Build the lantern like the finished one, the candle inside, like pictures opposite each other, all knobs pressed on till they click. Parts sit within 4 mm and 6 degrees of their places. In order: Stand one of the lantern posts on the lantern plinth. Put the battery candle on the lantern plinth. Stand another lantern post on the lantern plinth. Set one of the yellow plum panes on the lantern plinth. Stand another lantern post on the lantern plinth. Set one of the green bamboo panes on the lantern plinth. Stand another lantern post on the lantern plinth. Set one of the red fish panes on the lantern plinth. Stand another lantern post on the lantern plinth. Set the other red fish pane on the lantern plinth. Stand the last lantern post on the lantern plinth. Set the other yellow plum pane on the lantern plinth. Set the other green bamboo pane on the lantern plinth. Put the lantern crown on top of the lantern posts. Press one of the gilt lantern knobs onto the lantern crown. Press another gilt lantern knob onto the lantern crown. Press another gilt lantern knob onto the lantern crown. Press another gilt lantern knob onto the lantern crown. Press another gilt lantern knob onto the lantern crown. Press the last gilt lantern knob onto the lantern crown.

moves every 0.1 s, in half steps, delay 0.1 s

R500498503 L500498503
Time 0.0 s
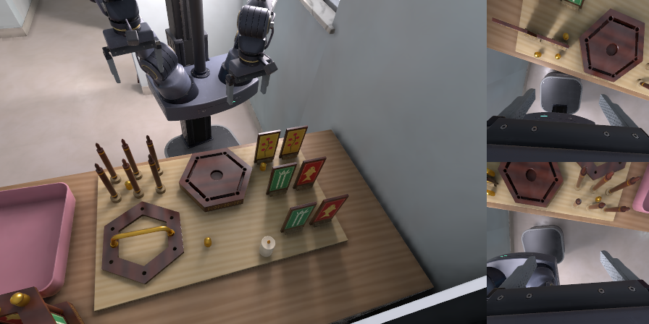C552 R434621415500600500414500450110e391578478 L511640421500600500414500450110e527579498

R500494503 L500494503
R500484503e500486500 L500484503e500486500
R503470503e500468500 L500470503e500468500
R501456504e500456500 L500456503e500458500
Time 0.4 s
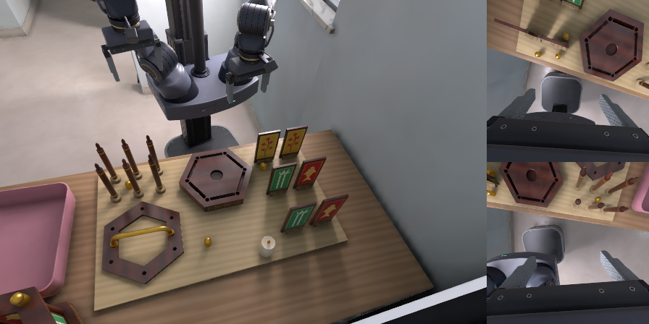C552 R434619415500600500414500450110e391577478 L511638421500600500414500450110e527578498

R501448504e502456499 L503448503e500456500
R500446503e502456499 L503446503e500458500
R501452502e502458499 L500452503e500458500
R501456502e500458500 L500458503e500458500
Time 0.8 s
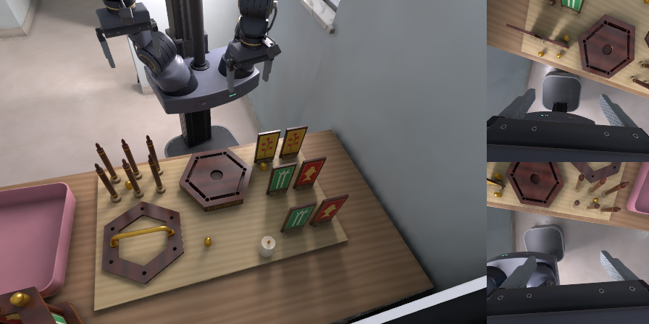C552 R434608415500600500414500450110e391568478 L511627421500600500414500450110e527568498

R501458504e500458500 L500460503e500458500
R501458504e500458500 L500458503e500458500
R500456503e500456500 L500456503e500458500
R500458503e500458500 L503458503e500458500
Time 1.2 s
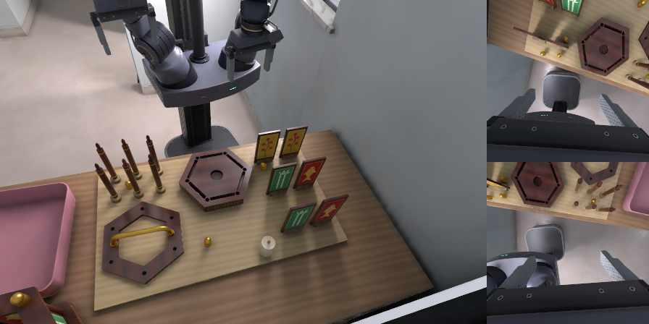C552 R434599415500600500414500450110e391559478 L511618421500600500414500450110e527559498

R500456503e500458500 L503458503e500458500
R503460503e500458500 L500460503e500458500
R503468503e498456501 L500468503e502458499
R501482504e500472503 L500482503e502472499
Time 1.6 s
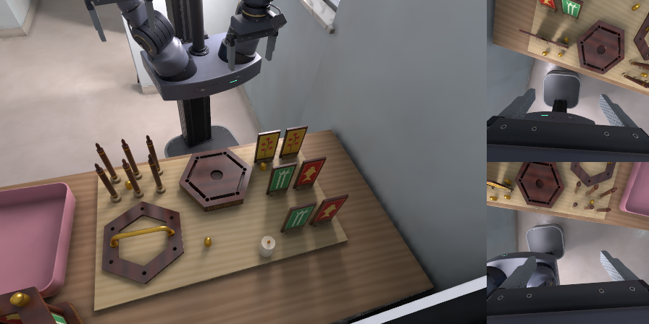C552 R434591415500600500414500450110e391550478 L511609421500600500414500450110e527550498

hold
R500498503
hold
hold
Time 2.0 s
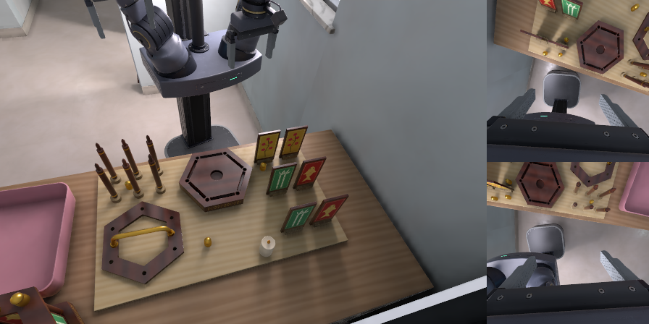C552 R434590415500600500414500450110e391546478 L511608421500600500414500450110e527547497

hold
B504498496
B514491486
B527483472
B538475460
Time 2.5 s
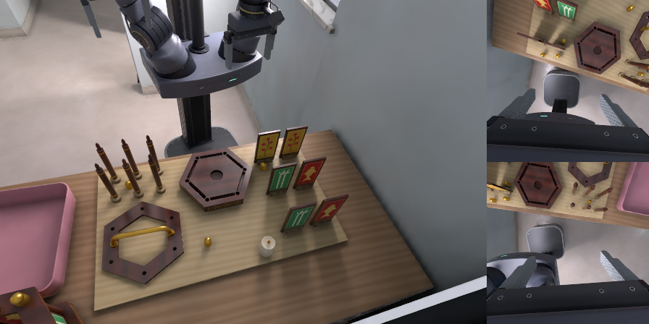C552 R431589413500600500412499452110e390546477 L508608416500600500412500452110e527547494

B544471453
B547468450
B544470452
L501496507 B539474457
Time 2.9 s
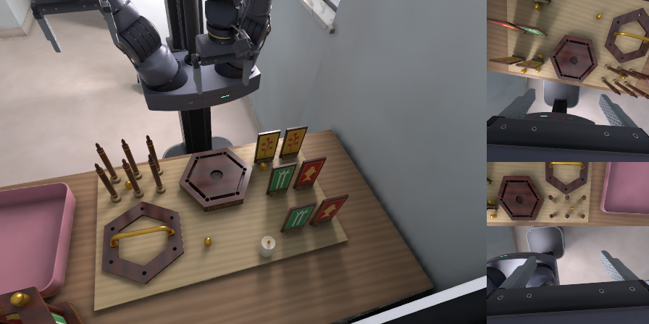C552 R414590394500600501406500465110e383546466 L491609387500600500406500465110e521547464

B529482469
B517490483
hold
hold
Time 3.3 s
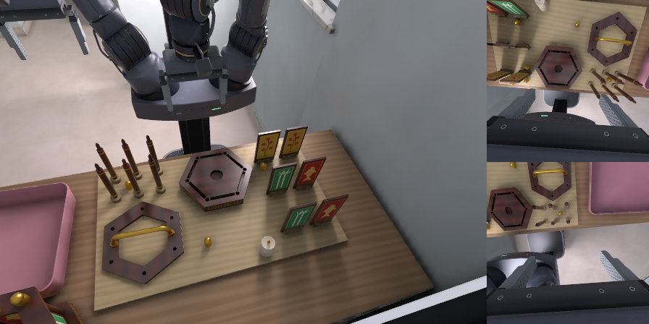C552 R403590386500600501404500472110e377546459 L479609373500600500404500472110e514547444

hold
hold
hold
hold
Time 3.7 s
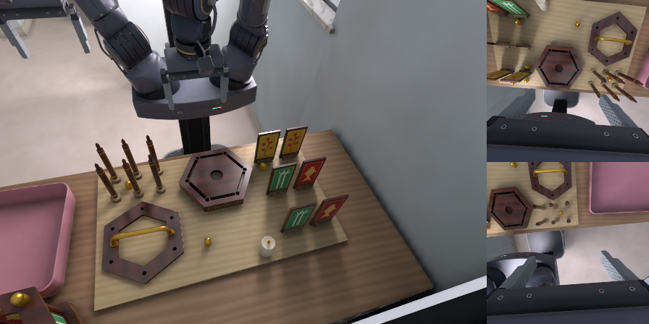C552 R403590386500600500404500472110e377546459 L480608374500600500404500472110e514547444

hold
hold
hold
hold
R517522496500500500460 L517520489500502500460
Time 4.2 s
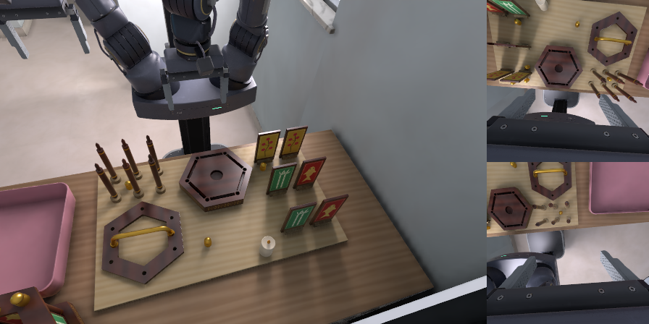C552 R403590386500600500404500472110e377546458 L480608374500600500404500472110e514547444

R534548490500500500460 L532542473497502500460
R551572483500500500460 L549564456497504500460
R559584480 L556574448494508500460
R560592478500500500460 L560580444493510498467
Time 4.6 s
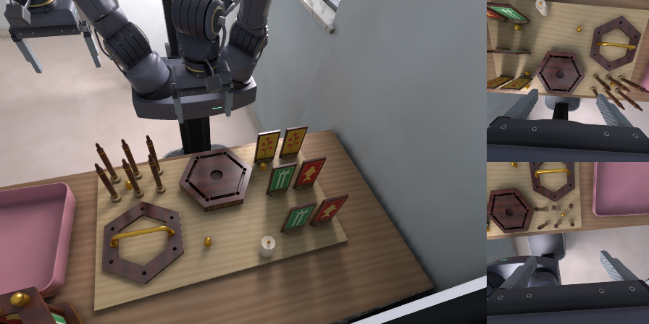C552 R409599384500600501404500472102e380545456 L485616368500600499403500474093e516549440

R560590478499500498460 L559578445492510499500
R563592478499500498469 L560582444492508499500
R563592478 L560582444493508498500
R563592478 L560580444493510498500
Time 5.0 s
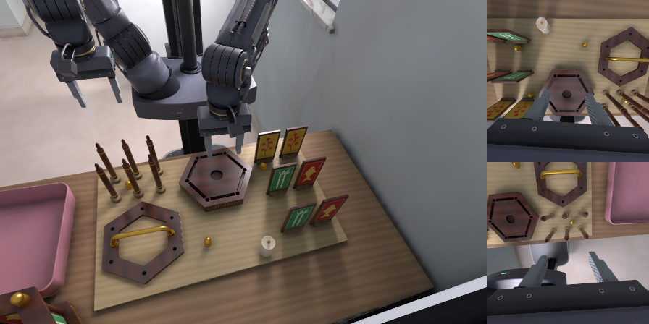C552 R422619378500600501404500472069e387542446 L498634355501600494402500481060e519555431

R563594478 L559580443492510499500
R560592478497500500500 L557580444492510499500
R556584479 L557578447493510501500
R550572484 L559580445492508499500
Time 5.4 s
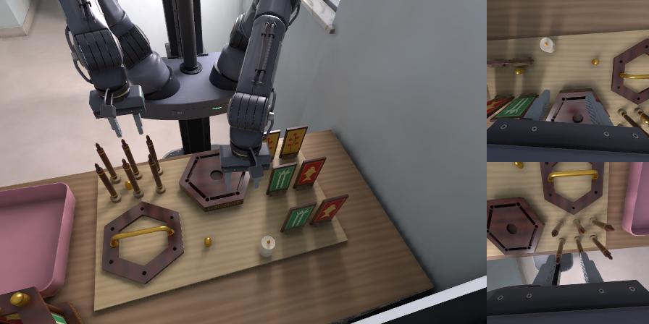C552 R435639373499600501404500472042e400542431 L510652343501599490401500488060e523565421

R539554488 L559580443493508498500
R519526495 L556576445493508498500
R504508499 L554576447493508498500
R500498503 L545560457494506500500
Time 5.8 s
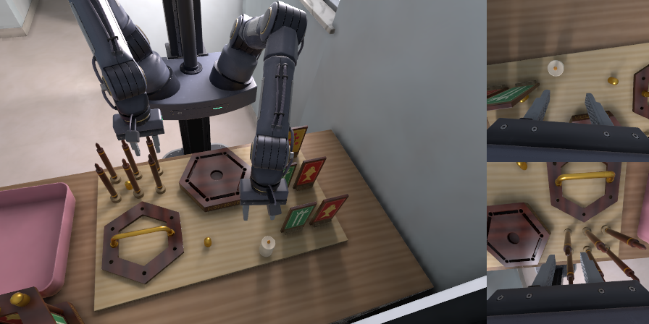C552 R443651370500600500404500472042e409544422 L522669330500599485400500494060e528581411

R500498503 L534546469
L518522485497502500500
L505506496
hold
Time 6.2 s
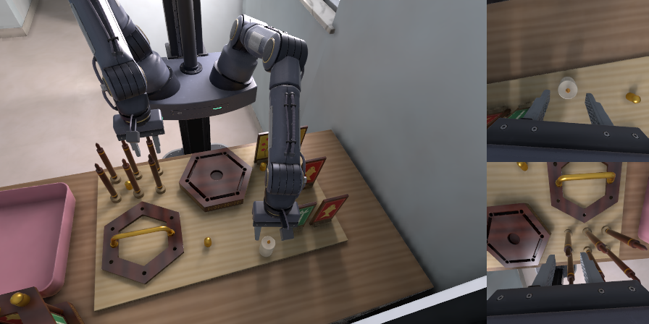C552 R443651370500600500404500472042e409544422 L530680323500599483400500497060e531593406

hold
hold
hold
R500498503 L500496503
hold
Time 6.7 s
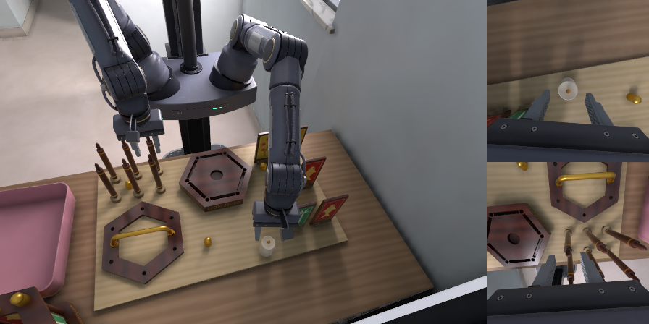C552 R443651370500600500404500472042e409544422 L530680322500598482400500498060e531593406

L498496504
R500498503
L500498503
hold
R500510503
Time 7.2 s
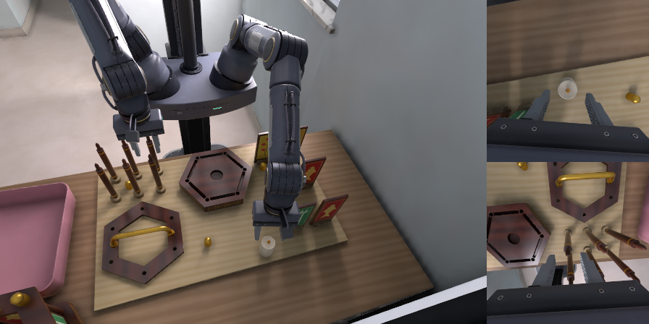C552 R443651370500600500404500472042e409544422 L529679323500598482400500498060e531592406

R500532503
R498552501
R500562500
R500560500
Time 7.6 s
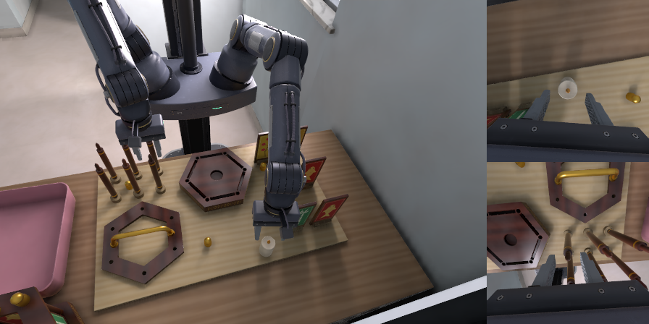C552 R443657370500600500404500472042e411546418 L530679323500598482400500498060e531592406

R498548501
R500526503
R500510503
hold
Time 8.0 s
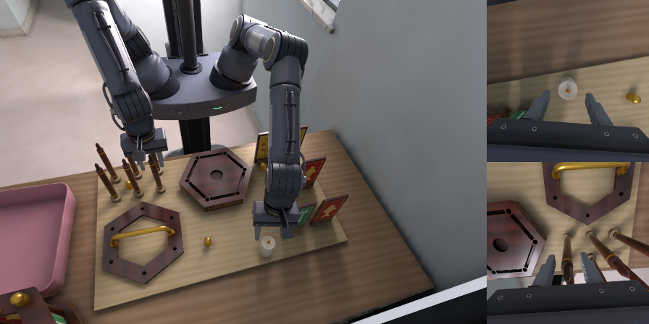C552 R443668370500600500404500472042e415549412 L530680323500598482400500498060e531592406

hold
R501498502500500500460
R501498502500500500460
R500498503500500500460
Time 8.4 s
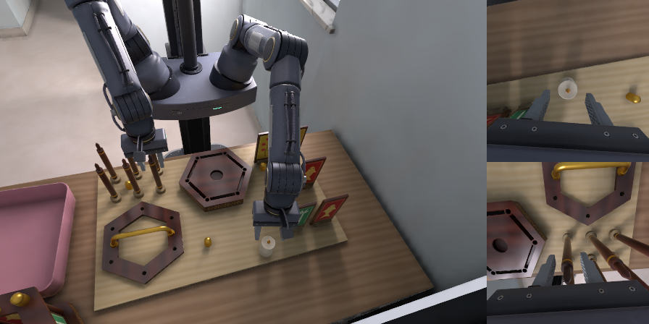C552 R443668370500600500404500472042e415549412 L530679323500598482400500498060e531592406

R500498503500500500466
hold
hold
R500486503 L508494504
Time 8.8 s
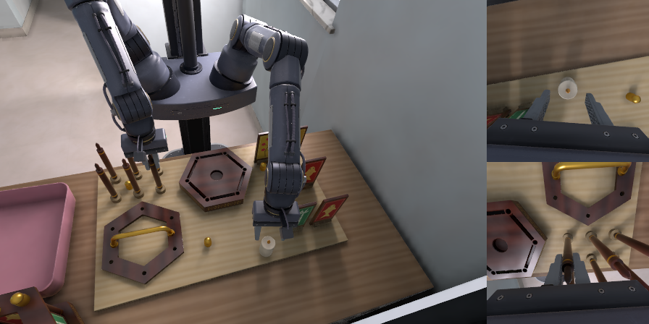C552 R443668370500600500404500472017e415549412 L530679323500598482400500498060e531592406

R500466503 L523486509
R507456505 L541476515
R518460509 L555468519
R536464514 L564462520
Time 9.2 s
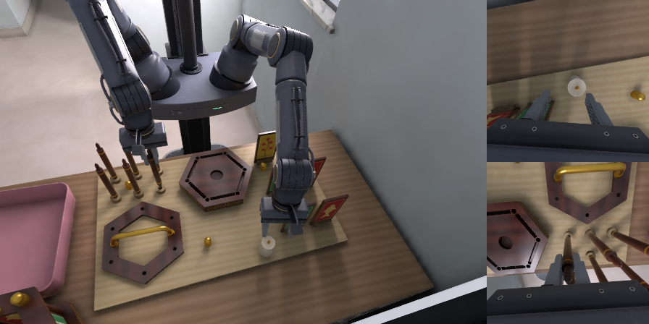C552 R444662370500600500404500472017e413547415 L536676324500598482400500498060e533590408

R557462525 L569460520
R580462532 L571462522
R591468533 L567466524
R597478531 L558470522
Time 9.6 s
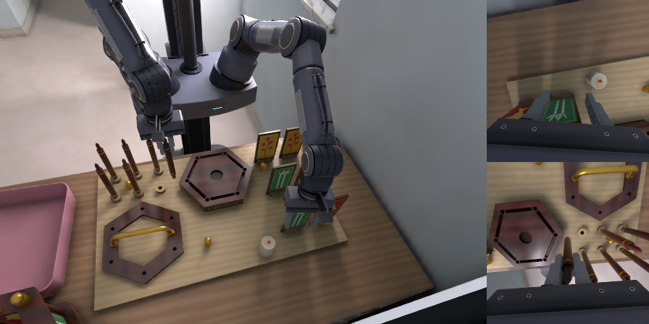C552 R457654375500600500404499472017e416545419 L550668328500598482400500498060e541586412

R600490529 L542478519
R602498524 L524486513
R602504522e574516495
R599506524
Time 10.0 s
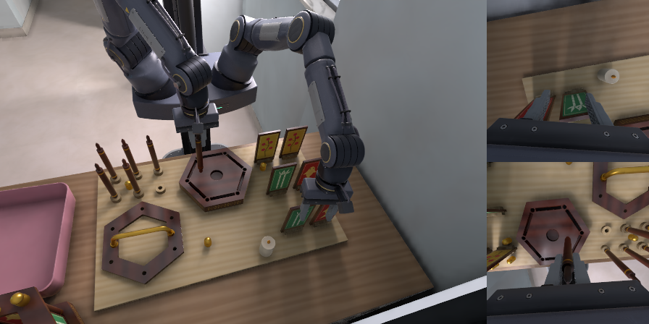C552 R477652380499600500404499472017e428546419 L558665331500598482400500498060e545583416

R600504529 L498498501
R599502531
R597502531
R584504529
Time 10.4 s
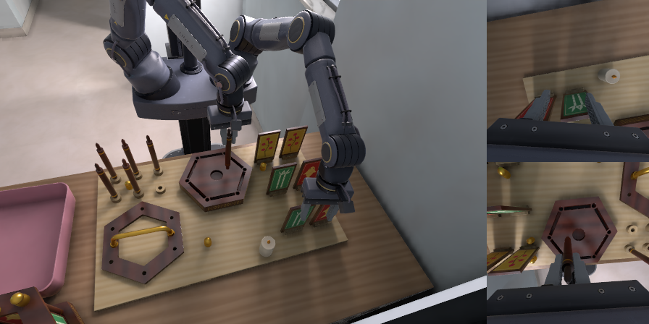C552 R501653386499600500404499472017e443551419 L559665331500598482400500498060e546583416

R565504524
R537502516
R514500507
R501498502
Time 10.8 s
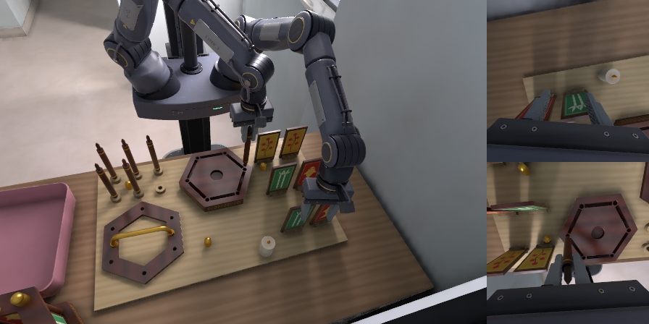C552 R513654390499600500404499472017e453555420 L559665331500598482400500498060e546583416

hold
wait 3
R496498501 L496498501
hold
R496498501
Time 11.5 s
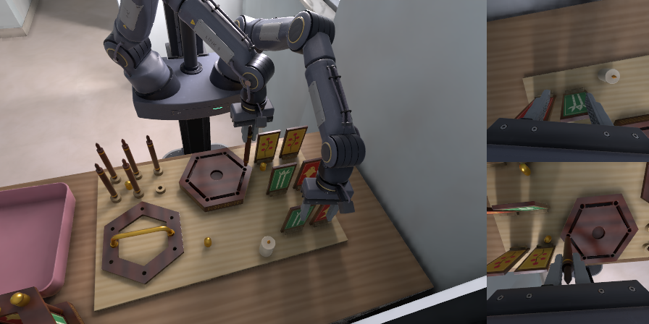C552 R513654390500600500404500472017e453555420 L558665331500598482400500498060e546583416

hold
hold
R497512500
R496524498
R496534498
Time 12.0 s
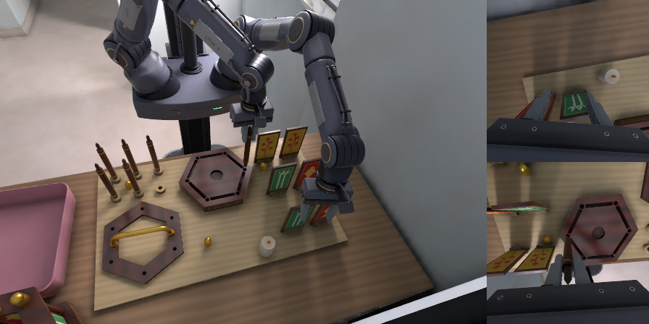C552 R513655389500600500404500472017e454555420 L558665331500598482400500498060e545583416

R496538501
R498534501
R497528500
R496516501
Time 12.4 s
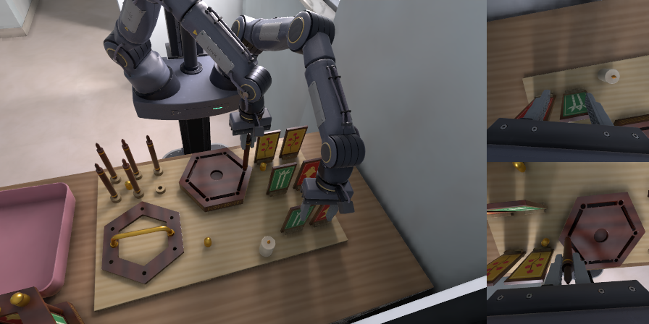C552 R513663389500600500404500472017e456558418 L558665331500598482400500498060e545583416

hold
R497500503
hold
R498500501500500500516
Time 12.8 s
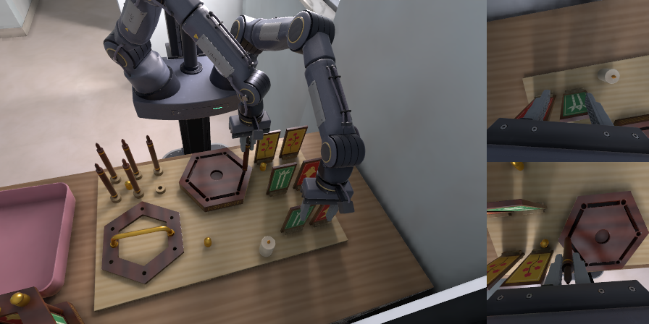C552 R513665389500600500404500472017e457559418 L558665331500598482400500498060e545583416

hold
hold
hold
R497494503
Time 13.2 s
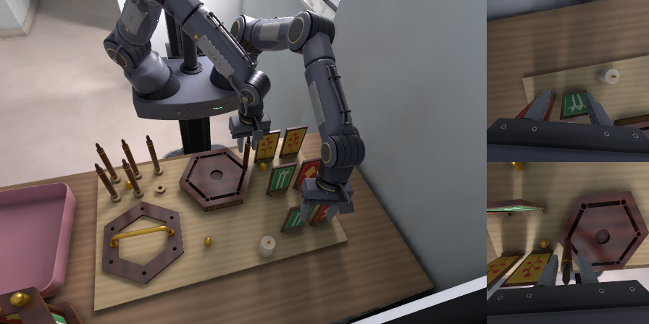C552 R513665389500600500404500472033e457559418 L558665331500598482400500498060e545584416

R497470503
R497444503500500500509
R493422501
R480416501 L494500502
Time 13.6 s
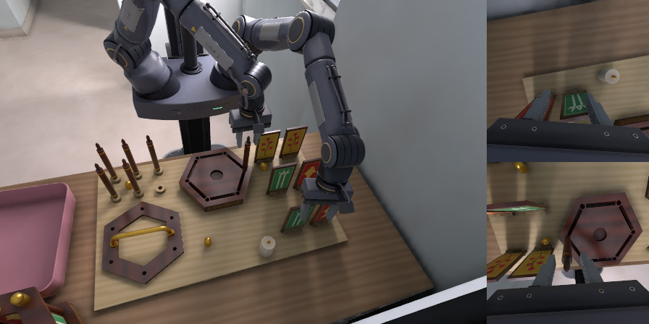C552 R513658389500600500404500472042e455556419 L558665331500598482400500498060e545583416

R452428501 L476510494
R423448505 L456520485
R400472503 L432532479
R392492502 L417538476
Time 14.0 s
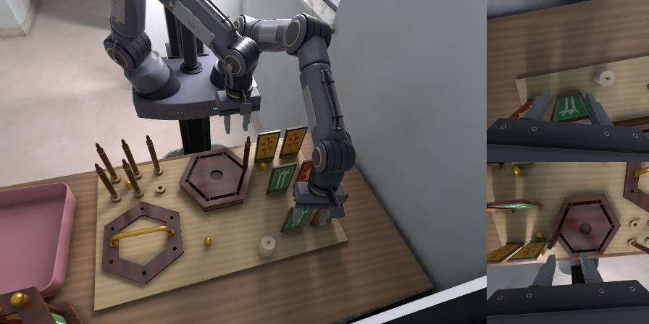C552 R501644390500600500404500472042e442549423 L552668329500598483400500498060e543585414

R391504500 L413542477
R389510499 L414540478
R391514498 L429532484
R392514499 L448522488
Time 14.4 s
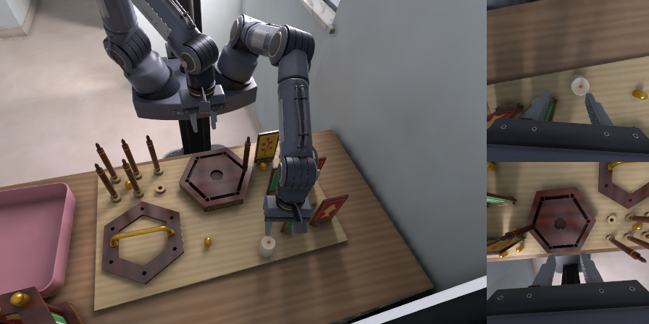C552 R478645389500600500404500472042e425543426 L534677324500598483400500498060e534590408

R389512499 L472512495
R392510499 L492502499
R395510497
R398510497
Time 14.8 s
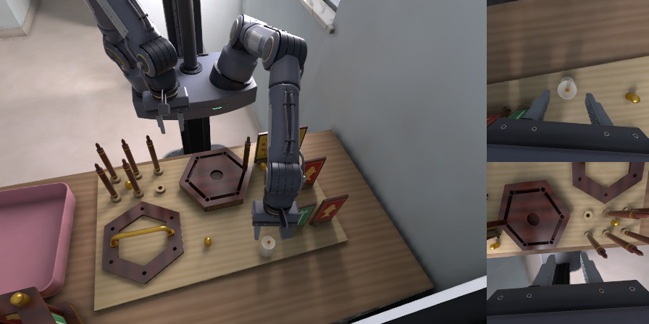C552 R454648389501600500404501472042e410541430 L529679323500598482400500498060e530592406

R417510497
R436510499
R467506499
R490502501
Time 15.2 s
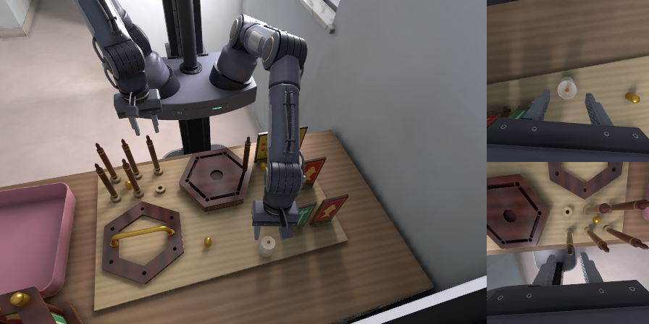C552 R438651388501600500404501472042e400541434 L529679323500598482400500498060e530592406

hold
hold
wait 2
R503498503 L501498502
R504498502 L503498503
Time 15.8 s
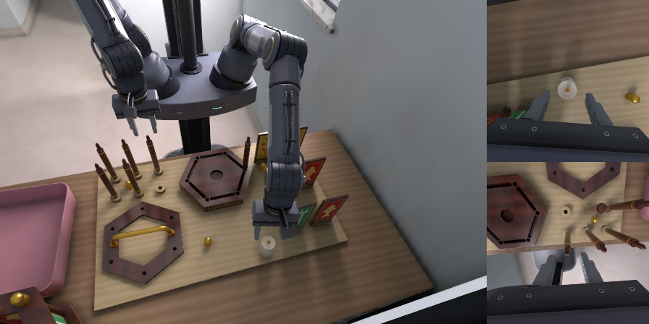C552 R438651388500600500404500472042e399541434 L529679323500598482400500498060e530592406

hold
hold
hold
L499532496
L499562490
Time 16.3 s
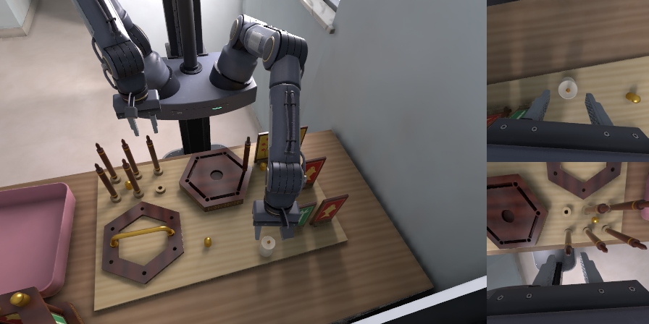C552 R438651388500600500404500472042e400541434 L530679323500598482400500498060e530592406

L501570489
L501552489
L499530496
hold
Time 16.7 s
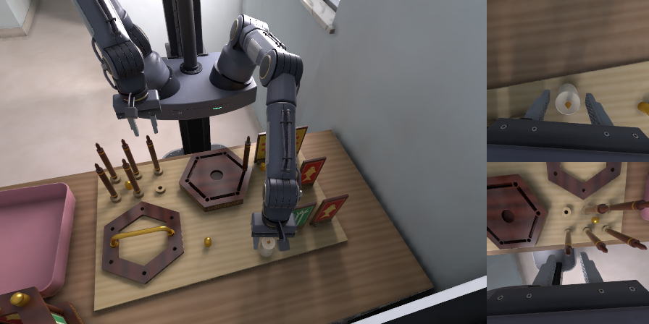C552 R438651388500600500404500472042e400541434 L530692320500599483400500498060e529603402

hold
L500498503500498500460
L500498503500498500460
L500498503500500500460
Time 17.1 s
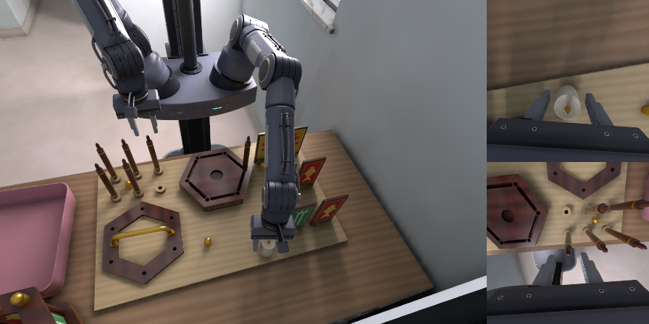C552 R438651388500600500404500472042e400541434 L530693320500598483400500497060e529604402

hold
L501498502500500500460
L501498502500500500460
L500496503500500500490
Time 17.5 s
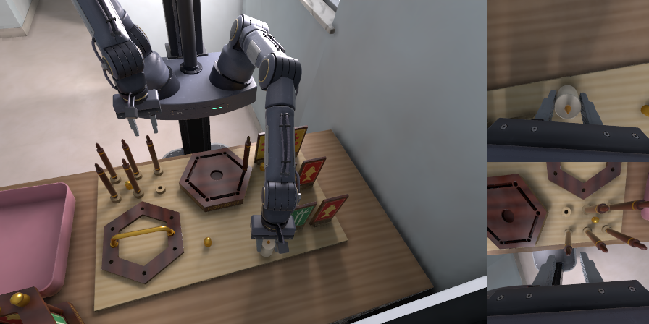C552 R438651388500600500404500472042e400541434 L530693320500598483400500497039e529604402

L498482504500500500490
L494464508500500500490
L479454525
L461456546
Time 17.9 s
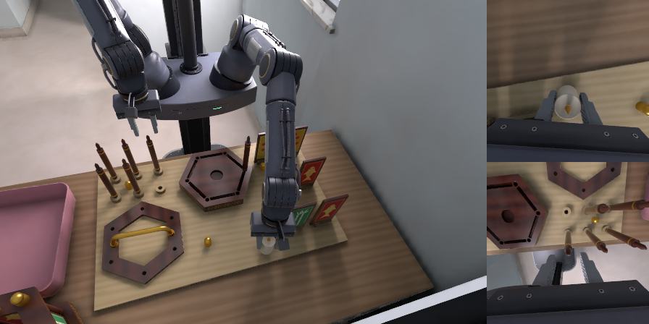C552 R438651388500600500404500472042e400541434 L529689321500599483400500497039e529601403

L445454565
L438454578
L436460588
L438474594e483424545
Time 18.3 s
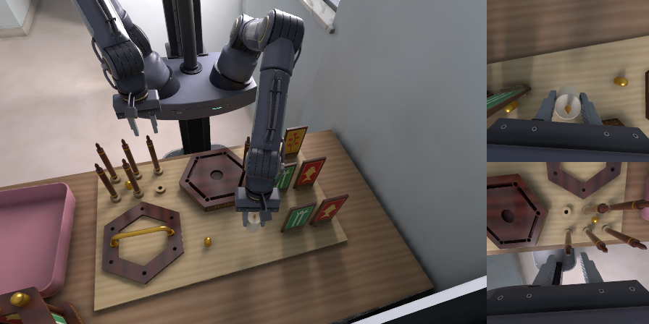C552 R438651388500600500404500472042e400541434 L519681333500598482400500497039e527582410

L442488599
L443500600
L445508599
L442510599
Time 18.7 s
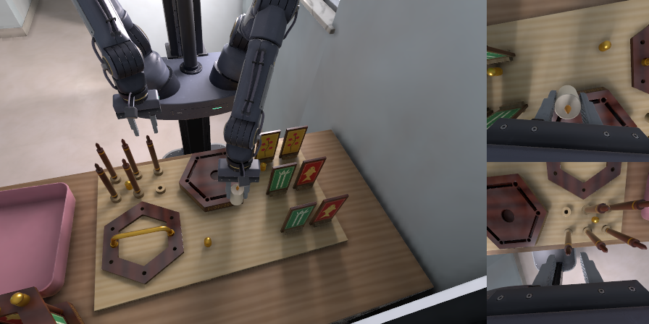C552 R438651388500600500404500472042e400541434 L505678356500598482400500497039e522567419

L441508594
L441506591
L452502577
L465498558
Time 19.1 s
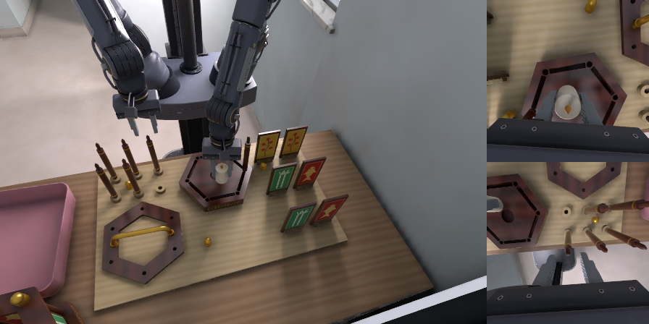C552 R438651388500600500404500472042e400541434 L492680375500598483400500497039e512559426

L481498534
L495498512
hold
hold
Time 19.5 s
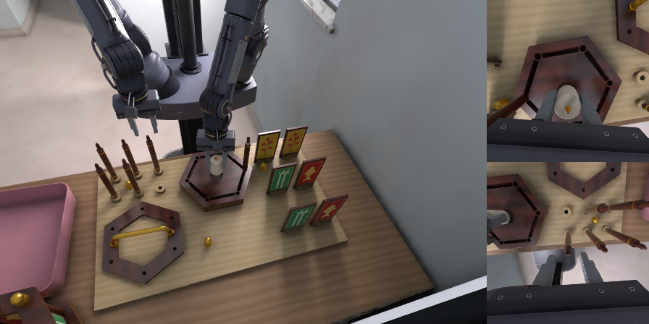C552 R438651388500600500404500472042e400541434 L489680381500599483400500497039e508556430

R500522503 L500512500
R500546503 L502524499
R500562500 L502530499
R500564500 L501526502
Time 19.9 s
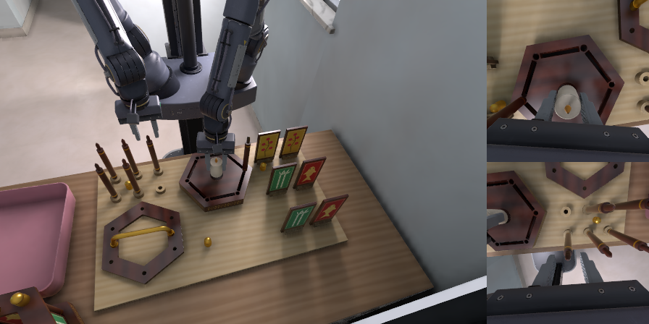C552 R438657388500600500404500472042e403542431 L489683381500599483400500497039e507558428

R500552503 L501522502
R500536503 L500518503
R501518502 L500512503
hold
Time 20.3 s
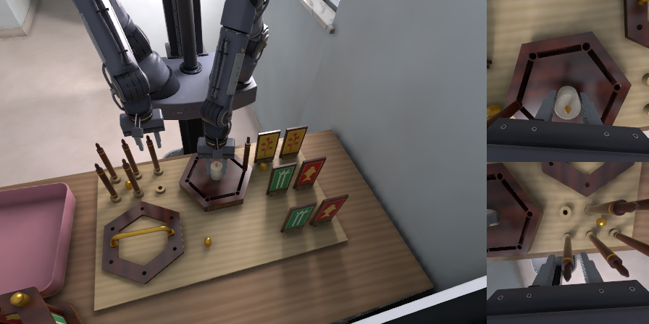C552 R438668388500600500404500472042e410544422 L489688381500599483400500497039e505561425

R500498503
hold
R500498503500500500460 L500500503500500500514
R501498502500500500460
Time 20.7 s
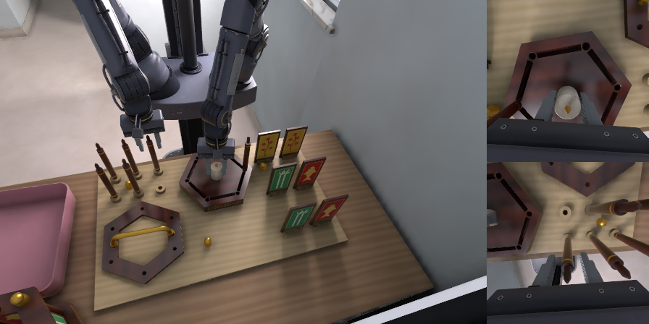C552 R438668388500600500404500472042e410544422 L489688381500599483400500497039e504561425

R501498502500500500460
hold
R500498503500500500474 L501498502
hold
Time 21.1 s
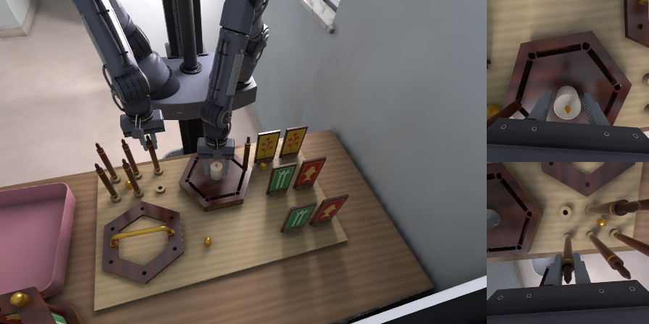C552 R438668388500600500404500472017e410544422 L489688381500599483400500497053e504561424

L501494502
L501474504
R501496502 L501454507500500500483
R501478502 L497450513500502500500
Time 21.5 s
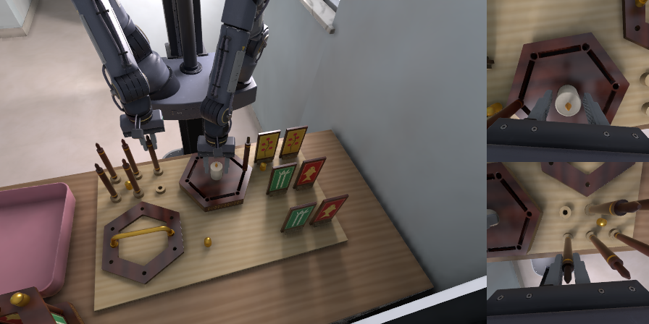C552 R438668388500600501404500472017e410544422 L489685381500599483400500497053e505560426

R501458502 L497458518500506500500
R512456498 L498466535502516499500
R526462494 L500470550503528497500
R551464486 L505474553503534497500
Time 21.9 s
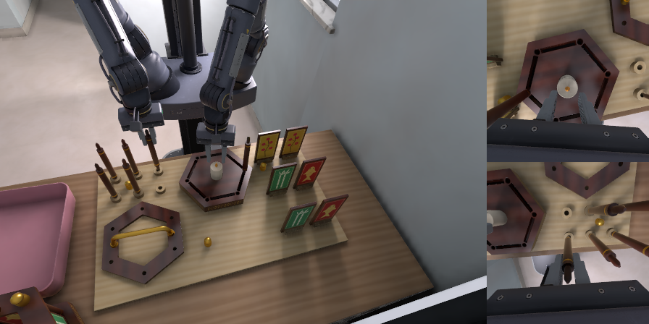C552 R439661387500600500404500472017e407543426 L489676386500599483400501506036e509554433

R573462478 L513474552505536496500
R585466473 L522474544505536496500
R592472470 L531472540505536496500
R596484469 L535472533506536498500
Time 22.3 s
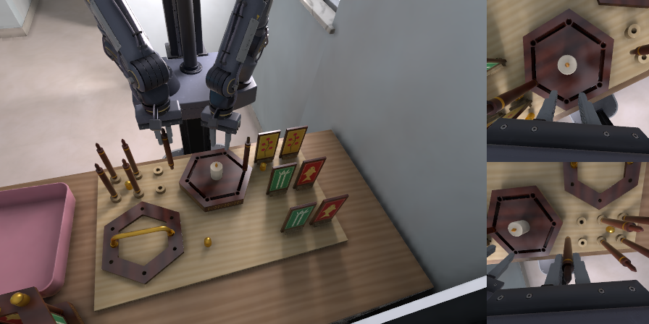C552 R455653382500600501404500472017e412543425 L492670396498599487405503532036e517549441

R598496470 L539472530506536498500
R598504470 L542474525505536496500
R601508470 L545474522505538496500
R597508473 L545476520505536496500
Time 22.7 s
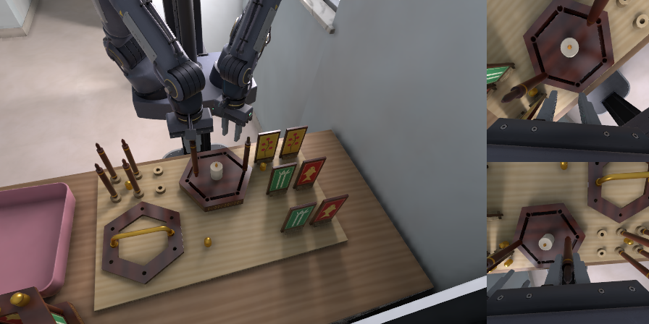C552 R476653374500600501404500472017e427547417 L501665402497600491418503557036e529546449

R600506473e580536477 L548476517503536497500
R599502474 L550478513503536497500
R593500477 L550482510505536496500
R574500479 L550488507505536496500
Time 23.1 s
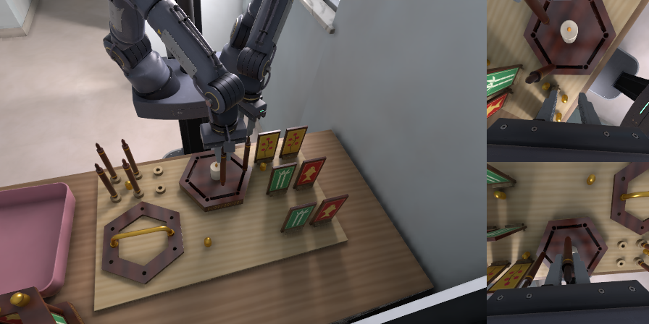C552 R497654368499600500404500472017e444555412 L512660405497600494436503577036e537546457

R555500485 L554494505505538496500
R526500494 L554498505505536496500
L553500507505536496500
L553500510503530497500
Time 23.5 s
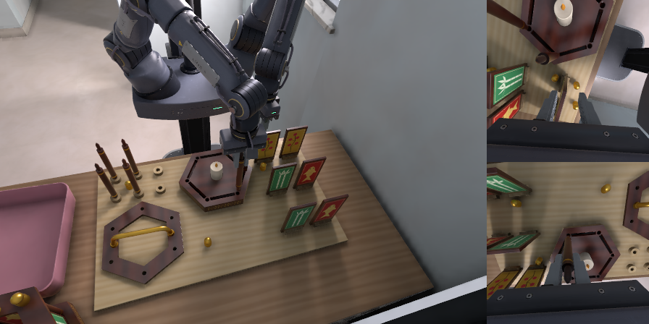C552 R508654365500600500404500472017e452561409 L524659405499600498459501591036e542546460

L547500510503520497500
R498498501 L529500507502510499500
hold
hold
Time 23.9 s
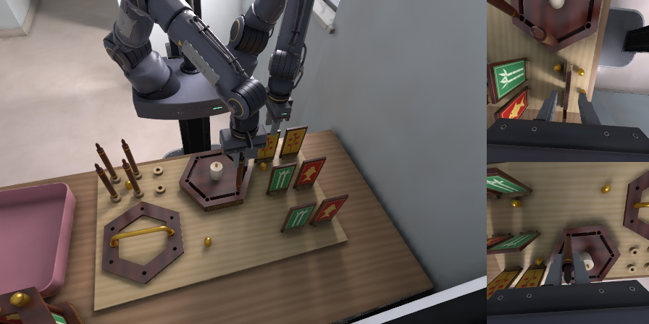C552 R508654365500600500404500472017e452561409 L532660407499600500471500596036e545547462

hold
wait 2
R496498501 L496500501
R494498500
hold
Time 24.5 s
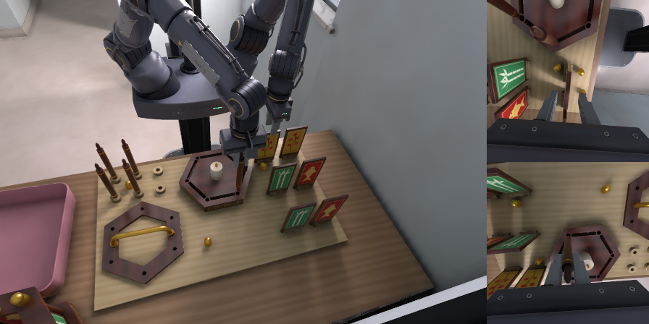C552 R507654365500600500404500472017e452561409 L532660407499600500471500596036e545547462

hold
hold
R498510501 L497524500
R498524501 L494548500499502498500
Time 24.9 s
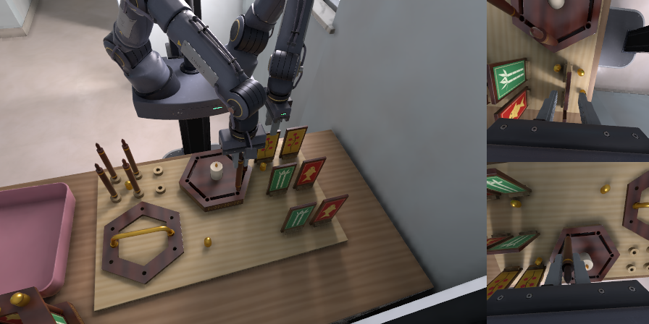C552 R507654365500600500404500472017e452561409 L532660407499600500471500596036e545547462

R499536498 L494552500
R498538501 L496542501
R497534503 L498522501
R497526503 L498506501
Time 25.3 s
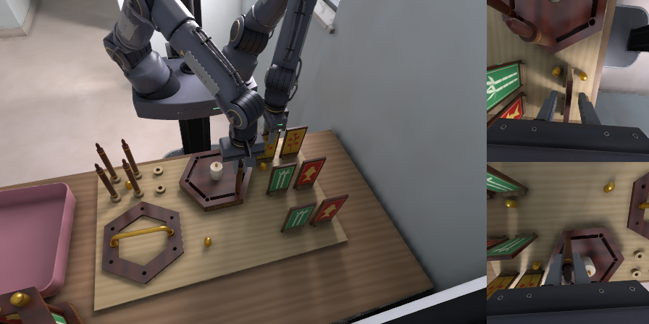C552 R507662365500600500404500472017e454563408 L531670406500600500472500596036e546550454

R497514503
R498504501
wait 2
R498500501500500500516 L498498501500500500464
hold
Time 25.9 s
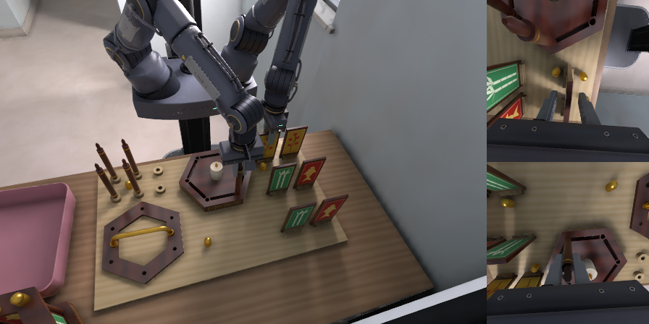C552 R507665365500600500404500472017e455565407 L531671406500600500472500596036e546551453

hold
hold
R497498503
hold
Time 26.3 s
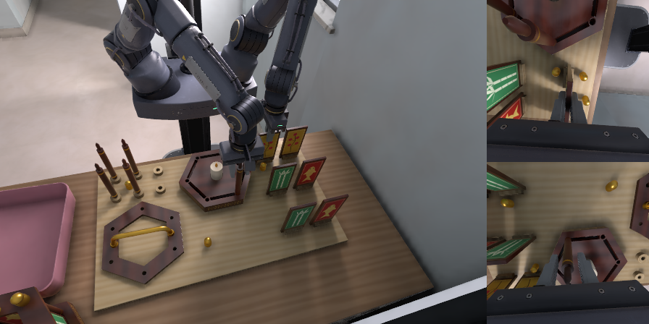C552 R507665365500600500404500472033e455565407 L531671406500600500472500596008e546551453

hold
hold
R498482501 L497486503
R498454501 L497462503
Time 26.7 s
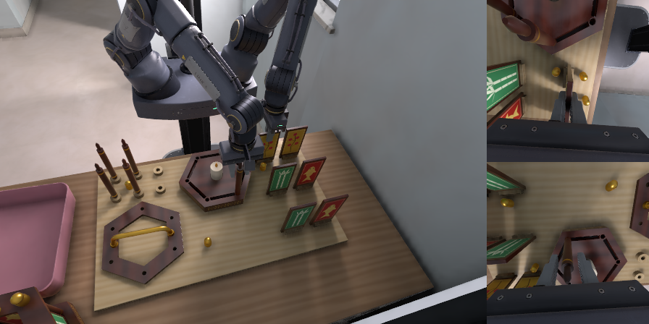C552 R507665365500600500404500472033e455565407 L531671406500600500472500596007e546551453

R494428502500500500509 L496450495500494500500
R484418503 L491454484500484500500
R460424502 L488464473500474500500
R426444502 L489472468500466500500
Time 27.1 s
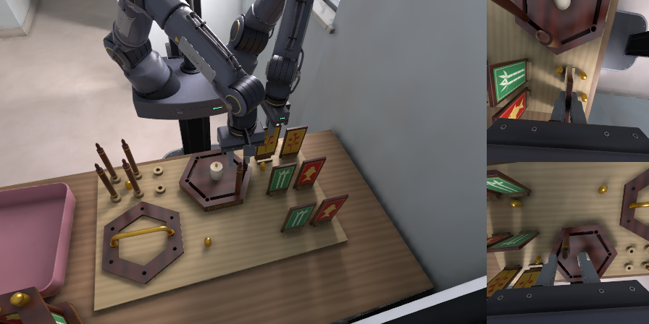C552 R505650365500600500404500472042e451560410 L530661404500600500464500593007e545548459

R400468503 L487478466500462500500
R388486503 L483482464500462500500
R385498503 L482488463500464500500
R385506500 L482494463500462500500
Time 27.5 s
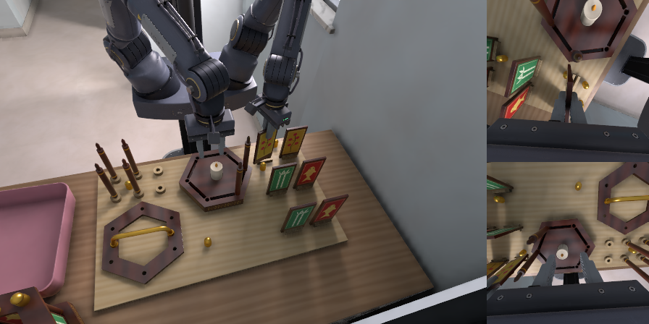C552 R484644366500600500404500472042e436551414 L528657396500600500440500580007e543548456

R384510498 L482496463500462500500
R387510499 L480500464500462500500
R387510499 L479502466500462500500
R385510500 L479502466499462498500
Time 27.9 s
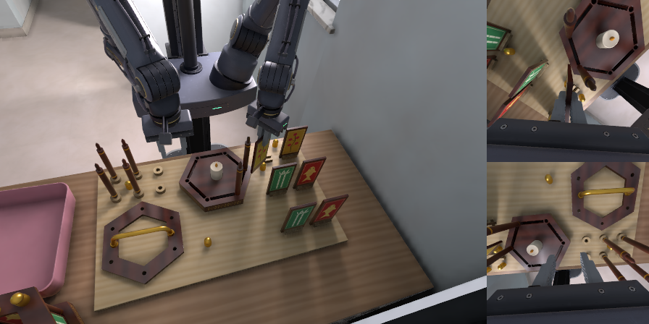C552 R460646365500600500404500472042e420546417 L524657388500600500420500560007e540550449

R382510500498500501500 L476500465497462500500
R385510500 L472498466498462501500
R399512501 L473496468500466500500
R422512500 L470496468500470500500
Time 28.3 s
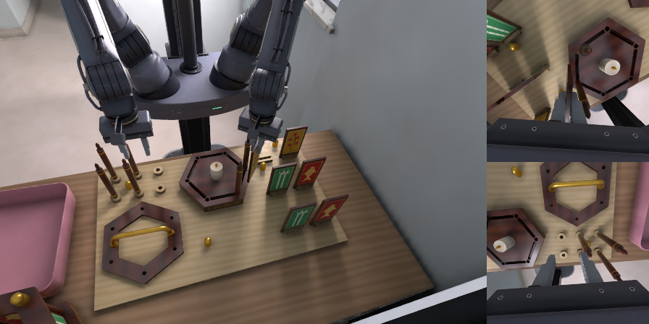C552 R435649365500600500404500472042e407544422 L518657381500600500406500535007e535551442

R449510501 L477498475500478500500
R478504502 L491498489
hold
hold
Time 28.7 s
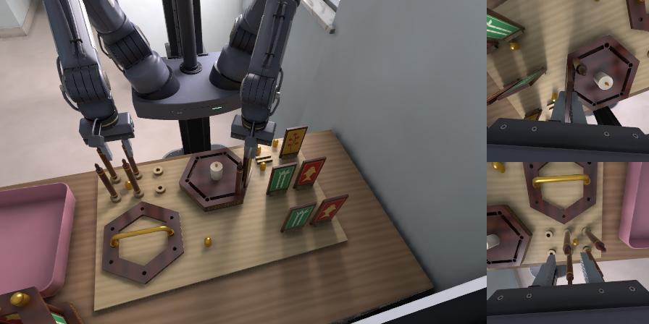C552 R426651365500600500404500472042e403544423 L514657376500600500403500523007e531553438

R501498502
hold
hold
R501498502 L503500503
R504498502
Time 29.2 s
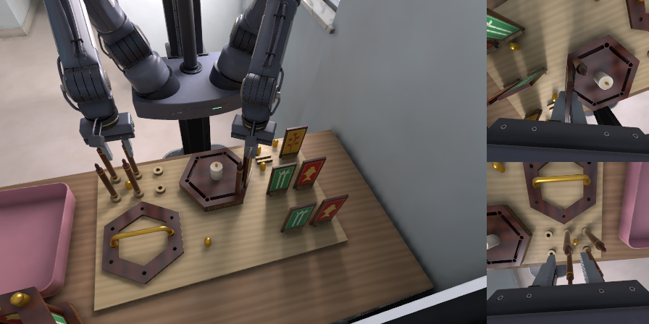C552 R426651365500600500404500472042e403544423 L515657376500600500403500523007e531553438

hold
L500498503
hold
R498502501 L497498503
R498522501 L488502505
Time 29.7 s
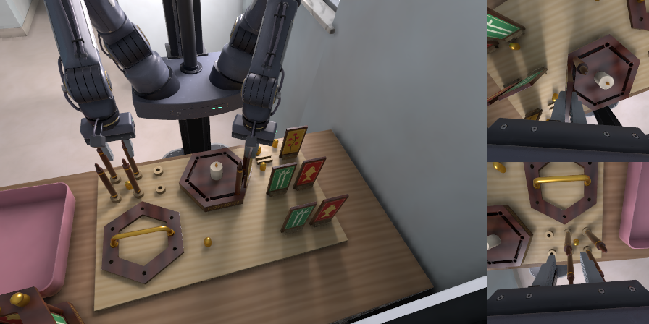C552 R427651365500600500404500472042e403544423 L515657376500600500403500523007e531553438

R500544503 L477508507
R498560501 L477514507
R498564501 L484516506
R500554503 L493522504
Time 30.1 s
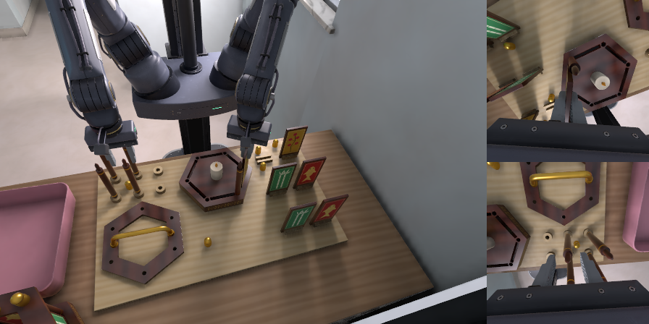C552 R426659365500600500404500472042e405546418 L511659377500600500403500523007e530553437

R501538502 L497526503
R501518502 L500526503
R500504503 L501522502
hold
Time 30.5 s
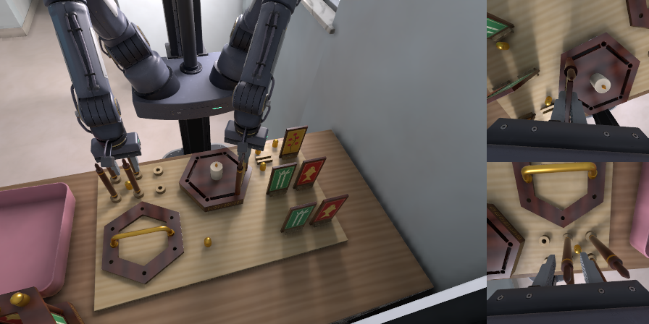C552 R426668365500600500404500472042e408549412 L510664377500600500403500523007e529555434

L500502503
hold
hold
R501498502500500500460 L501500502500500500510
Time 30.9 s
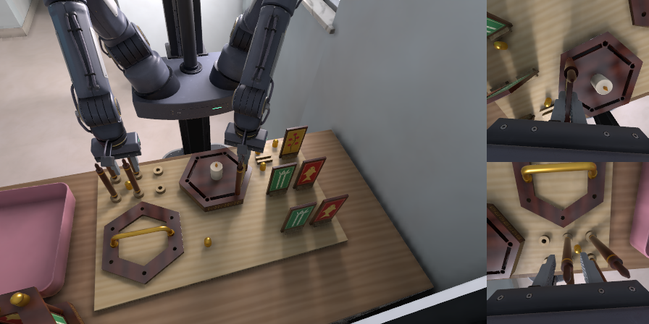C552 R426668365500600500404500472042e408549412 L510666377500600500403500523007e529555433

R501498502500500500460 L501500502500500500508
R501498502500500500460
hold
R500500503500500500460
hold
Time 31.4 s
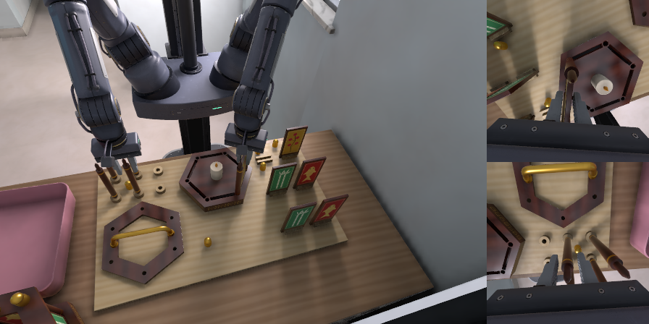C552 R426668365500600500404500472025e408549412 L510666377500600500403500523016e529556433

hold
hold
R500486503 L500484503
R500464503 L500458503
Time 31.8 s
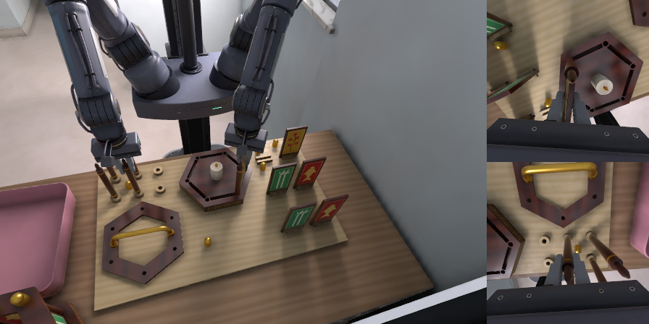C552 R426668365500600500404500472017e408549412 L510666377500600500403500523015e529555433

R505452506 L500438503
R519456513 L500434503
R540462526 L508450501500506500521
R564462542 L523472499500518500500
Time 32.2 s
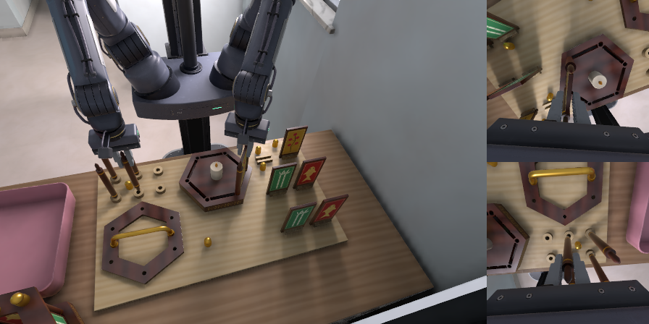C552 R428660366500600500404500472017e406546418 L510655377500600500403500523015e529552439

R582464554 L536488499500526500500
R591472559 L540494501500534500500
R594486562 L538500499500538500500
R594500559 L538502499500538500500
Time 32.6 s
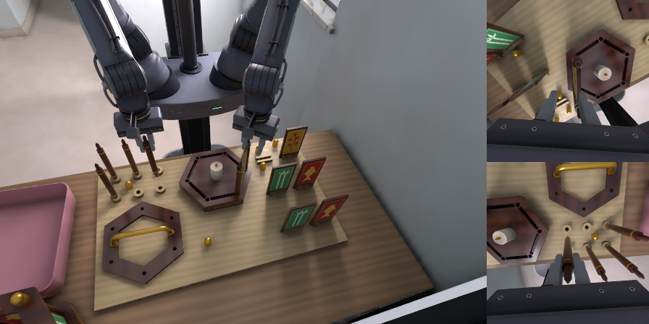C552 R444653376499600500404499472017e409543424 L516651377500600500409500541036e534551442

R597506560 L538504499500538500500
R596508561 L538508499500538500500
R595504564 L536512499500538500500
R592500563 L533514499500538500500
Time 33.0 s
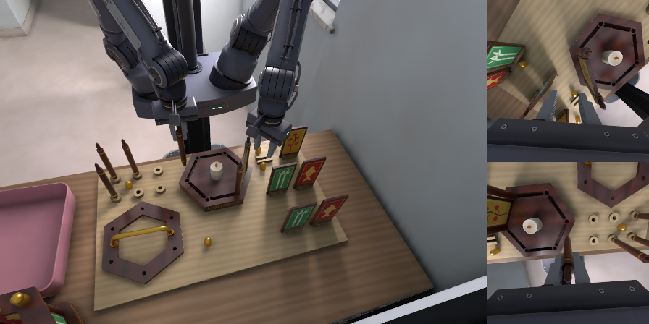C552 R465654388499600500404499472017e419543425 L525652376500600500424500565036e539553442

R591498562 L533516499500538500500
R593498561e565508518 L533516499499538498500
R583498553 L533516496499538498500
R566500541 L534514497500538500500
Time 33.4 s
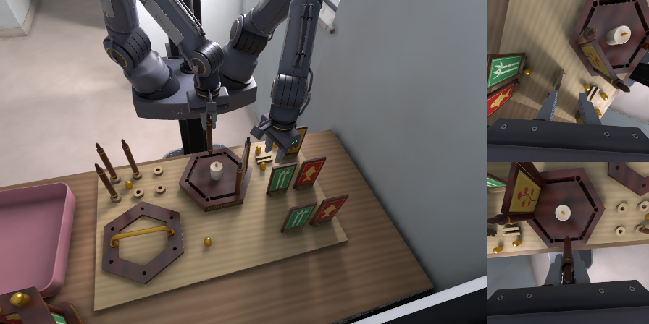C552 R485654401499600500404499472017e432544427 L532656375500600500445500584036e543556441

R540500526 L534512497500534500500
R515500511 L536510496500530500500
R501498504 L529508497500522500500
hold
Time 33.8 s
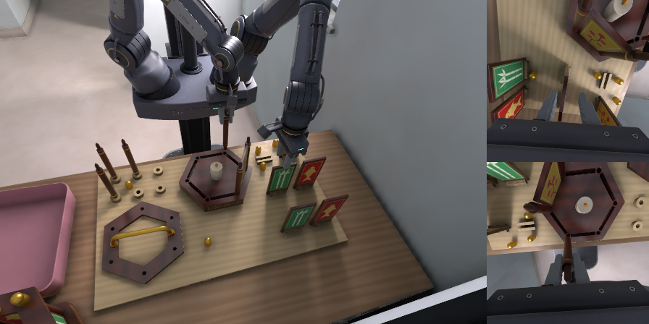C552 R495654407499600500404499472017e439545429 L540659374500600500468500595036e548559440

hold
hold
L498498501
hold
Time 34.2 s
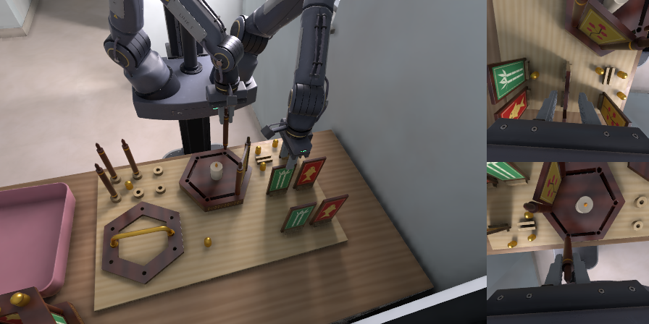C552 R495654407500600500404500472017e439545429 L542659374500600500472500596036e549560440

R496500501 L497498500
hold
R497498500
hold
hold
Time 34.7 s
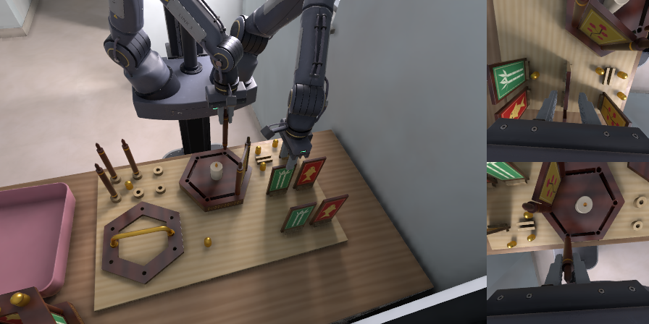C552 R495654407500600500404499472017e439545429 L542659373500600500472500596036e549560440

R497512500 L497524500
R496526498 L496548498
R496536498 L497554500499498498500
R498538501 L496542501
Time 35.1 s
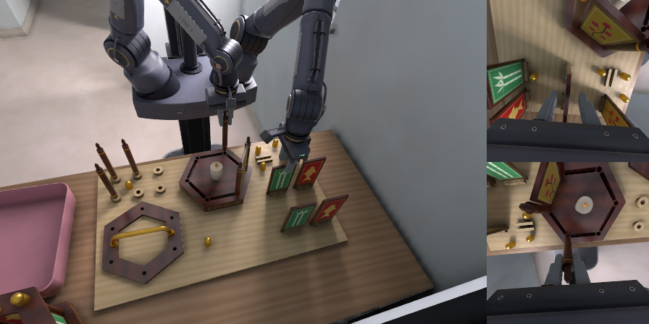C552 R495657406500600500404500472017e440546428 L542665373500600500472499596036e549562437

R500534503 L496524501
R497530503
R497516503 L498498501
hold
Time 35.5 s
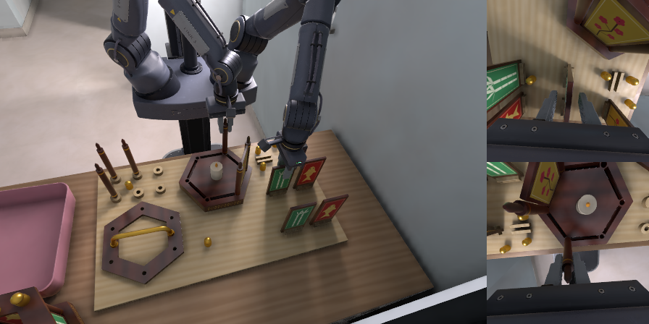C552 R495664406500600500404500472017e445548426 L541671373500600500471500596036e549564435

hold
hold
R497500500500500500516 L498498501500500500464
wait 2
R498500501
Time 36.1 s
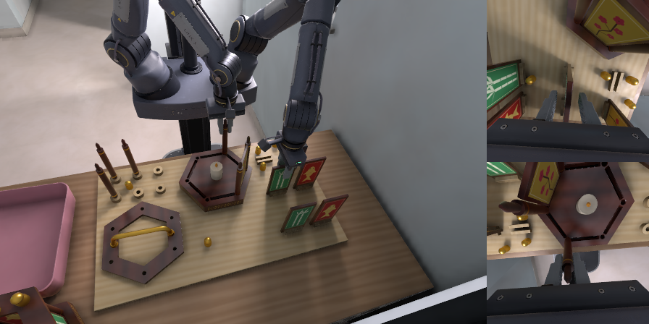C552 R495665406500600500404500472021e445548426 L541671373500600500471500596036e550564435

hold
hold
hold
hold
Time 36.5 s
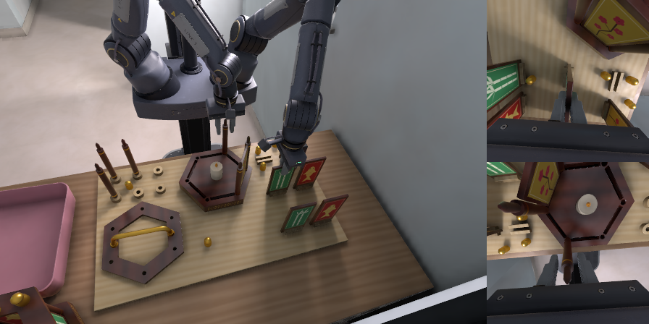C552 R495665406500600500404500472033e445549426 L541671373500600500471500596007e550564435

R498484501 L498486501
R498458501 L498462501
R493432501500500500509 L491448508500506500500
R486416499 L483452520500514500500
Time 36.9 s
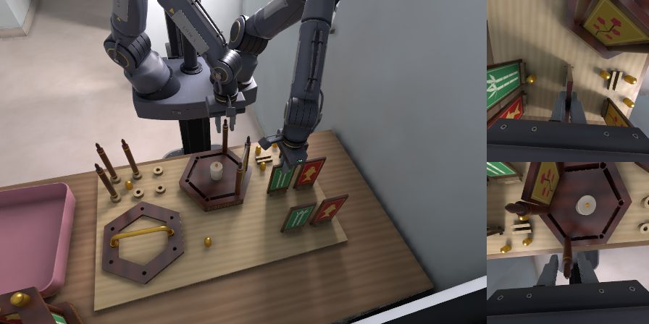C552 R495661406500600499404500472033e443547427 L541667373500600500471500596007e549562436

R467420491 L475462532500524500500
R436438480 L470470539500532500500
R410460471 L466476544500538500500
R398484468 L465482545500540500500
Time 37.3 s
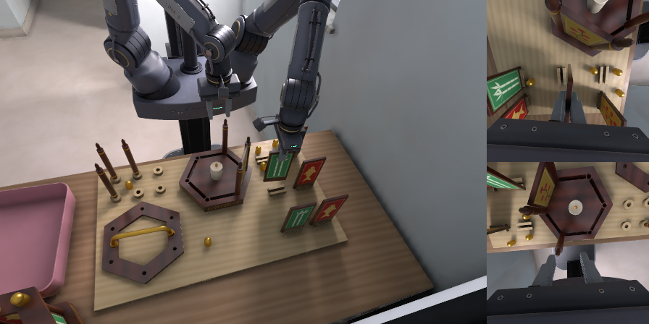C552 R488645404500600499404500472042e429542431 L537659379500600499487501599007e549557444

R395500468 L465488545500538500500
R392510468 L465492545500540500500
R392514468 L462494545500540500500
R393518469 L461498543502538499500
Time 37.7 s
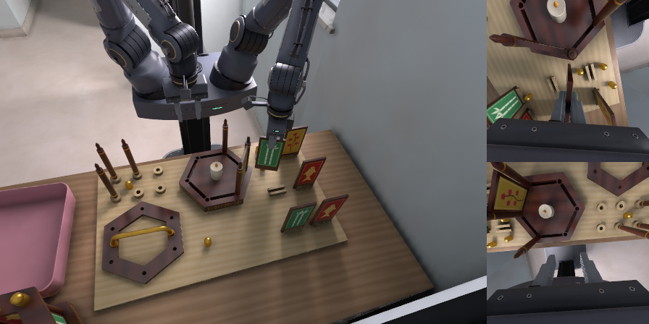C552 R466644397500600500404500472042e412540433 L530656388500600499517501599007e548553451

R393516469 L455500540503538500500
R392514468 L451500536501540502500
R395510468 L451498528500540500500
R396510467 L448500525500538500500
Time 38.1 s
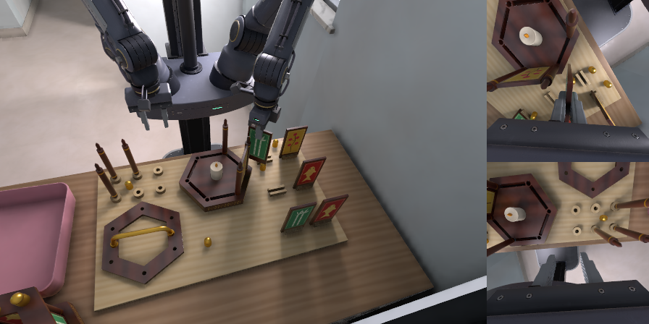C552 R443648390500600500404500472042e400541435 L521656396500600500544500590007e547551454

R406510469 L446500522500536500500
R428510477 L446500517500528500500
R454506486 L459500511500518500500
R479502494 L480500507
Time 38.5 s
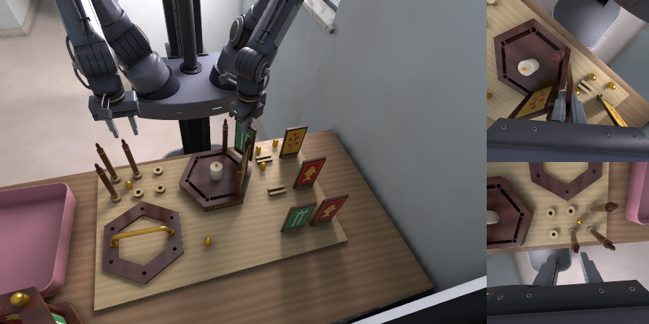C552 R423650384500600500404500472042e395542437 L510657401501600500566500575007e545551452

L495500504500502503500
hold
L501498502500500500500
L501498502
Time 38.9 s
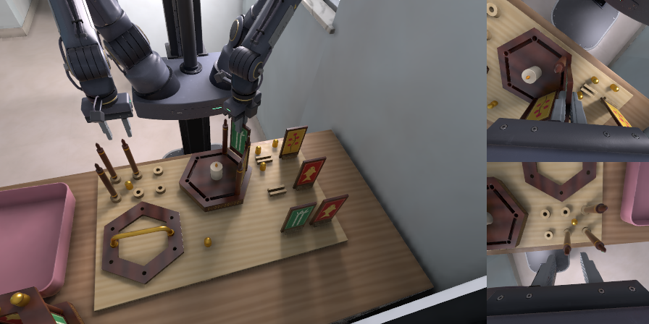C552 R421651383500600500404500472042e394542437 L507657401499600500569501573007e545551452

hold
R503500503
hold
hold
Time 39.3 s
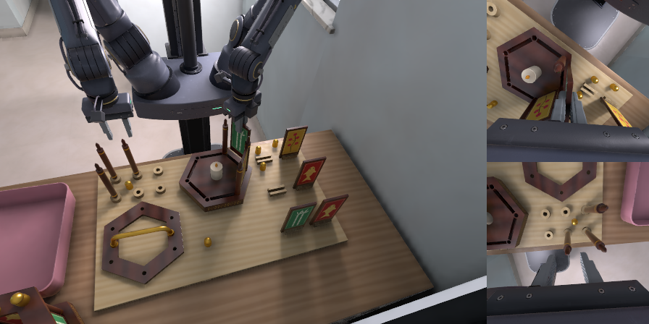C552 R421651383500600500404500472042e394542437 L507657401500600500569500573007e544551452

hold
R501522502 L491504492
R501546502 L483510483
R500560500 L483516483
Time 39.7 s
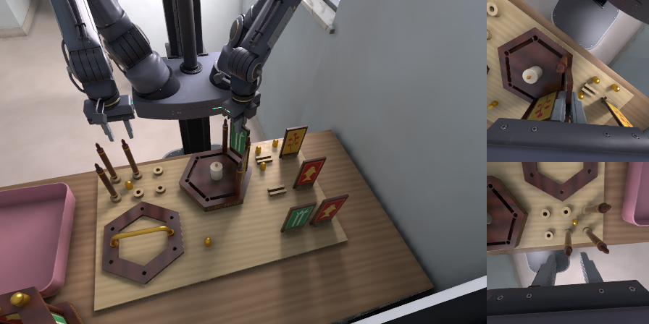C552 R421654383500600500404500472042e395542436 L506657400500600500569500573007e544551450

R498562501 L489518491
R498554501 L496522498
R498536501 L498526501
R500518503 L500526503
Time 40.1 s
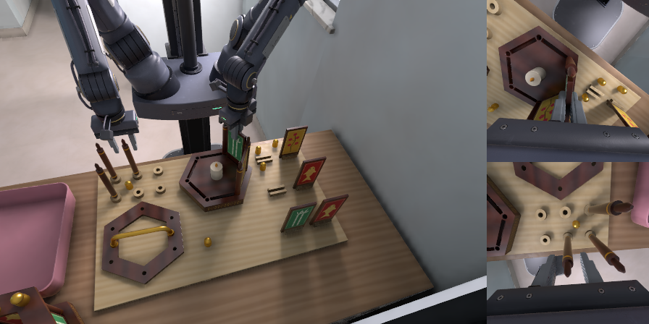C552 R421666383500600500404500472042e402544426 L504662398500600500569500573007e543553445

L500522503
L500512503
hold
hold
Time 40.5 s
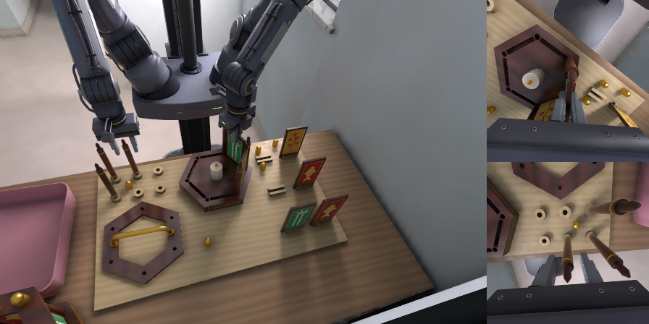C552 R421668383500600500404500472042e403544423 L504666398500600500569500573007e543555442

R500500500500500500460 L501502502500500500510
R501500502500500500460 L501502502500500500508
R501498502500500500460
hold
R498498501500500500474
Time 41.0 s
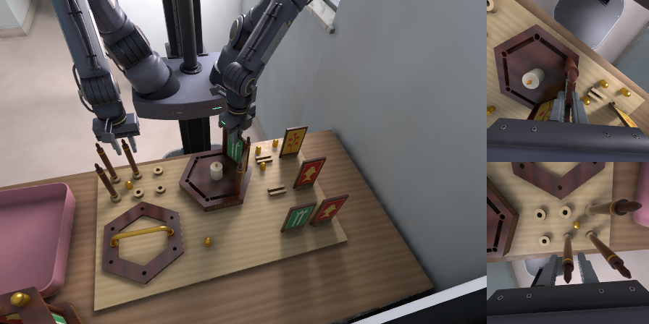C552 R421668383500600500404500472027e403544423 L504666398500600500569500573017e543555442

hold
R500496503 L498494501
R501476502 L498472501
R504456502 L500448503
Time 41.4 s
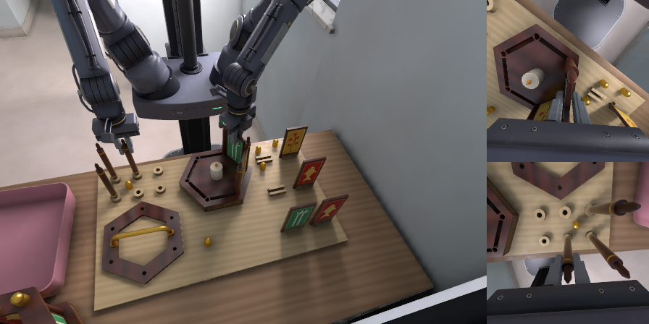C552 R421668383500600500404500472017e403544423 L504666398500600500569500573015e543555442

R513454500 L501438504
R529460494 L503438503500500500521
R557462481 L517448496500494500500
R582462473 L535458492500486500500
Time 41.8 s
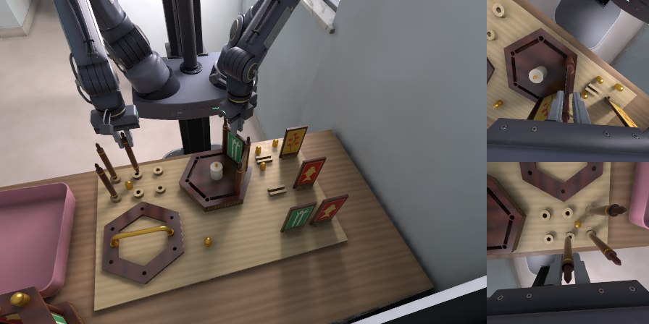C552 R424659382500600500404500472017e400543429 L504654398500600500569500573015e543551450

R594470466 L554468486500476500500
R596480459e564506464 L565476484500468500500
R598494455 L570490483500466500500
R598506455 L570502483500464500500
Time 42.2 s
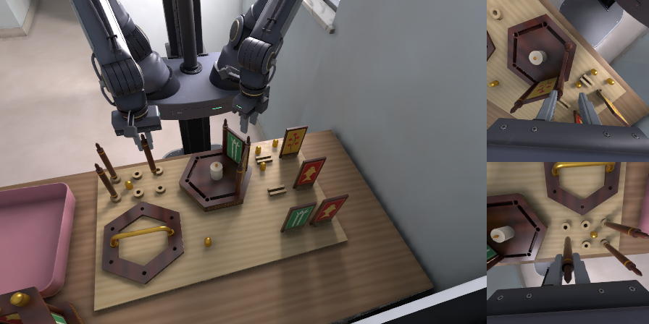C552 R443653374499600500404499472017e410543424 L514647395500600500556500583036e545549456

R601508459 L568512482500464500500
R602506466 L568518482500464500500
R603502471 L567522483500464500500
R601498470 L565520482499464498500
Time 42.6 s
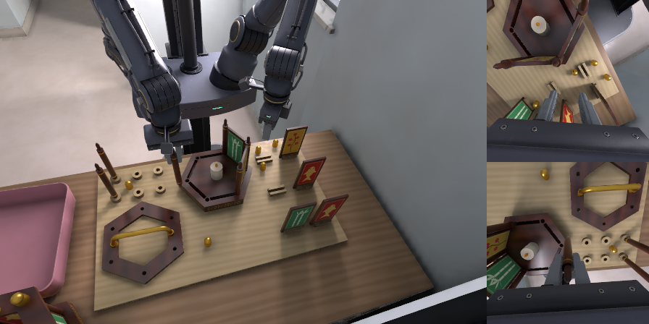C552 R464654365499600500404499472017e426548415 L529649391499600500532500595036e548551456

R582496473 L565520482499464498500
R557496481 L565518482500464500500
R529498491 L567518483500464500500
L567518483500464500500
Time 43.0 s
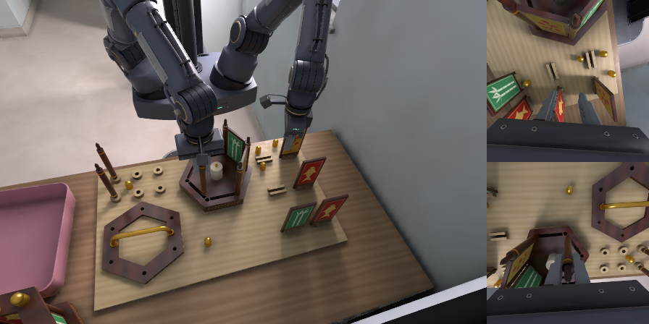C552 R482654359499600500404499472017e438554409 L544654386499600500505500600036e551554453

L568518482499464498500
L570518483499466498500
L561514488500476500500
L549510493500484500500
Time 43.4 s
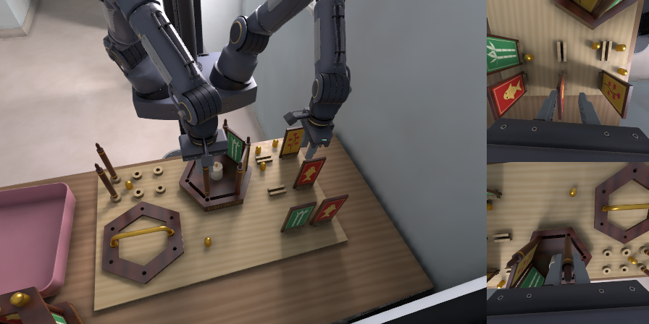C552 R484654358500600500404500472017e439555409 L559658382500600500479500598036e555558449

L527506495
L507500499
hold
hold
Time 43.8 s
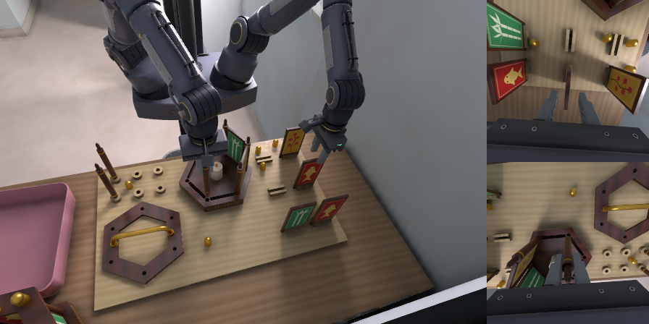C552 R484654358500600500404500472017e439555409 L566660380499600500472500596036e557560447

hold
hold
R496498501
R494498500 L496498501
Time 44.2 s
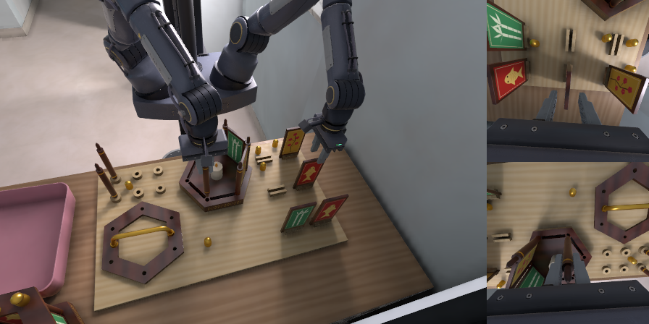C552 R484654358500600500404500472017e439555409 L566660380499600500472500596036e557560447

hold
hold
hold
L498498501
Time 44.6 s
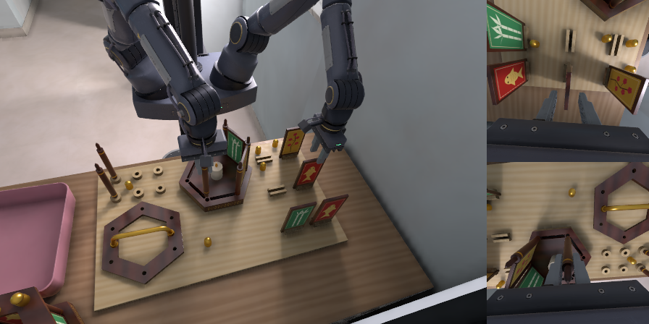C552 R483654358500600500404500472017e439555409 L566660380499600500472500596036e557560447

R498500501 L498502501
R500510500 L497524500
R500524500 L497548500
R500534500 L497552500502498499500
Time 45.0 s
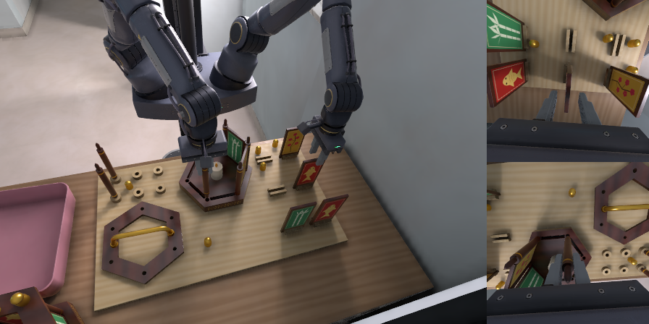C552 R483655358500600500404500472017e439555409 L565663380499600500472500596036e557561446

R498536501 L497540500
R497534503 L496522501
R497530503 L497506503
R498516501
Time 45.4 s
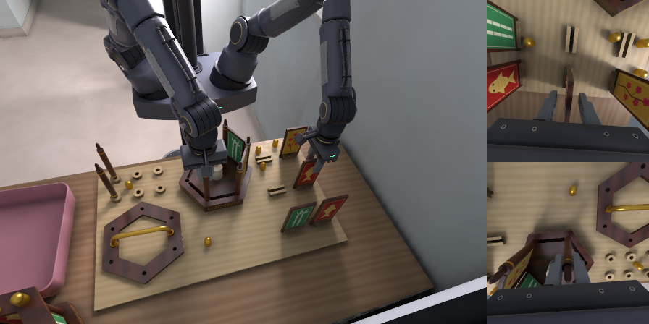C552 R483663358500600500404500472017e441558406 L565671380500600500471500596036e558565442

R498504501
hold
hold
R498498501500500500516 L498498501500500500464
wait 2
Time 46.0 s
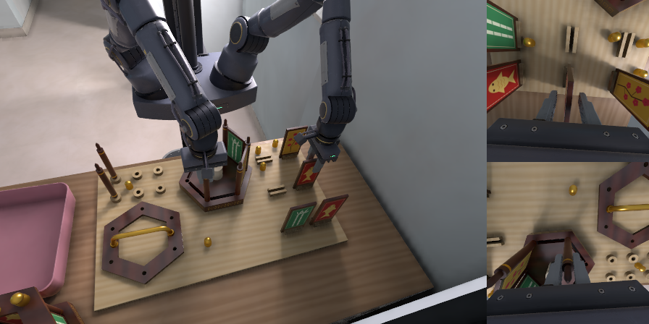C552 R483665358499600500404499472017e442559405 L565671380500600500471500596036e558565442

hold
hold
hold
hold
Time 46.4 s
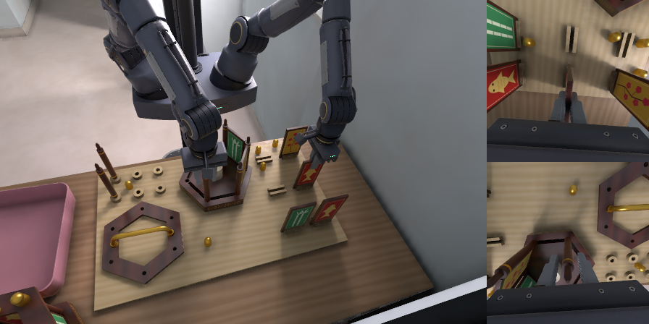C552 R483665358499600500404499472033e442559405 L565671380500600500471500596007e558565442

hold
R497484503 L497486503
R497460503 L497466503
R494436502499500498509 L492454499
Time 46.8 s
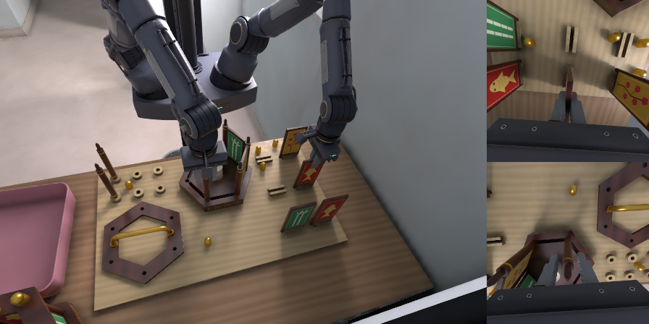C552 R483663358499600500404499472033e442558406 L565669380500600500471500596007e558564443

R490420503 L482456494
R468426506 L462460485
R437442509 L440460475
R410462511 L419460466
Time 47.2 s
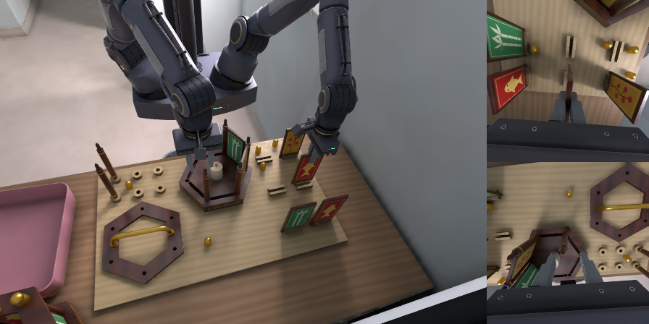C552 R479648359500600499404500472042e436552411 L560660378500600500471500596007e556561445

R397478511 L408464462
R394494508 L405474462
R389502505 L403482459
R392508502 L403492459
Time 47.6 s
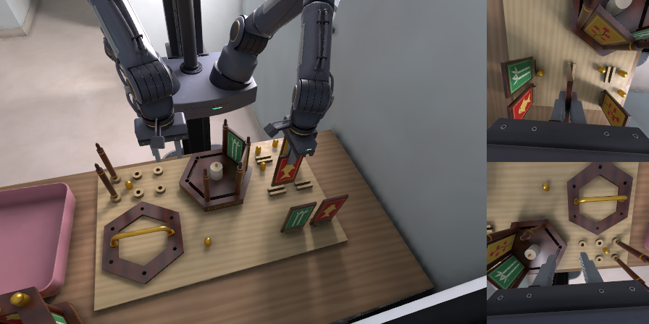C552 R457644360500600500404500472042e421546417 L541654369500600501471500596007e548559440

R391510500 L401500457498500501500
R394512498 L403506459
R394514498 L404508458
R391516498 L403508462
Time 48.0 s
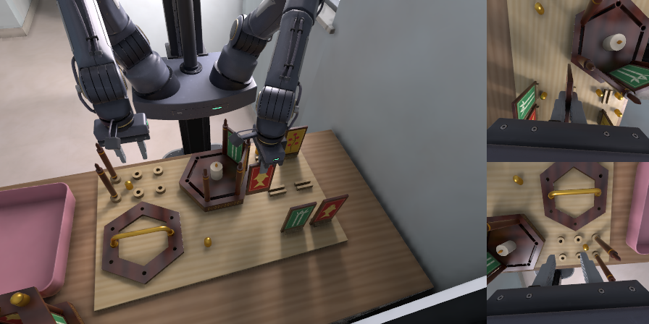C552 R435647360501600500404500472042e409545420 L520654360500600500471500596007e540562431

R392514502 L401508476
R409510503 L413506492
R429510502 L431506505
R457508502 L458504509
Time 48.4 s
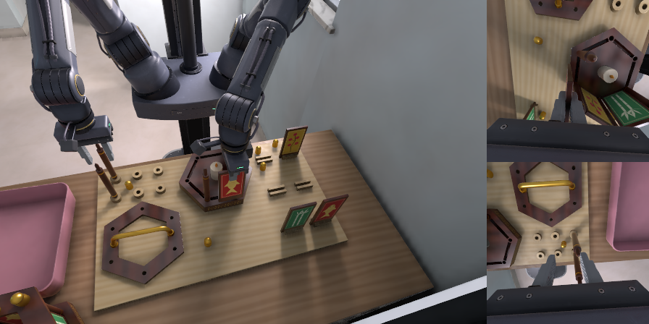C552 R413650360501600500404501472042e401545423 L500656356500600500471500596007e529565423

R481502503 L482502507
R497498503
R501498502
hold
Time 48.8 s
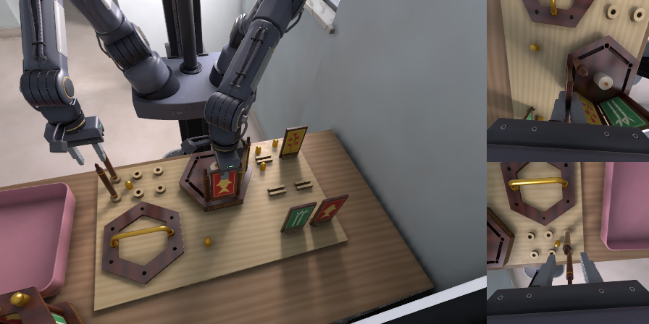C552 R409651360501600500404500472042e399545423 L496657357500600500471500596007e526565422

hold
hold
R505498503 L504498505
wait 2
L501500502
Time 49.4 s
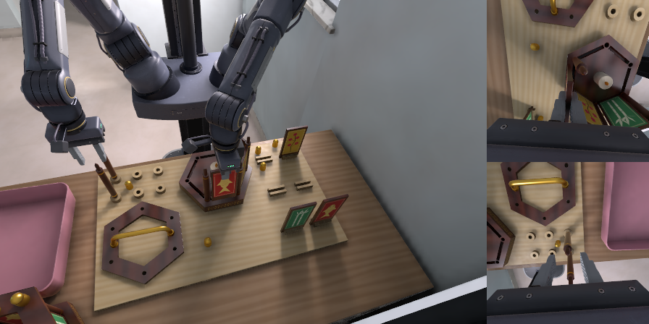C552 R410651360500600500404500472042e399545423 L497657357500600500471500596007e527565422

hold
R501502502 L501500504
R501522502 L497504515
R501544502 L494508524
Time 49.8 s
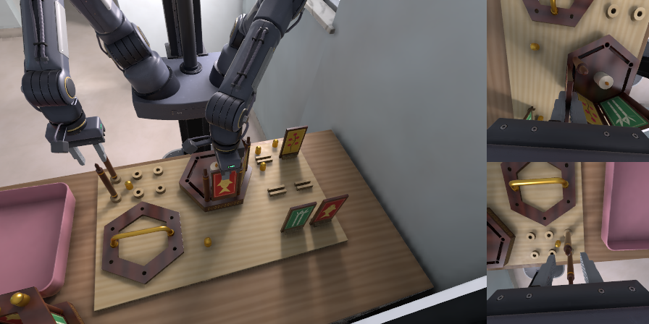C552 R410651360500600500404500472042e399545423 L497657357500600500471500596007e527565422

R501558502 L494512521
R500562500 L496516517
R500554500 L498524510
R500538503 L500528506500502500500e505514488
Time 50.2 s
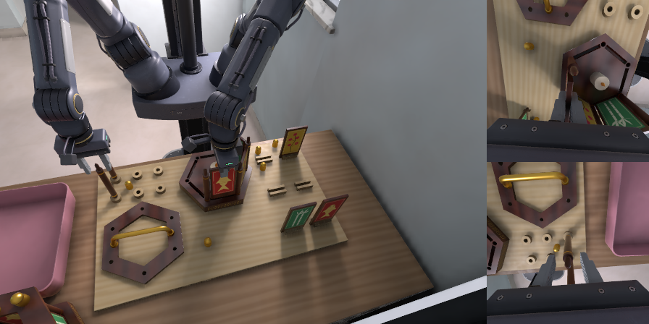C552 R410662360500600500404500472042e402548415 L495660361500600500471500596007e527564423

R500518503 L503526503
L501520502
L501512502
hold
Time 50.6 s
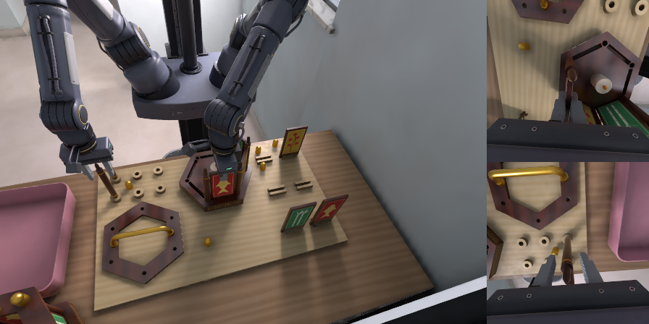C552 R410668360500600500404500472042e403550411 L495665361500600500472500596007e527566421

hold
R503498503500500500460 L503502503500500500510
R503498503500500500460 L503502503500500500508
R501498502500500500460
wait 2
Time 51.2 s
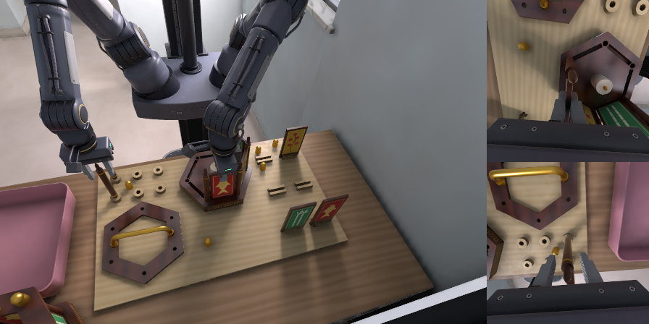C552 R410668360500600500404500472041e403550411 L495666361500600500472500596007e527567421

R500498503500500500474
hold
hold
R503494503 L500492503
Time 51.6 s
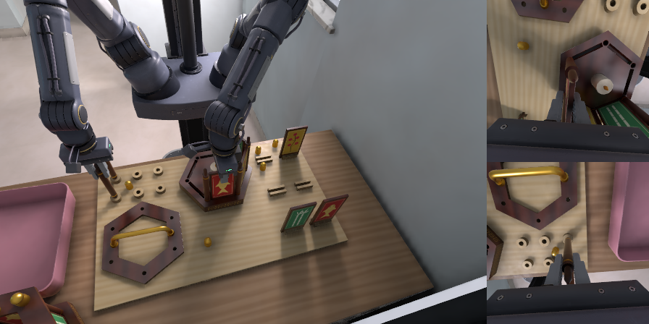C552 R410668360500600500404501472017e403550411 L495666361500600501472499596015e527567421

R503476503 L500470503
R503458503 L501446502
R509456511 L501434502
R521462519 L504438502500500500521
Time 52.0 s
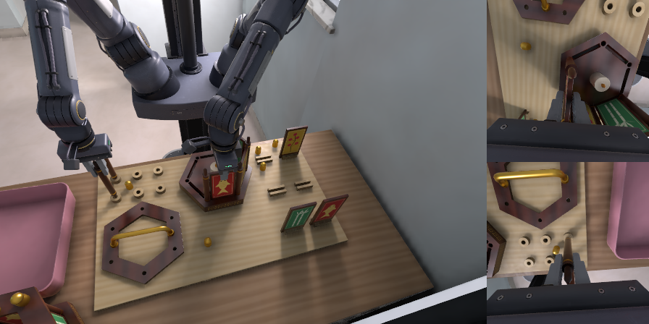C552 R410664360500600500404501472017e402549414 L495660361500600500472500596015e527565423

R541464533 L523450496
R561462548 L546458493
R575466558 L575466489
R581474562 L596474484
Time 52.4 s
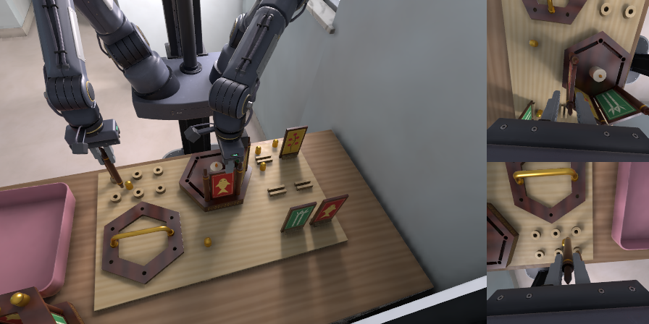C552 R418656366500600500404500472017e402545423 L500649360500600500472500596033e530561427

R584490560 L606496486
R587504557e533494509 L607516491
R589506556e539496503 L606526489
R591504559500500500500 L609526490
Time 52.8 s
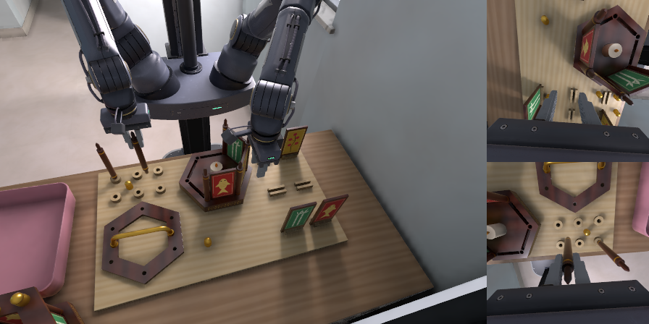C552 R436653378500600500404500472017e405542428 L521648357500600501472499596036e539563429

R589500559 L609524487
R587496560 L608520485
R584496557 L605518482
R583498555 L607518481
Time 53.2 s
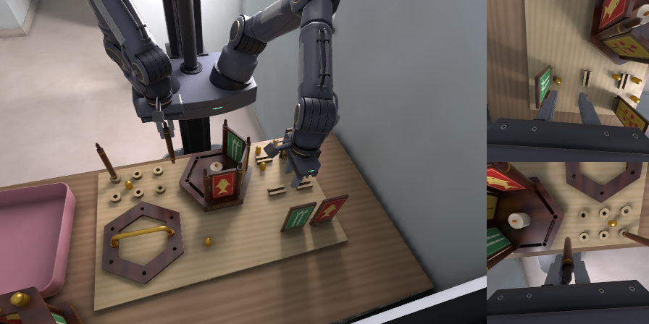C552 R453654388500600499404499472017e413541429 L542653354499600501472499596036e547569427

R570500543 L607518481
R550502531 L600518482
R525502518 L579516486
L559514490
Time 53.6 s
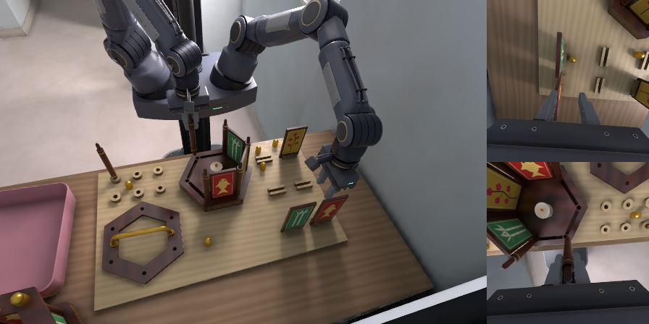C552 R470654399500600500404499472017e422541430 L568657349499600501472499596036e554580423

L529506494
L507500499499498498500
R497498500
hold
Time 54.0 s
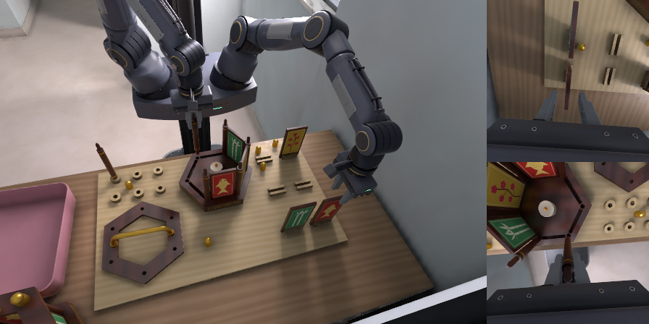C552 R471654400500600500404500472017e423541430 L576660347499600500472500596036e556585421

L498498501
hold
R496500501 L497498500
hold
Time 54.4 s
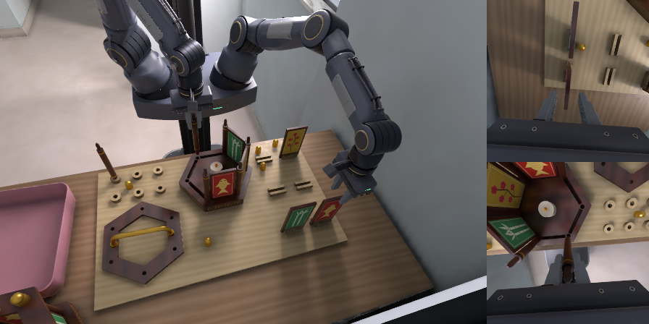C552 R471654400500600500404500472017e423541430 L576660347500600500471500596036e556585421

hold
hold
R497512500 L496524501
R497524497 L496548501
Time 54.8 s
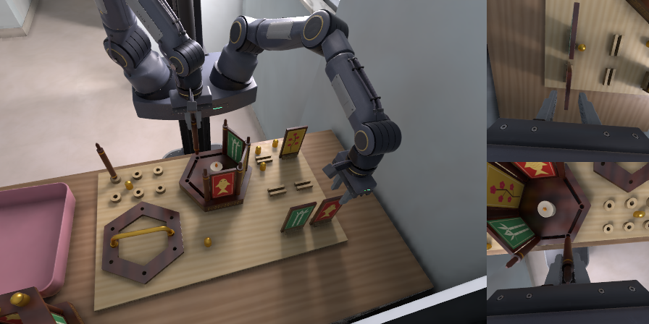C552 R471654399500600500404500472017e422541430 L576660346500600500471500596036e556585421

R497534497 L496554501
R498536501 L498540501
R497534503 L497522503
R497530503
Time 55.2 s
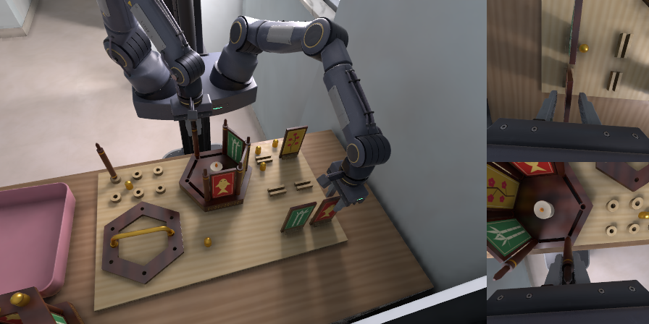C552 R471662399500600500404500472017e427543427 L575670346500600500471500596036e557589420

R498516501
R498504501
hold
hold
R498500501500500500516 L498498501499502498464
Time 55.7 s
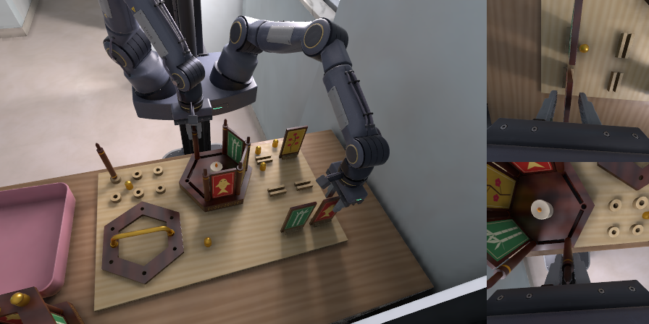C552 R471665399500600500404500472017e430544425 L575671346500600500471500596036e557589420

hold
L498498501500500500500
hold
hold
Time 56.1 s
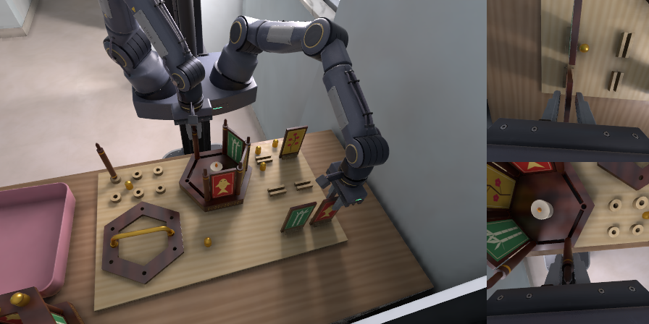C552 R471665399500600500404500472021e430544425 L575671346500600500472500596018e557589420

hold
R497498503
hold
R498488501 L497486503
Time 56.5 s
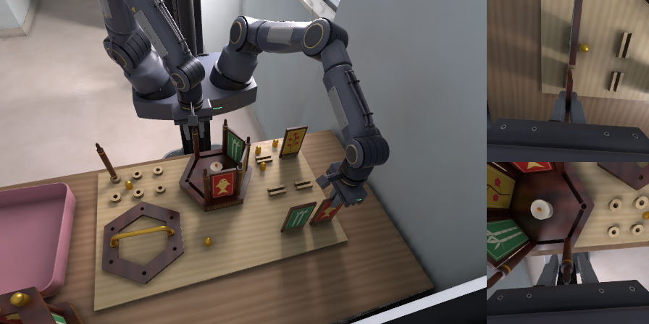C552 R471665399500600500404500472033e430544425 L575671346500600500472500596007e557589420

R498472501 L498464504
R500450503500500500509 L494450508
R497434503 L484454519
R489430499 L470460539
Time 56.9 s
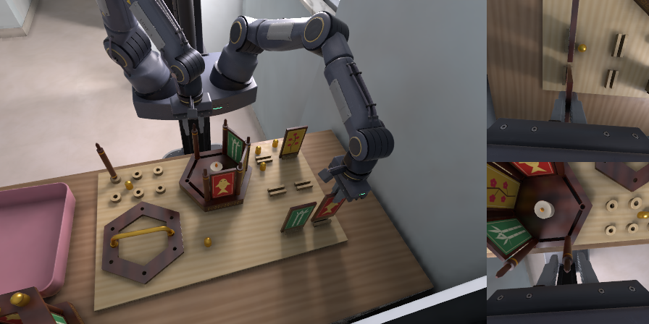C552 R471658399500600500404500472033e426543427 L574664347500600500472500596007e556586421

R476438497 L454460560
R457454492 L440460574
R436466486 L430464582
R422480482 L429474583
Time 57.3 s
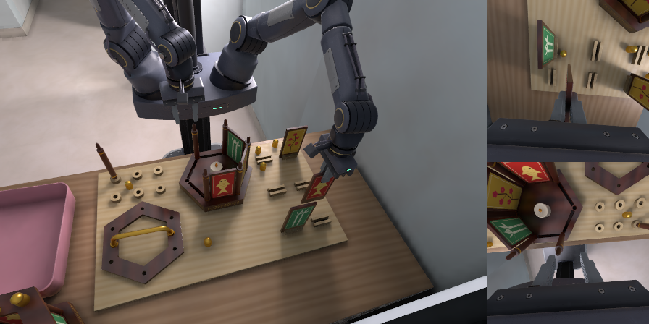C552 R464646397500600500404500472042e414540433 L564656360500600499472501596007e555571432

R420492479 L426482583
R420502476 L426488583
R418508474 L425490584
R420510473 L423494583
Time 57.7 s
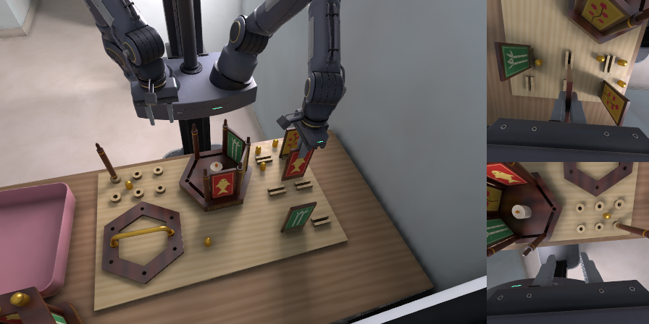C552 R447645393500600500404500472042e402540437 L549652378500600499472501596007e551557446

R420512473 L420498583
R420512473 L419502581
R420512473 L419502578
R419510472 L415504576
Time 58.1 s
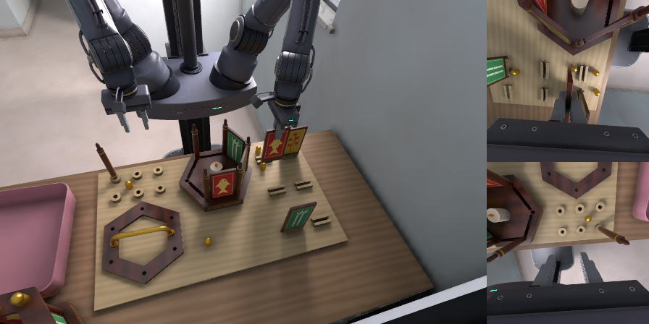C552 R430647387500600500404500472042e396541438 L532653395501600500472501596007e547549457

R420506473 L416504574
R421504475 L413506568
R425506477 L409504563
R436508480 L403504550
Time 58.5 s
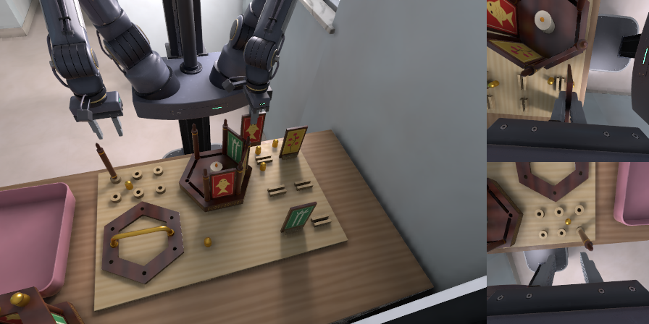C552 R415649382500600500404500472042e393542439 L517654409501600500472501596007e542545464

R450508484 L396502535
R471506490 L397502508
R489502496 L400504477500498503500
L418506459
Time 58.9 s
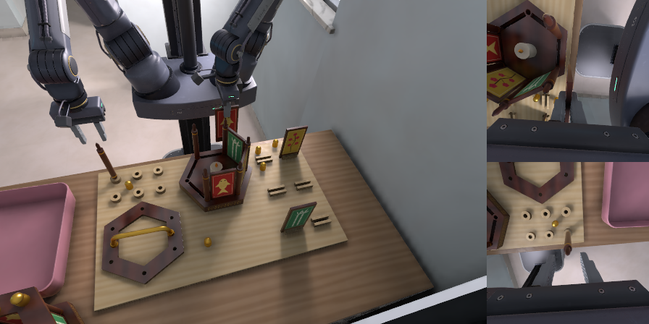C552 R404651378500600500404500472042e393542437 L493655415501600500472500596007e535544459

L437510456
L463508468
L487504488
R501498504
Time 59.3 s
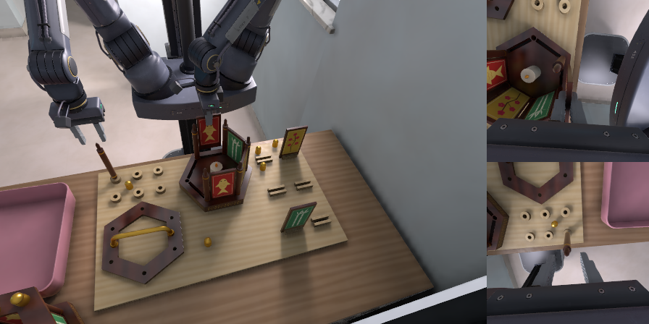C552 R404651378500600500404500472042e393542437 L481657407500600500471500596007e528548446

hold
hold
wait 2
R503498503 L503498503
hold
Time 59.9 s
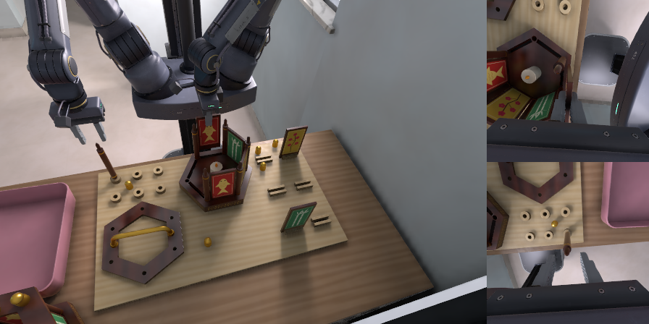C552 R404651378500600500404500472042e393542437 L481657407500600500471500596007e528548446

R503498503
hold
hold
R501522502 L505504488500502500500
R501546502 L509510477
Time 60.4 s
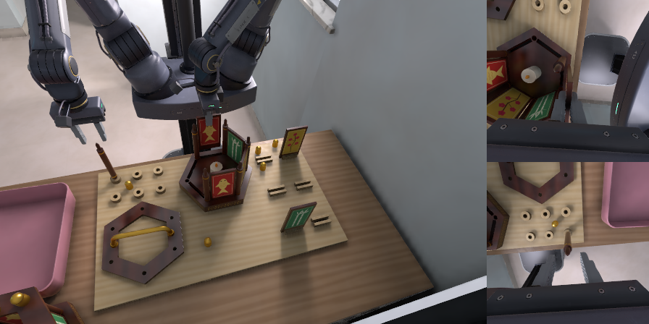C552 R404651378500600500404500472042e393542437 L481657407500600500471500596007e528548446

R501562502 L509516477
R500562500 L504518486
R500554503e530510451 L502522496
R500536503 L501526502
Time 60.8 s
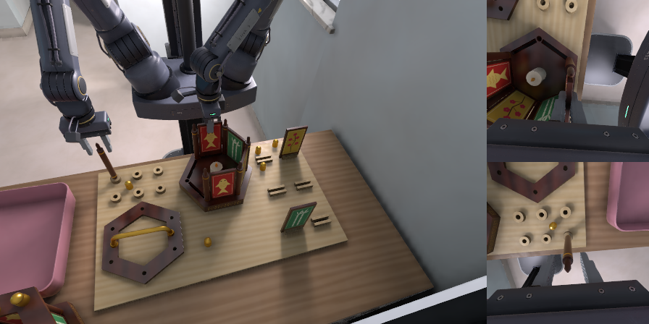C552 R404664378500600501404500472042e398544427 L483660403500600500472500596007e528550442

R501518502 L503526503
L500522503
L500512503
hold
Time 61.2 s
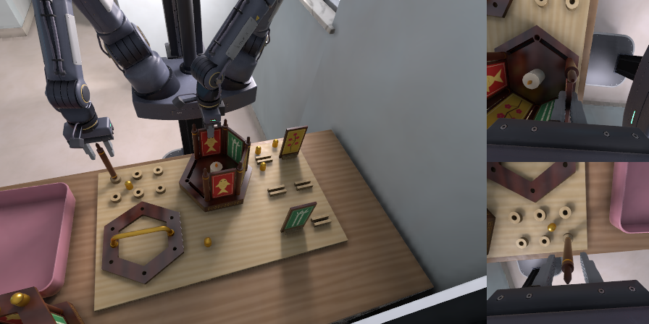C552 R404668378500600500404500472042e401545423 L483666403500600500472500596007e526552438

hold
R500498503500500500460 L501500502500500500510
R500498503500500500460 L501500502500500500508
R501498502500500500460
hold
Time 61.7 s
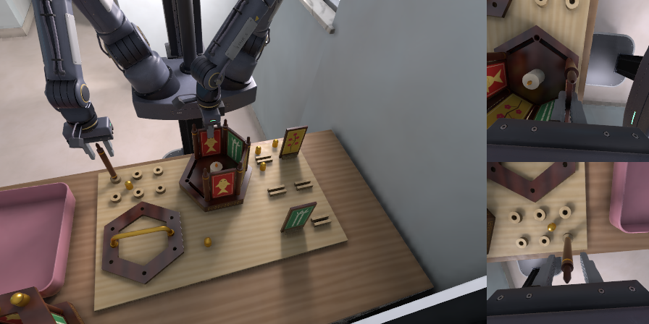C552 R404668378500600500404500472042e401545423 L483666403500600500472500596009e526552438

hold
R500498503498500501472
hold
hold
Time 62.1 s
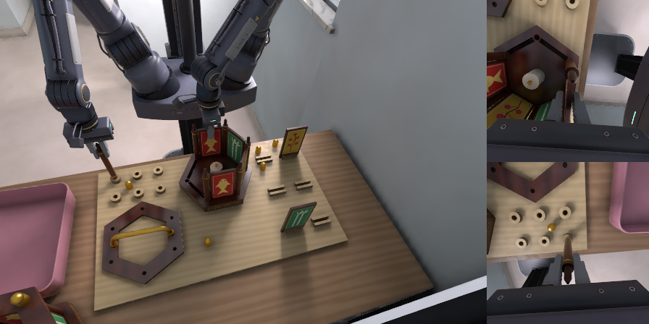C552 R404668378500600500404500472017e401545423 L483666403500600500472500596015e526552438

R500486503 L501486502
R500466503 L501462502
R507456502 L500444503
R517458501 L501436504
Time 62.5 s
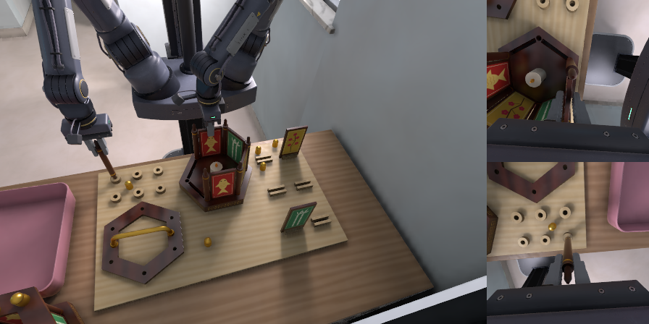C552 R404664378500600500404500472017e400544426 L483661403500600500472500596015e527551440

R538464499 L509444505500500500521
R564462496 L525460508
R586466496 L547474515
R597474497 L573478522
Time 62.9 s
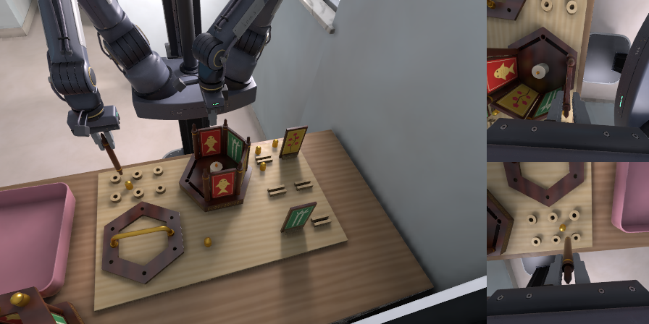C552 R414656377499600500404499472017e399542431 L486650404500600500472500596015e531547449

R600488497 L590486523
R602502498500500497500 L599498524
R605508498 L603512520
R604504499 L599526516
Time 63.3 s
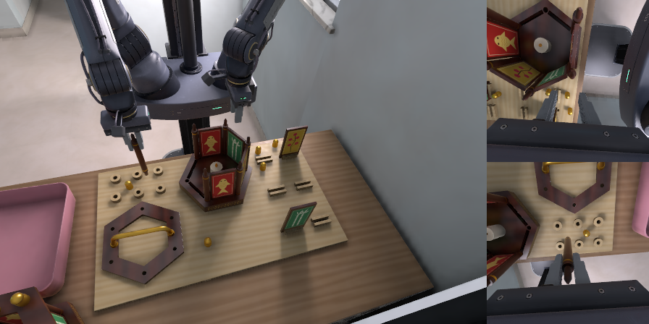C552 R436654376500600500404500472017e407542427 L505649408499600500472500596036e539545461

R603498502 L601530514
R601494502 L601524514
R586494503 L599518516
R568498503 L599514519
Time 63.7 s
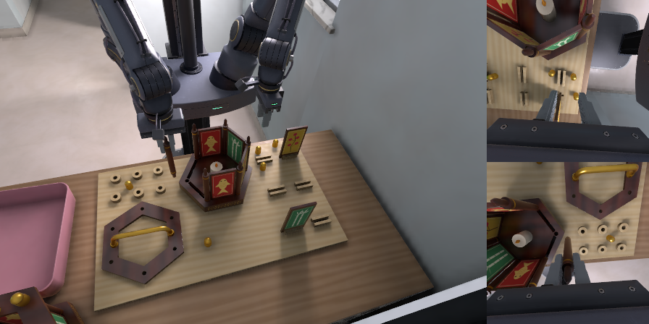C552 R458654375500600500404500472017e420544423 L527654410499600500472500596036e544545468

R543500501 L599514519
L599514519500498497500
R501498502 L585514514
L564512511
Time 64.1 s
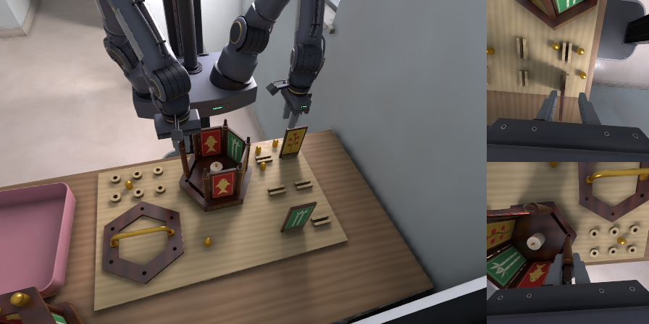C552 R466654375500600500404500472017e426545421 L549658414500600500471500596036e547546472

L543508508500500500500
hold
L501500502
hold
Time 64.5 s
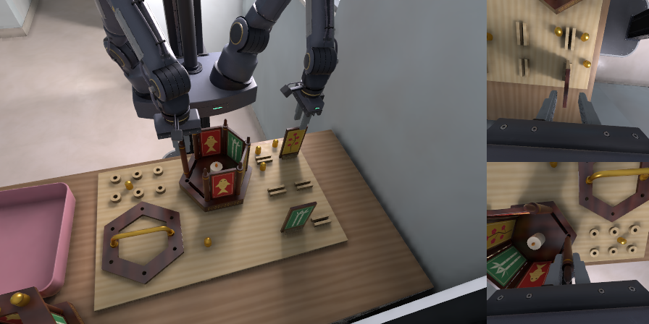C552 R466654375500600500404500472017e426545421 L557660415499600500471500596036e549547472

hold
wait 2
R496498501 L496498501
L494498500
L496498501
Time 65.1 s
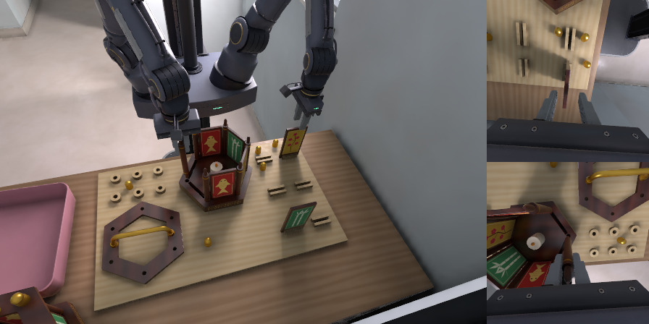C552 R465654375500600500404500472017e426545421 L556660415500600500471500596036e549547472

hold
R498500501
R498502501 L498502501
R497512500 L495522497
R497526500 L492542494499502498500
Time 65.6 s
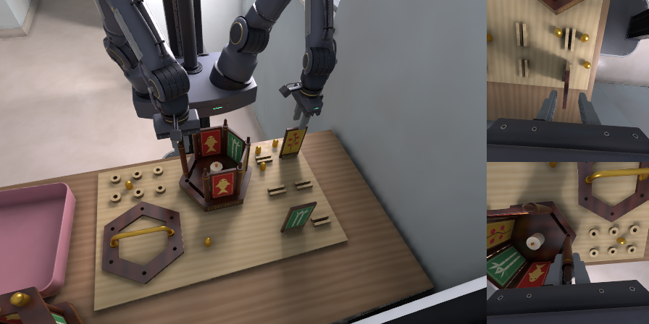C552 R465654375500600500404500472017e426545421 L556660415500600500471500596036e549547471

R497536500 L495550494
R498538501 L497544500
R498534501 L497526503
R497528503 L498506501500500500500
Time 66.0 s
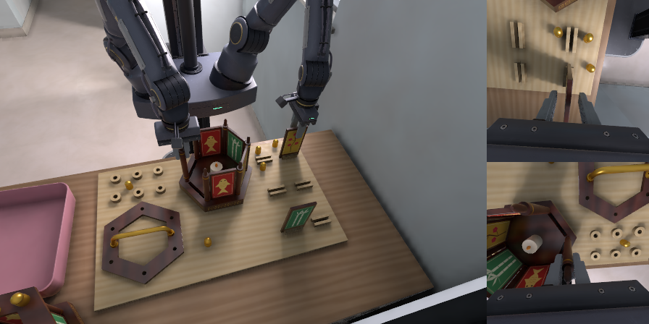C552 R465661375500600500404500472017e429547418 L555670413500600500472500596036e553551464

R497514503
hold
hold
R498502501501500502516 L498498501500500500464
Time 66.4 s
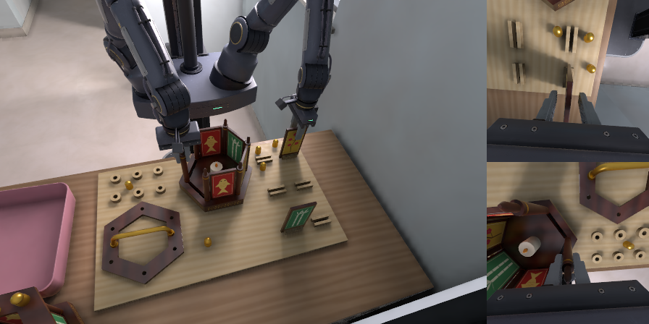C552 R465665375500600500404500472017e431548416 L555671414500600500472500596036e553551463

hold
hold
hold
hold
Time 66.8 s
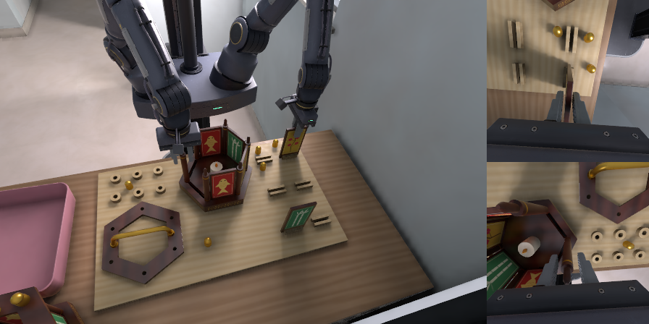C552 R465665375500600500404500472033e431549416 L555671413500600500472500596008e553551463

hold
R498492501 L497494503
R498470501 L497476503
R498446501499500498511 L496454501
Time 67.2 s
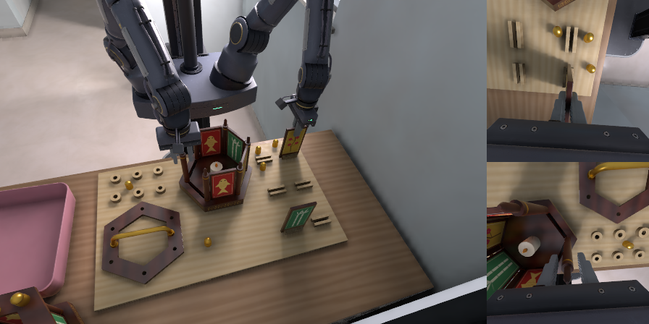C552 R465664375500600500404500472033e431549416 L555670414500600500472500596007e553551463

R499442498499498498500 L483448504500498500500
R501456492500496500500 L463456505500494500500
R504476471500484500500 L434462508500486500500
R503494453500474500500 L410466511500478500500
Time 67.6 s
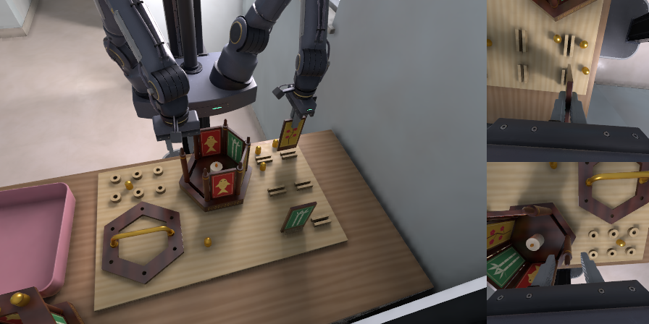C552 R465654373500600500405500469044e426546420 L550660414500600500469500595007e549547470

R497506447500466500500 L394472516500472500500
R492512450500462500500 L390480519500468500500
R485516455500462500500 L392488520501468502500
R481518459500460500500 L390494522501468502500
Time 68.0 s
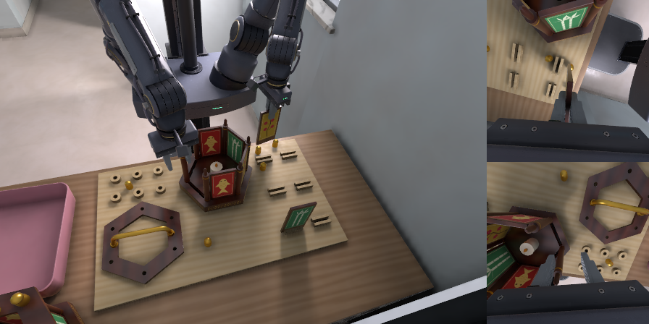C552 R465655362500600500416500446044e427549413 L528655418501600500450501586007e543544474

R475520461497460500500 L389500517501468502500
R472522464497460500500e494518471 L387502509498468501500
R472522466500462500500 L389500499498470501500
R472524466500460500500 L387500493500468503500
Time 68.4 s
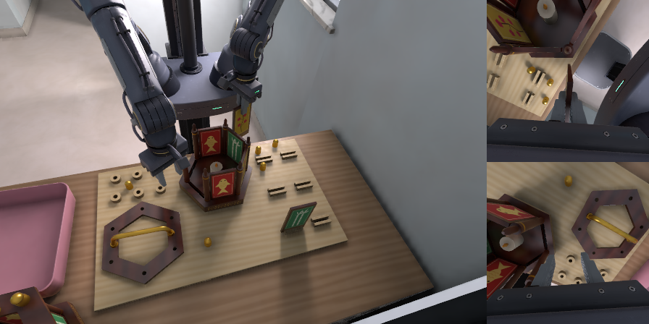C552 R460660354500600500435500424044e425553406 L505655421501600500431501572007e539543469

R469524466499460498500 L388500487500468503500
R469524469500460500500 L388498482501468502500
R469524469498462501500 L393496472500468500500
R470524470498462501500 L400498462498468501500
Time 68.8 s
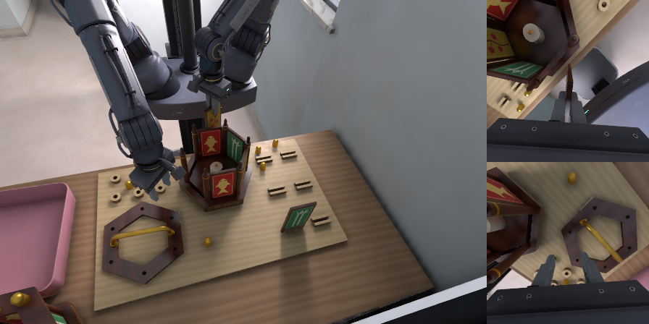C552 R453666346500600501460500408044e422558400 L481655417500600500416500555007e529544455

R471524469500462500500 L411500447498468501500
R475524467499460498500 L424502431498470501500
R476524465499460498500 L452504415498472501500e461532438
R478524464498462501500 L480506407498474501500
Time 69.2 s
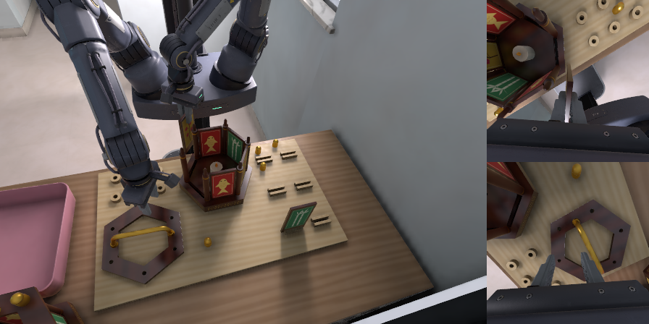C552 R447671339500600500488500401044e417563394 L463655404500600500406500534007e514548443

R478522464498462501500 L503506419500482503500
R475522464500462500500 L514506442500490500500
R473522465500468500500 L511502473
R473522468500476500500
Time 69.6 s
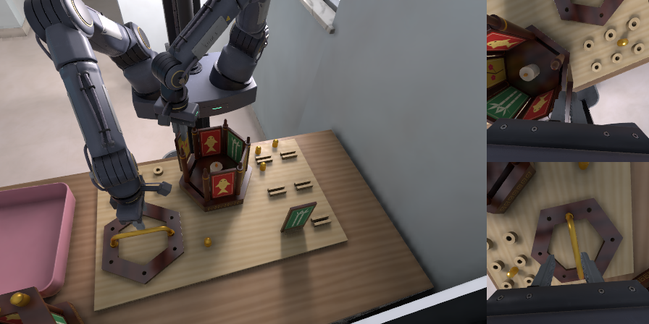C552 R441677331500600500516500401044e414570388 L463657389500600500403500523007e511554433

R483514480
R493504495497496500500
hold
hold
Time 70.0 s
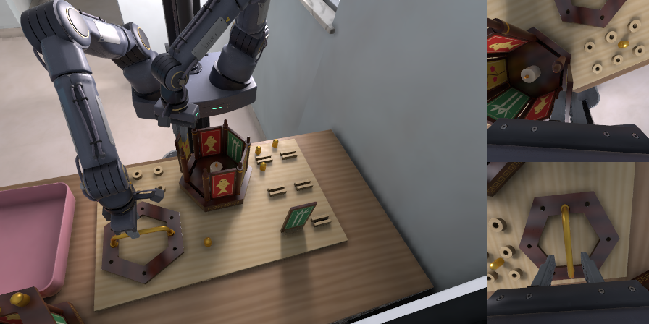C552 R438679327500600500525500403044e412574385 L463657388500600500403500523007e511554432

R501498502
hold
R504498502 L503498503
L504498502
R504498502
hold
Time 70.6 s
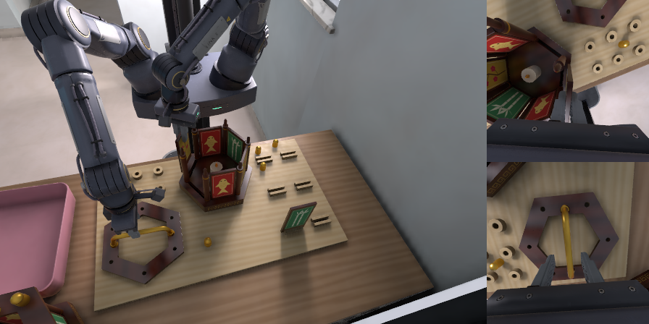C552 R439679327500600500525500403044e412574385 L463657388500600500403500523007e511554433

hold
hold
L514504501
L526510497
L526514497498502501500
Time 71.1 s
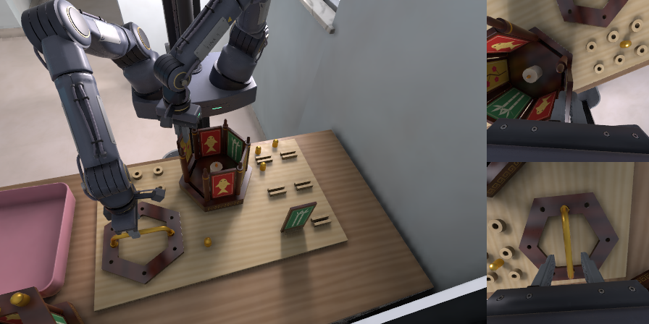C552 R439679327500600500525500403044e412574385 L465657388500600500403500523007e512554432

L517518499
L508524501
L501528502
L500524503
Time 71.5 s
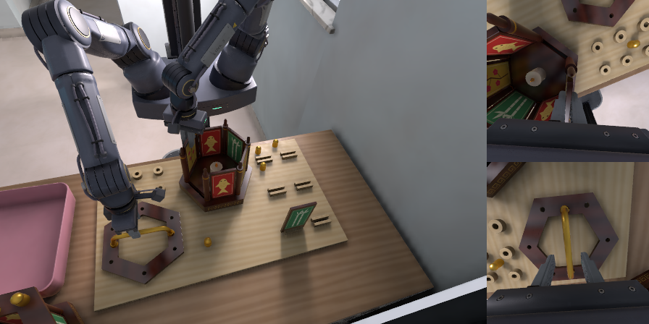C552 R439679327500600500525500403044e412574385 L468662387500600500403500524007e513555431

L500520503500500500500
L501512502
hold
hold
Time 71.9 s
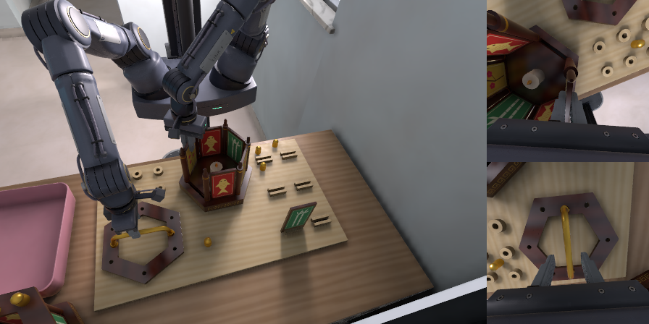C552 R439679327500600499525500403044e412574385 L468666387500600500403500524007e512557429

hold
L501502504500500500510
L501502504500500500508
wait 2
L501482502
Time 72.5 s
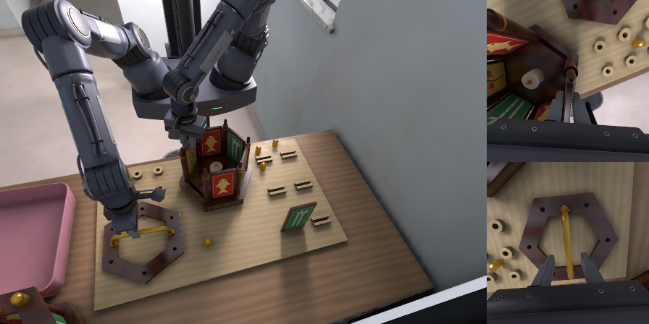C552 R439679327500600500525500403044e412574385 L468666387500600500403500524015e512557429

L501454502
L501436502
L501436502
L513450497500502500521
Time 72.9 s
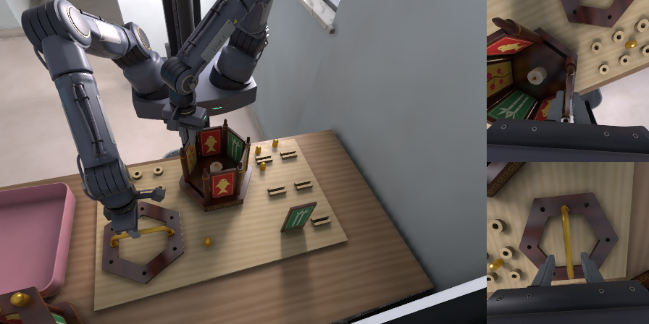C552 R439679327500600500525500403044e412574385 L468657387500600500403500524015e514554432

L532468489500506500500
L560478475500514500500
L585482465500524500500
L600484460500532500500
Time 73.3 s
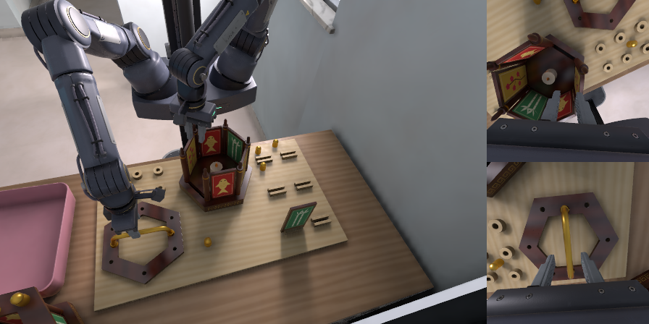C552 R439679327500600500525500403044e412574385 L475650384500600500404500529026e519552436

L604484459500536500500
L608486461500540500500
L608492461499540498500
L603500458499538498500
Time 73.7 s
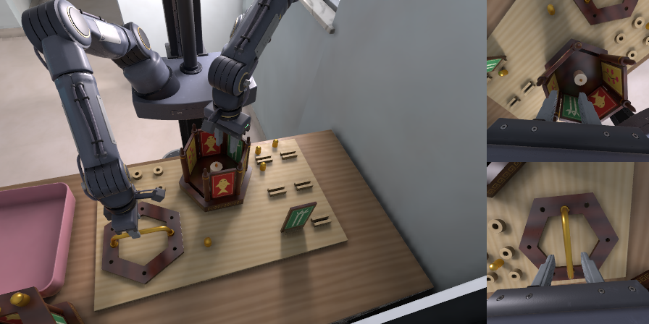C552 R439679327500600500525500403044e412574385 L500647374499600500417499556036e532554436

L601508452500538500500
L598514449500538500500
L598518446499538498500
L596520443499540498500
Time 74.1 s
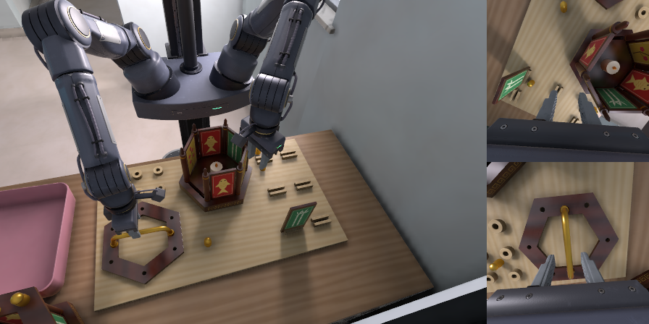C552 R439679327500600499525499403044e412574385 L521649362499600500436499577036e541560433

L592522441499538498500
L592526438499538498500
L588530439499536498500
L576530444500530500500
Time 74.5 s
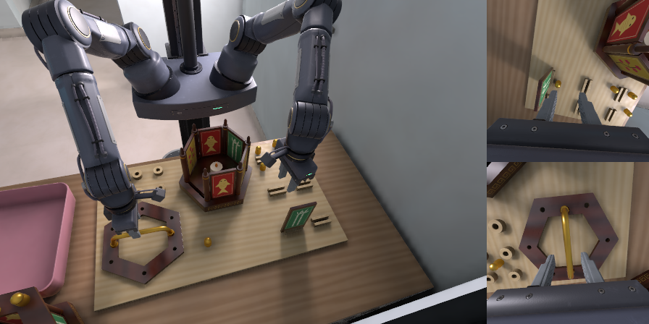C552 R439679327500600499525499403044e412574385 L541654349500600500459500591036e548571425

L559526455500518500500
L535516473499510498500
L515506490
L502500499
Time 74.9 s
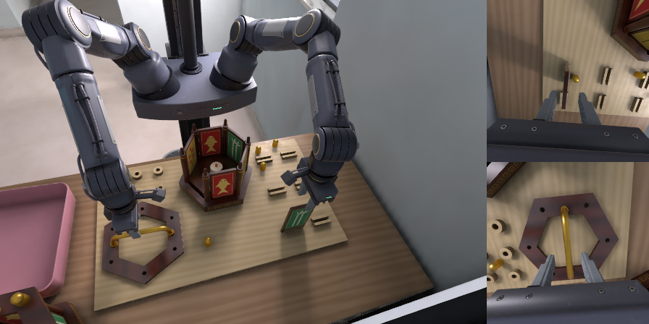C552 R439679327500600499525500403044e412574385 L552659340500600501471499596036e550584418

hold
hold
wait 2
L497498503
hold
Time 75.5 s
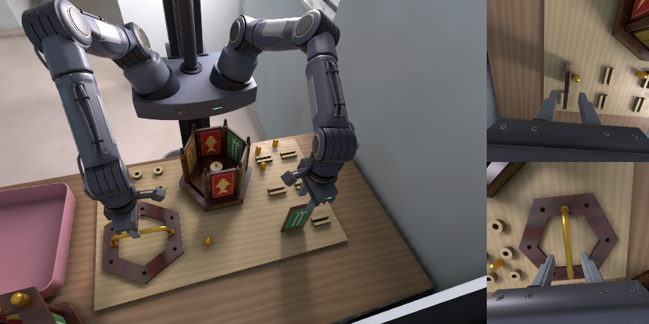C552 R439679327500600500525500403044e412574385 L552660340500600500471500596036e549584417

hold
hold
L499504498
L497514497
L497530497
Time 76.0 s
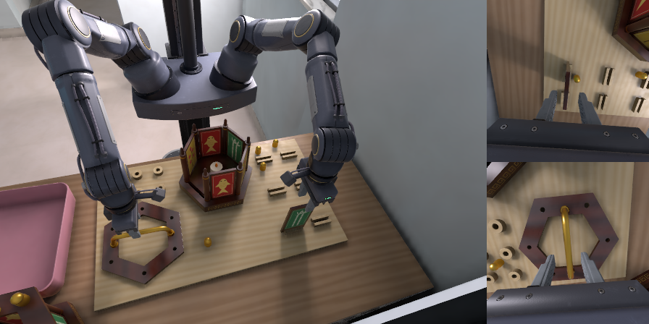C552 R439679327500600499525500403044e412574385 L551660340500600500471500596036e549585417

L500542500
L500544503
L500534503
L500518503
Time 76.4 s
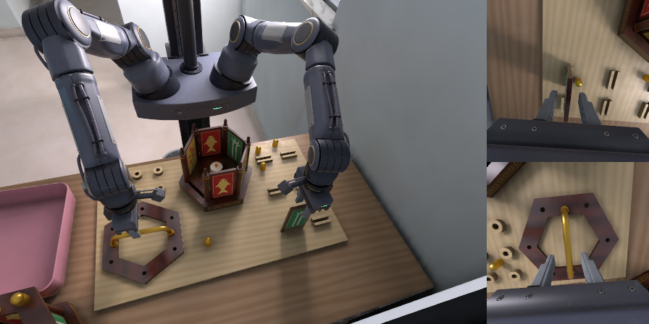C552 R439679327500600500525500403044e412574385 L551668339500600500471500596036e550588415

hold
hold
L498498501500500500464
hold
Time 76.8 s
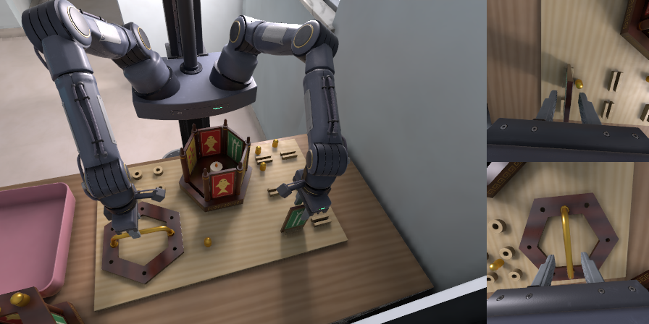C552 R439679327500600499525500403044e412574385 L551671339500600500471500596036e550589415

hold
hold
hold
hold
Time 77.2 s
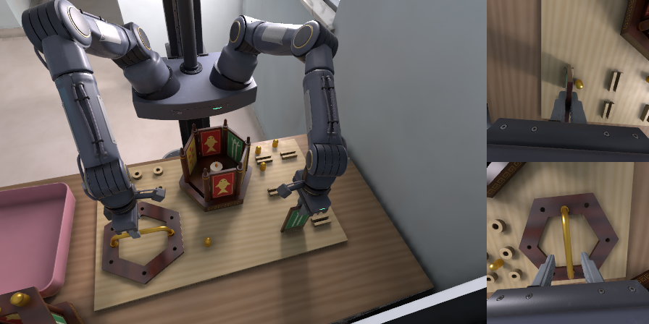C552 R439679327500600500525500403044e412574385 L551671339500600500471500596007e550589415

L500494503
L500474503
L497454503
L484452506498504501500
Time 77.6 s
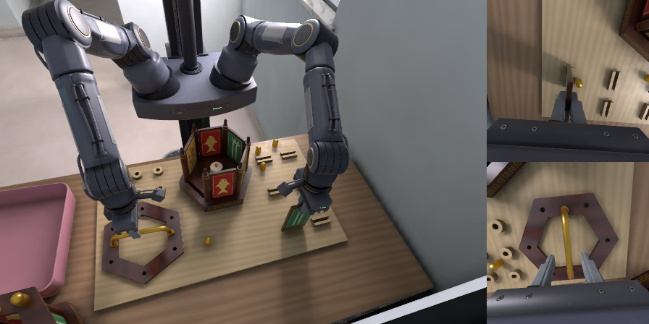C552 R439679327500600500525500403044e412574385 L551667339500600500471500596007e550589415

L466458510500508500500
L438460513500518500500
L415458514500528500500e481472508
L402462514500536500500
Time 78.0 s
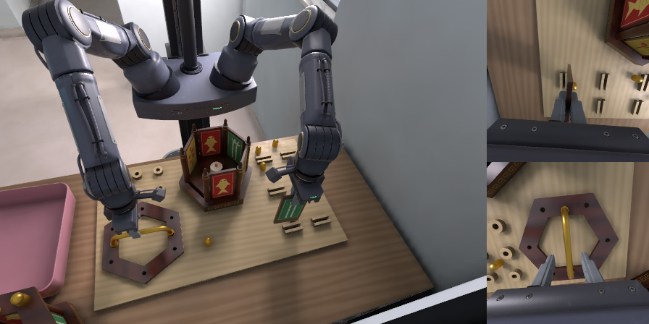C552 R439679327500600500525500403044e412574385 L542659341500600500481500598007e547582417

L395470512500538500500
L393480509500538500500
L391488508500540500500
L393494506500540500500
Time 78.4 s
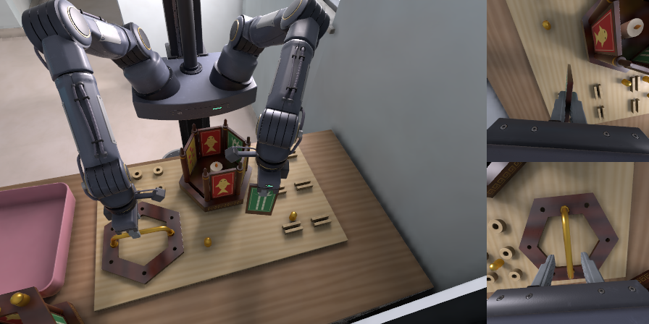C552 R439679327500600500525500403044e412574385 L519653343500600500509500600007e541577418

L393498506501538502500
L390502509501538502500
L394504514498538501500
L397504524498538501500
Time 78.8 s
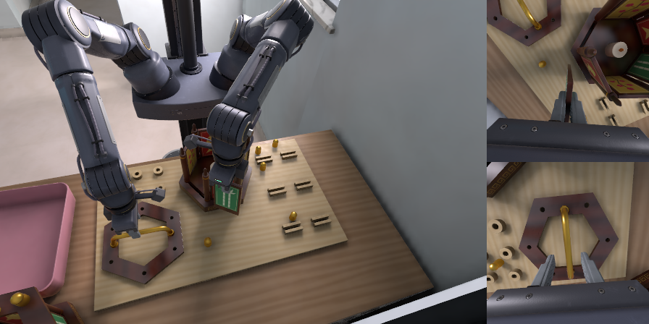C552 R439679327500600500525500403044e412574385 L496653345500600501537499593007e531577414

L397506537500540500500
L408506552500538500500
L423508567498534501500
L451510570498524501500
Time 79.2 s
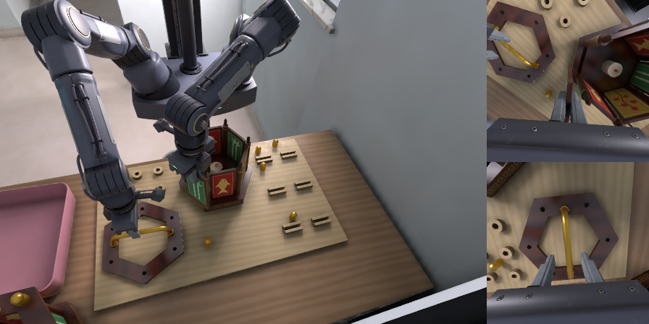C552 R439679327500600500525500403044e412574385 L476655353500600500561500579007e523576413

L476508559500514500500e511488509
L494504536e511496504
hold
hold
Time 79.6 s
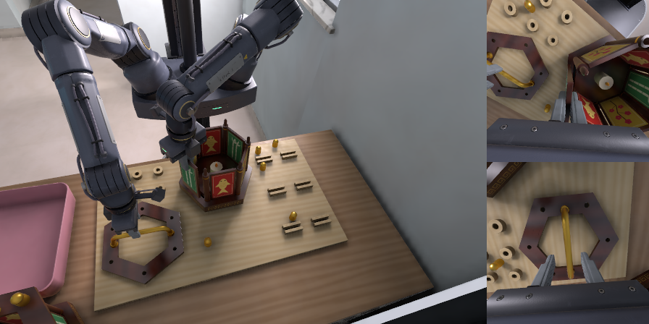C552 R439679327500600500525500403044e412574385 L471657363500600500568500573007e524572416

hold
hold
hold
L503498503
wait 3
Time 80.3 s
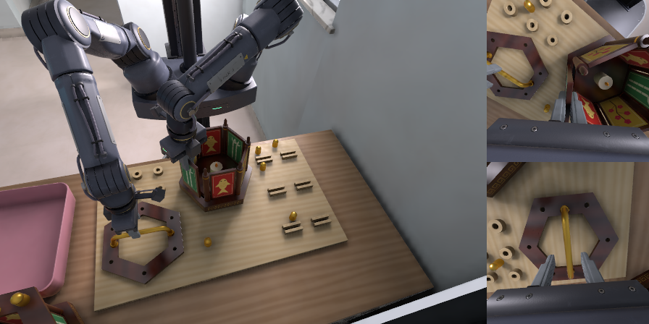C552 R439679327500600500525500403044e412574385 L471657363500600500568500573007e524572416

R501530502 L509504511500502500500
R501562502 L517510520
R501572502 L517516520
R500556500500498500500 L513518515
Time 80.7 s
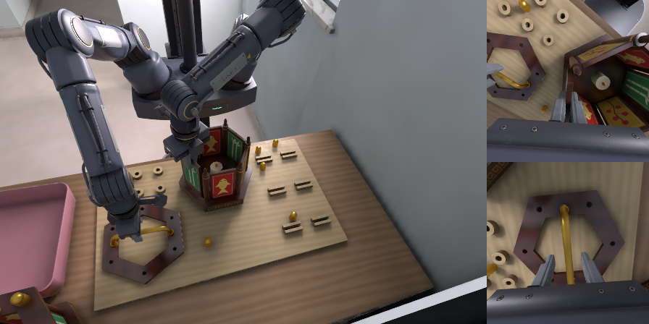C552 R439688327500600500525500403044e413578383 L473658365500600500569500572007e525571416

R498532501 L506522510500502500500
R500508503500500500500 L501526504
L500526503
L501522502
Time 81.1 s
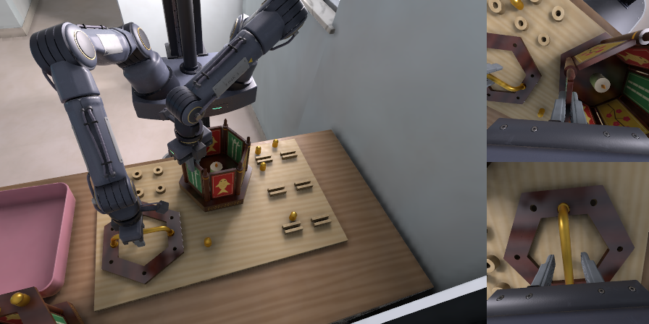C552 R439694327500600500525500403044e413583380 L474664367500600500570500572007e527572416

L501512502
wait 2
R501498502500500500460 L501502502500500500510
R501498502500500500460 L501502502500500500508
R501498502500500500460
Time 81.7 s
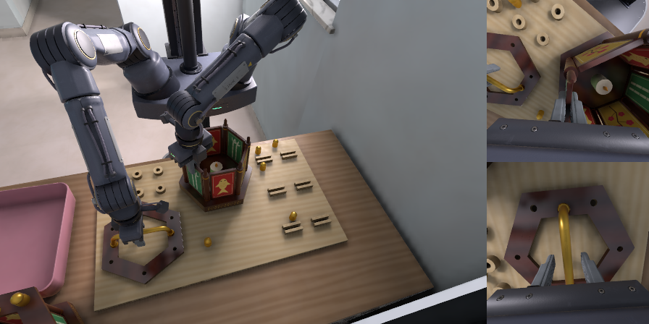C552 R439694327500600500525500403044e413583380 L474666367500600500570500572007e526574415

hold
R500498503500500500469
L501496504
hold
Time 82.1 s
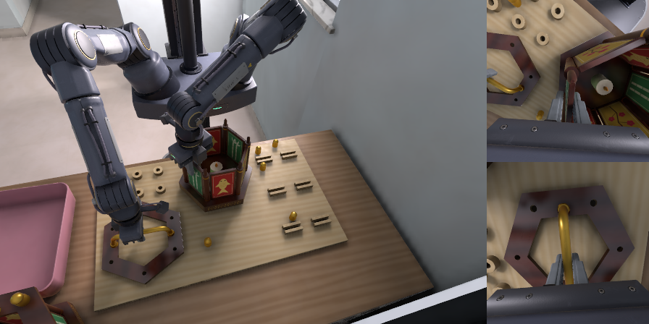C552 R439694326500600500525500403014e413583380 L474666367500600500570500572015e526574415

hold
L501484502
L501458502
R500486503 L500438503
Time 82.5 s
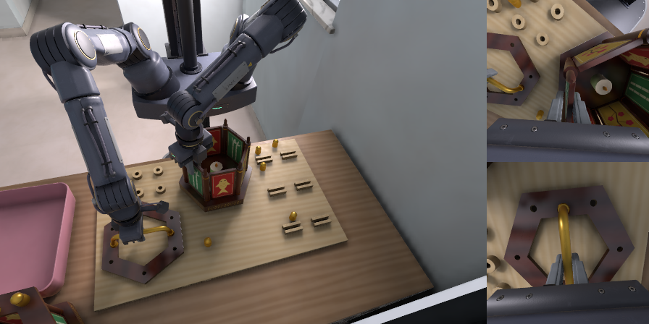C552 R439694326500600500525500403014e413583380 L474665367500600500570500572015e526573415

R500462503 L500436503
R507438505498504501500 L507444496500498500527
R513424510498510501500 L523454484500496500500
R520420517500520500500 L541458468500492500500
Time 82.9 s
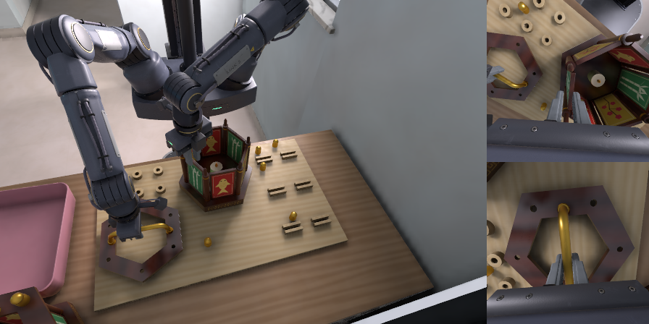C552 R439687327500600500524500403014e413579382 L475653366500600500569500572015e527568419

R522416520500530500500 L562454453500486500500
R525416523500536500500 L578450450500480500500
R526416522500538500500 L588450455500476500500
R526418525500538500500 L595458470500474500500
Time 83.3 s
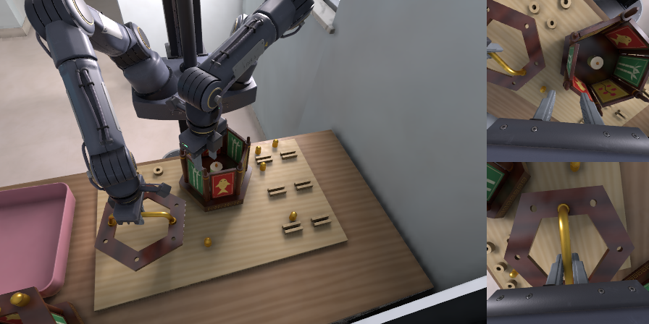C552 R443671330500600500504500400014e414568389 L486643357500600500562500579042e530568420

R525422526500538500500 L599470493500474500500
R527424529500538500500 L600482520499474498500
R529424531500538500500 L595500548499474498500
R532430535500536500500 L581516568498476501500
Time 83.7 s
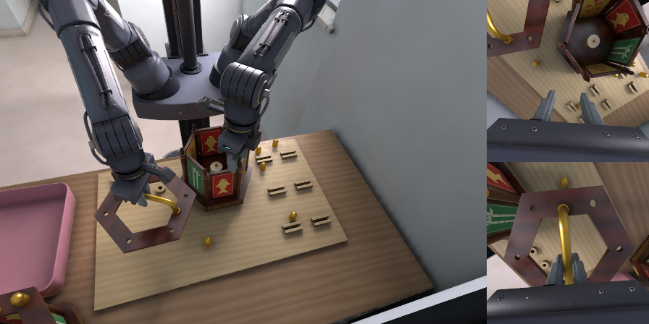C552 R449654335500600500475500403014e417559398 L507636354500600500545500589042e539566426

R533432540500538500500 L571530581500474500500
R538444549500538500500 L558540587500474500500
R543460558500538500500 L545546588500474500500
R547478565502538499500 L539554590500474500500
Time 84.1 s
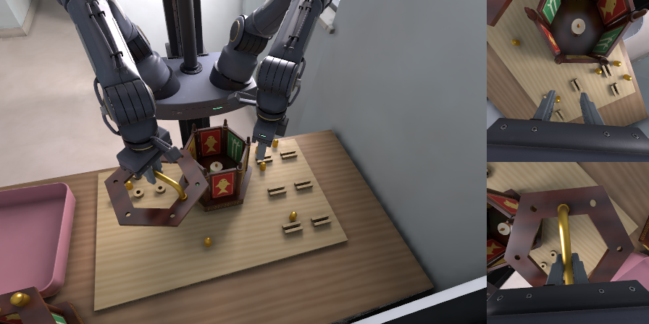C552 R456640344499600500449499414014e419553406 L523642370500600500528501596042e548559440

R548494567502538499500 L532558588500474500500
R550500565500538500500 L525564586500474500500
R554498564500538500500 L520566585502474499500
R554494564500536500500 L518568584503476500500
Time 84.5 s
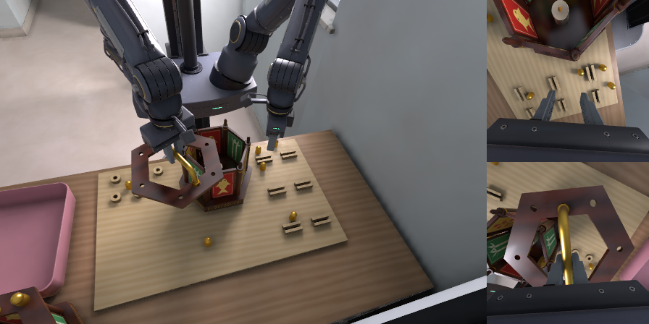C552 R467638357500600500426500432014e422548414 L530655388500600499508501600042e552554452

R554492561500536500500e531490531 L517570582500476500500e513502515
R557492565502538499500 L518572584500474500500
R559494570502538499500 L520572583500474500500
R554496567500530500500 L524570582500476500500
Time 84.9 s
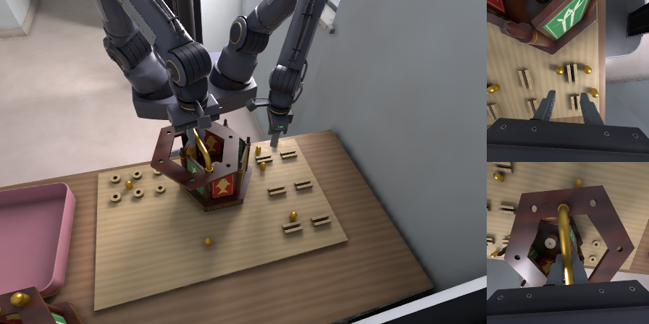C552 R479637370500600500410500455014e428546420 L535670406500600500490500599042e554554456

R544496555500520500500 L529566578500478500500
R528498539500512500500 L531558571500482500500
R511498519 L529544556500490500500
L518526534502496499500
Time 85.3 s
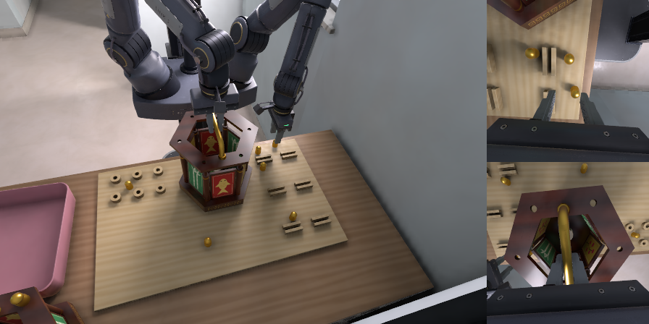C552 R489637382499600500404499471014e433545425 L541685422499600500473500596042e556556454

L507510518
hold
L498498501
hold
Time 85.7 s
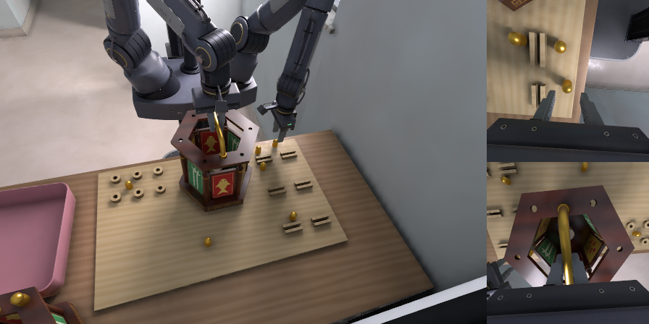C552 R490637382499600500404499472014e433545425 L544688427500600500472500596042e557557453

hold
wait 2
R496496501 L497498500
R494498502 L494498500
hold
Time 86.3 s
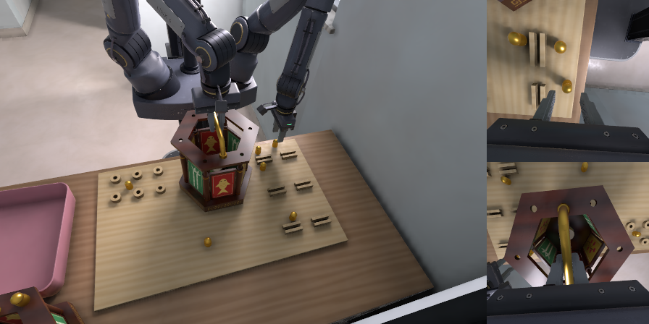C552 R489637382499600500404499471014e433545425 L544689426500600500472500596042e557557453

hold
R498496501
R496496501 L497496500
R475496492 L485482492500504500500
R448496481 L469462482500508500500
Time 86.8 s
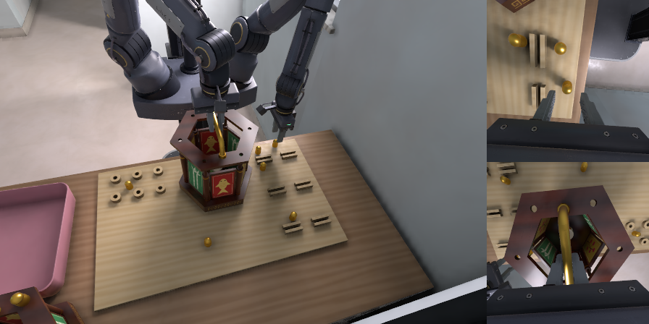C552 R489637382499600500404499471014e433545425 L543688426500600500472500596042e557557453

R419496472 L453442472500516500500
R402498467 L441428464500526500500
R395498463 L437424459500532500500
R394496461 L434424459500534500500
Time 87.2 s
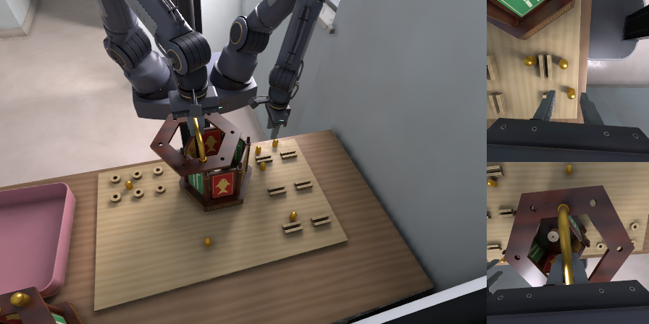C552 R474637377500600500404500471014e423543425 L534677420500600500483500599042e553553458

R395496463 L434426456498534501500
R395496463 L433428454498534501500
R397498464 L432436450500532500500
R394498461 L427444444500534500500
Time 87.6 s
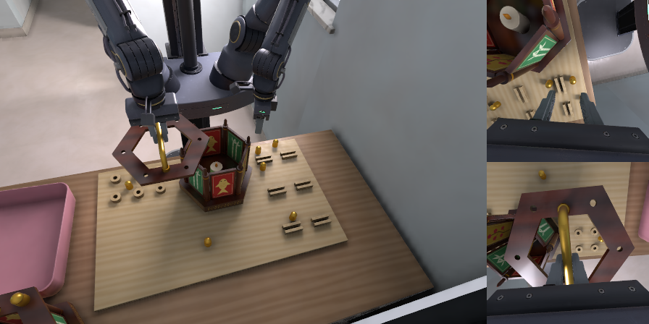C552 R452637368500600500404500471014e412543426 L520661411500600500508500600042e549549461

R395498463 L425464435500534500500
R399496464 L425480430500534500500
R417496470 L425494427500534500500
R437496477 L423500424498534501500
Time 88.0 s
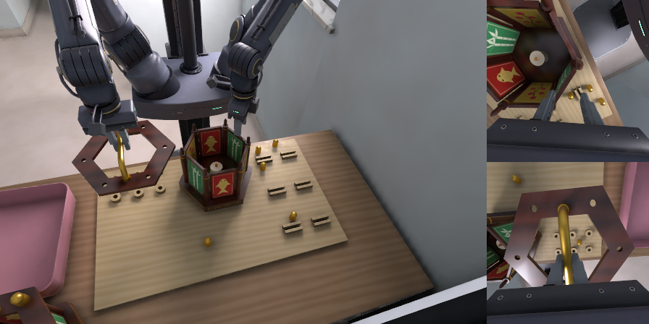C552 R429637360500600500404500471014e404543426 L505653397500600500533500594042e545552449

R464496488 L424498422498534501500
L427494426498534501500
L425490427498532501500
L431488430500528500500
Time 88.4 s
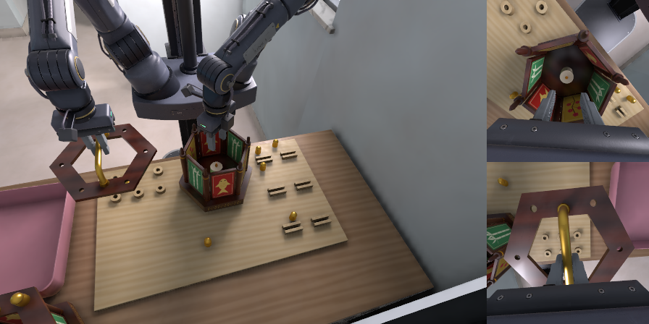C552 R420637357500600500404500471014e402544425 L488652381500600500556500583042e538560431

L441488442499520498500
L456490456497512500500
L475492477
hold
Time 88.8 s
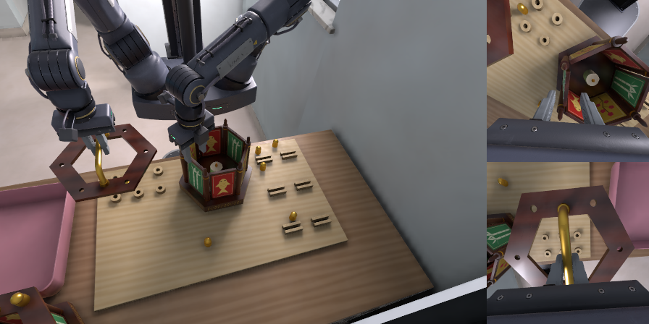C552 R420637357500600500404500471014e402544425 L475650368500600500568500573042e528567420

hold
hold
hold
hold
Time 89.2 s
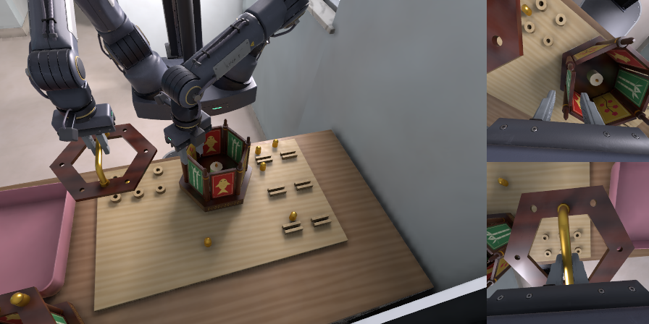C552 R421637357500600500404500471014e402544425 L474650367500600500569500573042e527568420

R503496503 L503500503
R505496503 L505500503
hold
hold
L500498503
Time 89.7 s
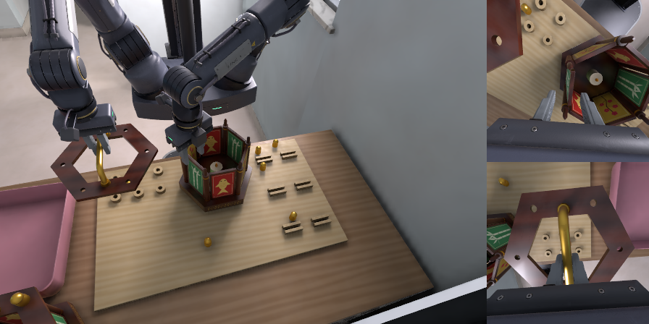C552 R421637357500600500404500471014e403544425 L474650367500600500568500573042e527568420

hold
L500514503
L500548503
L500572503500502500500
L500570500
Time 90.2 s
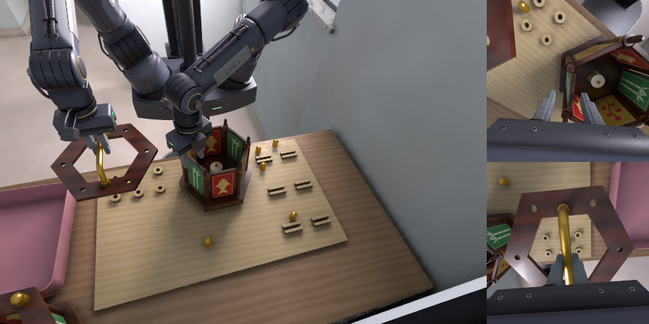C552 R421637357500600500404500471014e403544425 L474657367500600500569500573042e527569419

L501548502500500500500
L501524504
L500504503500500500500
hold
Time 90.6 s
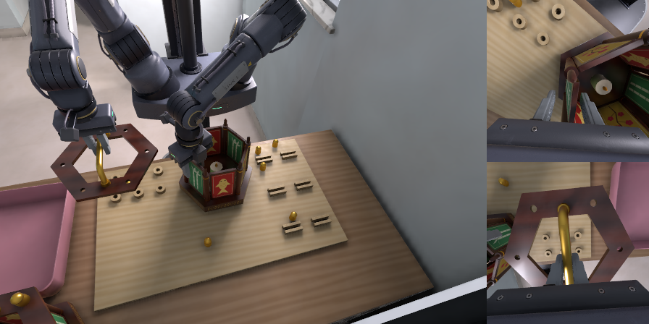C552 R421637357500600500404500471014e403544425 L474666367500600500569500572042e526573415

L501498502500500500460
L501498502500500500460
L501498502500500500460
hold
L501500504500500500469
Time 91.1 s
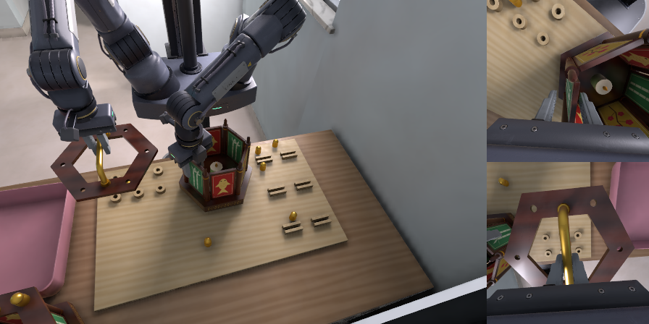C552 R421637357500600500404500471014e403544425 L474666366500600500569499572031e526574415

hold
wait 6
L500500503500500500513
hold
hold
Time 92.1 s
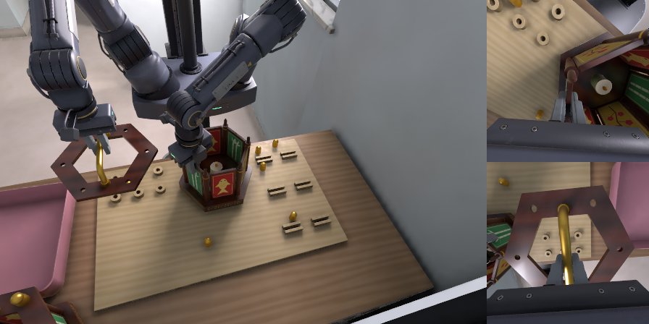C552 R421637357500600500404500471014e403544425 L474666367500600500569500572007e526573415

hold
L501498502
hold
L501486502
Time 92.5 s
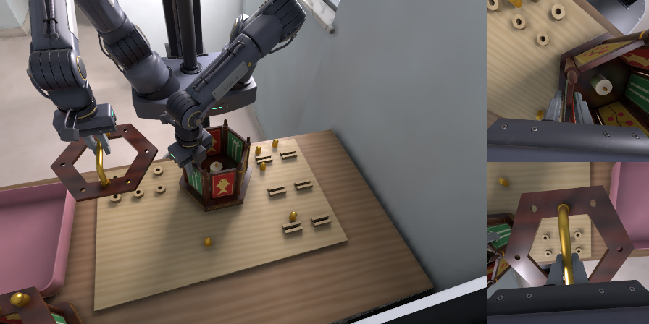C552 R421637357500600500404500471014e403544425 L474666367500600500569499572020e526574415

L501464502
L500442503
L501428504e510480518
L501438504
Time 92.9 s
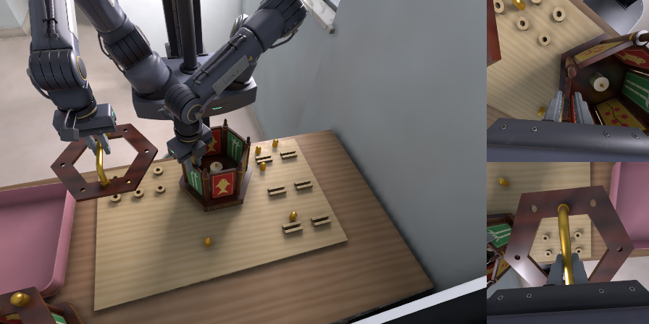C552 R421637357500600500404500471014e402544425 L474659366500600500569500572020e526571417

L503466500
hold
hold
L501500504
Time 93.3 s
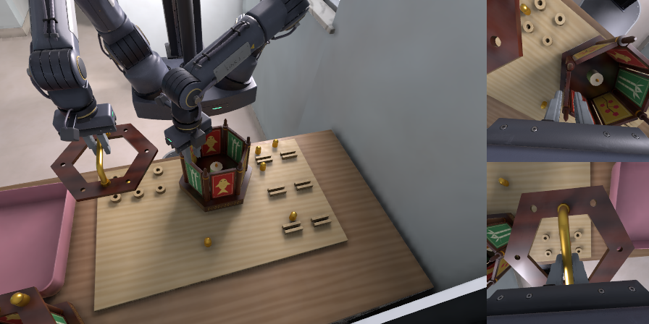C552 R421637357500600500404500471014e403544425 L474651366500600500569500572020e527569419

hold
hold
hold
L518486485500498500522
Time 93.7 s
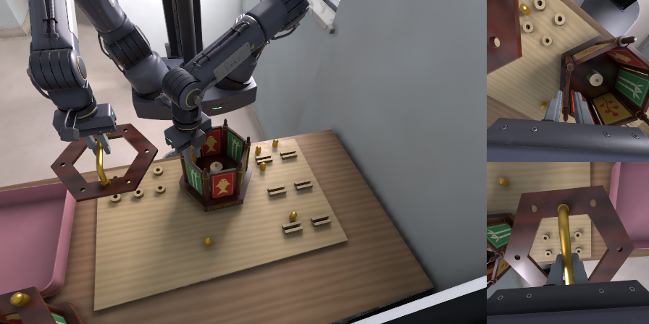C552 R421637357500600500404500471014e403544425 L474651367500600500569500572020e527569419

L538470468500494500500
L556458455500488500500
L570452449498482501500
L584450453498478501500
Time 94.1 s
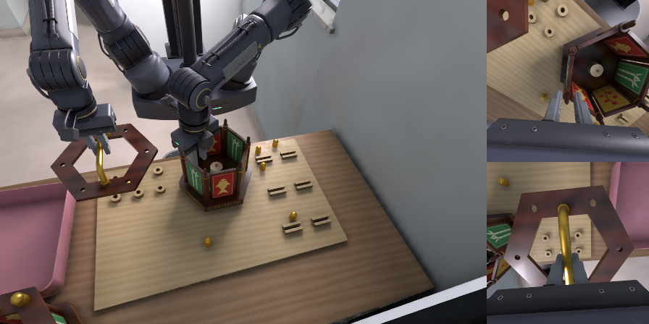C552 R421637357500600500404500471014e403544425 L481646360500600501566499575025e529569419

L589454469500476500500
L600466494500474500500
R504496505 L602480522499474498500
R527496514 L597494547499474498500
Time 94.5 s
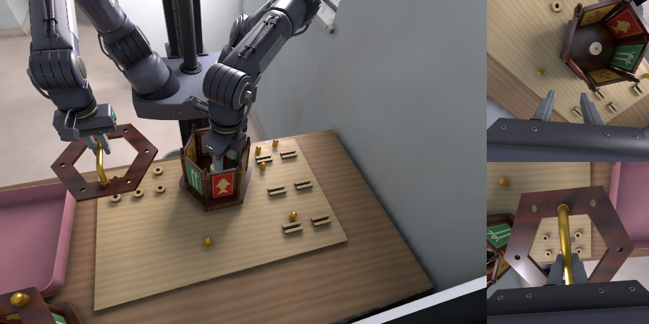C552 R421637357500600500404500471014e402544425 L499637353499600500551500586042e536568422

R553496523 L588508564500474500500
R580498532 L579522575500474500500
R596498540 L570532580500474500500
R603496542 L557540583500474500500
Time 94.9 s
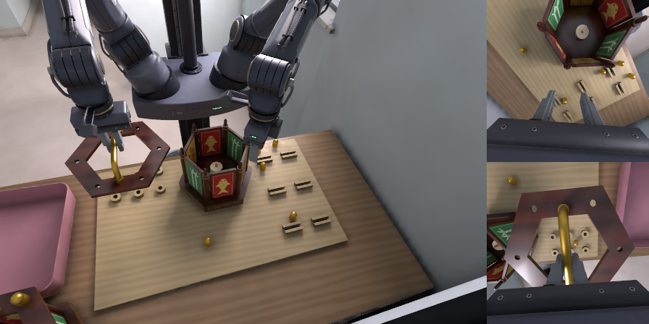C552 R431637361499600500404499472014e405543426 L519638365500600500534500594042e547561436

R603498542e544496500 L548548585500476500500
R604498543 L541554586502476499500
R603498542 L534558584502474499500
R603496542 L528564583500474500500
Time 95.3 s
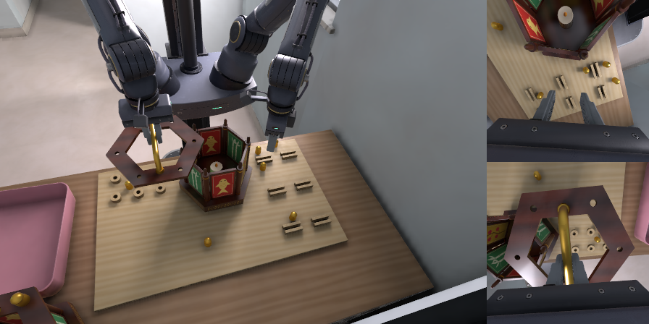C552 R454637369499600500404499472014e413542426 L530649382500600500516500599042e552556450

R604496543 L524568584500474500500
R603496542 L521570584500474500500
R596498540 L520570580500476500500
R580498532 L519572578500474500500
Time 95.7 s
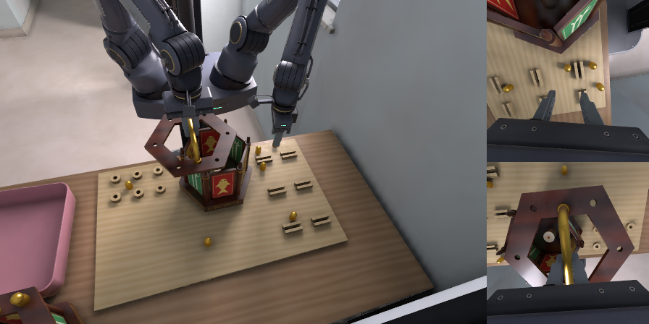C552 R476637378499600500404499472014e425543425 L536663400500600500496500600042e554553457

R556498523 L517570577500474500500
R529496512 L517570577500478500500
L519568575500482500500
L517554561500488500500e516518484
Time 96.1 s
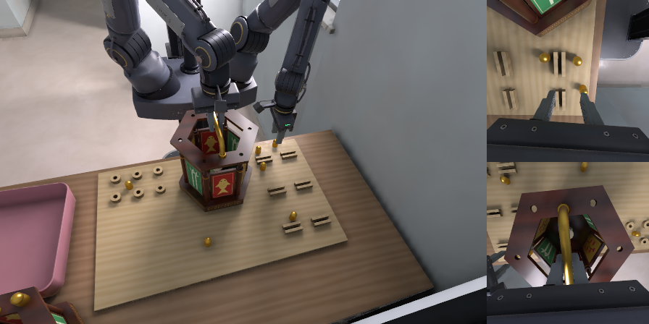C552 R489637382499600500404499472014e433545425 L540677414500600499479500598042e556555456

L513540547502494499500
R498498501 L506520526
L499504508500498500500
hold
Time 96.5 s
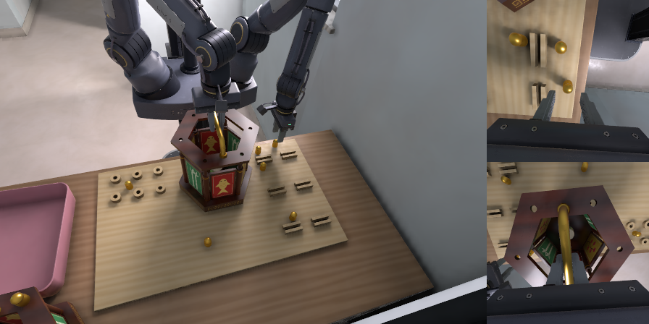C552 R490637382499600500404499472014e433545425 L544689426500600500472500596042e558558453

L500498500500500500500
hold
L498498501
hold
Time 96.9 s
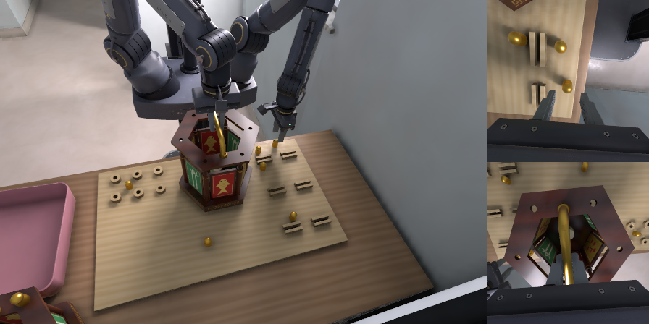C552 R490637382499600500404499471014e433545425 L544689426500600500471500596042e558558454

hold
R496496501 L496498501
R493496501 L494498500
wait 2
R498498501
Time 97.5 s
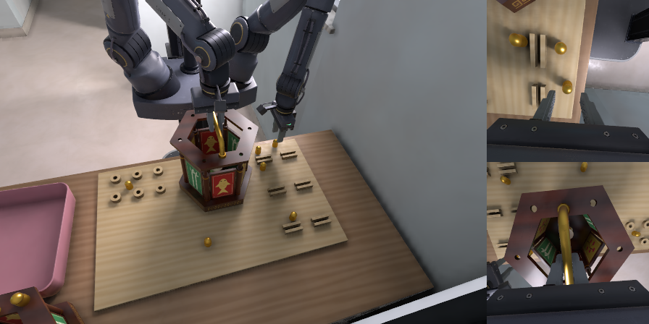C552 R489637382499600500404499471014e433545425 L543688426500600500472500596042e558558453

hold
R498502501 L497508503
R498514501 L496526501
R500526500 L496536501
R499530498 L497534500
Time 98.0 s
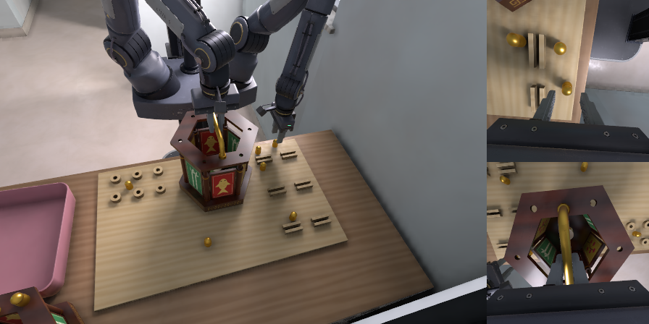C552 R489639382499600500404499471014e433545425 L543691426500600500472500596042e558559450

R497530503 L497524500
R497528503
R497526503 L497502503
R497524503
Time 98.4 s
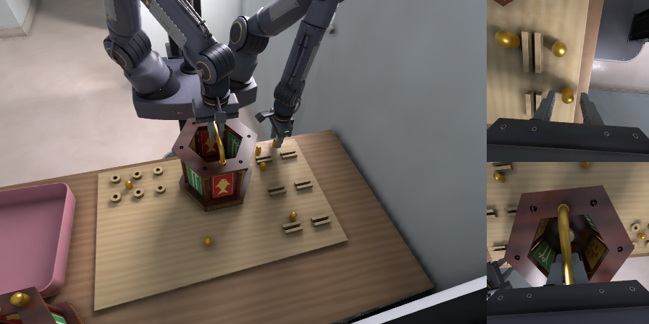C552 R489646382499600500404499471014e436547423 L543696426500600500472500596042e557563443

R498516501
L498498501
hold
hold
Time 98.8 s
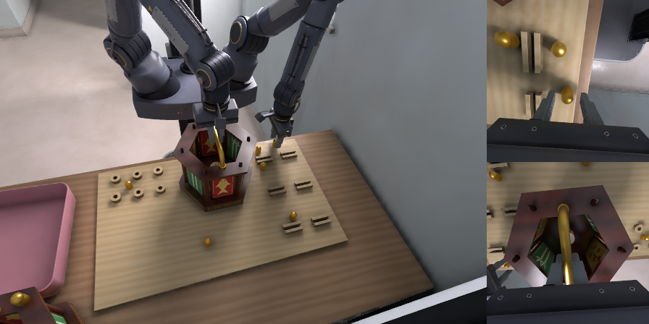C552 R489650382500600500404499471014e437547422 L543697426500600500472500596042e556563443

R497502503500500500519 L498498501500500500460
L498498501500500500460
L498498501500500500460
hold
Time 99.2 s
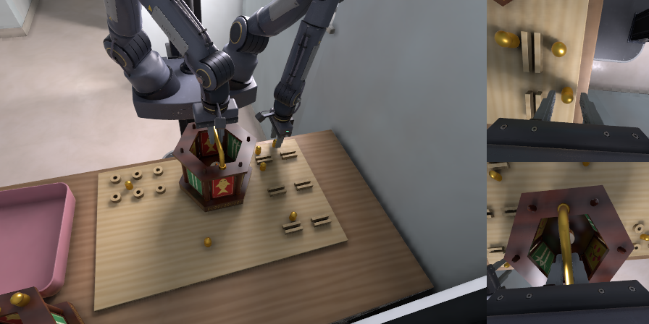C552 R489650382500600500404499471014e437547422 L543696426499600500472500596034e557563443

L498500501499500498473
R498498501
R498498501
hold
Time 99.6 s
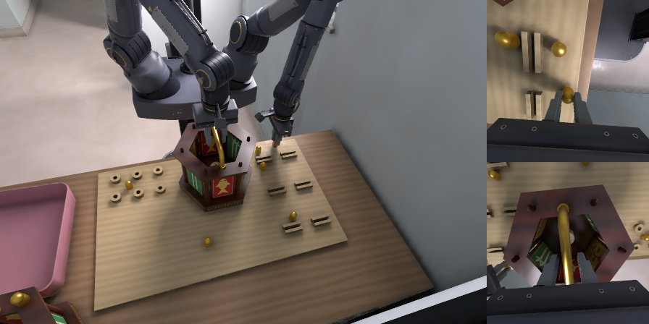C552 R489650382499600500404499471033e437547421 L543696426500600500472500596019e556562443

R498486501 L498488501
R498462501 L496464501
R498446501499500498509 L486440499
R497446500 L471420493
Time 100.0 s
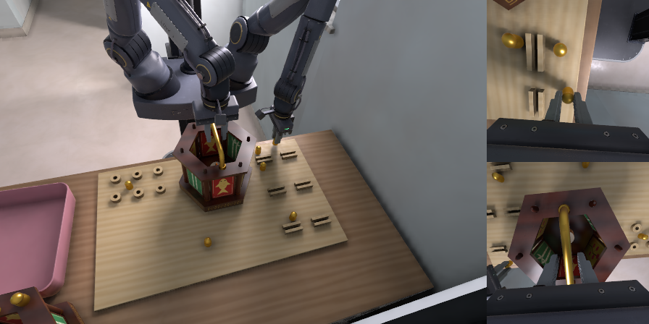C552 R489645382500600500404499471033e436547422 L542692426500600500472500596019e557560447

R494460484500496500500 L453414487
R491474455500492500500 L438418482
R489484428500486500500 L428422477
R487492407500476500500 L427426475
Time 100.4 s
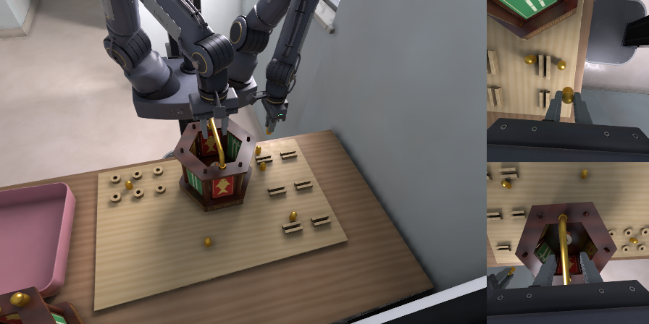C552 R488637376500600499405500467042e433546422 L532674423500600499472501596019e552551461

R486506397500470500500 L428426474
R488526398500468500500 L430426473
R492550407500468500500 L432424469
R498570420499468498500 L436422467
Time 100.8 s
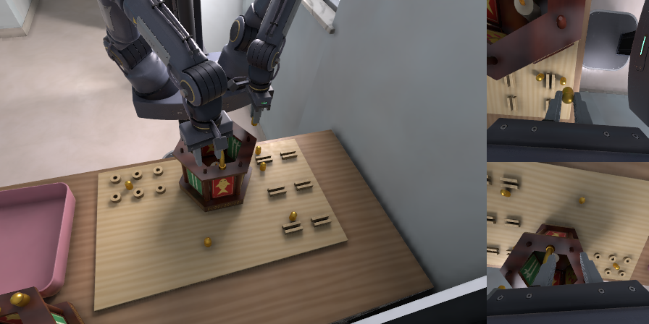C552 R486641354500600500415500448042e436553410 L517658417500600499472501596019e546546467

R503584435499468498500 L436428467
R503590445497470500500 L425442469
R502596446497468500500 L423458471
R500596450499468498500 L437480475
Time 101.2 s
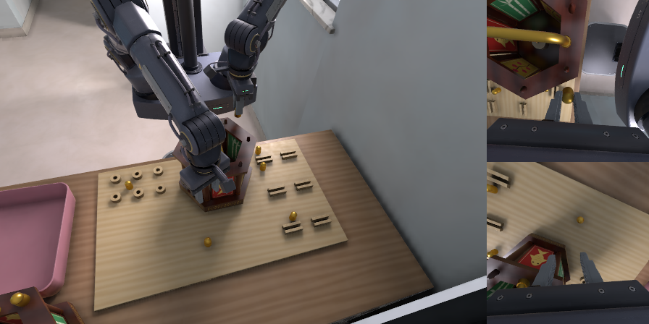C552 R486659340500600500429500429042e441566397 L502644410500600500472500596019e542545466

R499596452500470500500 L457494484
R498596454498470501500 L479500494
R496588459497474500500 L494498500
R497570469499484498500
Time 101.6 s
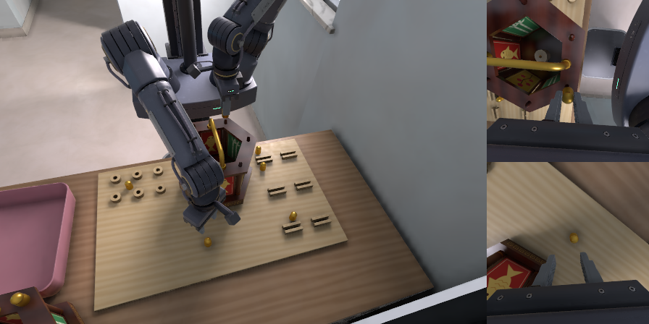C552 R486678330499600501445500416042e444583386 L494643407500600500472500596019e539546459

R499544480499492498500
R499520493
hold
L500500503
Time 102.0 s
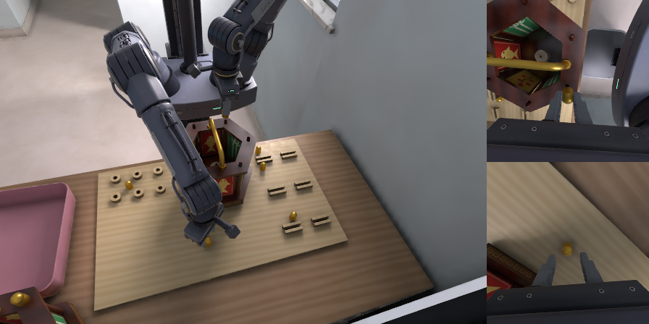C552 R486689325500600500452500412042e445592381 L494642407500600500472500596019e539546459

hold
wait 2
R501498502 L501500502
hold
hold
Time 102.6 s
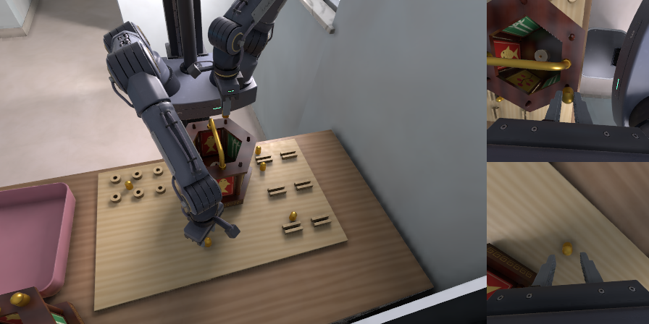C552 R486688325500600500452500412042e445592382 L495643407500600500472500596019e539546459

hold
R500518500 L500502500
R501536502 L499510498
R501538502 L497530500
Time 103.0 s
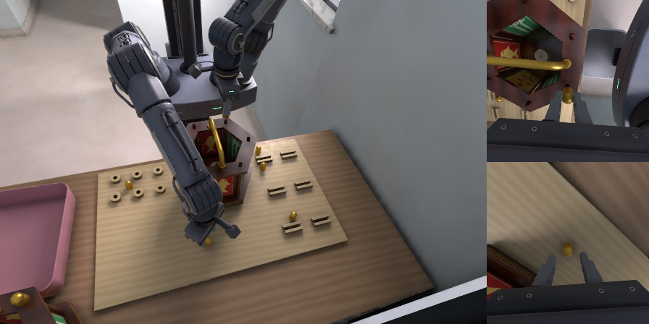C552 R486690325500600500452500412042e446593381 L495643407500600500472500596019e539546459

R500528500 L497544503
R500516500 L497540503
L498528501
L501524502
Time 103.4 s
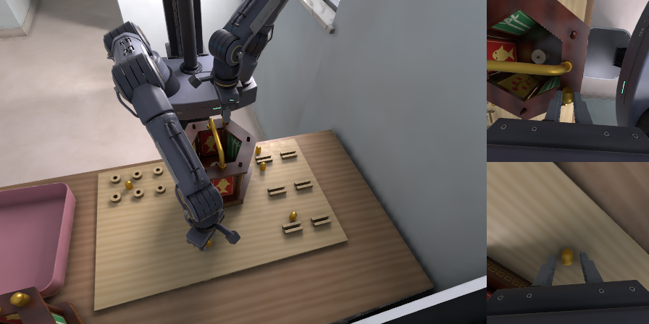C552 R487696325500600500452500412042e447598380 L495650406500600500472500596019e539547454

L503530503
hold
R500500500 L500500500500500500500
hold
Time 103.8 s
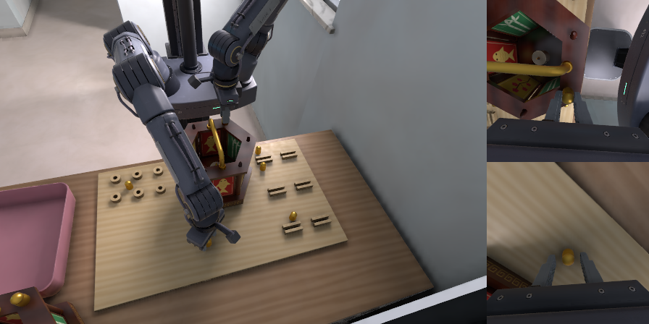C552 R487697325500600500452500412042e447598380 L494650406500600499472501596019e539547453

hold
hold
hold
hold
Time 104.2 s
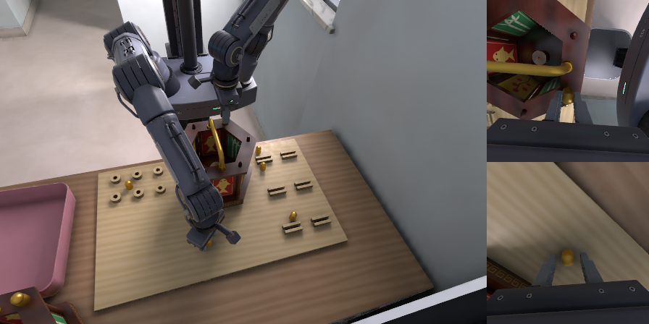C552 R487697325500600500452500412042e447598380 L494650406500600499472500596019e539548454

hold
L500498503500500500500
L500494503
L500490503
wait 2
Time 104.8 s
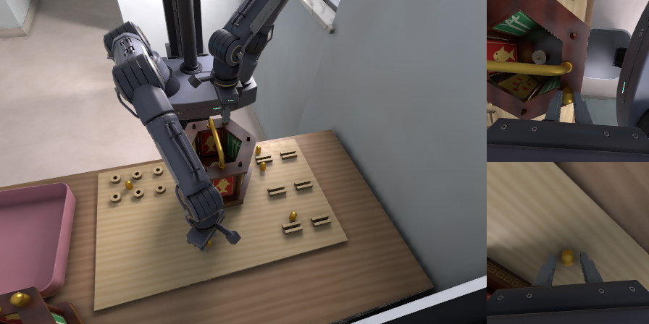C552 R487697325500600500452500412042e447598380 L495649406500600500472500596019e539547454

hold
L498500501
R498498501500500500460 L500504503500500500514
R498498501500500500460
R500500503500500500460
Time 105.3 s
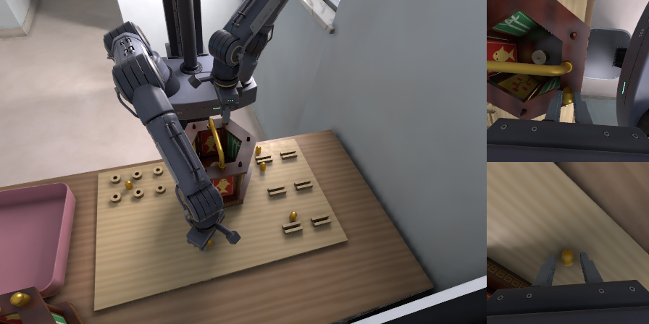C552 R487697325500600500452500412042e447598380 L495650406500600500472500596019e539547454

R500500503
R500498503500500500462 L498498501
R498498501
R498494501 L498496501
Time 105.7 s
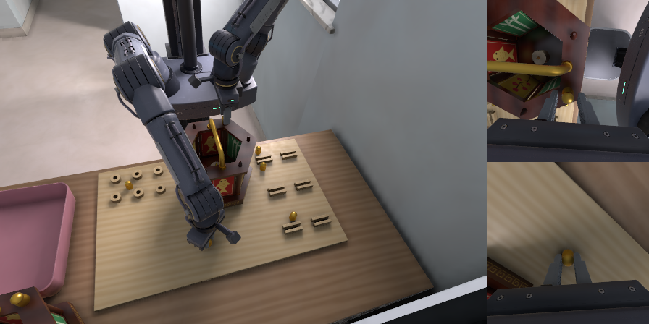C552 R487697325500600500452500412019e447598380 L495650406500600500472500596033e539547454

R498476504 L500480503
R496452508 L503464500500498500509
R493428516 L518466490500494500500
R488412526 L538476476500488500500
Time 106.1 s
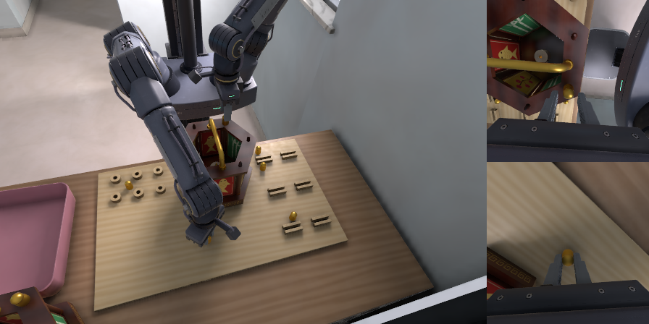C552 R486690326500600500452500412019e446594381 L495645406500600500471500596033e539547457

R485404531 L554488465500476500500
R483396535 L568492456500466500500
R482398538 L568498456500462500500
R484396543 L566502455500460500500
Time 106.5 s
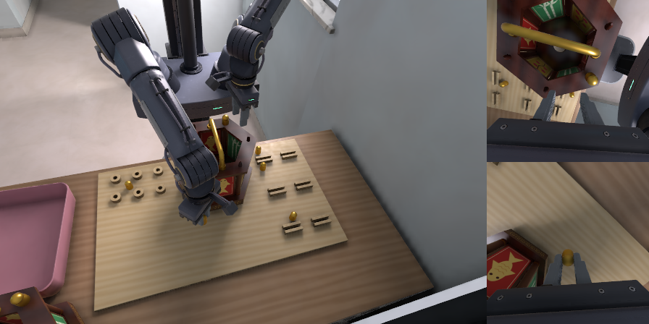C552 R484672331500600500452500412019e441578387 L505643399500600500457500590042e542547458

R486400548 L561510454499460498500
R488406557 L559516453499460498500
R497422571 L554526455499462498500
R509440582 L551536455500460500500
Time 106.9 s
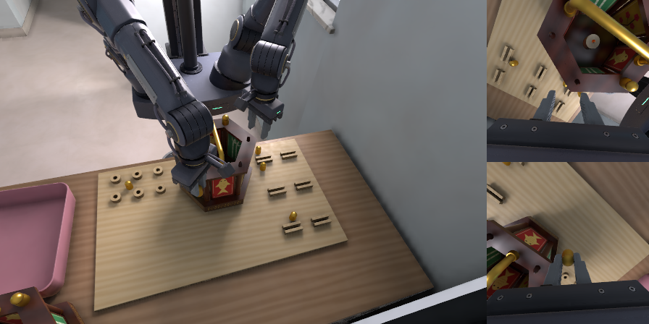C552 R481649343500600500452500412019e434563397 L521645387500600500429500571042e544549454

R512466576 L544544456500460500500
R512484561 L541550455499460498500
R506496535 L536554456499460498500
L533556462497462500500
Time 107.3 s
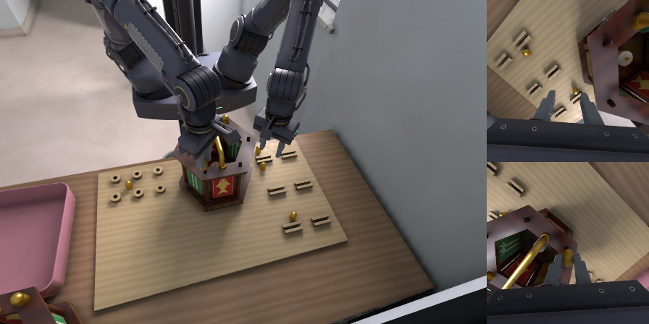C552 R483643358500600500452500412019e431554407 L530655377500600500412500547042e545555444

L533554462497462500500
L537552461500460500500
L539550459500460500500
L541550458500460500500
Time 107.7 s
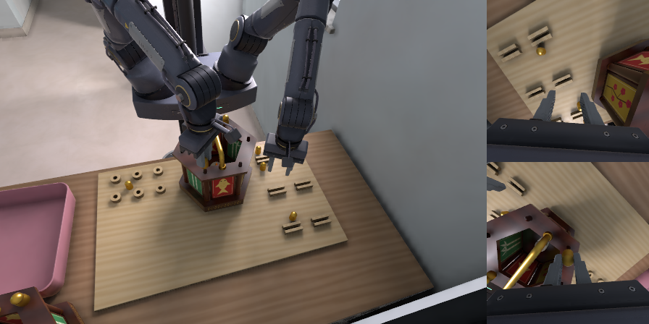C552 R483643358500600500452500412019e431553408 L538667368500600500402500519042e546562434

L536548456499462498500
L538548455499462498500
L535550452497462500500
L534552450498464501500
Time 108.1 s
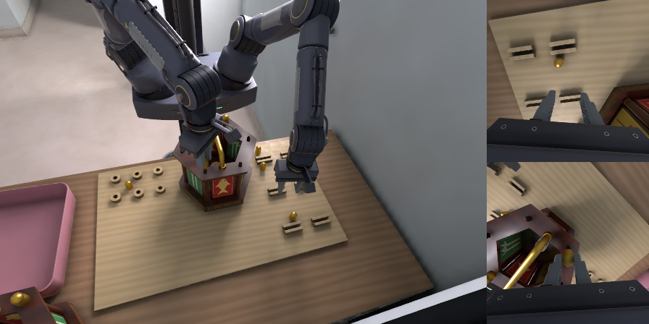C552 R483643358500600500452500412019e431553408 L546678358500600500401500490042e546573424

L530548454500472500500
L526540463499482498500
L512522480499492498500
hold
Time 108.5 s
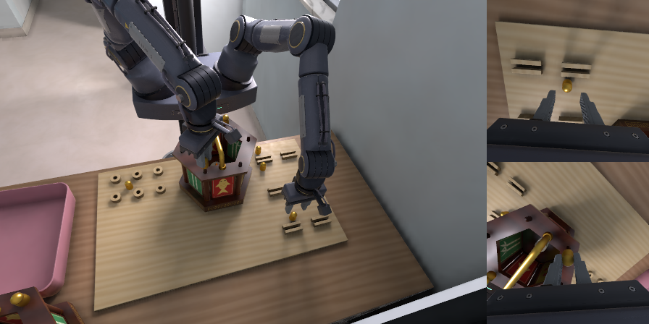C552 R483643358500600500452500412019e431553408 L552688349500600500404500472042e546585415

hold
hold
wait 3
L500496503
hold
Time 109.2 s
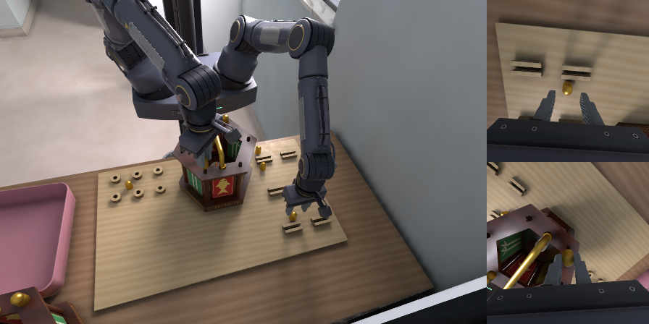C552 R483643358500600500452500412019e431553408 L552689348500600500404500472042e546587414

hold
hold
R500502503 L498518501
R500510503 L498536501
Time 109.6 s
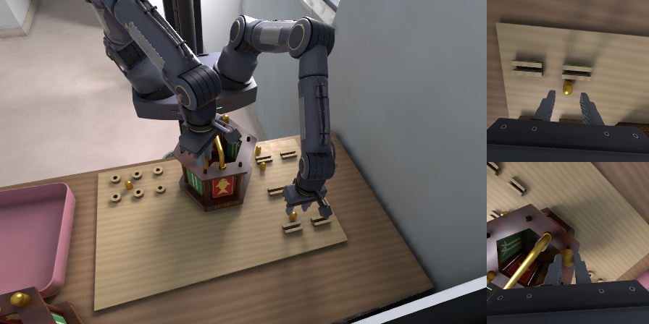C552 R483643358500600500452500412019e431553408 L553689348500600500404500472042e546587414

R498528501 L500540503
R498544501 L500530503
R498542501 L500518503
R498528501 L498504501
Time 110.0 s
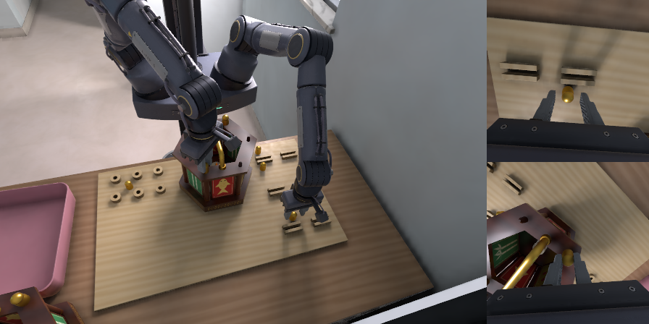C552 R484650358500600500452500412019e432555406 L553697349500600500404500472042e547591412

R497524503
R495528504
hold
hold
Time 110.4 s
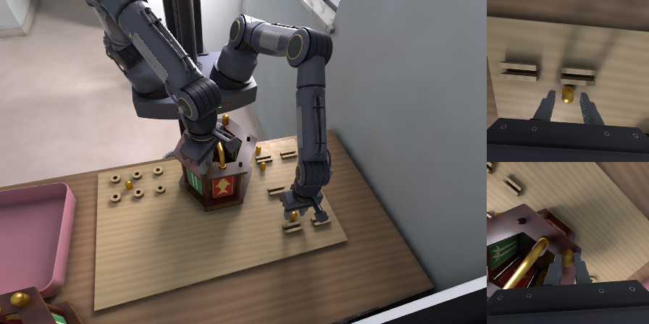C552 R484650358500600499452499412019e432555405 L552697349500600500404500472042e546592412

R494516502
R495502504 L498498501
R495494504
R497490503
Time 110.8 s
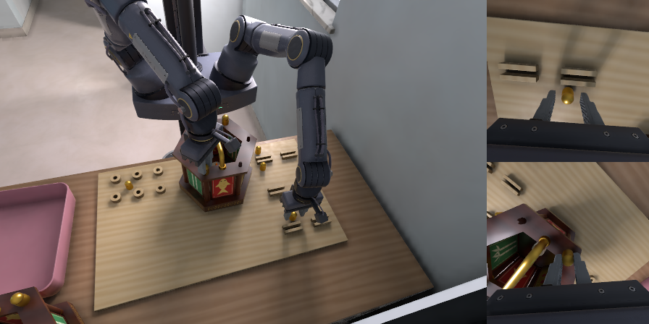C552 R484650358500600500452500412019e432556405 L553697349500600500404500472042e547592412

R497488503
hold
hold
hold
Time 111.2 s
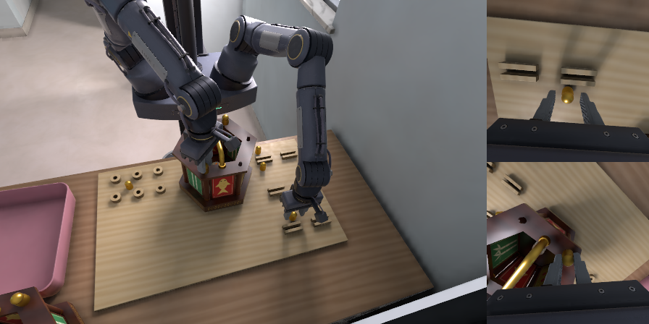C552 R483649358500600500452500412019e432555406 L552697349500600500404500472042e546591412

R498500501
R498504501500500500514 L498498501500500500460
L498498501500500500460
L500498503500500500460
hold
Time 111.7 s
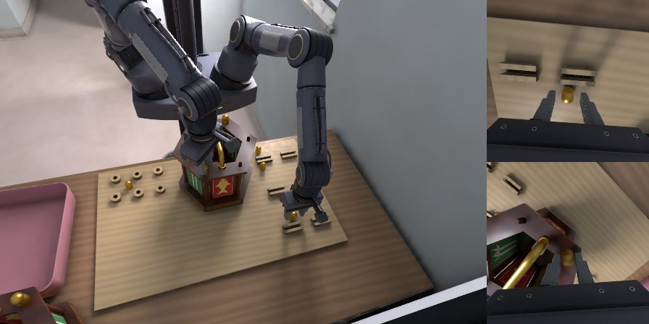C552 R483650358500600500452500412024e432555406 L552696349500600500404500472042e546591412

L498500501500500500465
R500500503 L498500501
R500498503 L498496501
R498480501 L497482503
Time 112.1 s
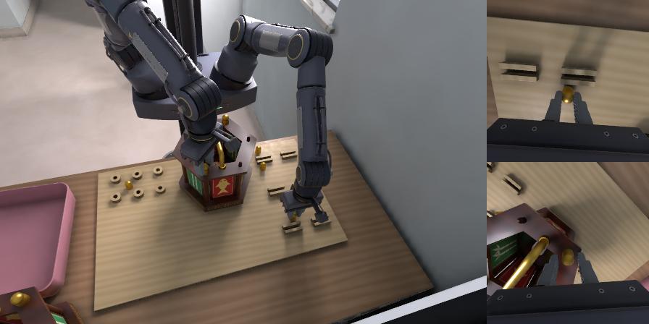C552 R484650358500600500452500412033e432555406 L553696349500600500404500472019e547592412

R494464502500500500509 L493462504
R475468505500502500500 L479444512
R454484507500508500500 L464432520
R423502507500518500500 L452422524
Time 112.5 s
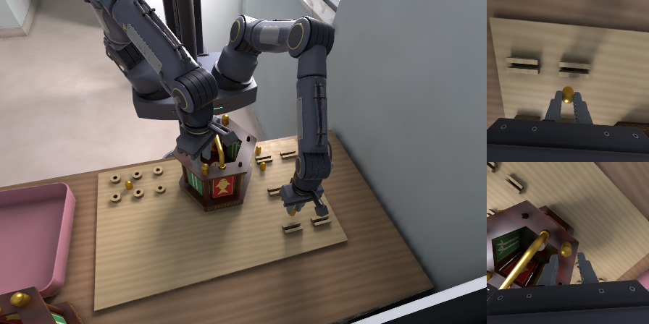C552 R480644358500600500451500413037e430553407 L550688350500600500404500472019e546586414

R401514507500526500500 L447416527
R393528506500530500500 L442412528e483438535
R394544508500534500500 L439410527
R407560508500534500500 L440414525
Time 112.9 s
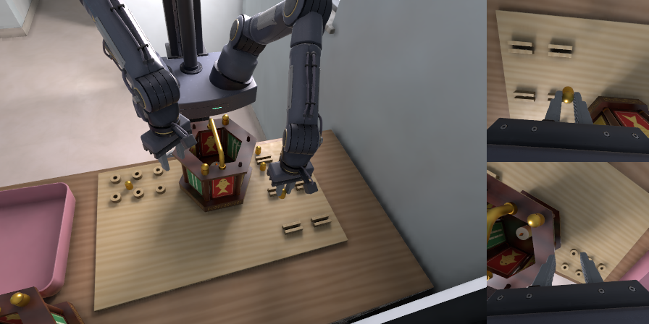C552 R460649359500600500435500424042e419549411 L538670356500600500404500472019e541572422

R414572507500532500500 L438416523
R421578512500532500500 L436418517
R422582519500534500500 L431418514
R423578526498534501500 L422430516
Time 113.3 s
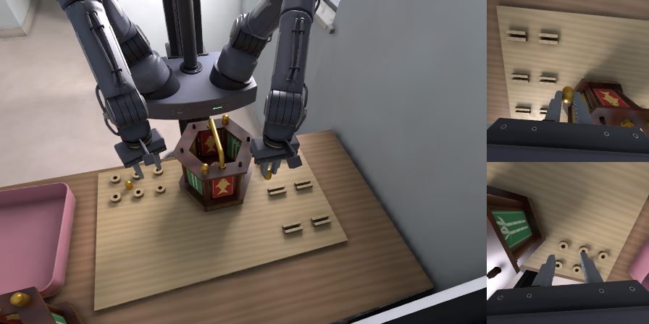C552 R442665362500600500418500442042e414550410 L525652360500600500404500472019e536561430

R419574531498534501500 L416446521
R419570534500532500500 L427470525
R420568536500530500500 L446486522498500501500
R438556529500522500500 L473496515
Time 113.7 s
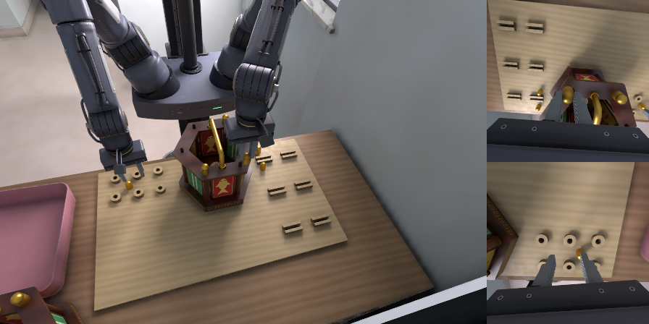C552 R425681368500600500407500464042e411553405 L509643364500600500404500472019e529555434

R458540522500512500500
R478522514
hold
hold
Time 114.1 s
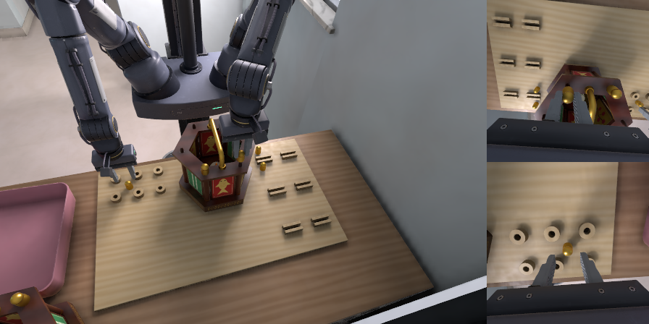C552 R417689372500600500404500471042e408557400 L507642365500600500404500472019e528554435

L500500503
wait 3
R501498502 L503500503
hold
hold
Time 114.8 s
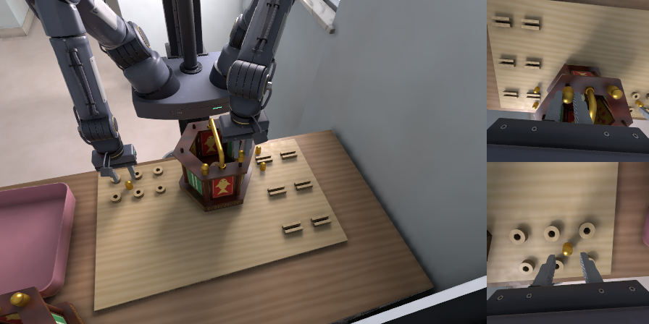C552 R417689372500600500404500471042e409557400 L507643365500600500404500472019e528554435

hold
R501518502 L498502501
R503536500 L500510500
R502538499 L500530500
R502530499 L501544502
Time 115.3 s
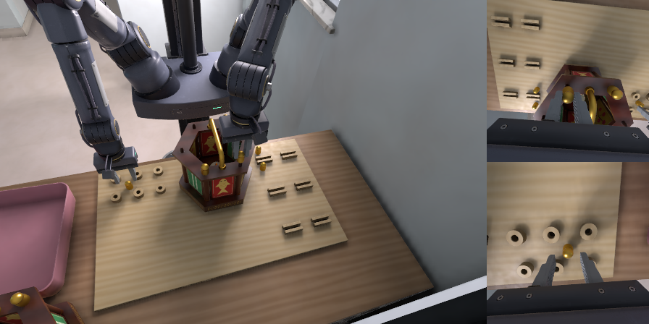C552 R417692372500600500404500471042e410560397 L507644365500600499404500472019e528554434

R501516502 L500540503
L501528504
L501526504
L501530504
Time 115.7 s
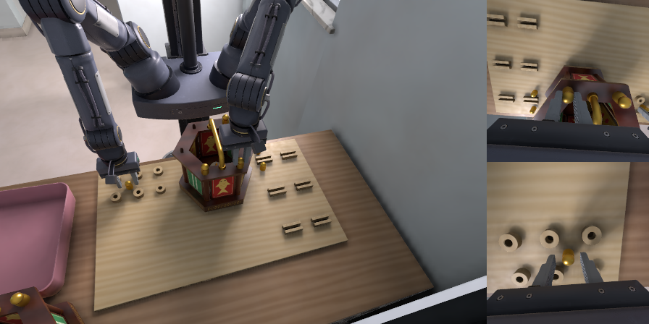C552 R417697371500600500404500471042e411563394 L507650365500600499404500472019e528556432

L501530504
L501528504
L501514504
L501502507
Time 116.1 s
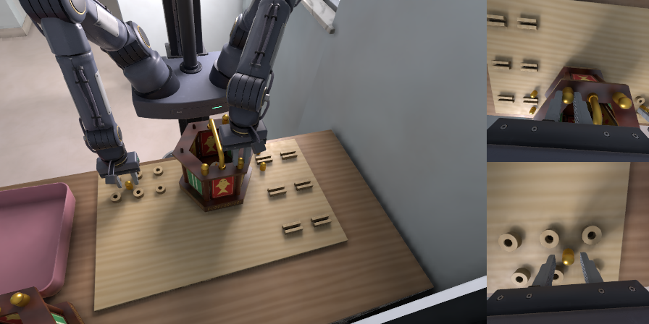C552 R417697371500600500404500471042e411563393 L507650364500600499404500472019e528556432

L500494506
L500490506
L500488503
hold
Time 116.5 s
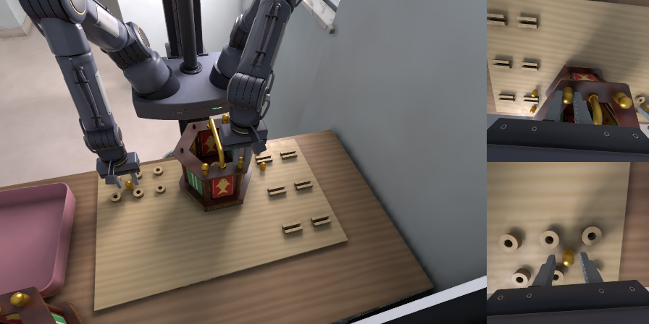C552 R417697371500600500404500471042e411563394 L507650365500600500404500472019e528556432

L500494503
hold
L500498503
L500502503
R500498500500502500460 L500506503500500500514
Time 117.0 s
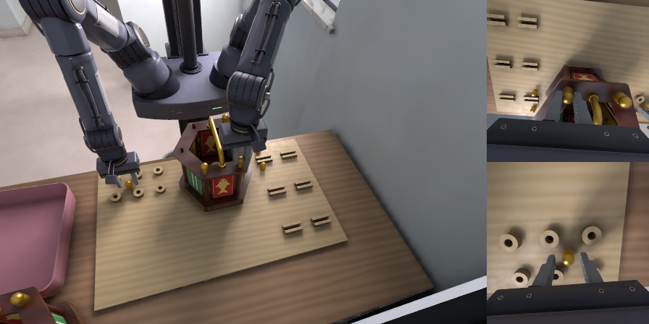C552 R417697371500600500404500471042e411563394 L507649365500600499404500472019e528556433

R500498500500502500460 L501504502
R500500503500500500460
R500500503
R500498503498500501469
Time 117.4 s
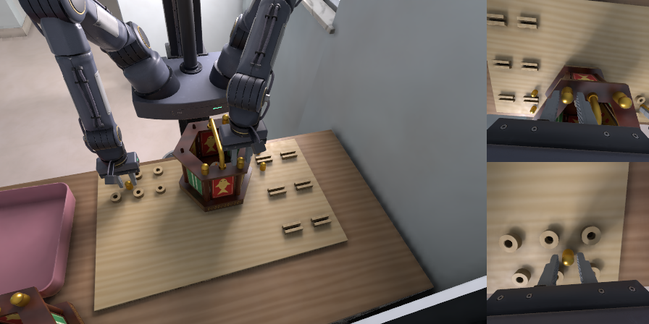C552 R417697371500600500404500472024e411563394 L507650365500600499404500472033e528556432

R501498502
R501496502500500500500 L501496504
R501482502 L500480503
R507462502 L501464504500500500509
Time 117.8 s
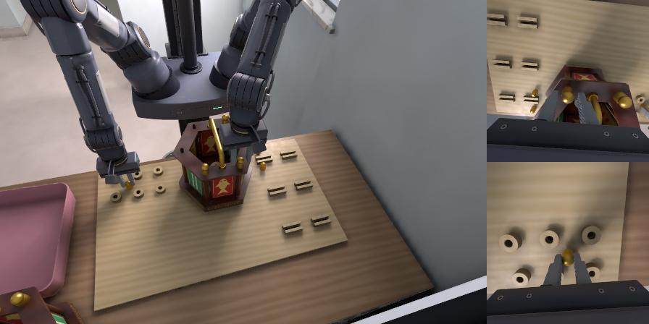C552 R417696371500600500404500472019e411563394 L507649365500600500404500472033e528556432

R524448503 L508466519
R541438502 L521476540497502500500
R554428502 L533488564492506499500
R562418503 L541494583487508497500
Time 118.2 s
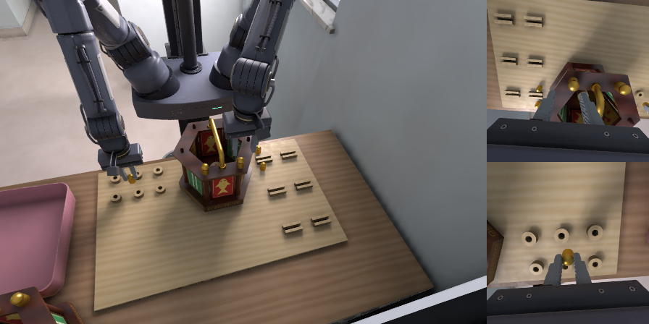C552 R423684371500600500404500472019e412556401 L510643370500600498404500473042e530552438

R565414503 L546506592486510496500
R567414502 L548522591487512497500
R564414501 L552536584486512499500
R559414502 L555544574485510497500
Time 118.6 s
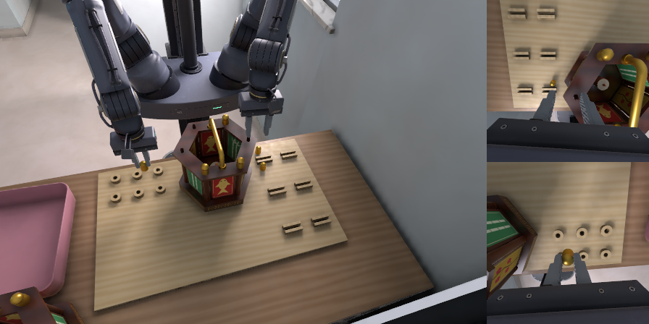C552 R436668371500600500404500472019e414547414 L519645387501599489402499480042e536545457

R560414509 L547562562486510496500
R564416514 L537582547486510496500
R573432515 L525594526486510496500
R578446515 L513600512486512499500
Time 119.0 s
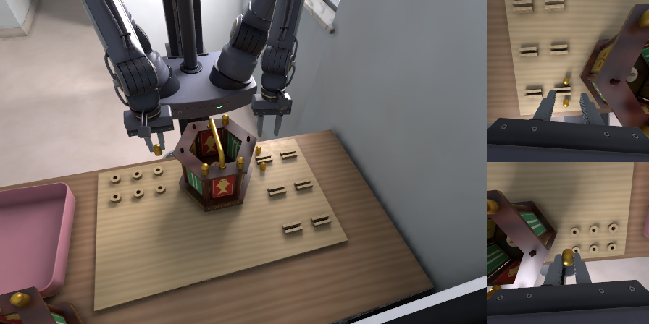C552 R451648373500600500404500472019e413543423 L530661400502597477401499488042e540544464

R566468513 L501592502486510499500
R545490510 L493576498489508499500
R531498508 L491566495492508499500
R518500506 L496560493493504498500
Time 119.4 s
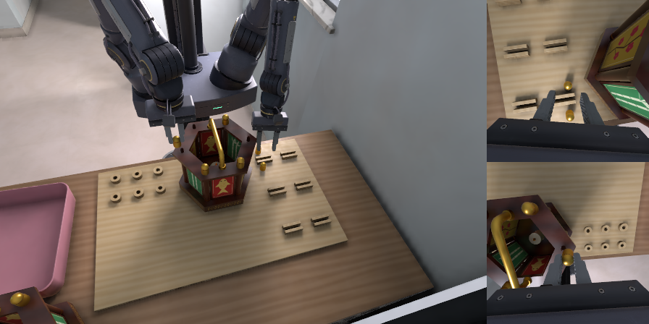C552 R464643375499600500404499472019e418543424 L530680401500595468400499496042e529548444

L499548493493502498500
L499526496
hold
R500498503
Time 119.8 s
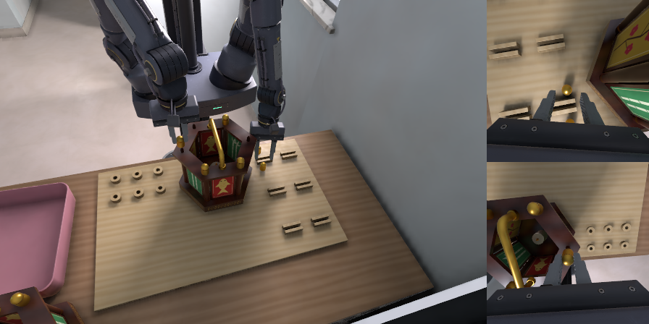C552 R465643375500600500404500472019e420543424 L530689399501594465400500498042e513558428

hold
L500504500
R498504501 L500518494
R498512501 L502532490
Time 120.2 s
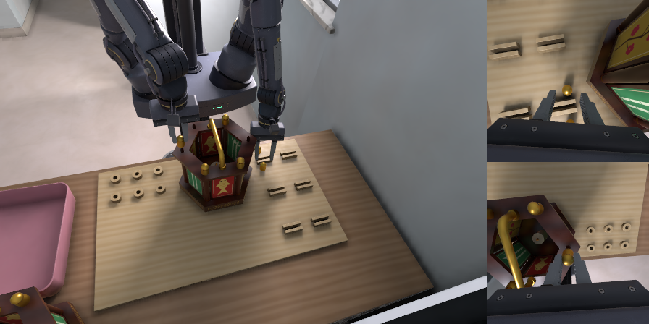C552 R465643375500600500404500472019e420543424 L530690399501594465400500497042e513558427

R497530503 L501534489502500499500
R497544503 L501526492
R500540503 L500512497500500500500
R500528503
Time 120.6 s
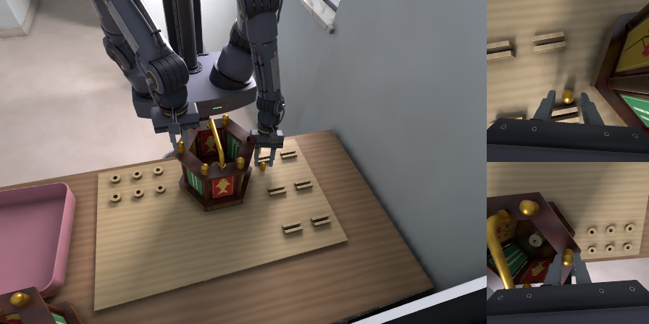C552 R465650375500600500404500472019e422544422 L530696397501594466400500497042e511564421

R498524504
R497528503 L498500501
hold
R497526505
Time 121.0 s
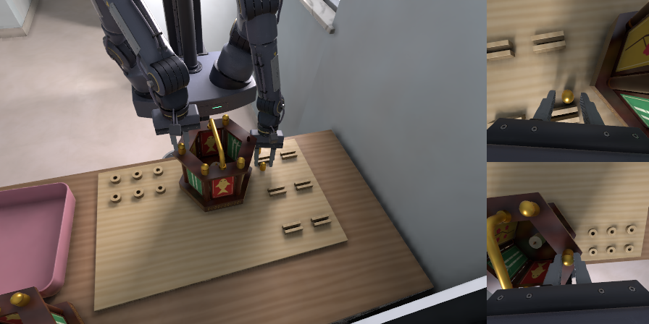C552 R465650375500600499404500472019e423544421 L530696397501594466400500498042e511565420

R497514505
R497500505
R497494505
R498488504
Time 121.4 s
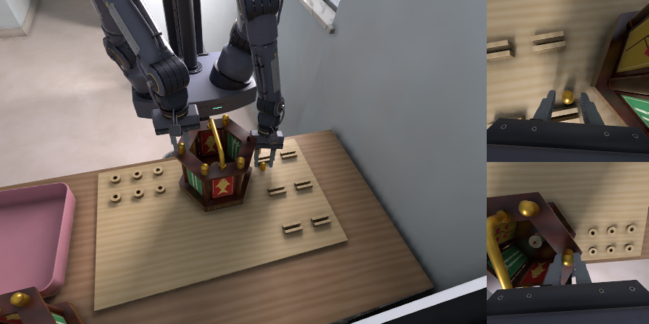C552 R465650375500600500404500472019e422544421 L530697397501594466400500498042e511565420

R498488504
hold
hold
hold
R498502501
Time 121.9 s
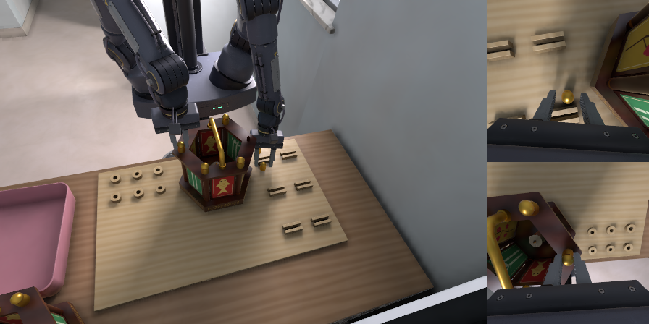C552 R465649375500600500404500472019e422544422 L530696397501594466400500498042e511565420

R498508501500500500514 L498500501500500500460
R500508503 L500500500500500500460
R500502503 L501500502500500500460
L500500503500500500462
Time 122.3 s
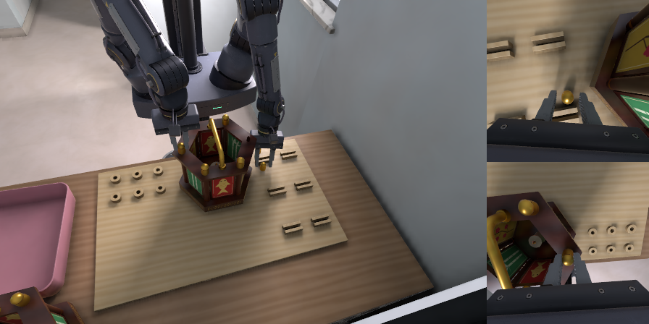C552 R465650375500600500404500472019e422544421 L530696396501594466400500498031e511565420

hold
hold
R498496501 L500496503
R500482503 L500474503
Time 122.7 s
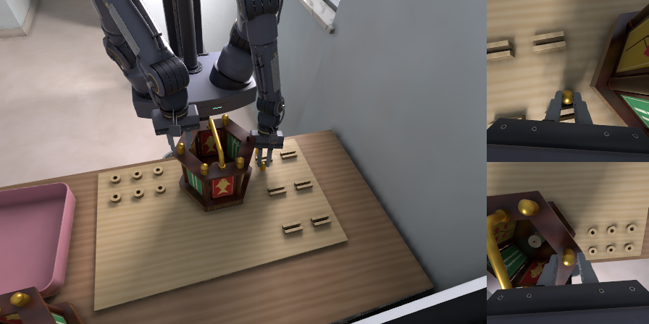C552 R465651375500600500404500472033e422544421 L530696397501594466400500498019e511565420

R498468501 L501450504
R493466504 L502424509
R481472503 L502410514
R461474504 L497402518
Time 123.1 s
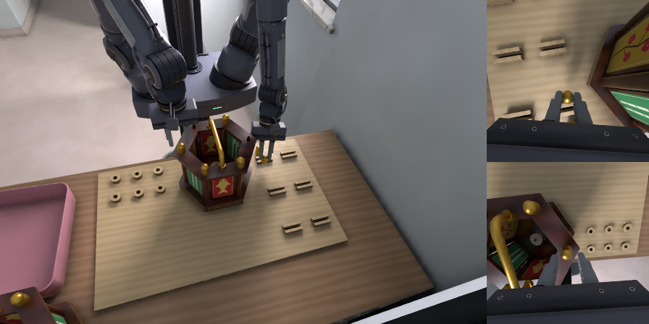C552 R464645375500600500404500472033e420543423 L530684398501594466400500498019e518555431

R443474506 L493402516
R428476508 L485400510
R419480506500500500540 L477398507
R413486505500500500540 L465404498
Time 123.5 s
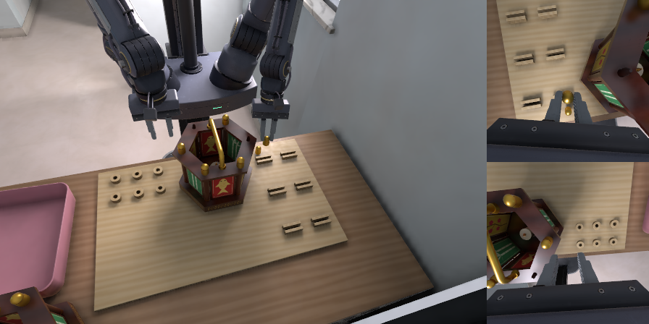C552 R454640376500600500404500472033e410541428 L529666400501594466400500497019e538544461

R413490505500498500540 L457408486
R416490503500500500540 L449424470
R425490501500500500540 L447444456
R439492499500500503540 L452468452498500501500
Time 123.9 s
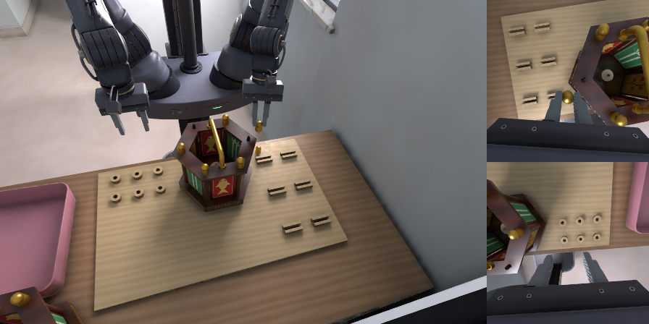C552 R434637377501600500404501472058e399541435 L519645396501594466400500498019e539542475

R456492500500500503540 L464486460
R477494501500500500537 L482496479
R491498502500500500500
hold
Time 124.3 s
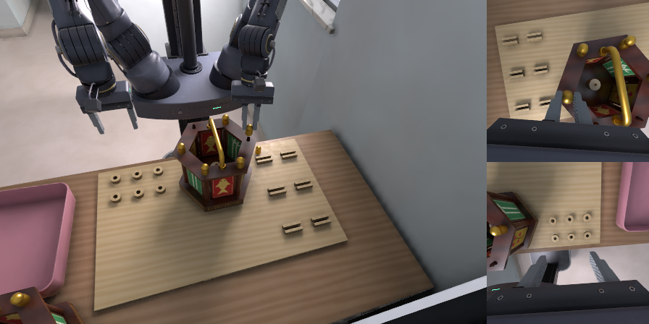C552 R426636377500600500404500471075e394541439 L513642389501594466400500497019e537542469

hold
R501498502
hold
hold
L501504502
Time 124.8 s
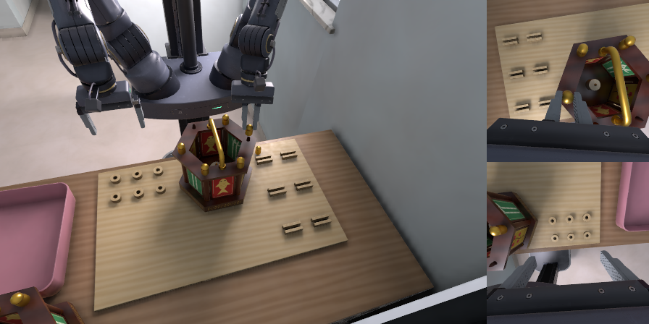C552 R426636377500600500404500472110e394541439 L513642389500594465400500498019e537542469

L501512502
L501530502
L500544503
L498542501
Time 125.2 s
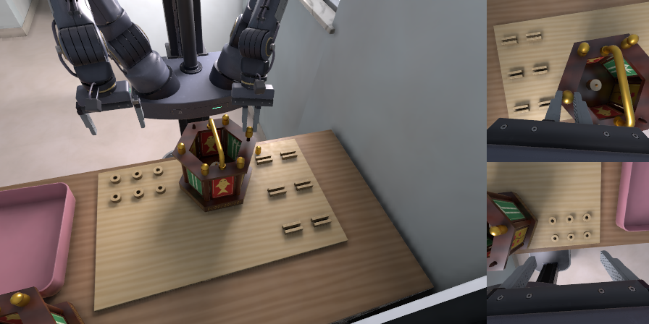C552 R426636377500600500404500472110e394541439 L513646389501594465400500498019e537542467

L498528501
L500524506
L502528506
L502530506
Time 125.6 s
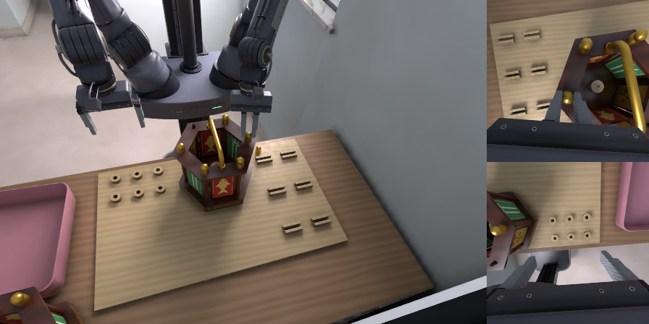C552 R426636377500600500404500472110e394541438 L513650389501593464400500498019e535543463

L502528506
L502516506
L502504506
L501496504
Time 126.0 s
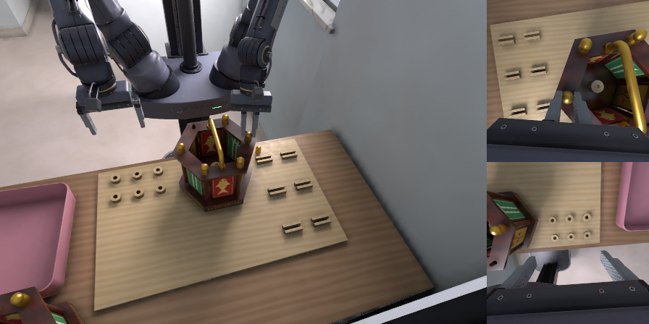C552 R426637377500600500404500472110e394541438 L513650389501593464400500498019e535543463

L501492504
L500490503
hold
hold
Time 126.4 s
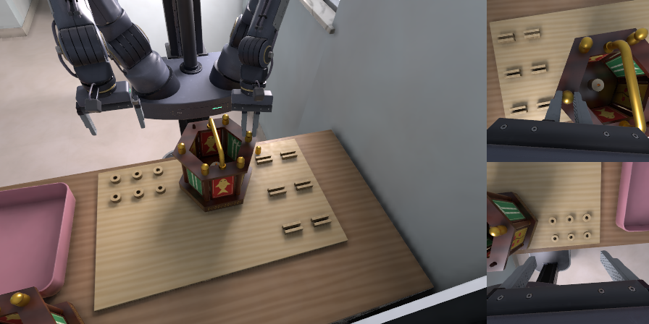C552 R426636377500600500404500472110e394541439 L513649389500594466400500498019e536543464

hold
L501500502
L501504502500500500514
L500504503
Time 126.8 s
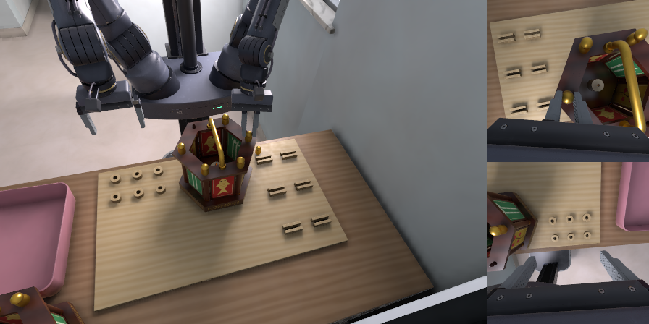C552 R426636377500600500404500472110e394541439 L513649389501594466400500498019e536543464

hold
hold
hold
hold
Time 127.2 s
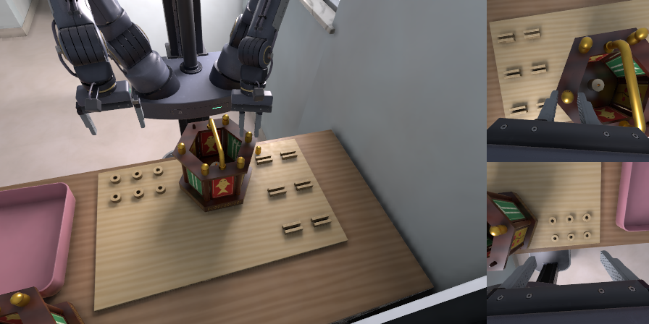C552 R426636377500600500404500472110e394541439 L513650389501594466400500498033e536543464

L500496503
L500480506
L502466512500500500509
L506474526502500499500
L513494541504500499500
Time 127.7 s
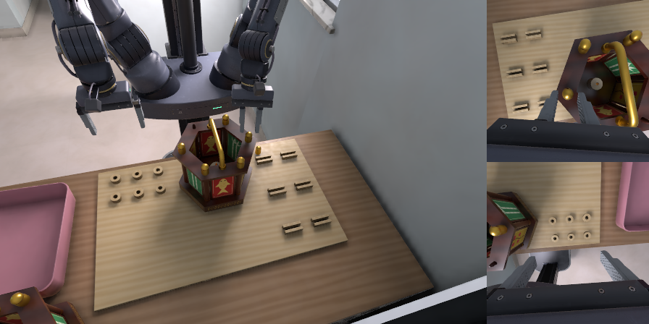C552 R426636377500600500404500472110e394541439 L513645390501594466400500497033e537542467

L522522560511500501500
L529546575517500501500
L528572568520500502500
L523588549521500500500
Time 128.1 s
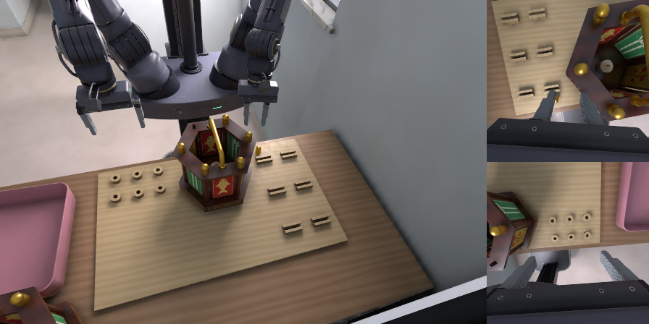C552 R426636377500600500404500472110e394541439 L518652403500597474400500498042e538542473

L519600539523500499500
L518602534521500500500
L520600533520500502500
L520594533518500500500
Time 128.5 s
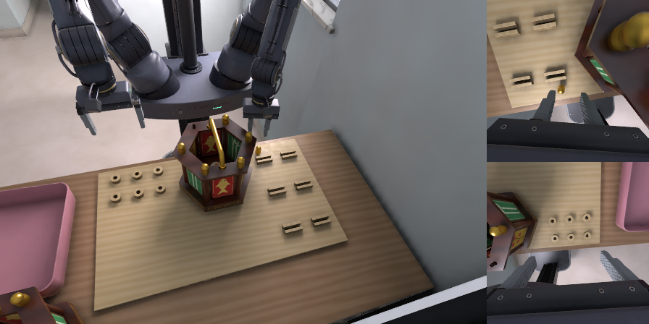C552 R426636377500600500404500472110e394541438 L523673411500600490400500498042e539546456

L518576527513500500500
L512554521507500499500
L507530512
hold
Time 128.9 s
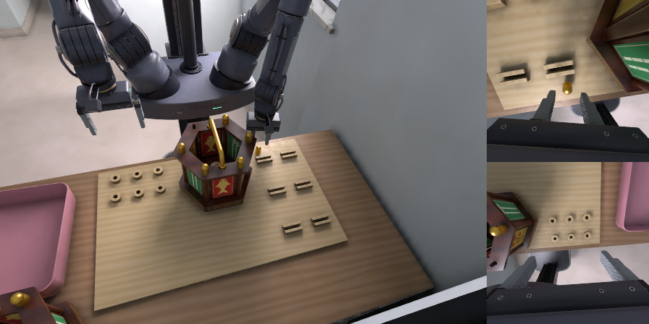C552 R426636377500600500404500472110e394541439 L526688416500600499400500498042e539555439

L500498500500500500500
hold
hold
L500516503
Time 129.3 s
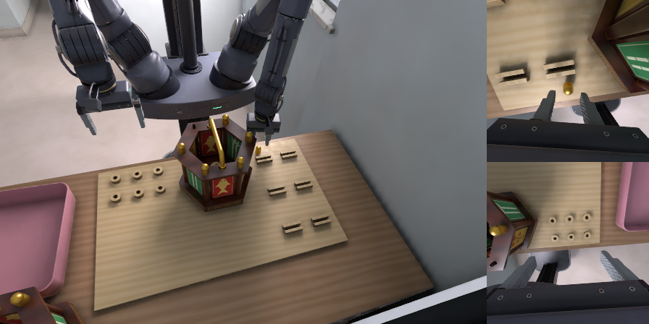C552 R426636377500600500404500472110e394541439 L526689416500600500400500498042e538556437

L498534501
L498538501
L498530501502500499500
L500516503
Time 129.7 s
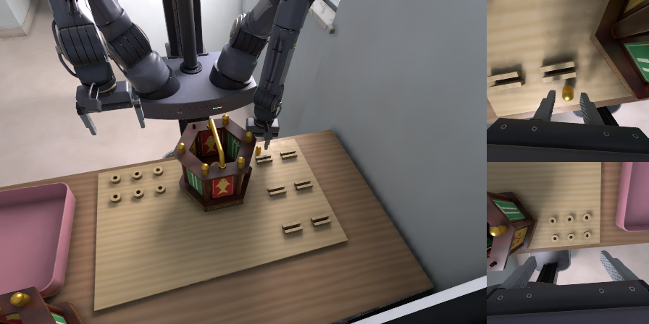C552 R426636377500600500404500472110e394541439 L526695416500600500400500498042e535559431

hold
hold
L501498502500500500460
L500498500500500500460
L500500500498500501460
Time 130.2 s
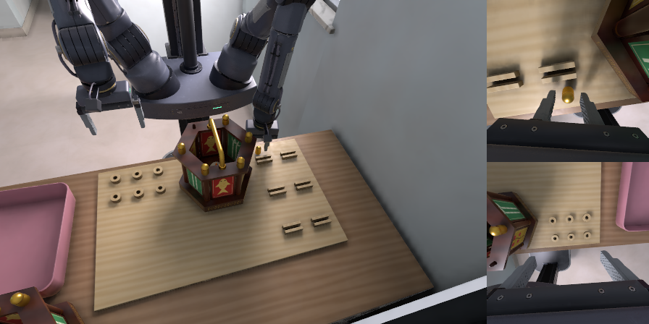C552 R426636377500600500404500472110e394541439 L526696416500600500400501498042e534561428

L500500503498500501460
L500498503500500500500
hold
L498496501
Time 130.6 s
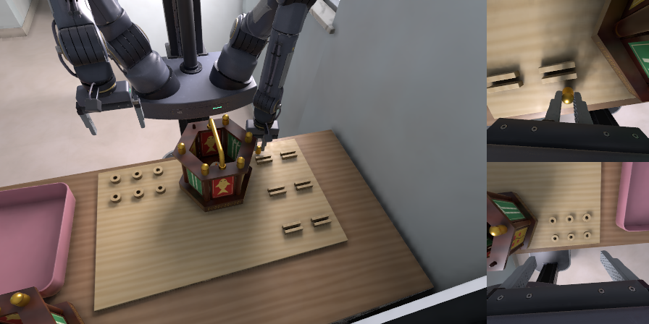C552 R426636377500600500404500472110e394541439 L526696416500600500400500498019e534561429

L498480504
L494460505
L479442512
L461430522
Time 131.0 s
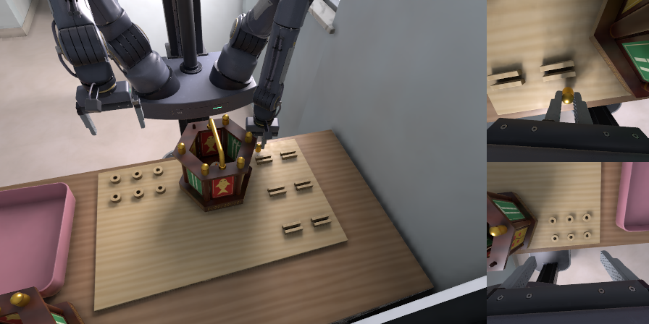C552 R426636377500600500404500472110e394541439 L526692416500600500400500498019e536558433

L447420527
L438418529
L429420528
L421422524
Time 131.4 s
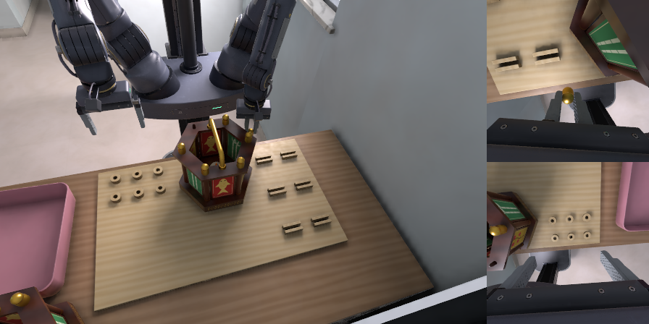C552 R426636377500600500404500472110e394541439 L515676421500600500400500498019e534547450

L415430514
L410436505
L407438489
L408442475
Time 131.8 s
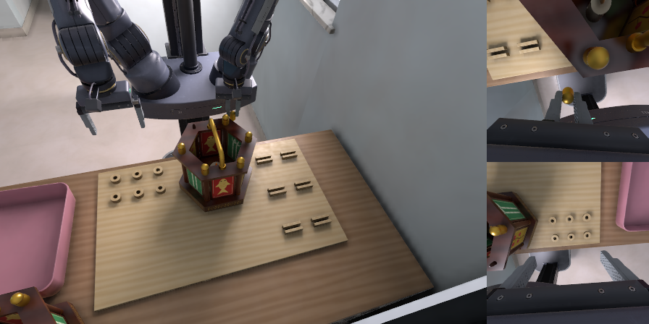C552 R426636377500600500404500472110e394541438 L498661424501600500400501498019e531542462

L416444459
L424446444
L437452428498500501500e475512455
L447460422
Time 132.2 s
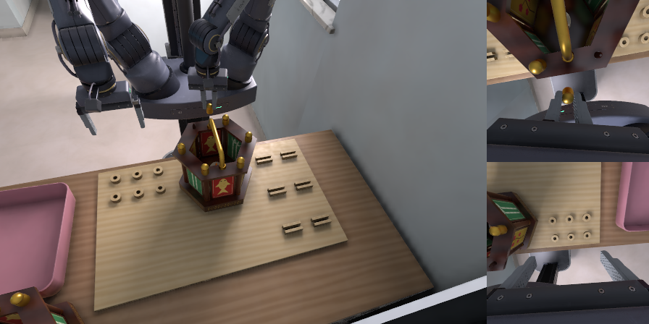C552 R426636377500600500404500472110e394541438 L480648416501600500400501498019e524542458

L466478429
L479490444
L493498470
hold
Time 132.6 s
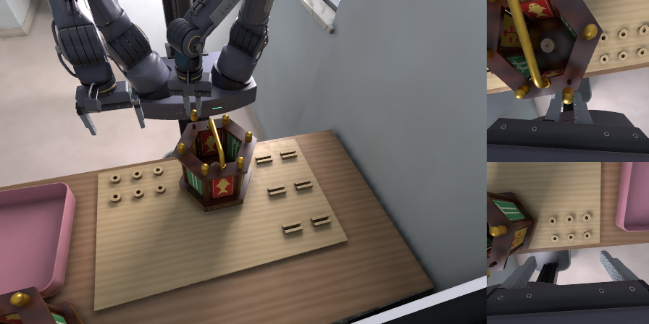C552 R426636376500600500404500472110e394541439 L471643401500600500400500498019e519545449

hold
hold
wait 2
L501502502
L501510502
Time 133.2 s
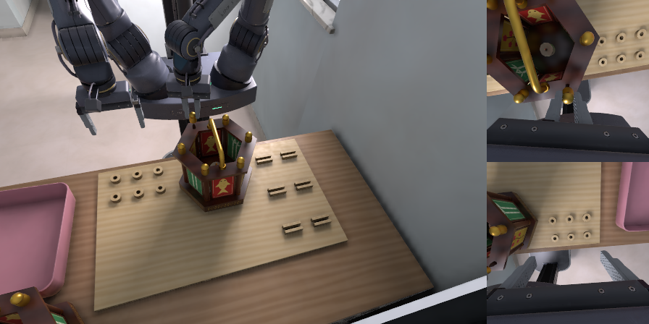C552 R426636377500600500404500472110e394541439 L471643399500600500400500498019e519545448

L501528502
L500544503
L500542503
L501528502
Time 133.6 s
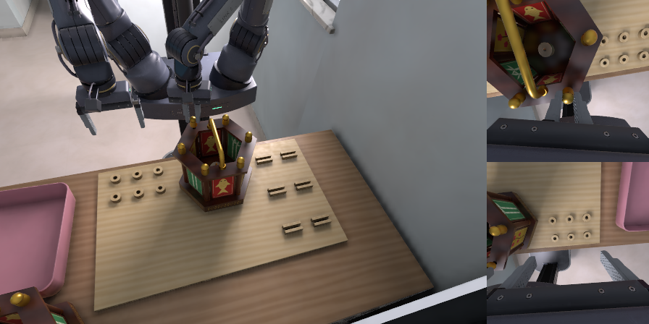C552 R426636377500600500404500472110e394541439 L471649399500600500400500498019e518547445

L501526504
L503530503
L504530505
L504528505
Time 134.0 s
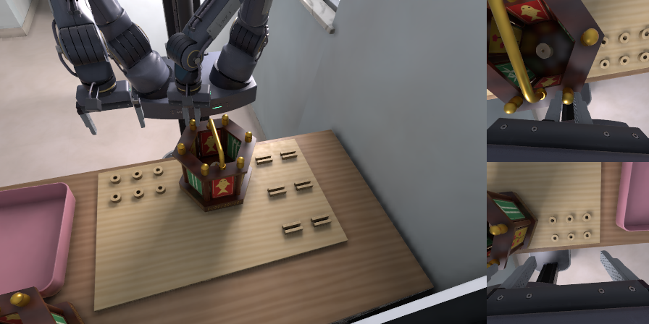C552 R426636377500600500404500472110e394541438 L470650399500600499400500498019e517547444

L505516506
L504502505
L502494506
L501490504
L501488504
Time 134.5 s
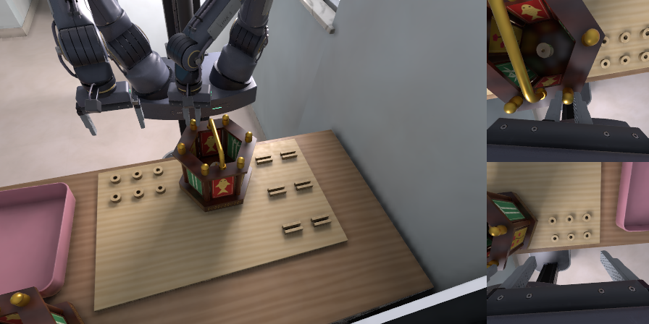C552 R426637376500600500404500472110e394542439 L471650399500600499400500498019e517547444

hold
hold
hold
L500500503
L500504503500500500514
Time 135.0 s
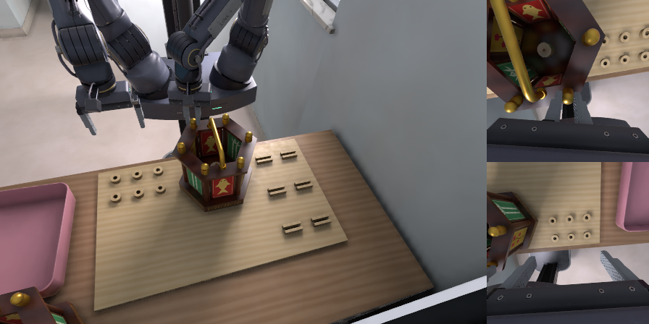C552 R426636377500600500404500472110e394541439 L471649399500600500400500498019e518547445

hold
hold
hold
hold
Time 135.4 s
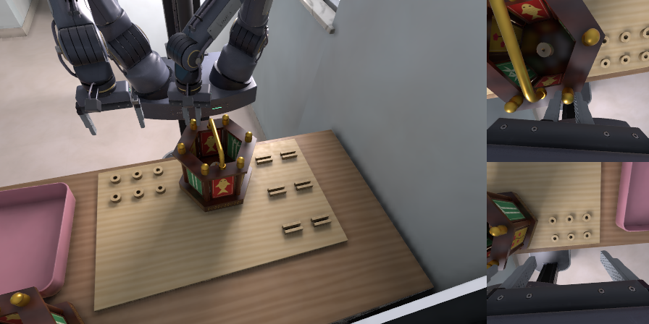C552 R426636377500600500404500472110e394541439 L471650399500600500400500498021e517547444

hold
L503496503
L503472503
L508446504
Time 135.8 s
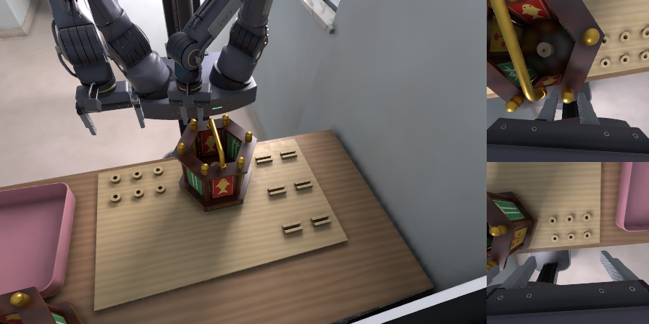C552 R426636377500600500404500472110e394541439 L471649399500600500400500498033e517547445

L531436508
L560440515500500500540
L588456520500500500540
L605474522500500500540
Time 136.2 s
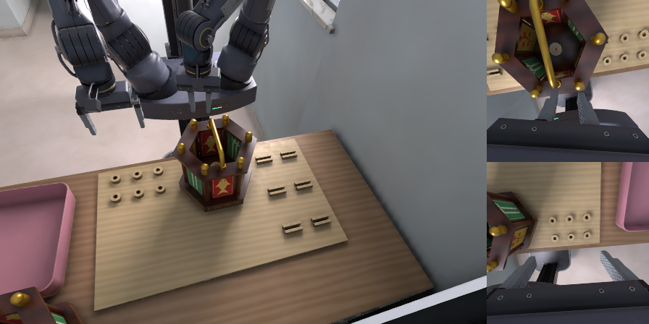C552 R426636377500600500404500472110e394541439 L479637401500600499400500498033e524544453

L614488524500500500540
L613498523502500499540
L615504521500500497540
L613508520499500498535
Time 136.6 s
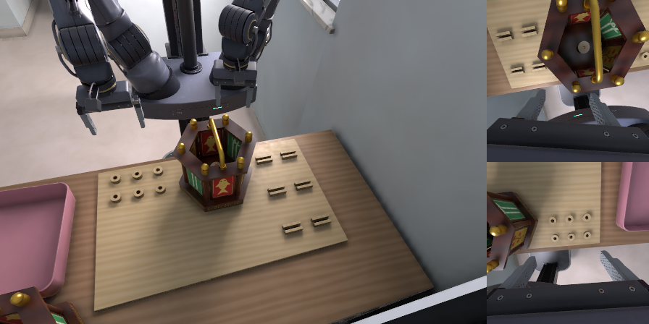C552 R426636377500600500404500472110e394541439 L503635405500600500400500498082e534542467

L612506521500500500500
L613504523
L613502523
L607502522
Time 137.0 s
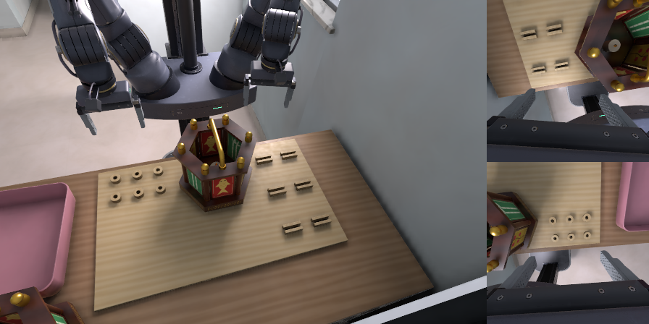C552 R426636377500600500404500472110e394541439 L528636409499600500400499498110e539542478

L589502519
L566502513
L535502507
hold
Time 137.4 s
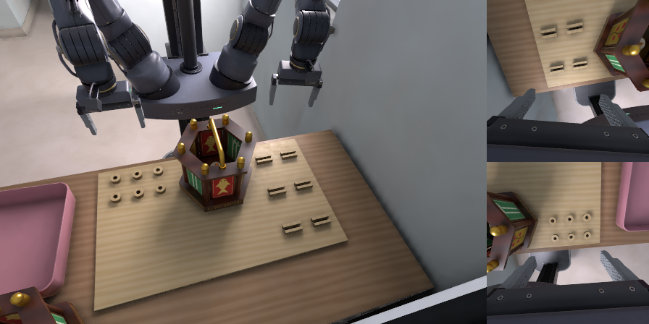C552 R426636377500600500404500472110e394541439 L545637412499600500400499498110e541542482

hold
hold
hold
hold
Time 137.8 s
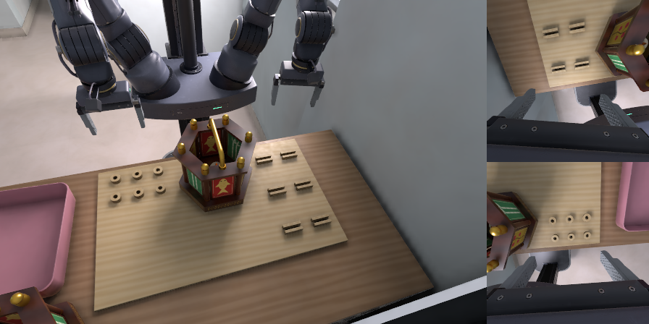C552 R426636377500600500404500472110e394541439 L546637412500600500400500498110e541543482

hold
hold
hold
hold
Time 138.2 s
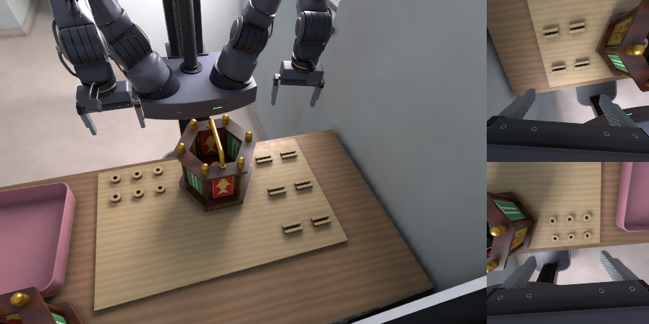C552 R426636377500600500404500472110e394541439 L545637412500600500400500498110e541543482

hold
hold
hold
hold
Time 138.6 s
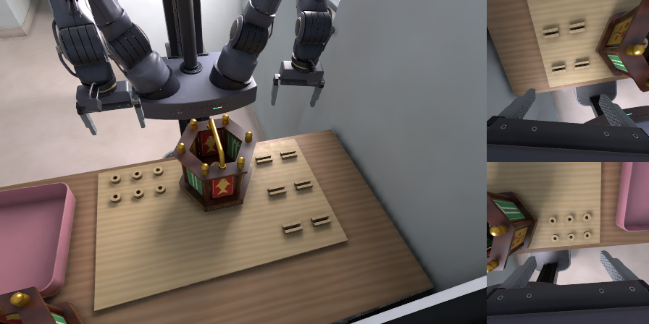C552 R426636377500600500404500472110e394541439 L545637412500600500400500498110e541543482

done
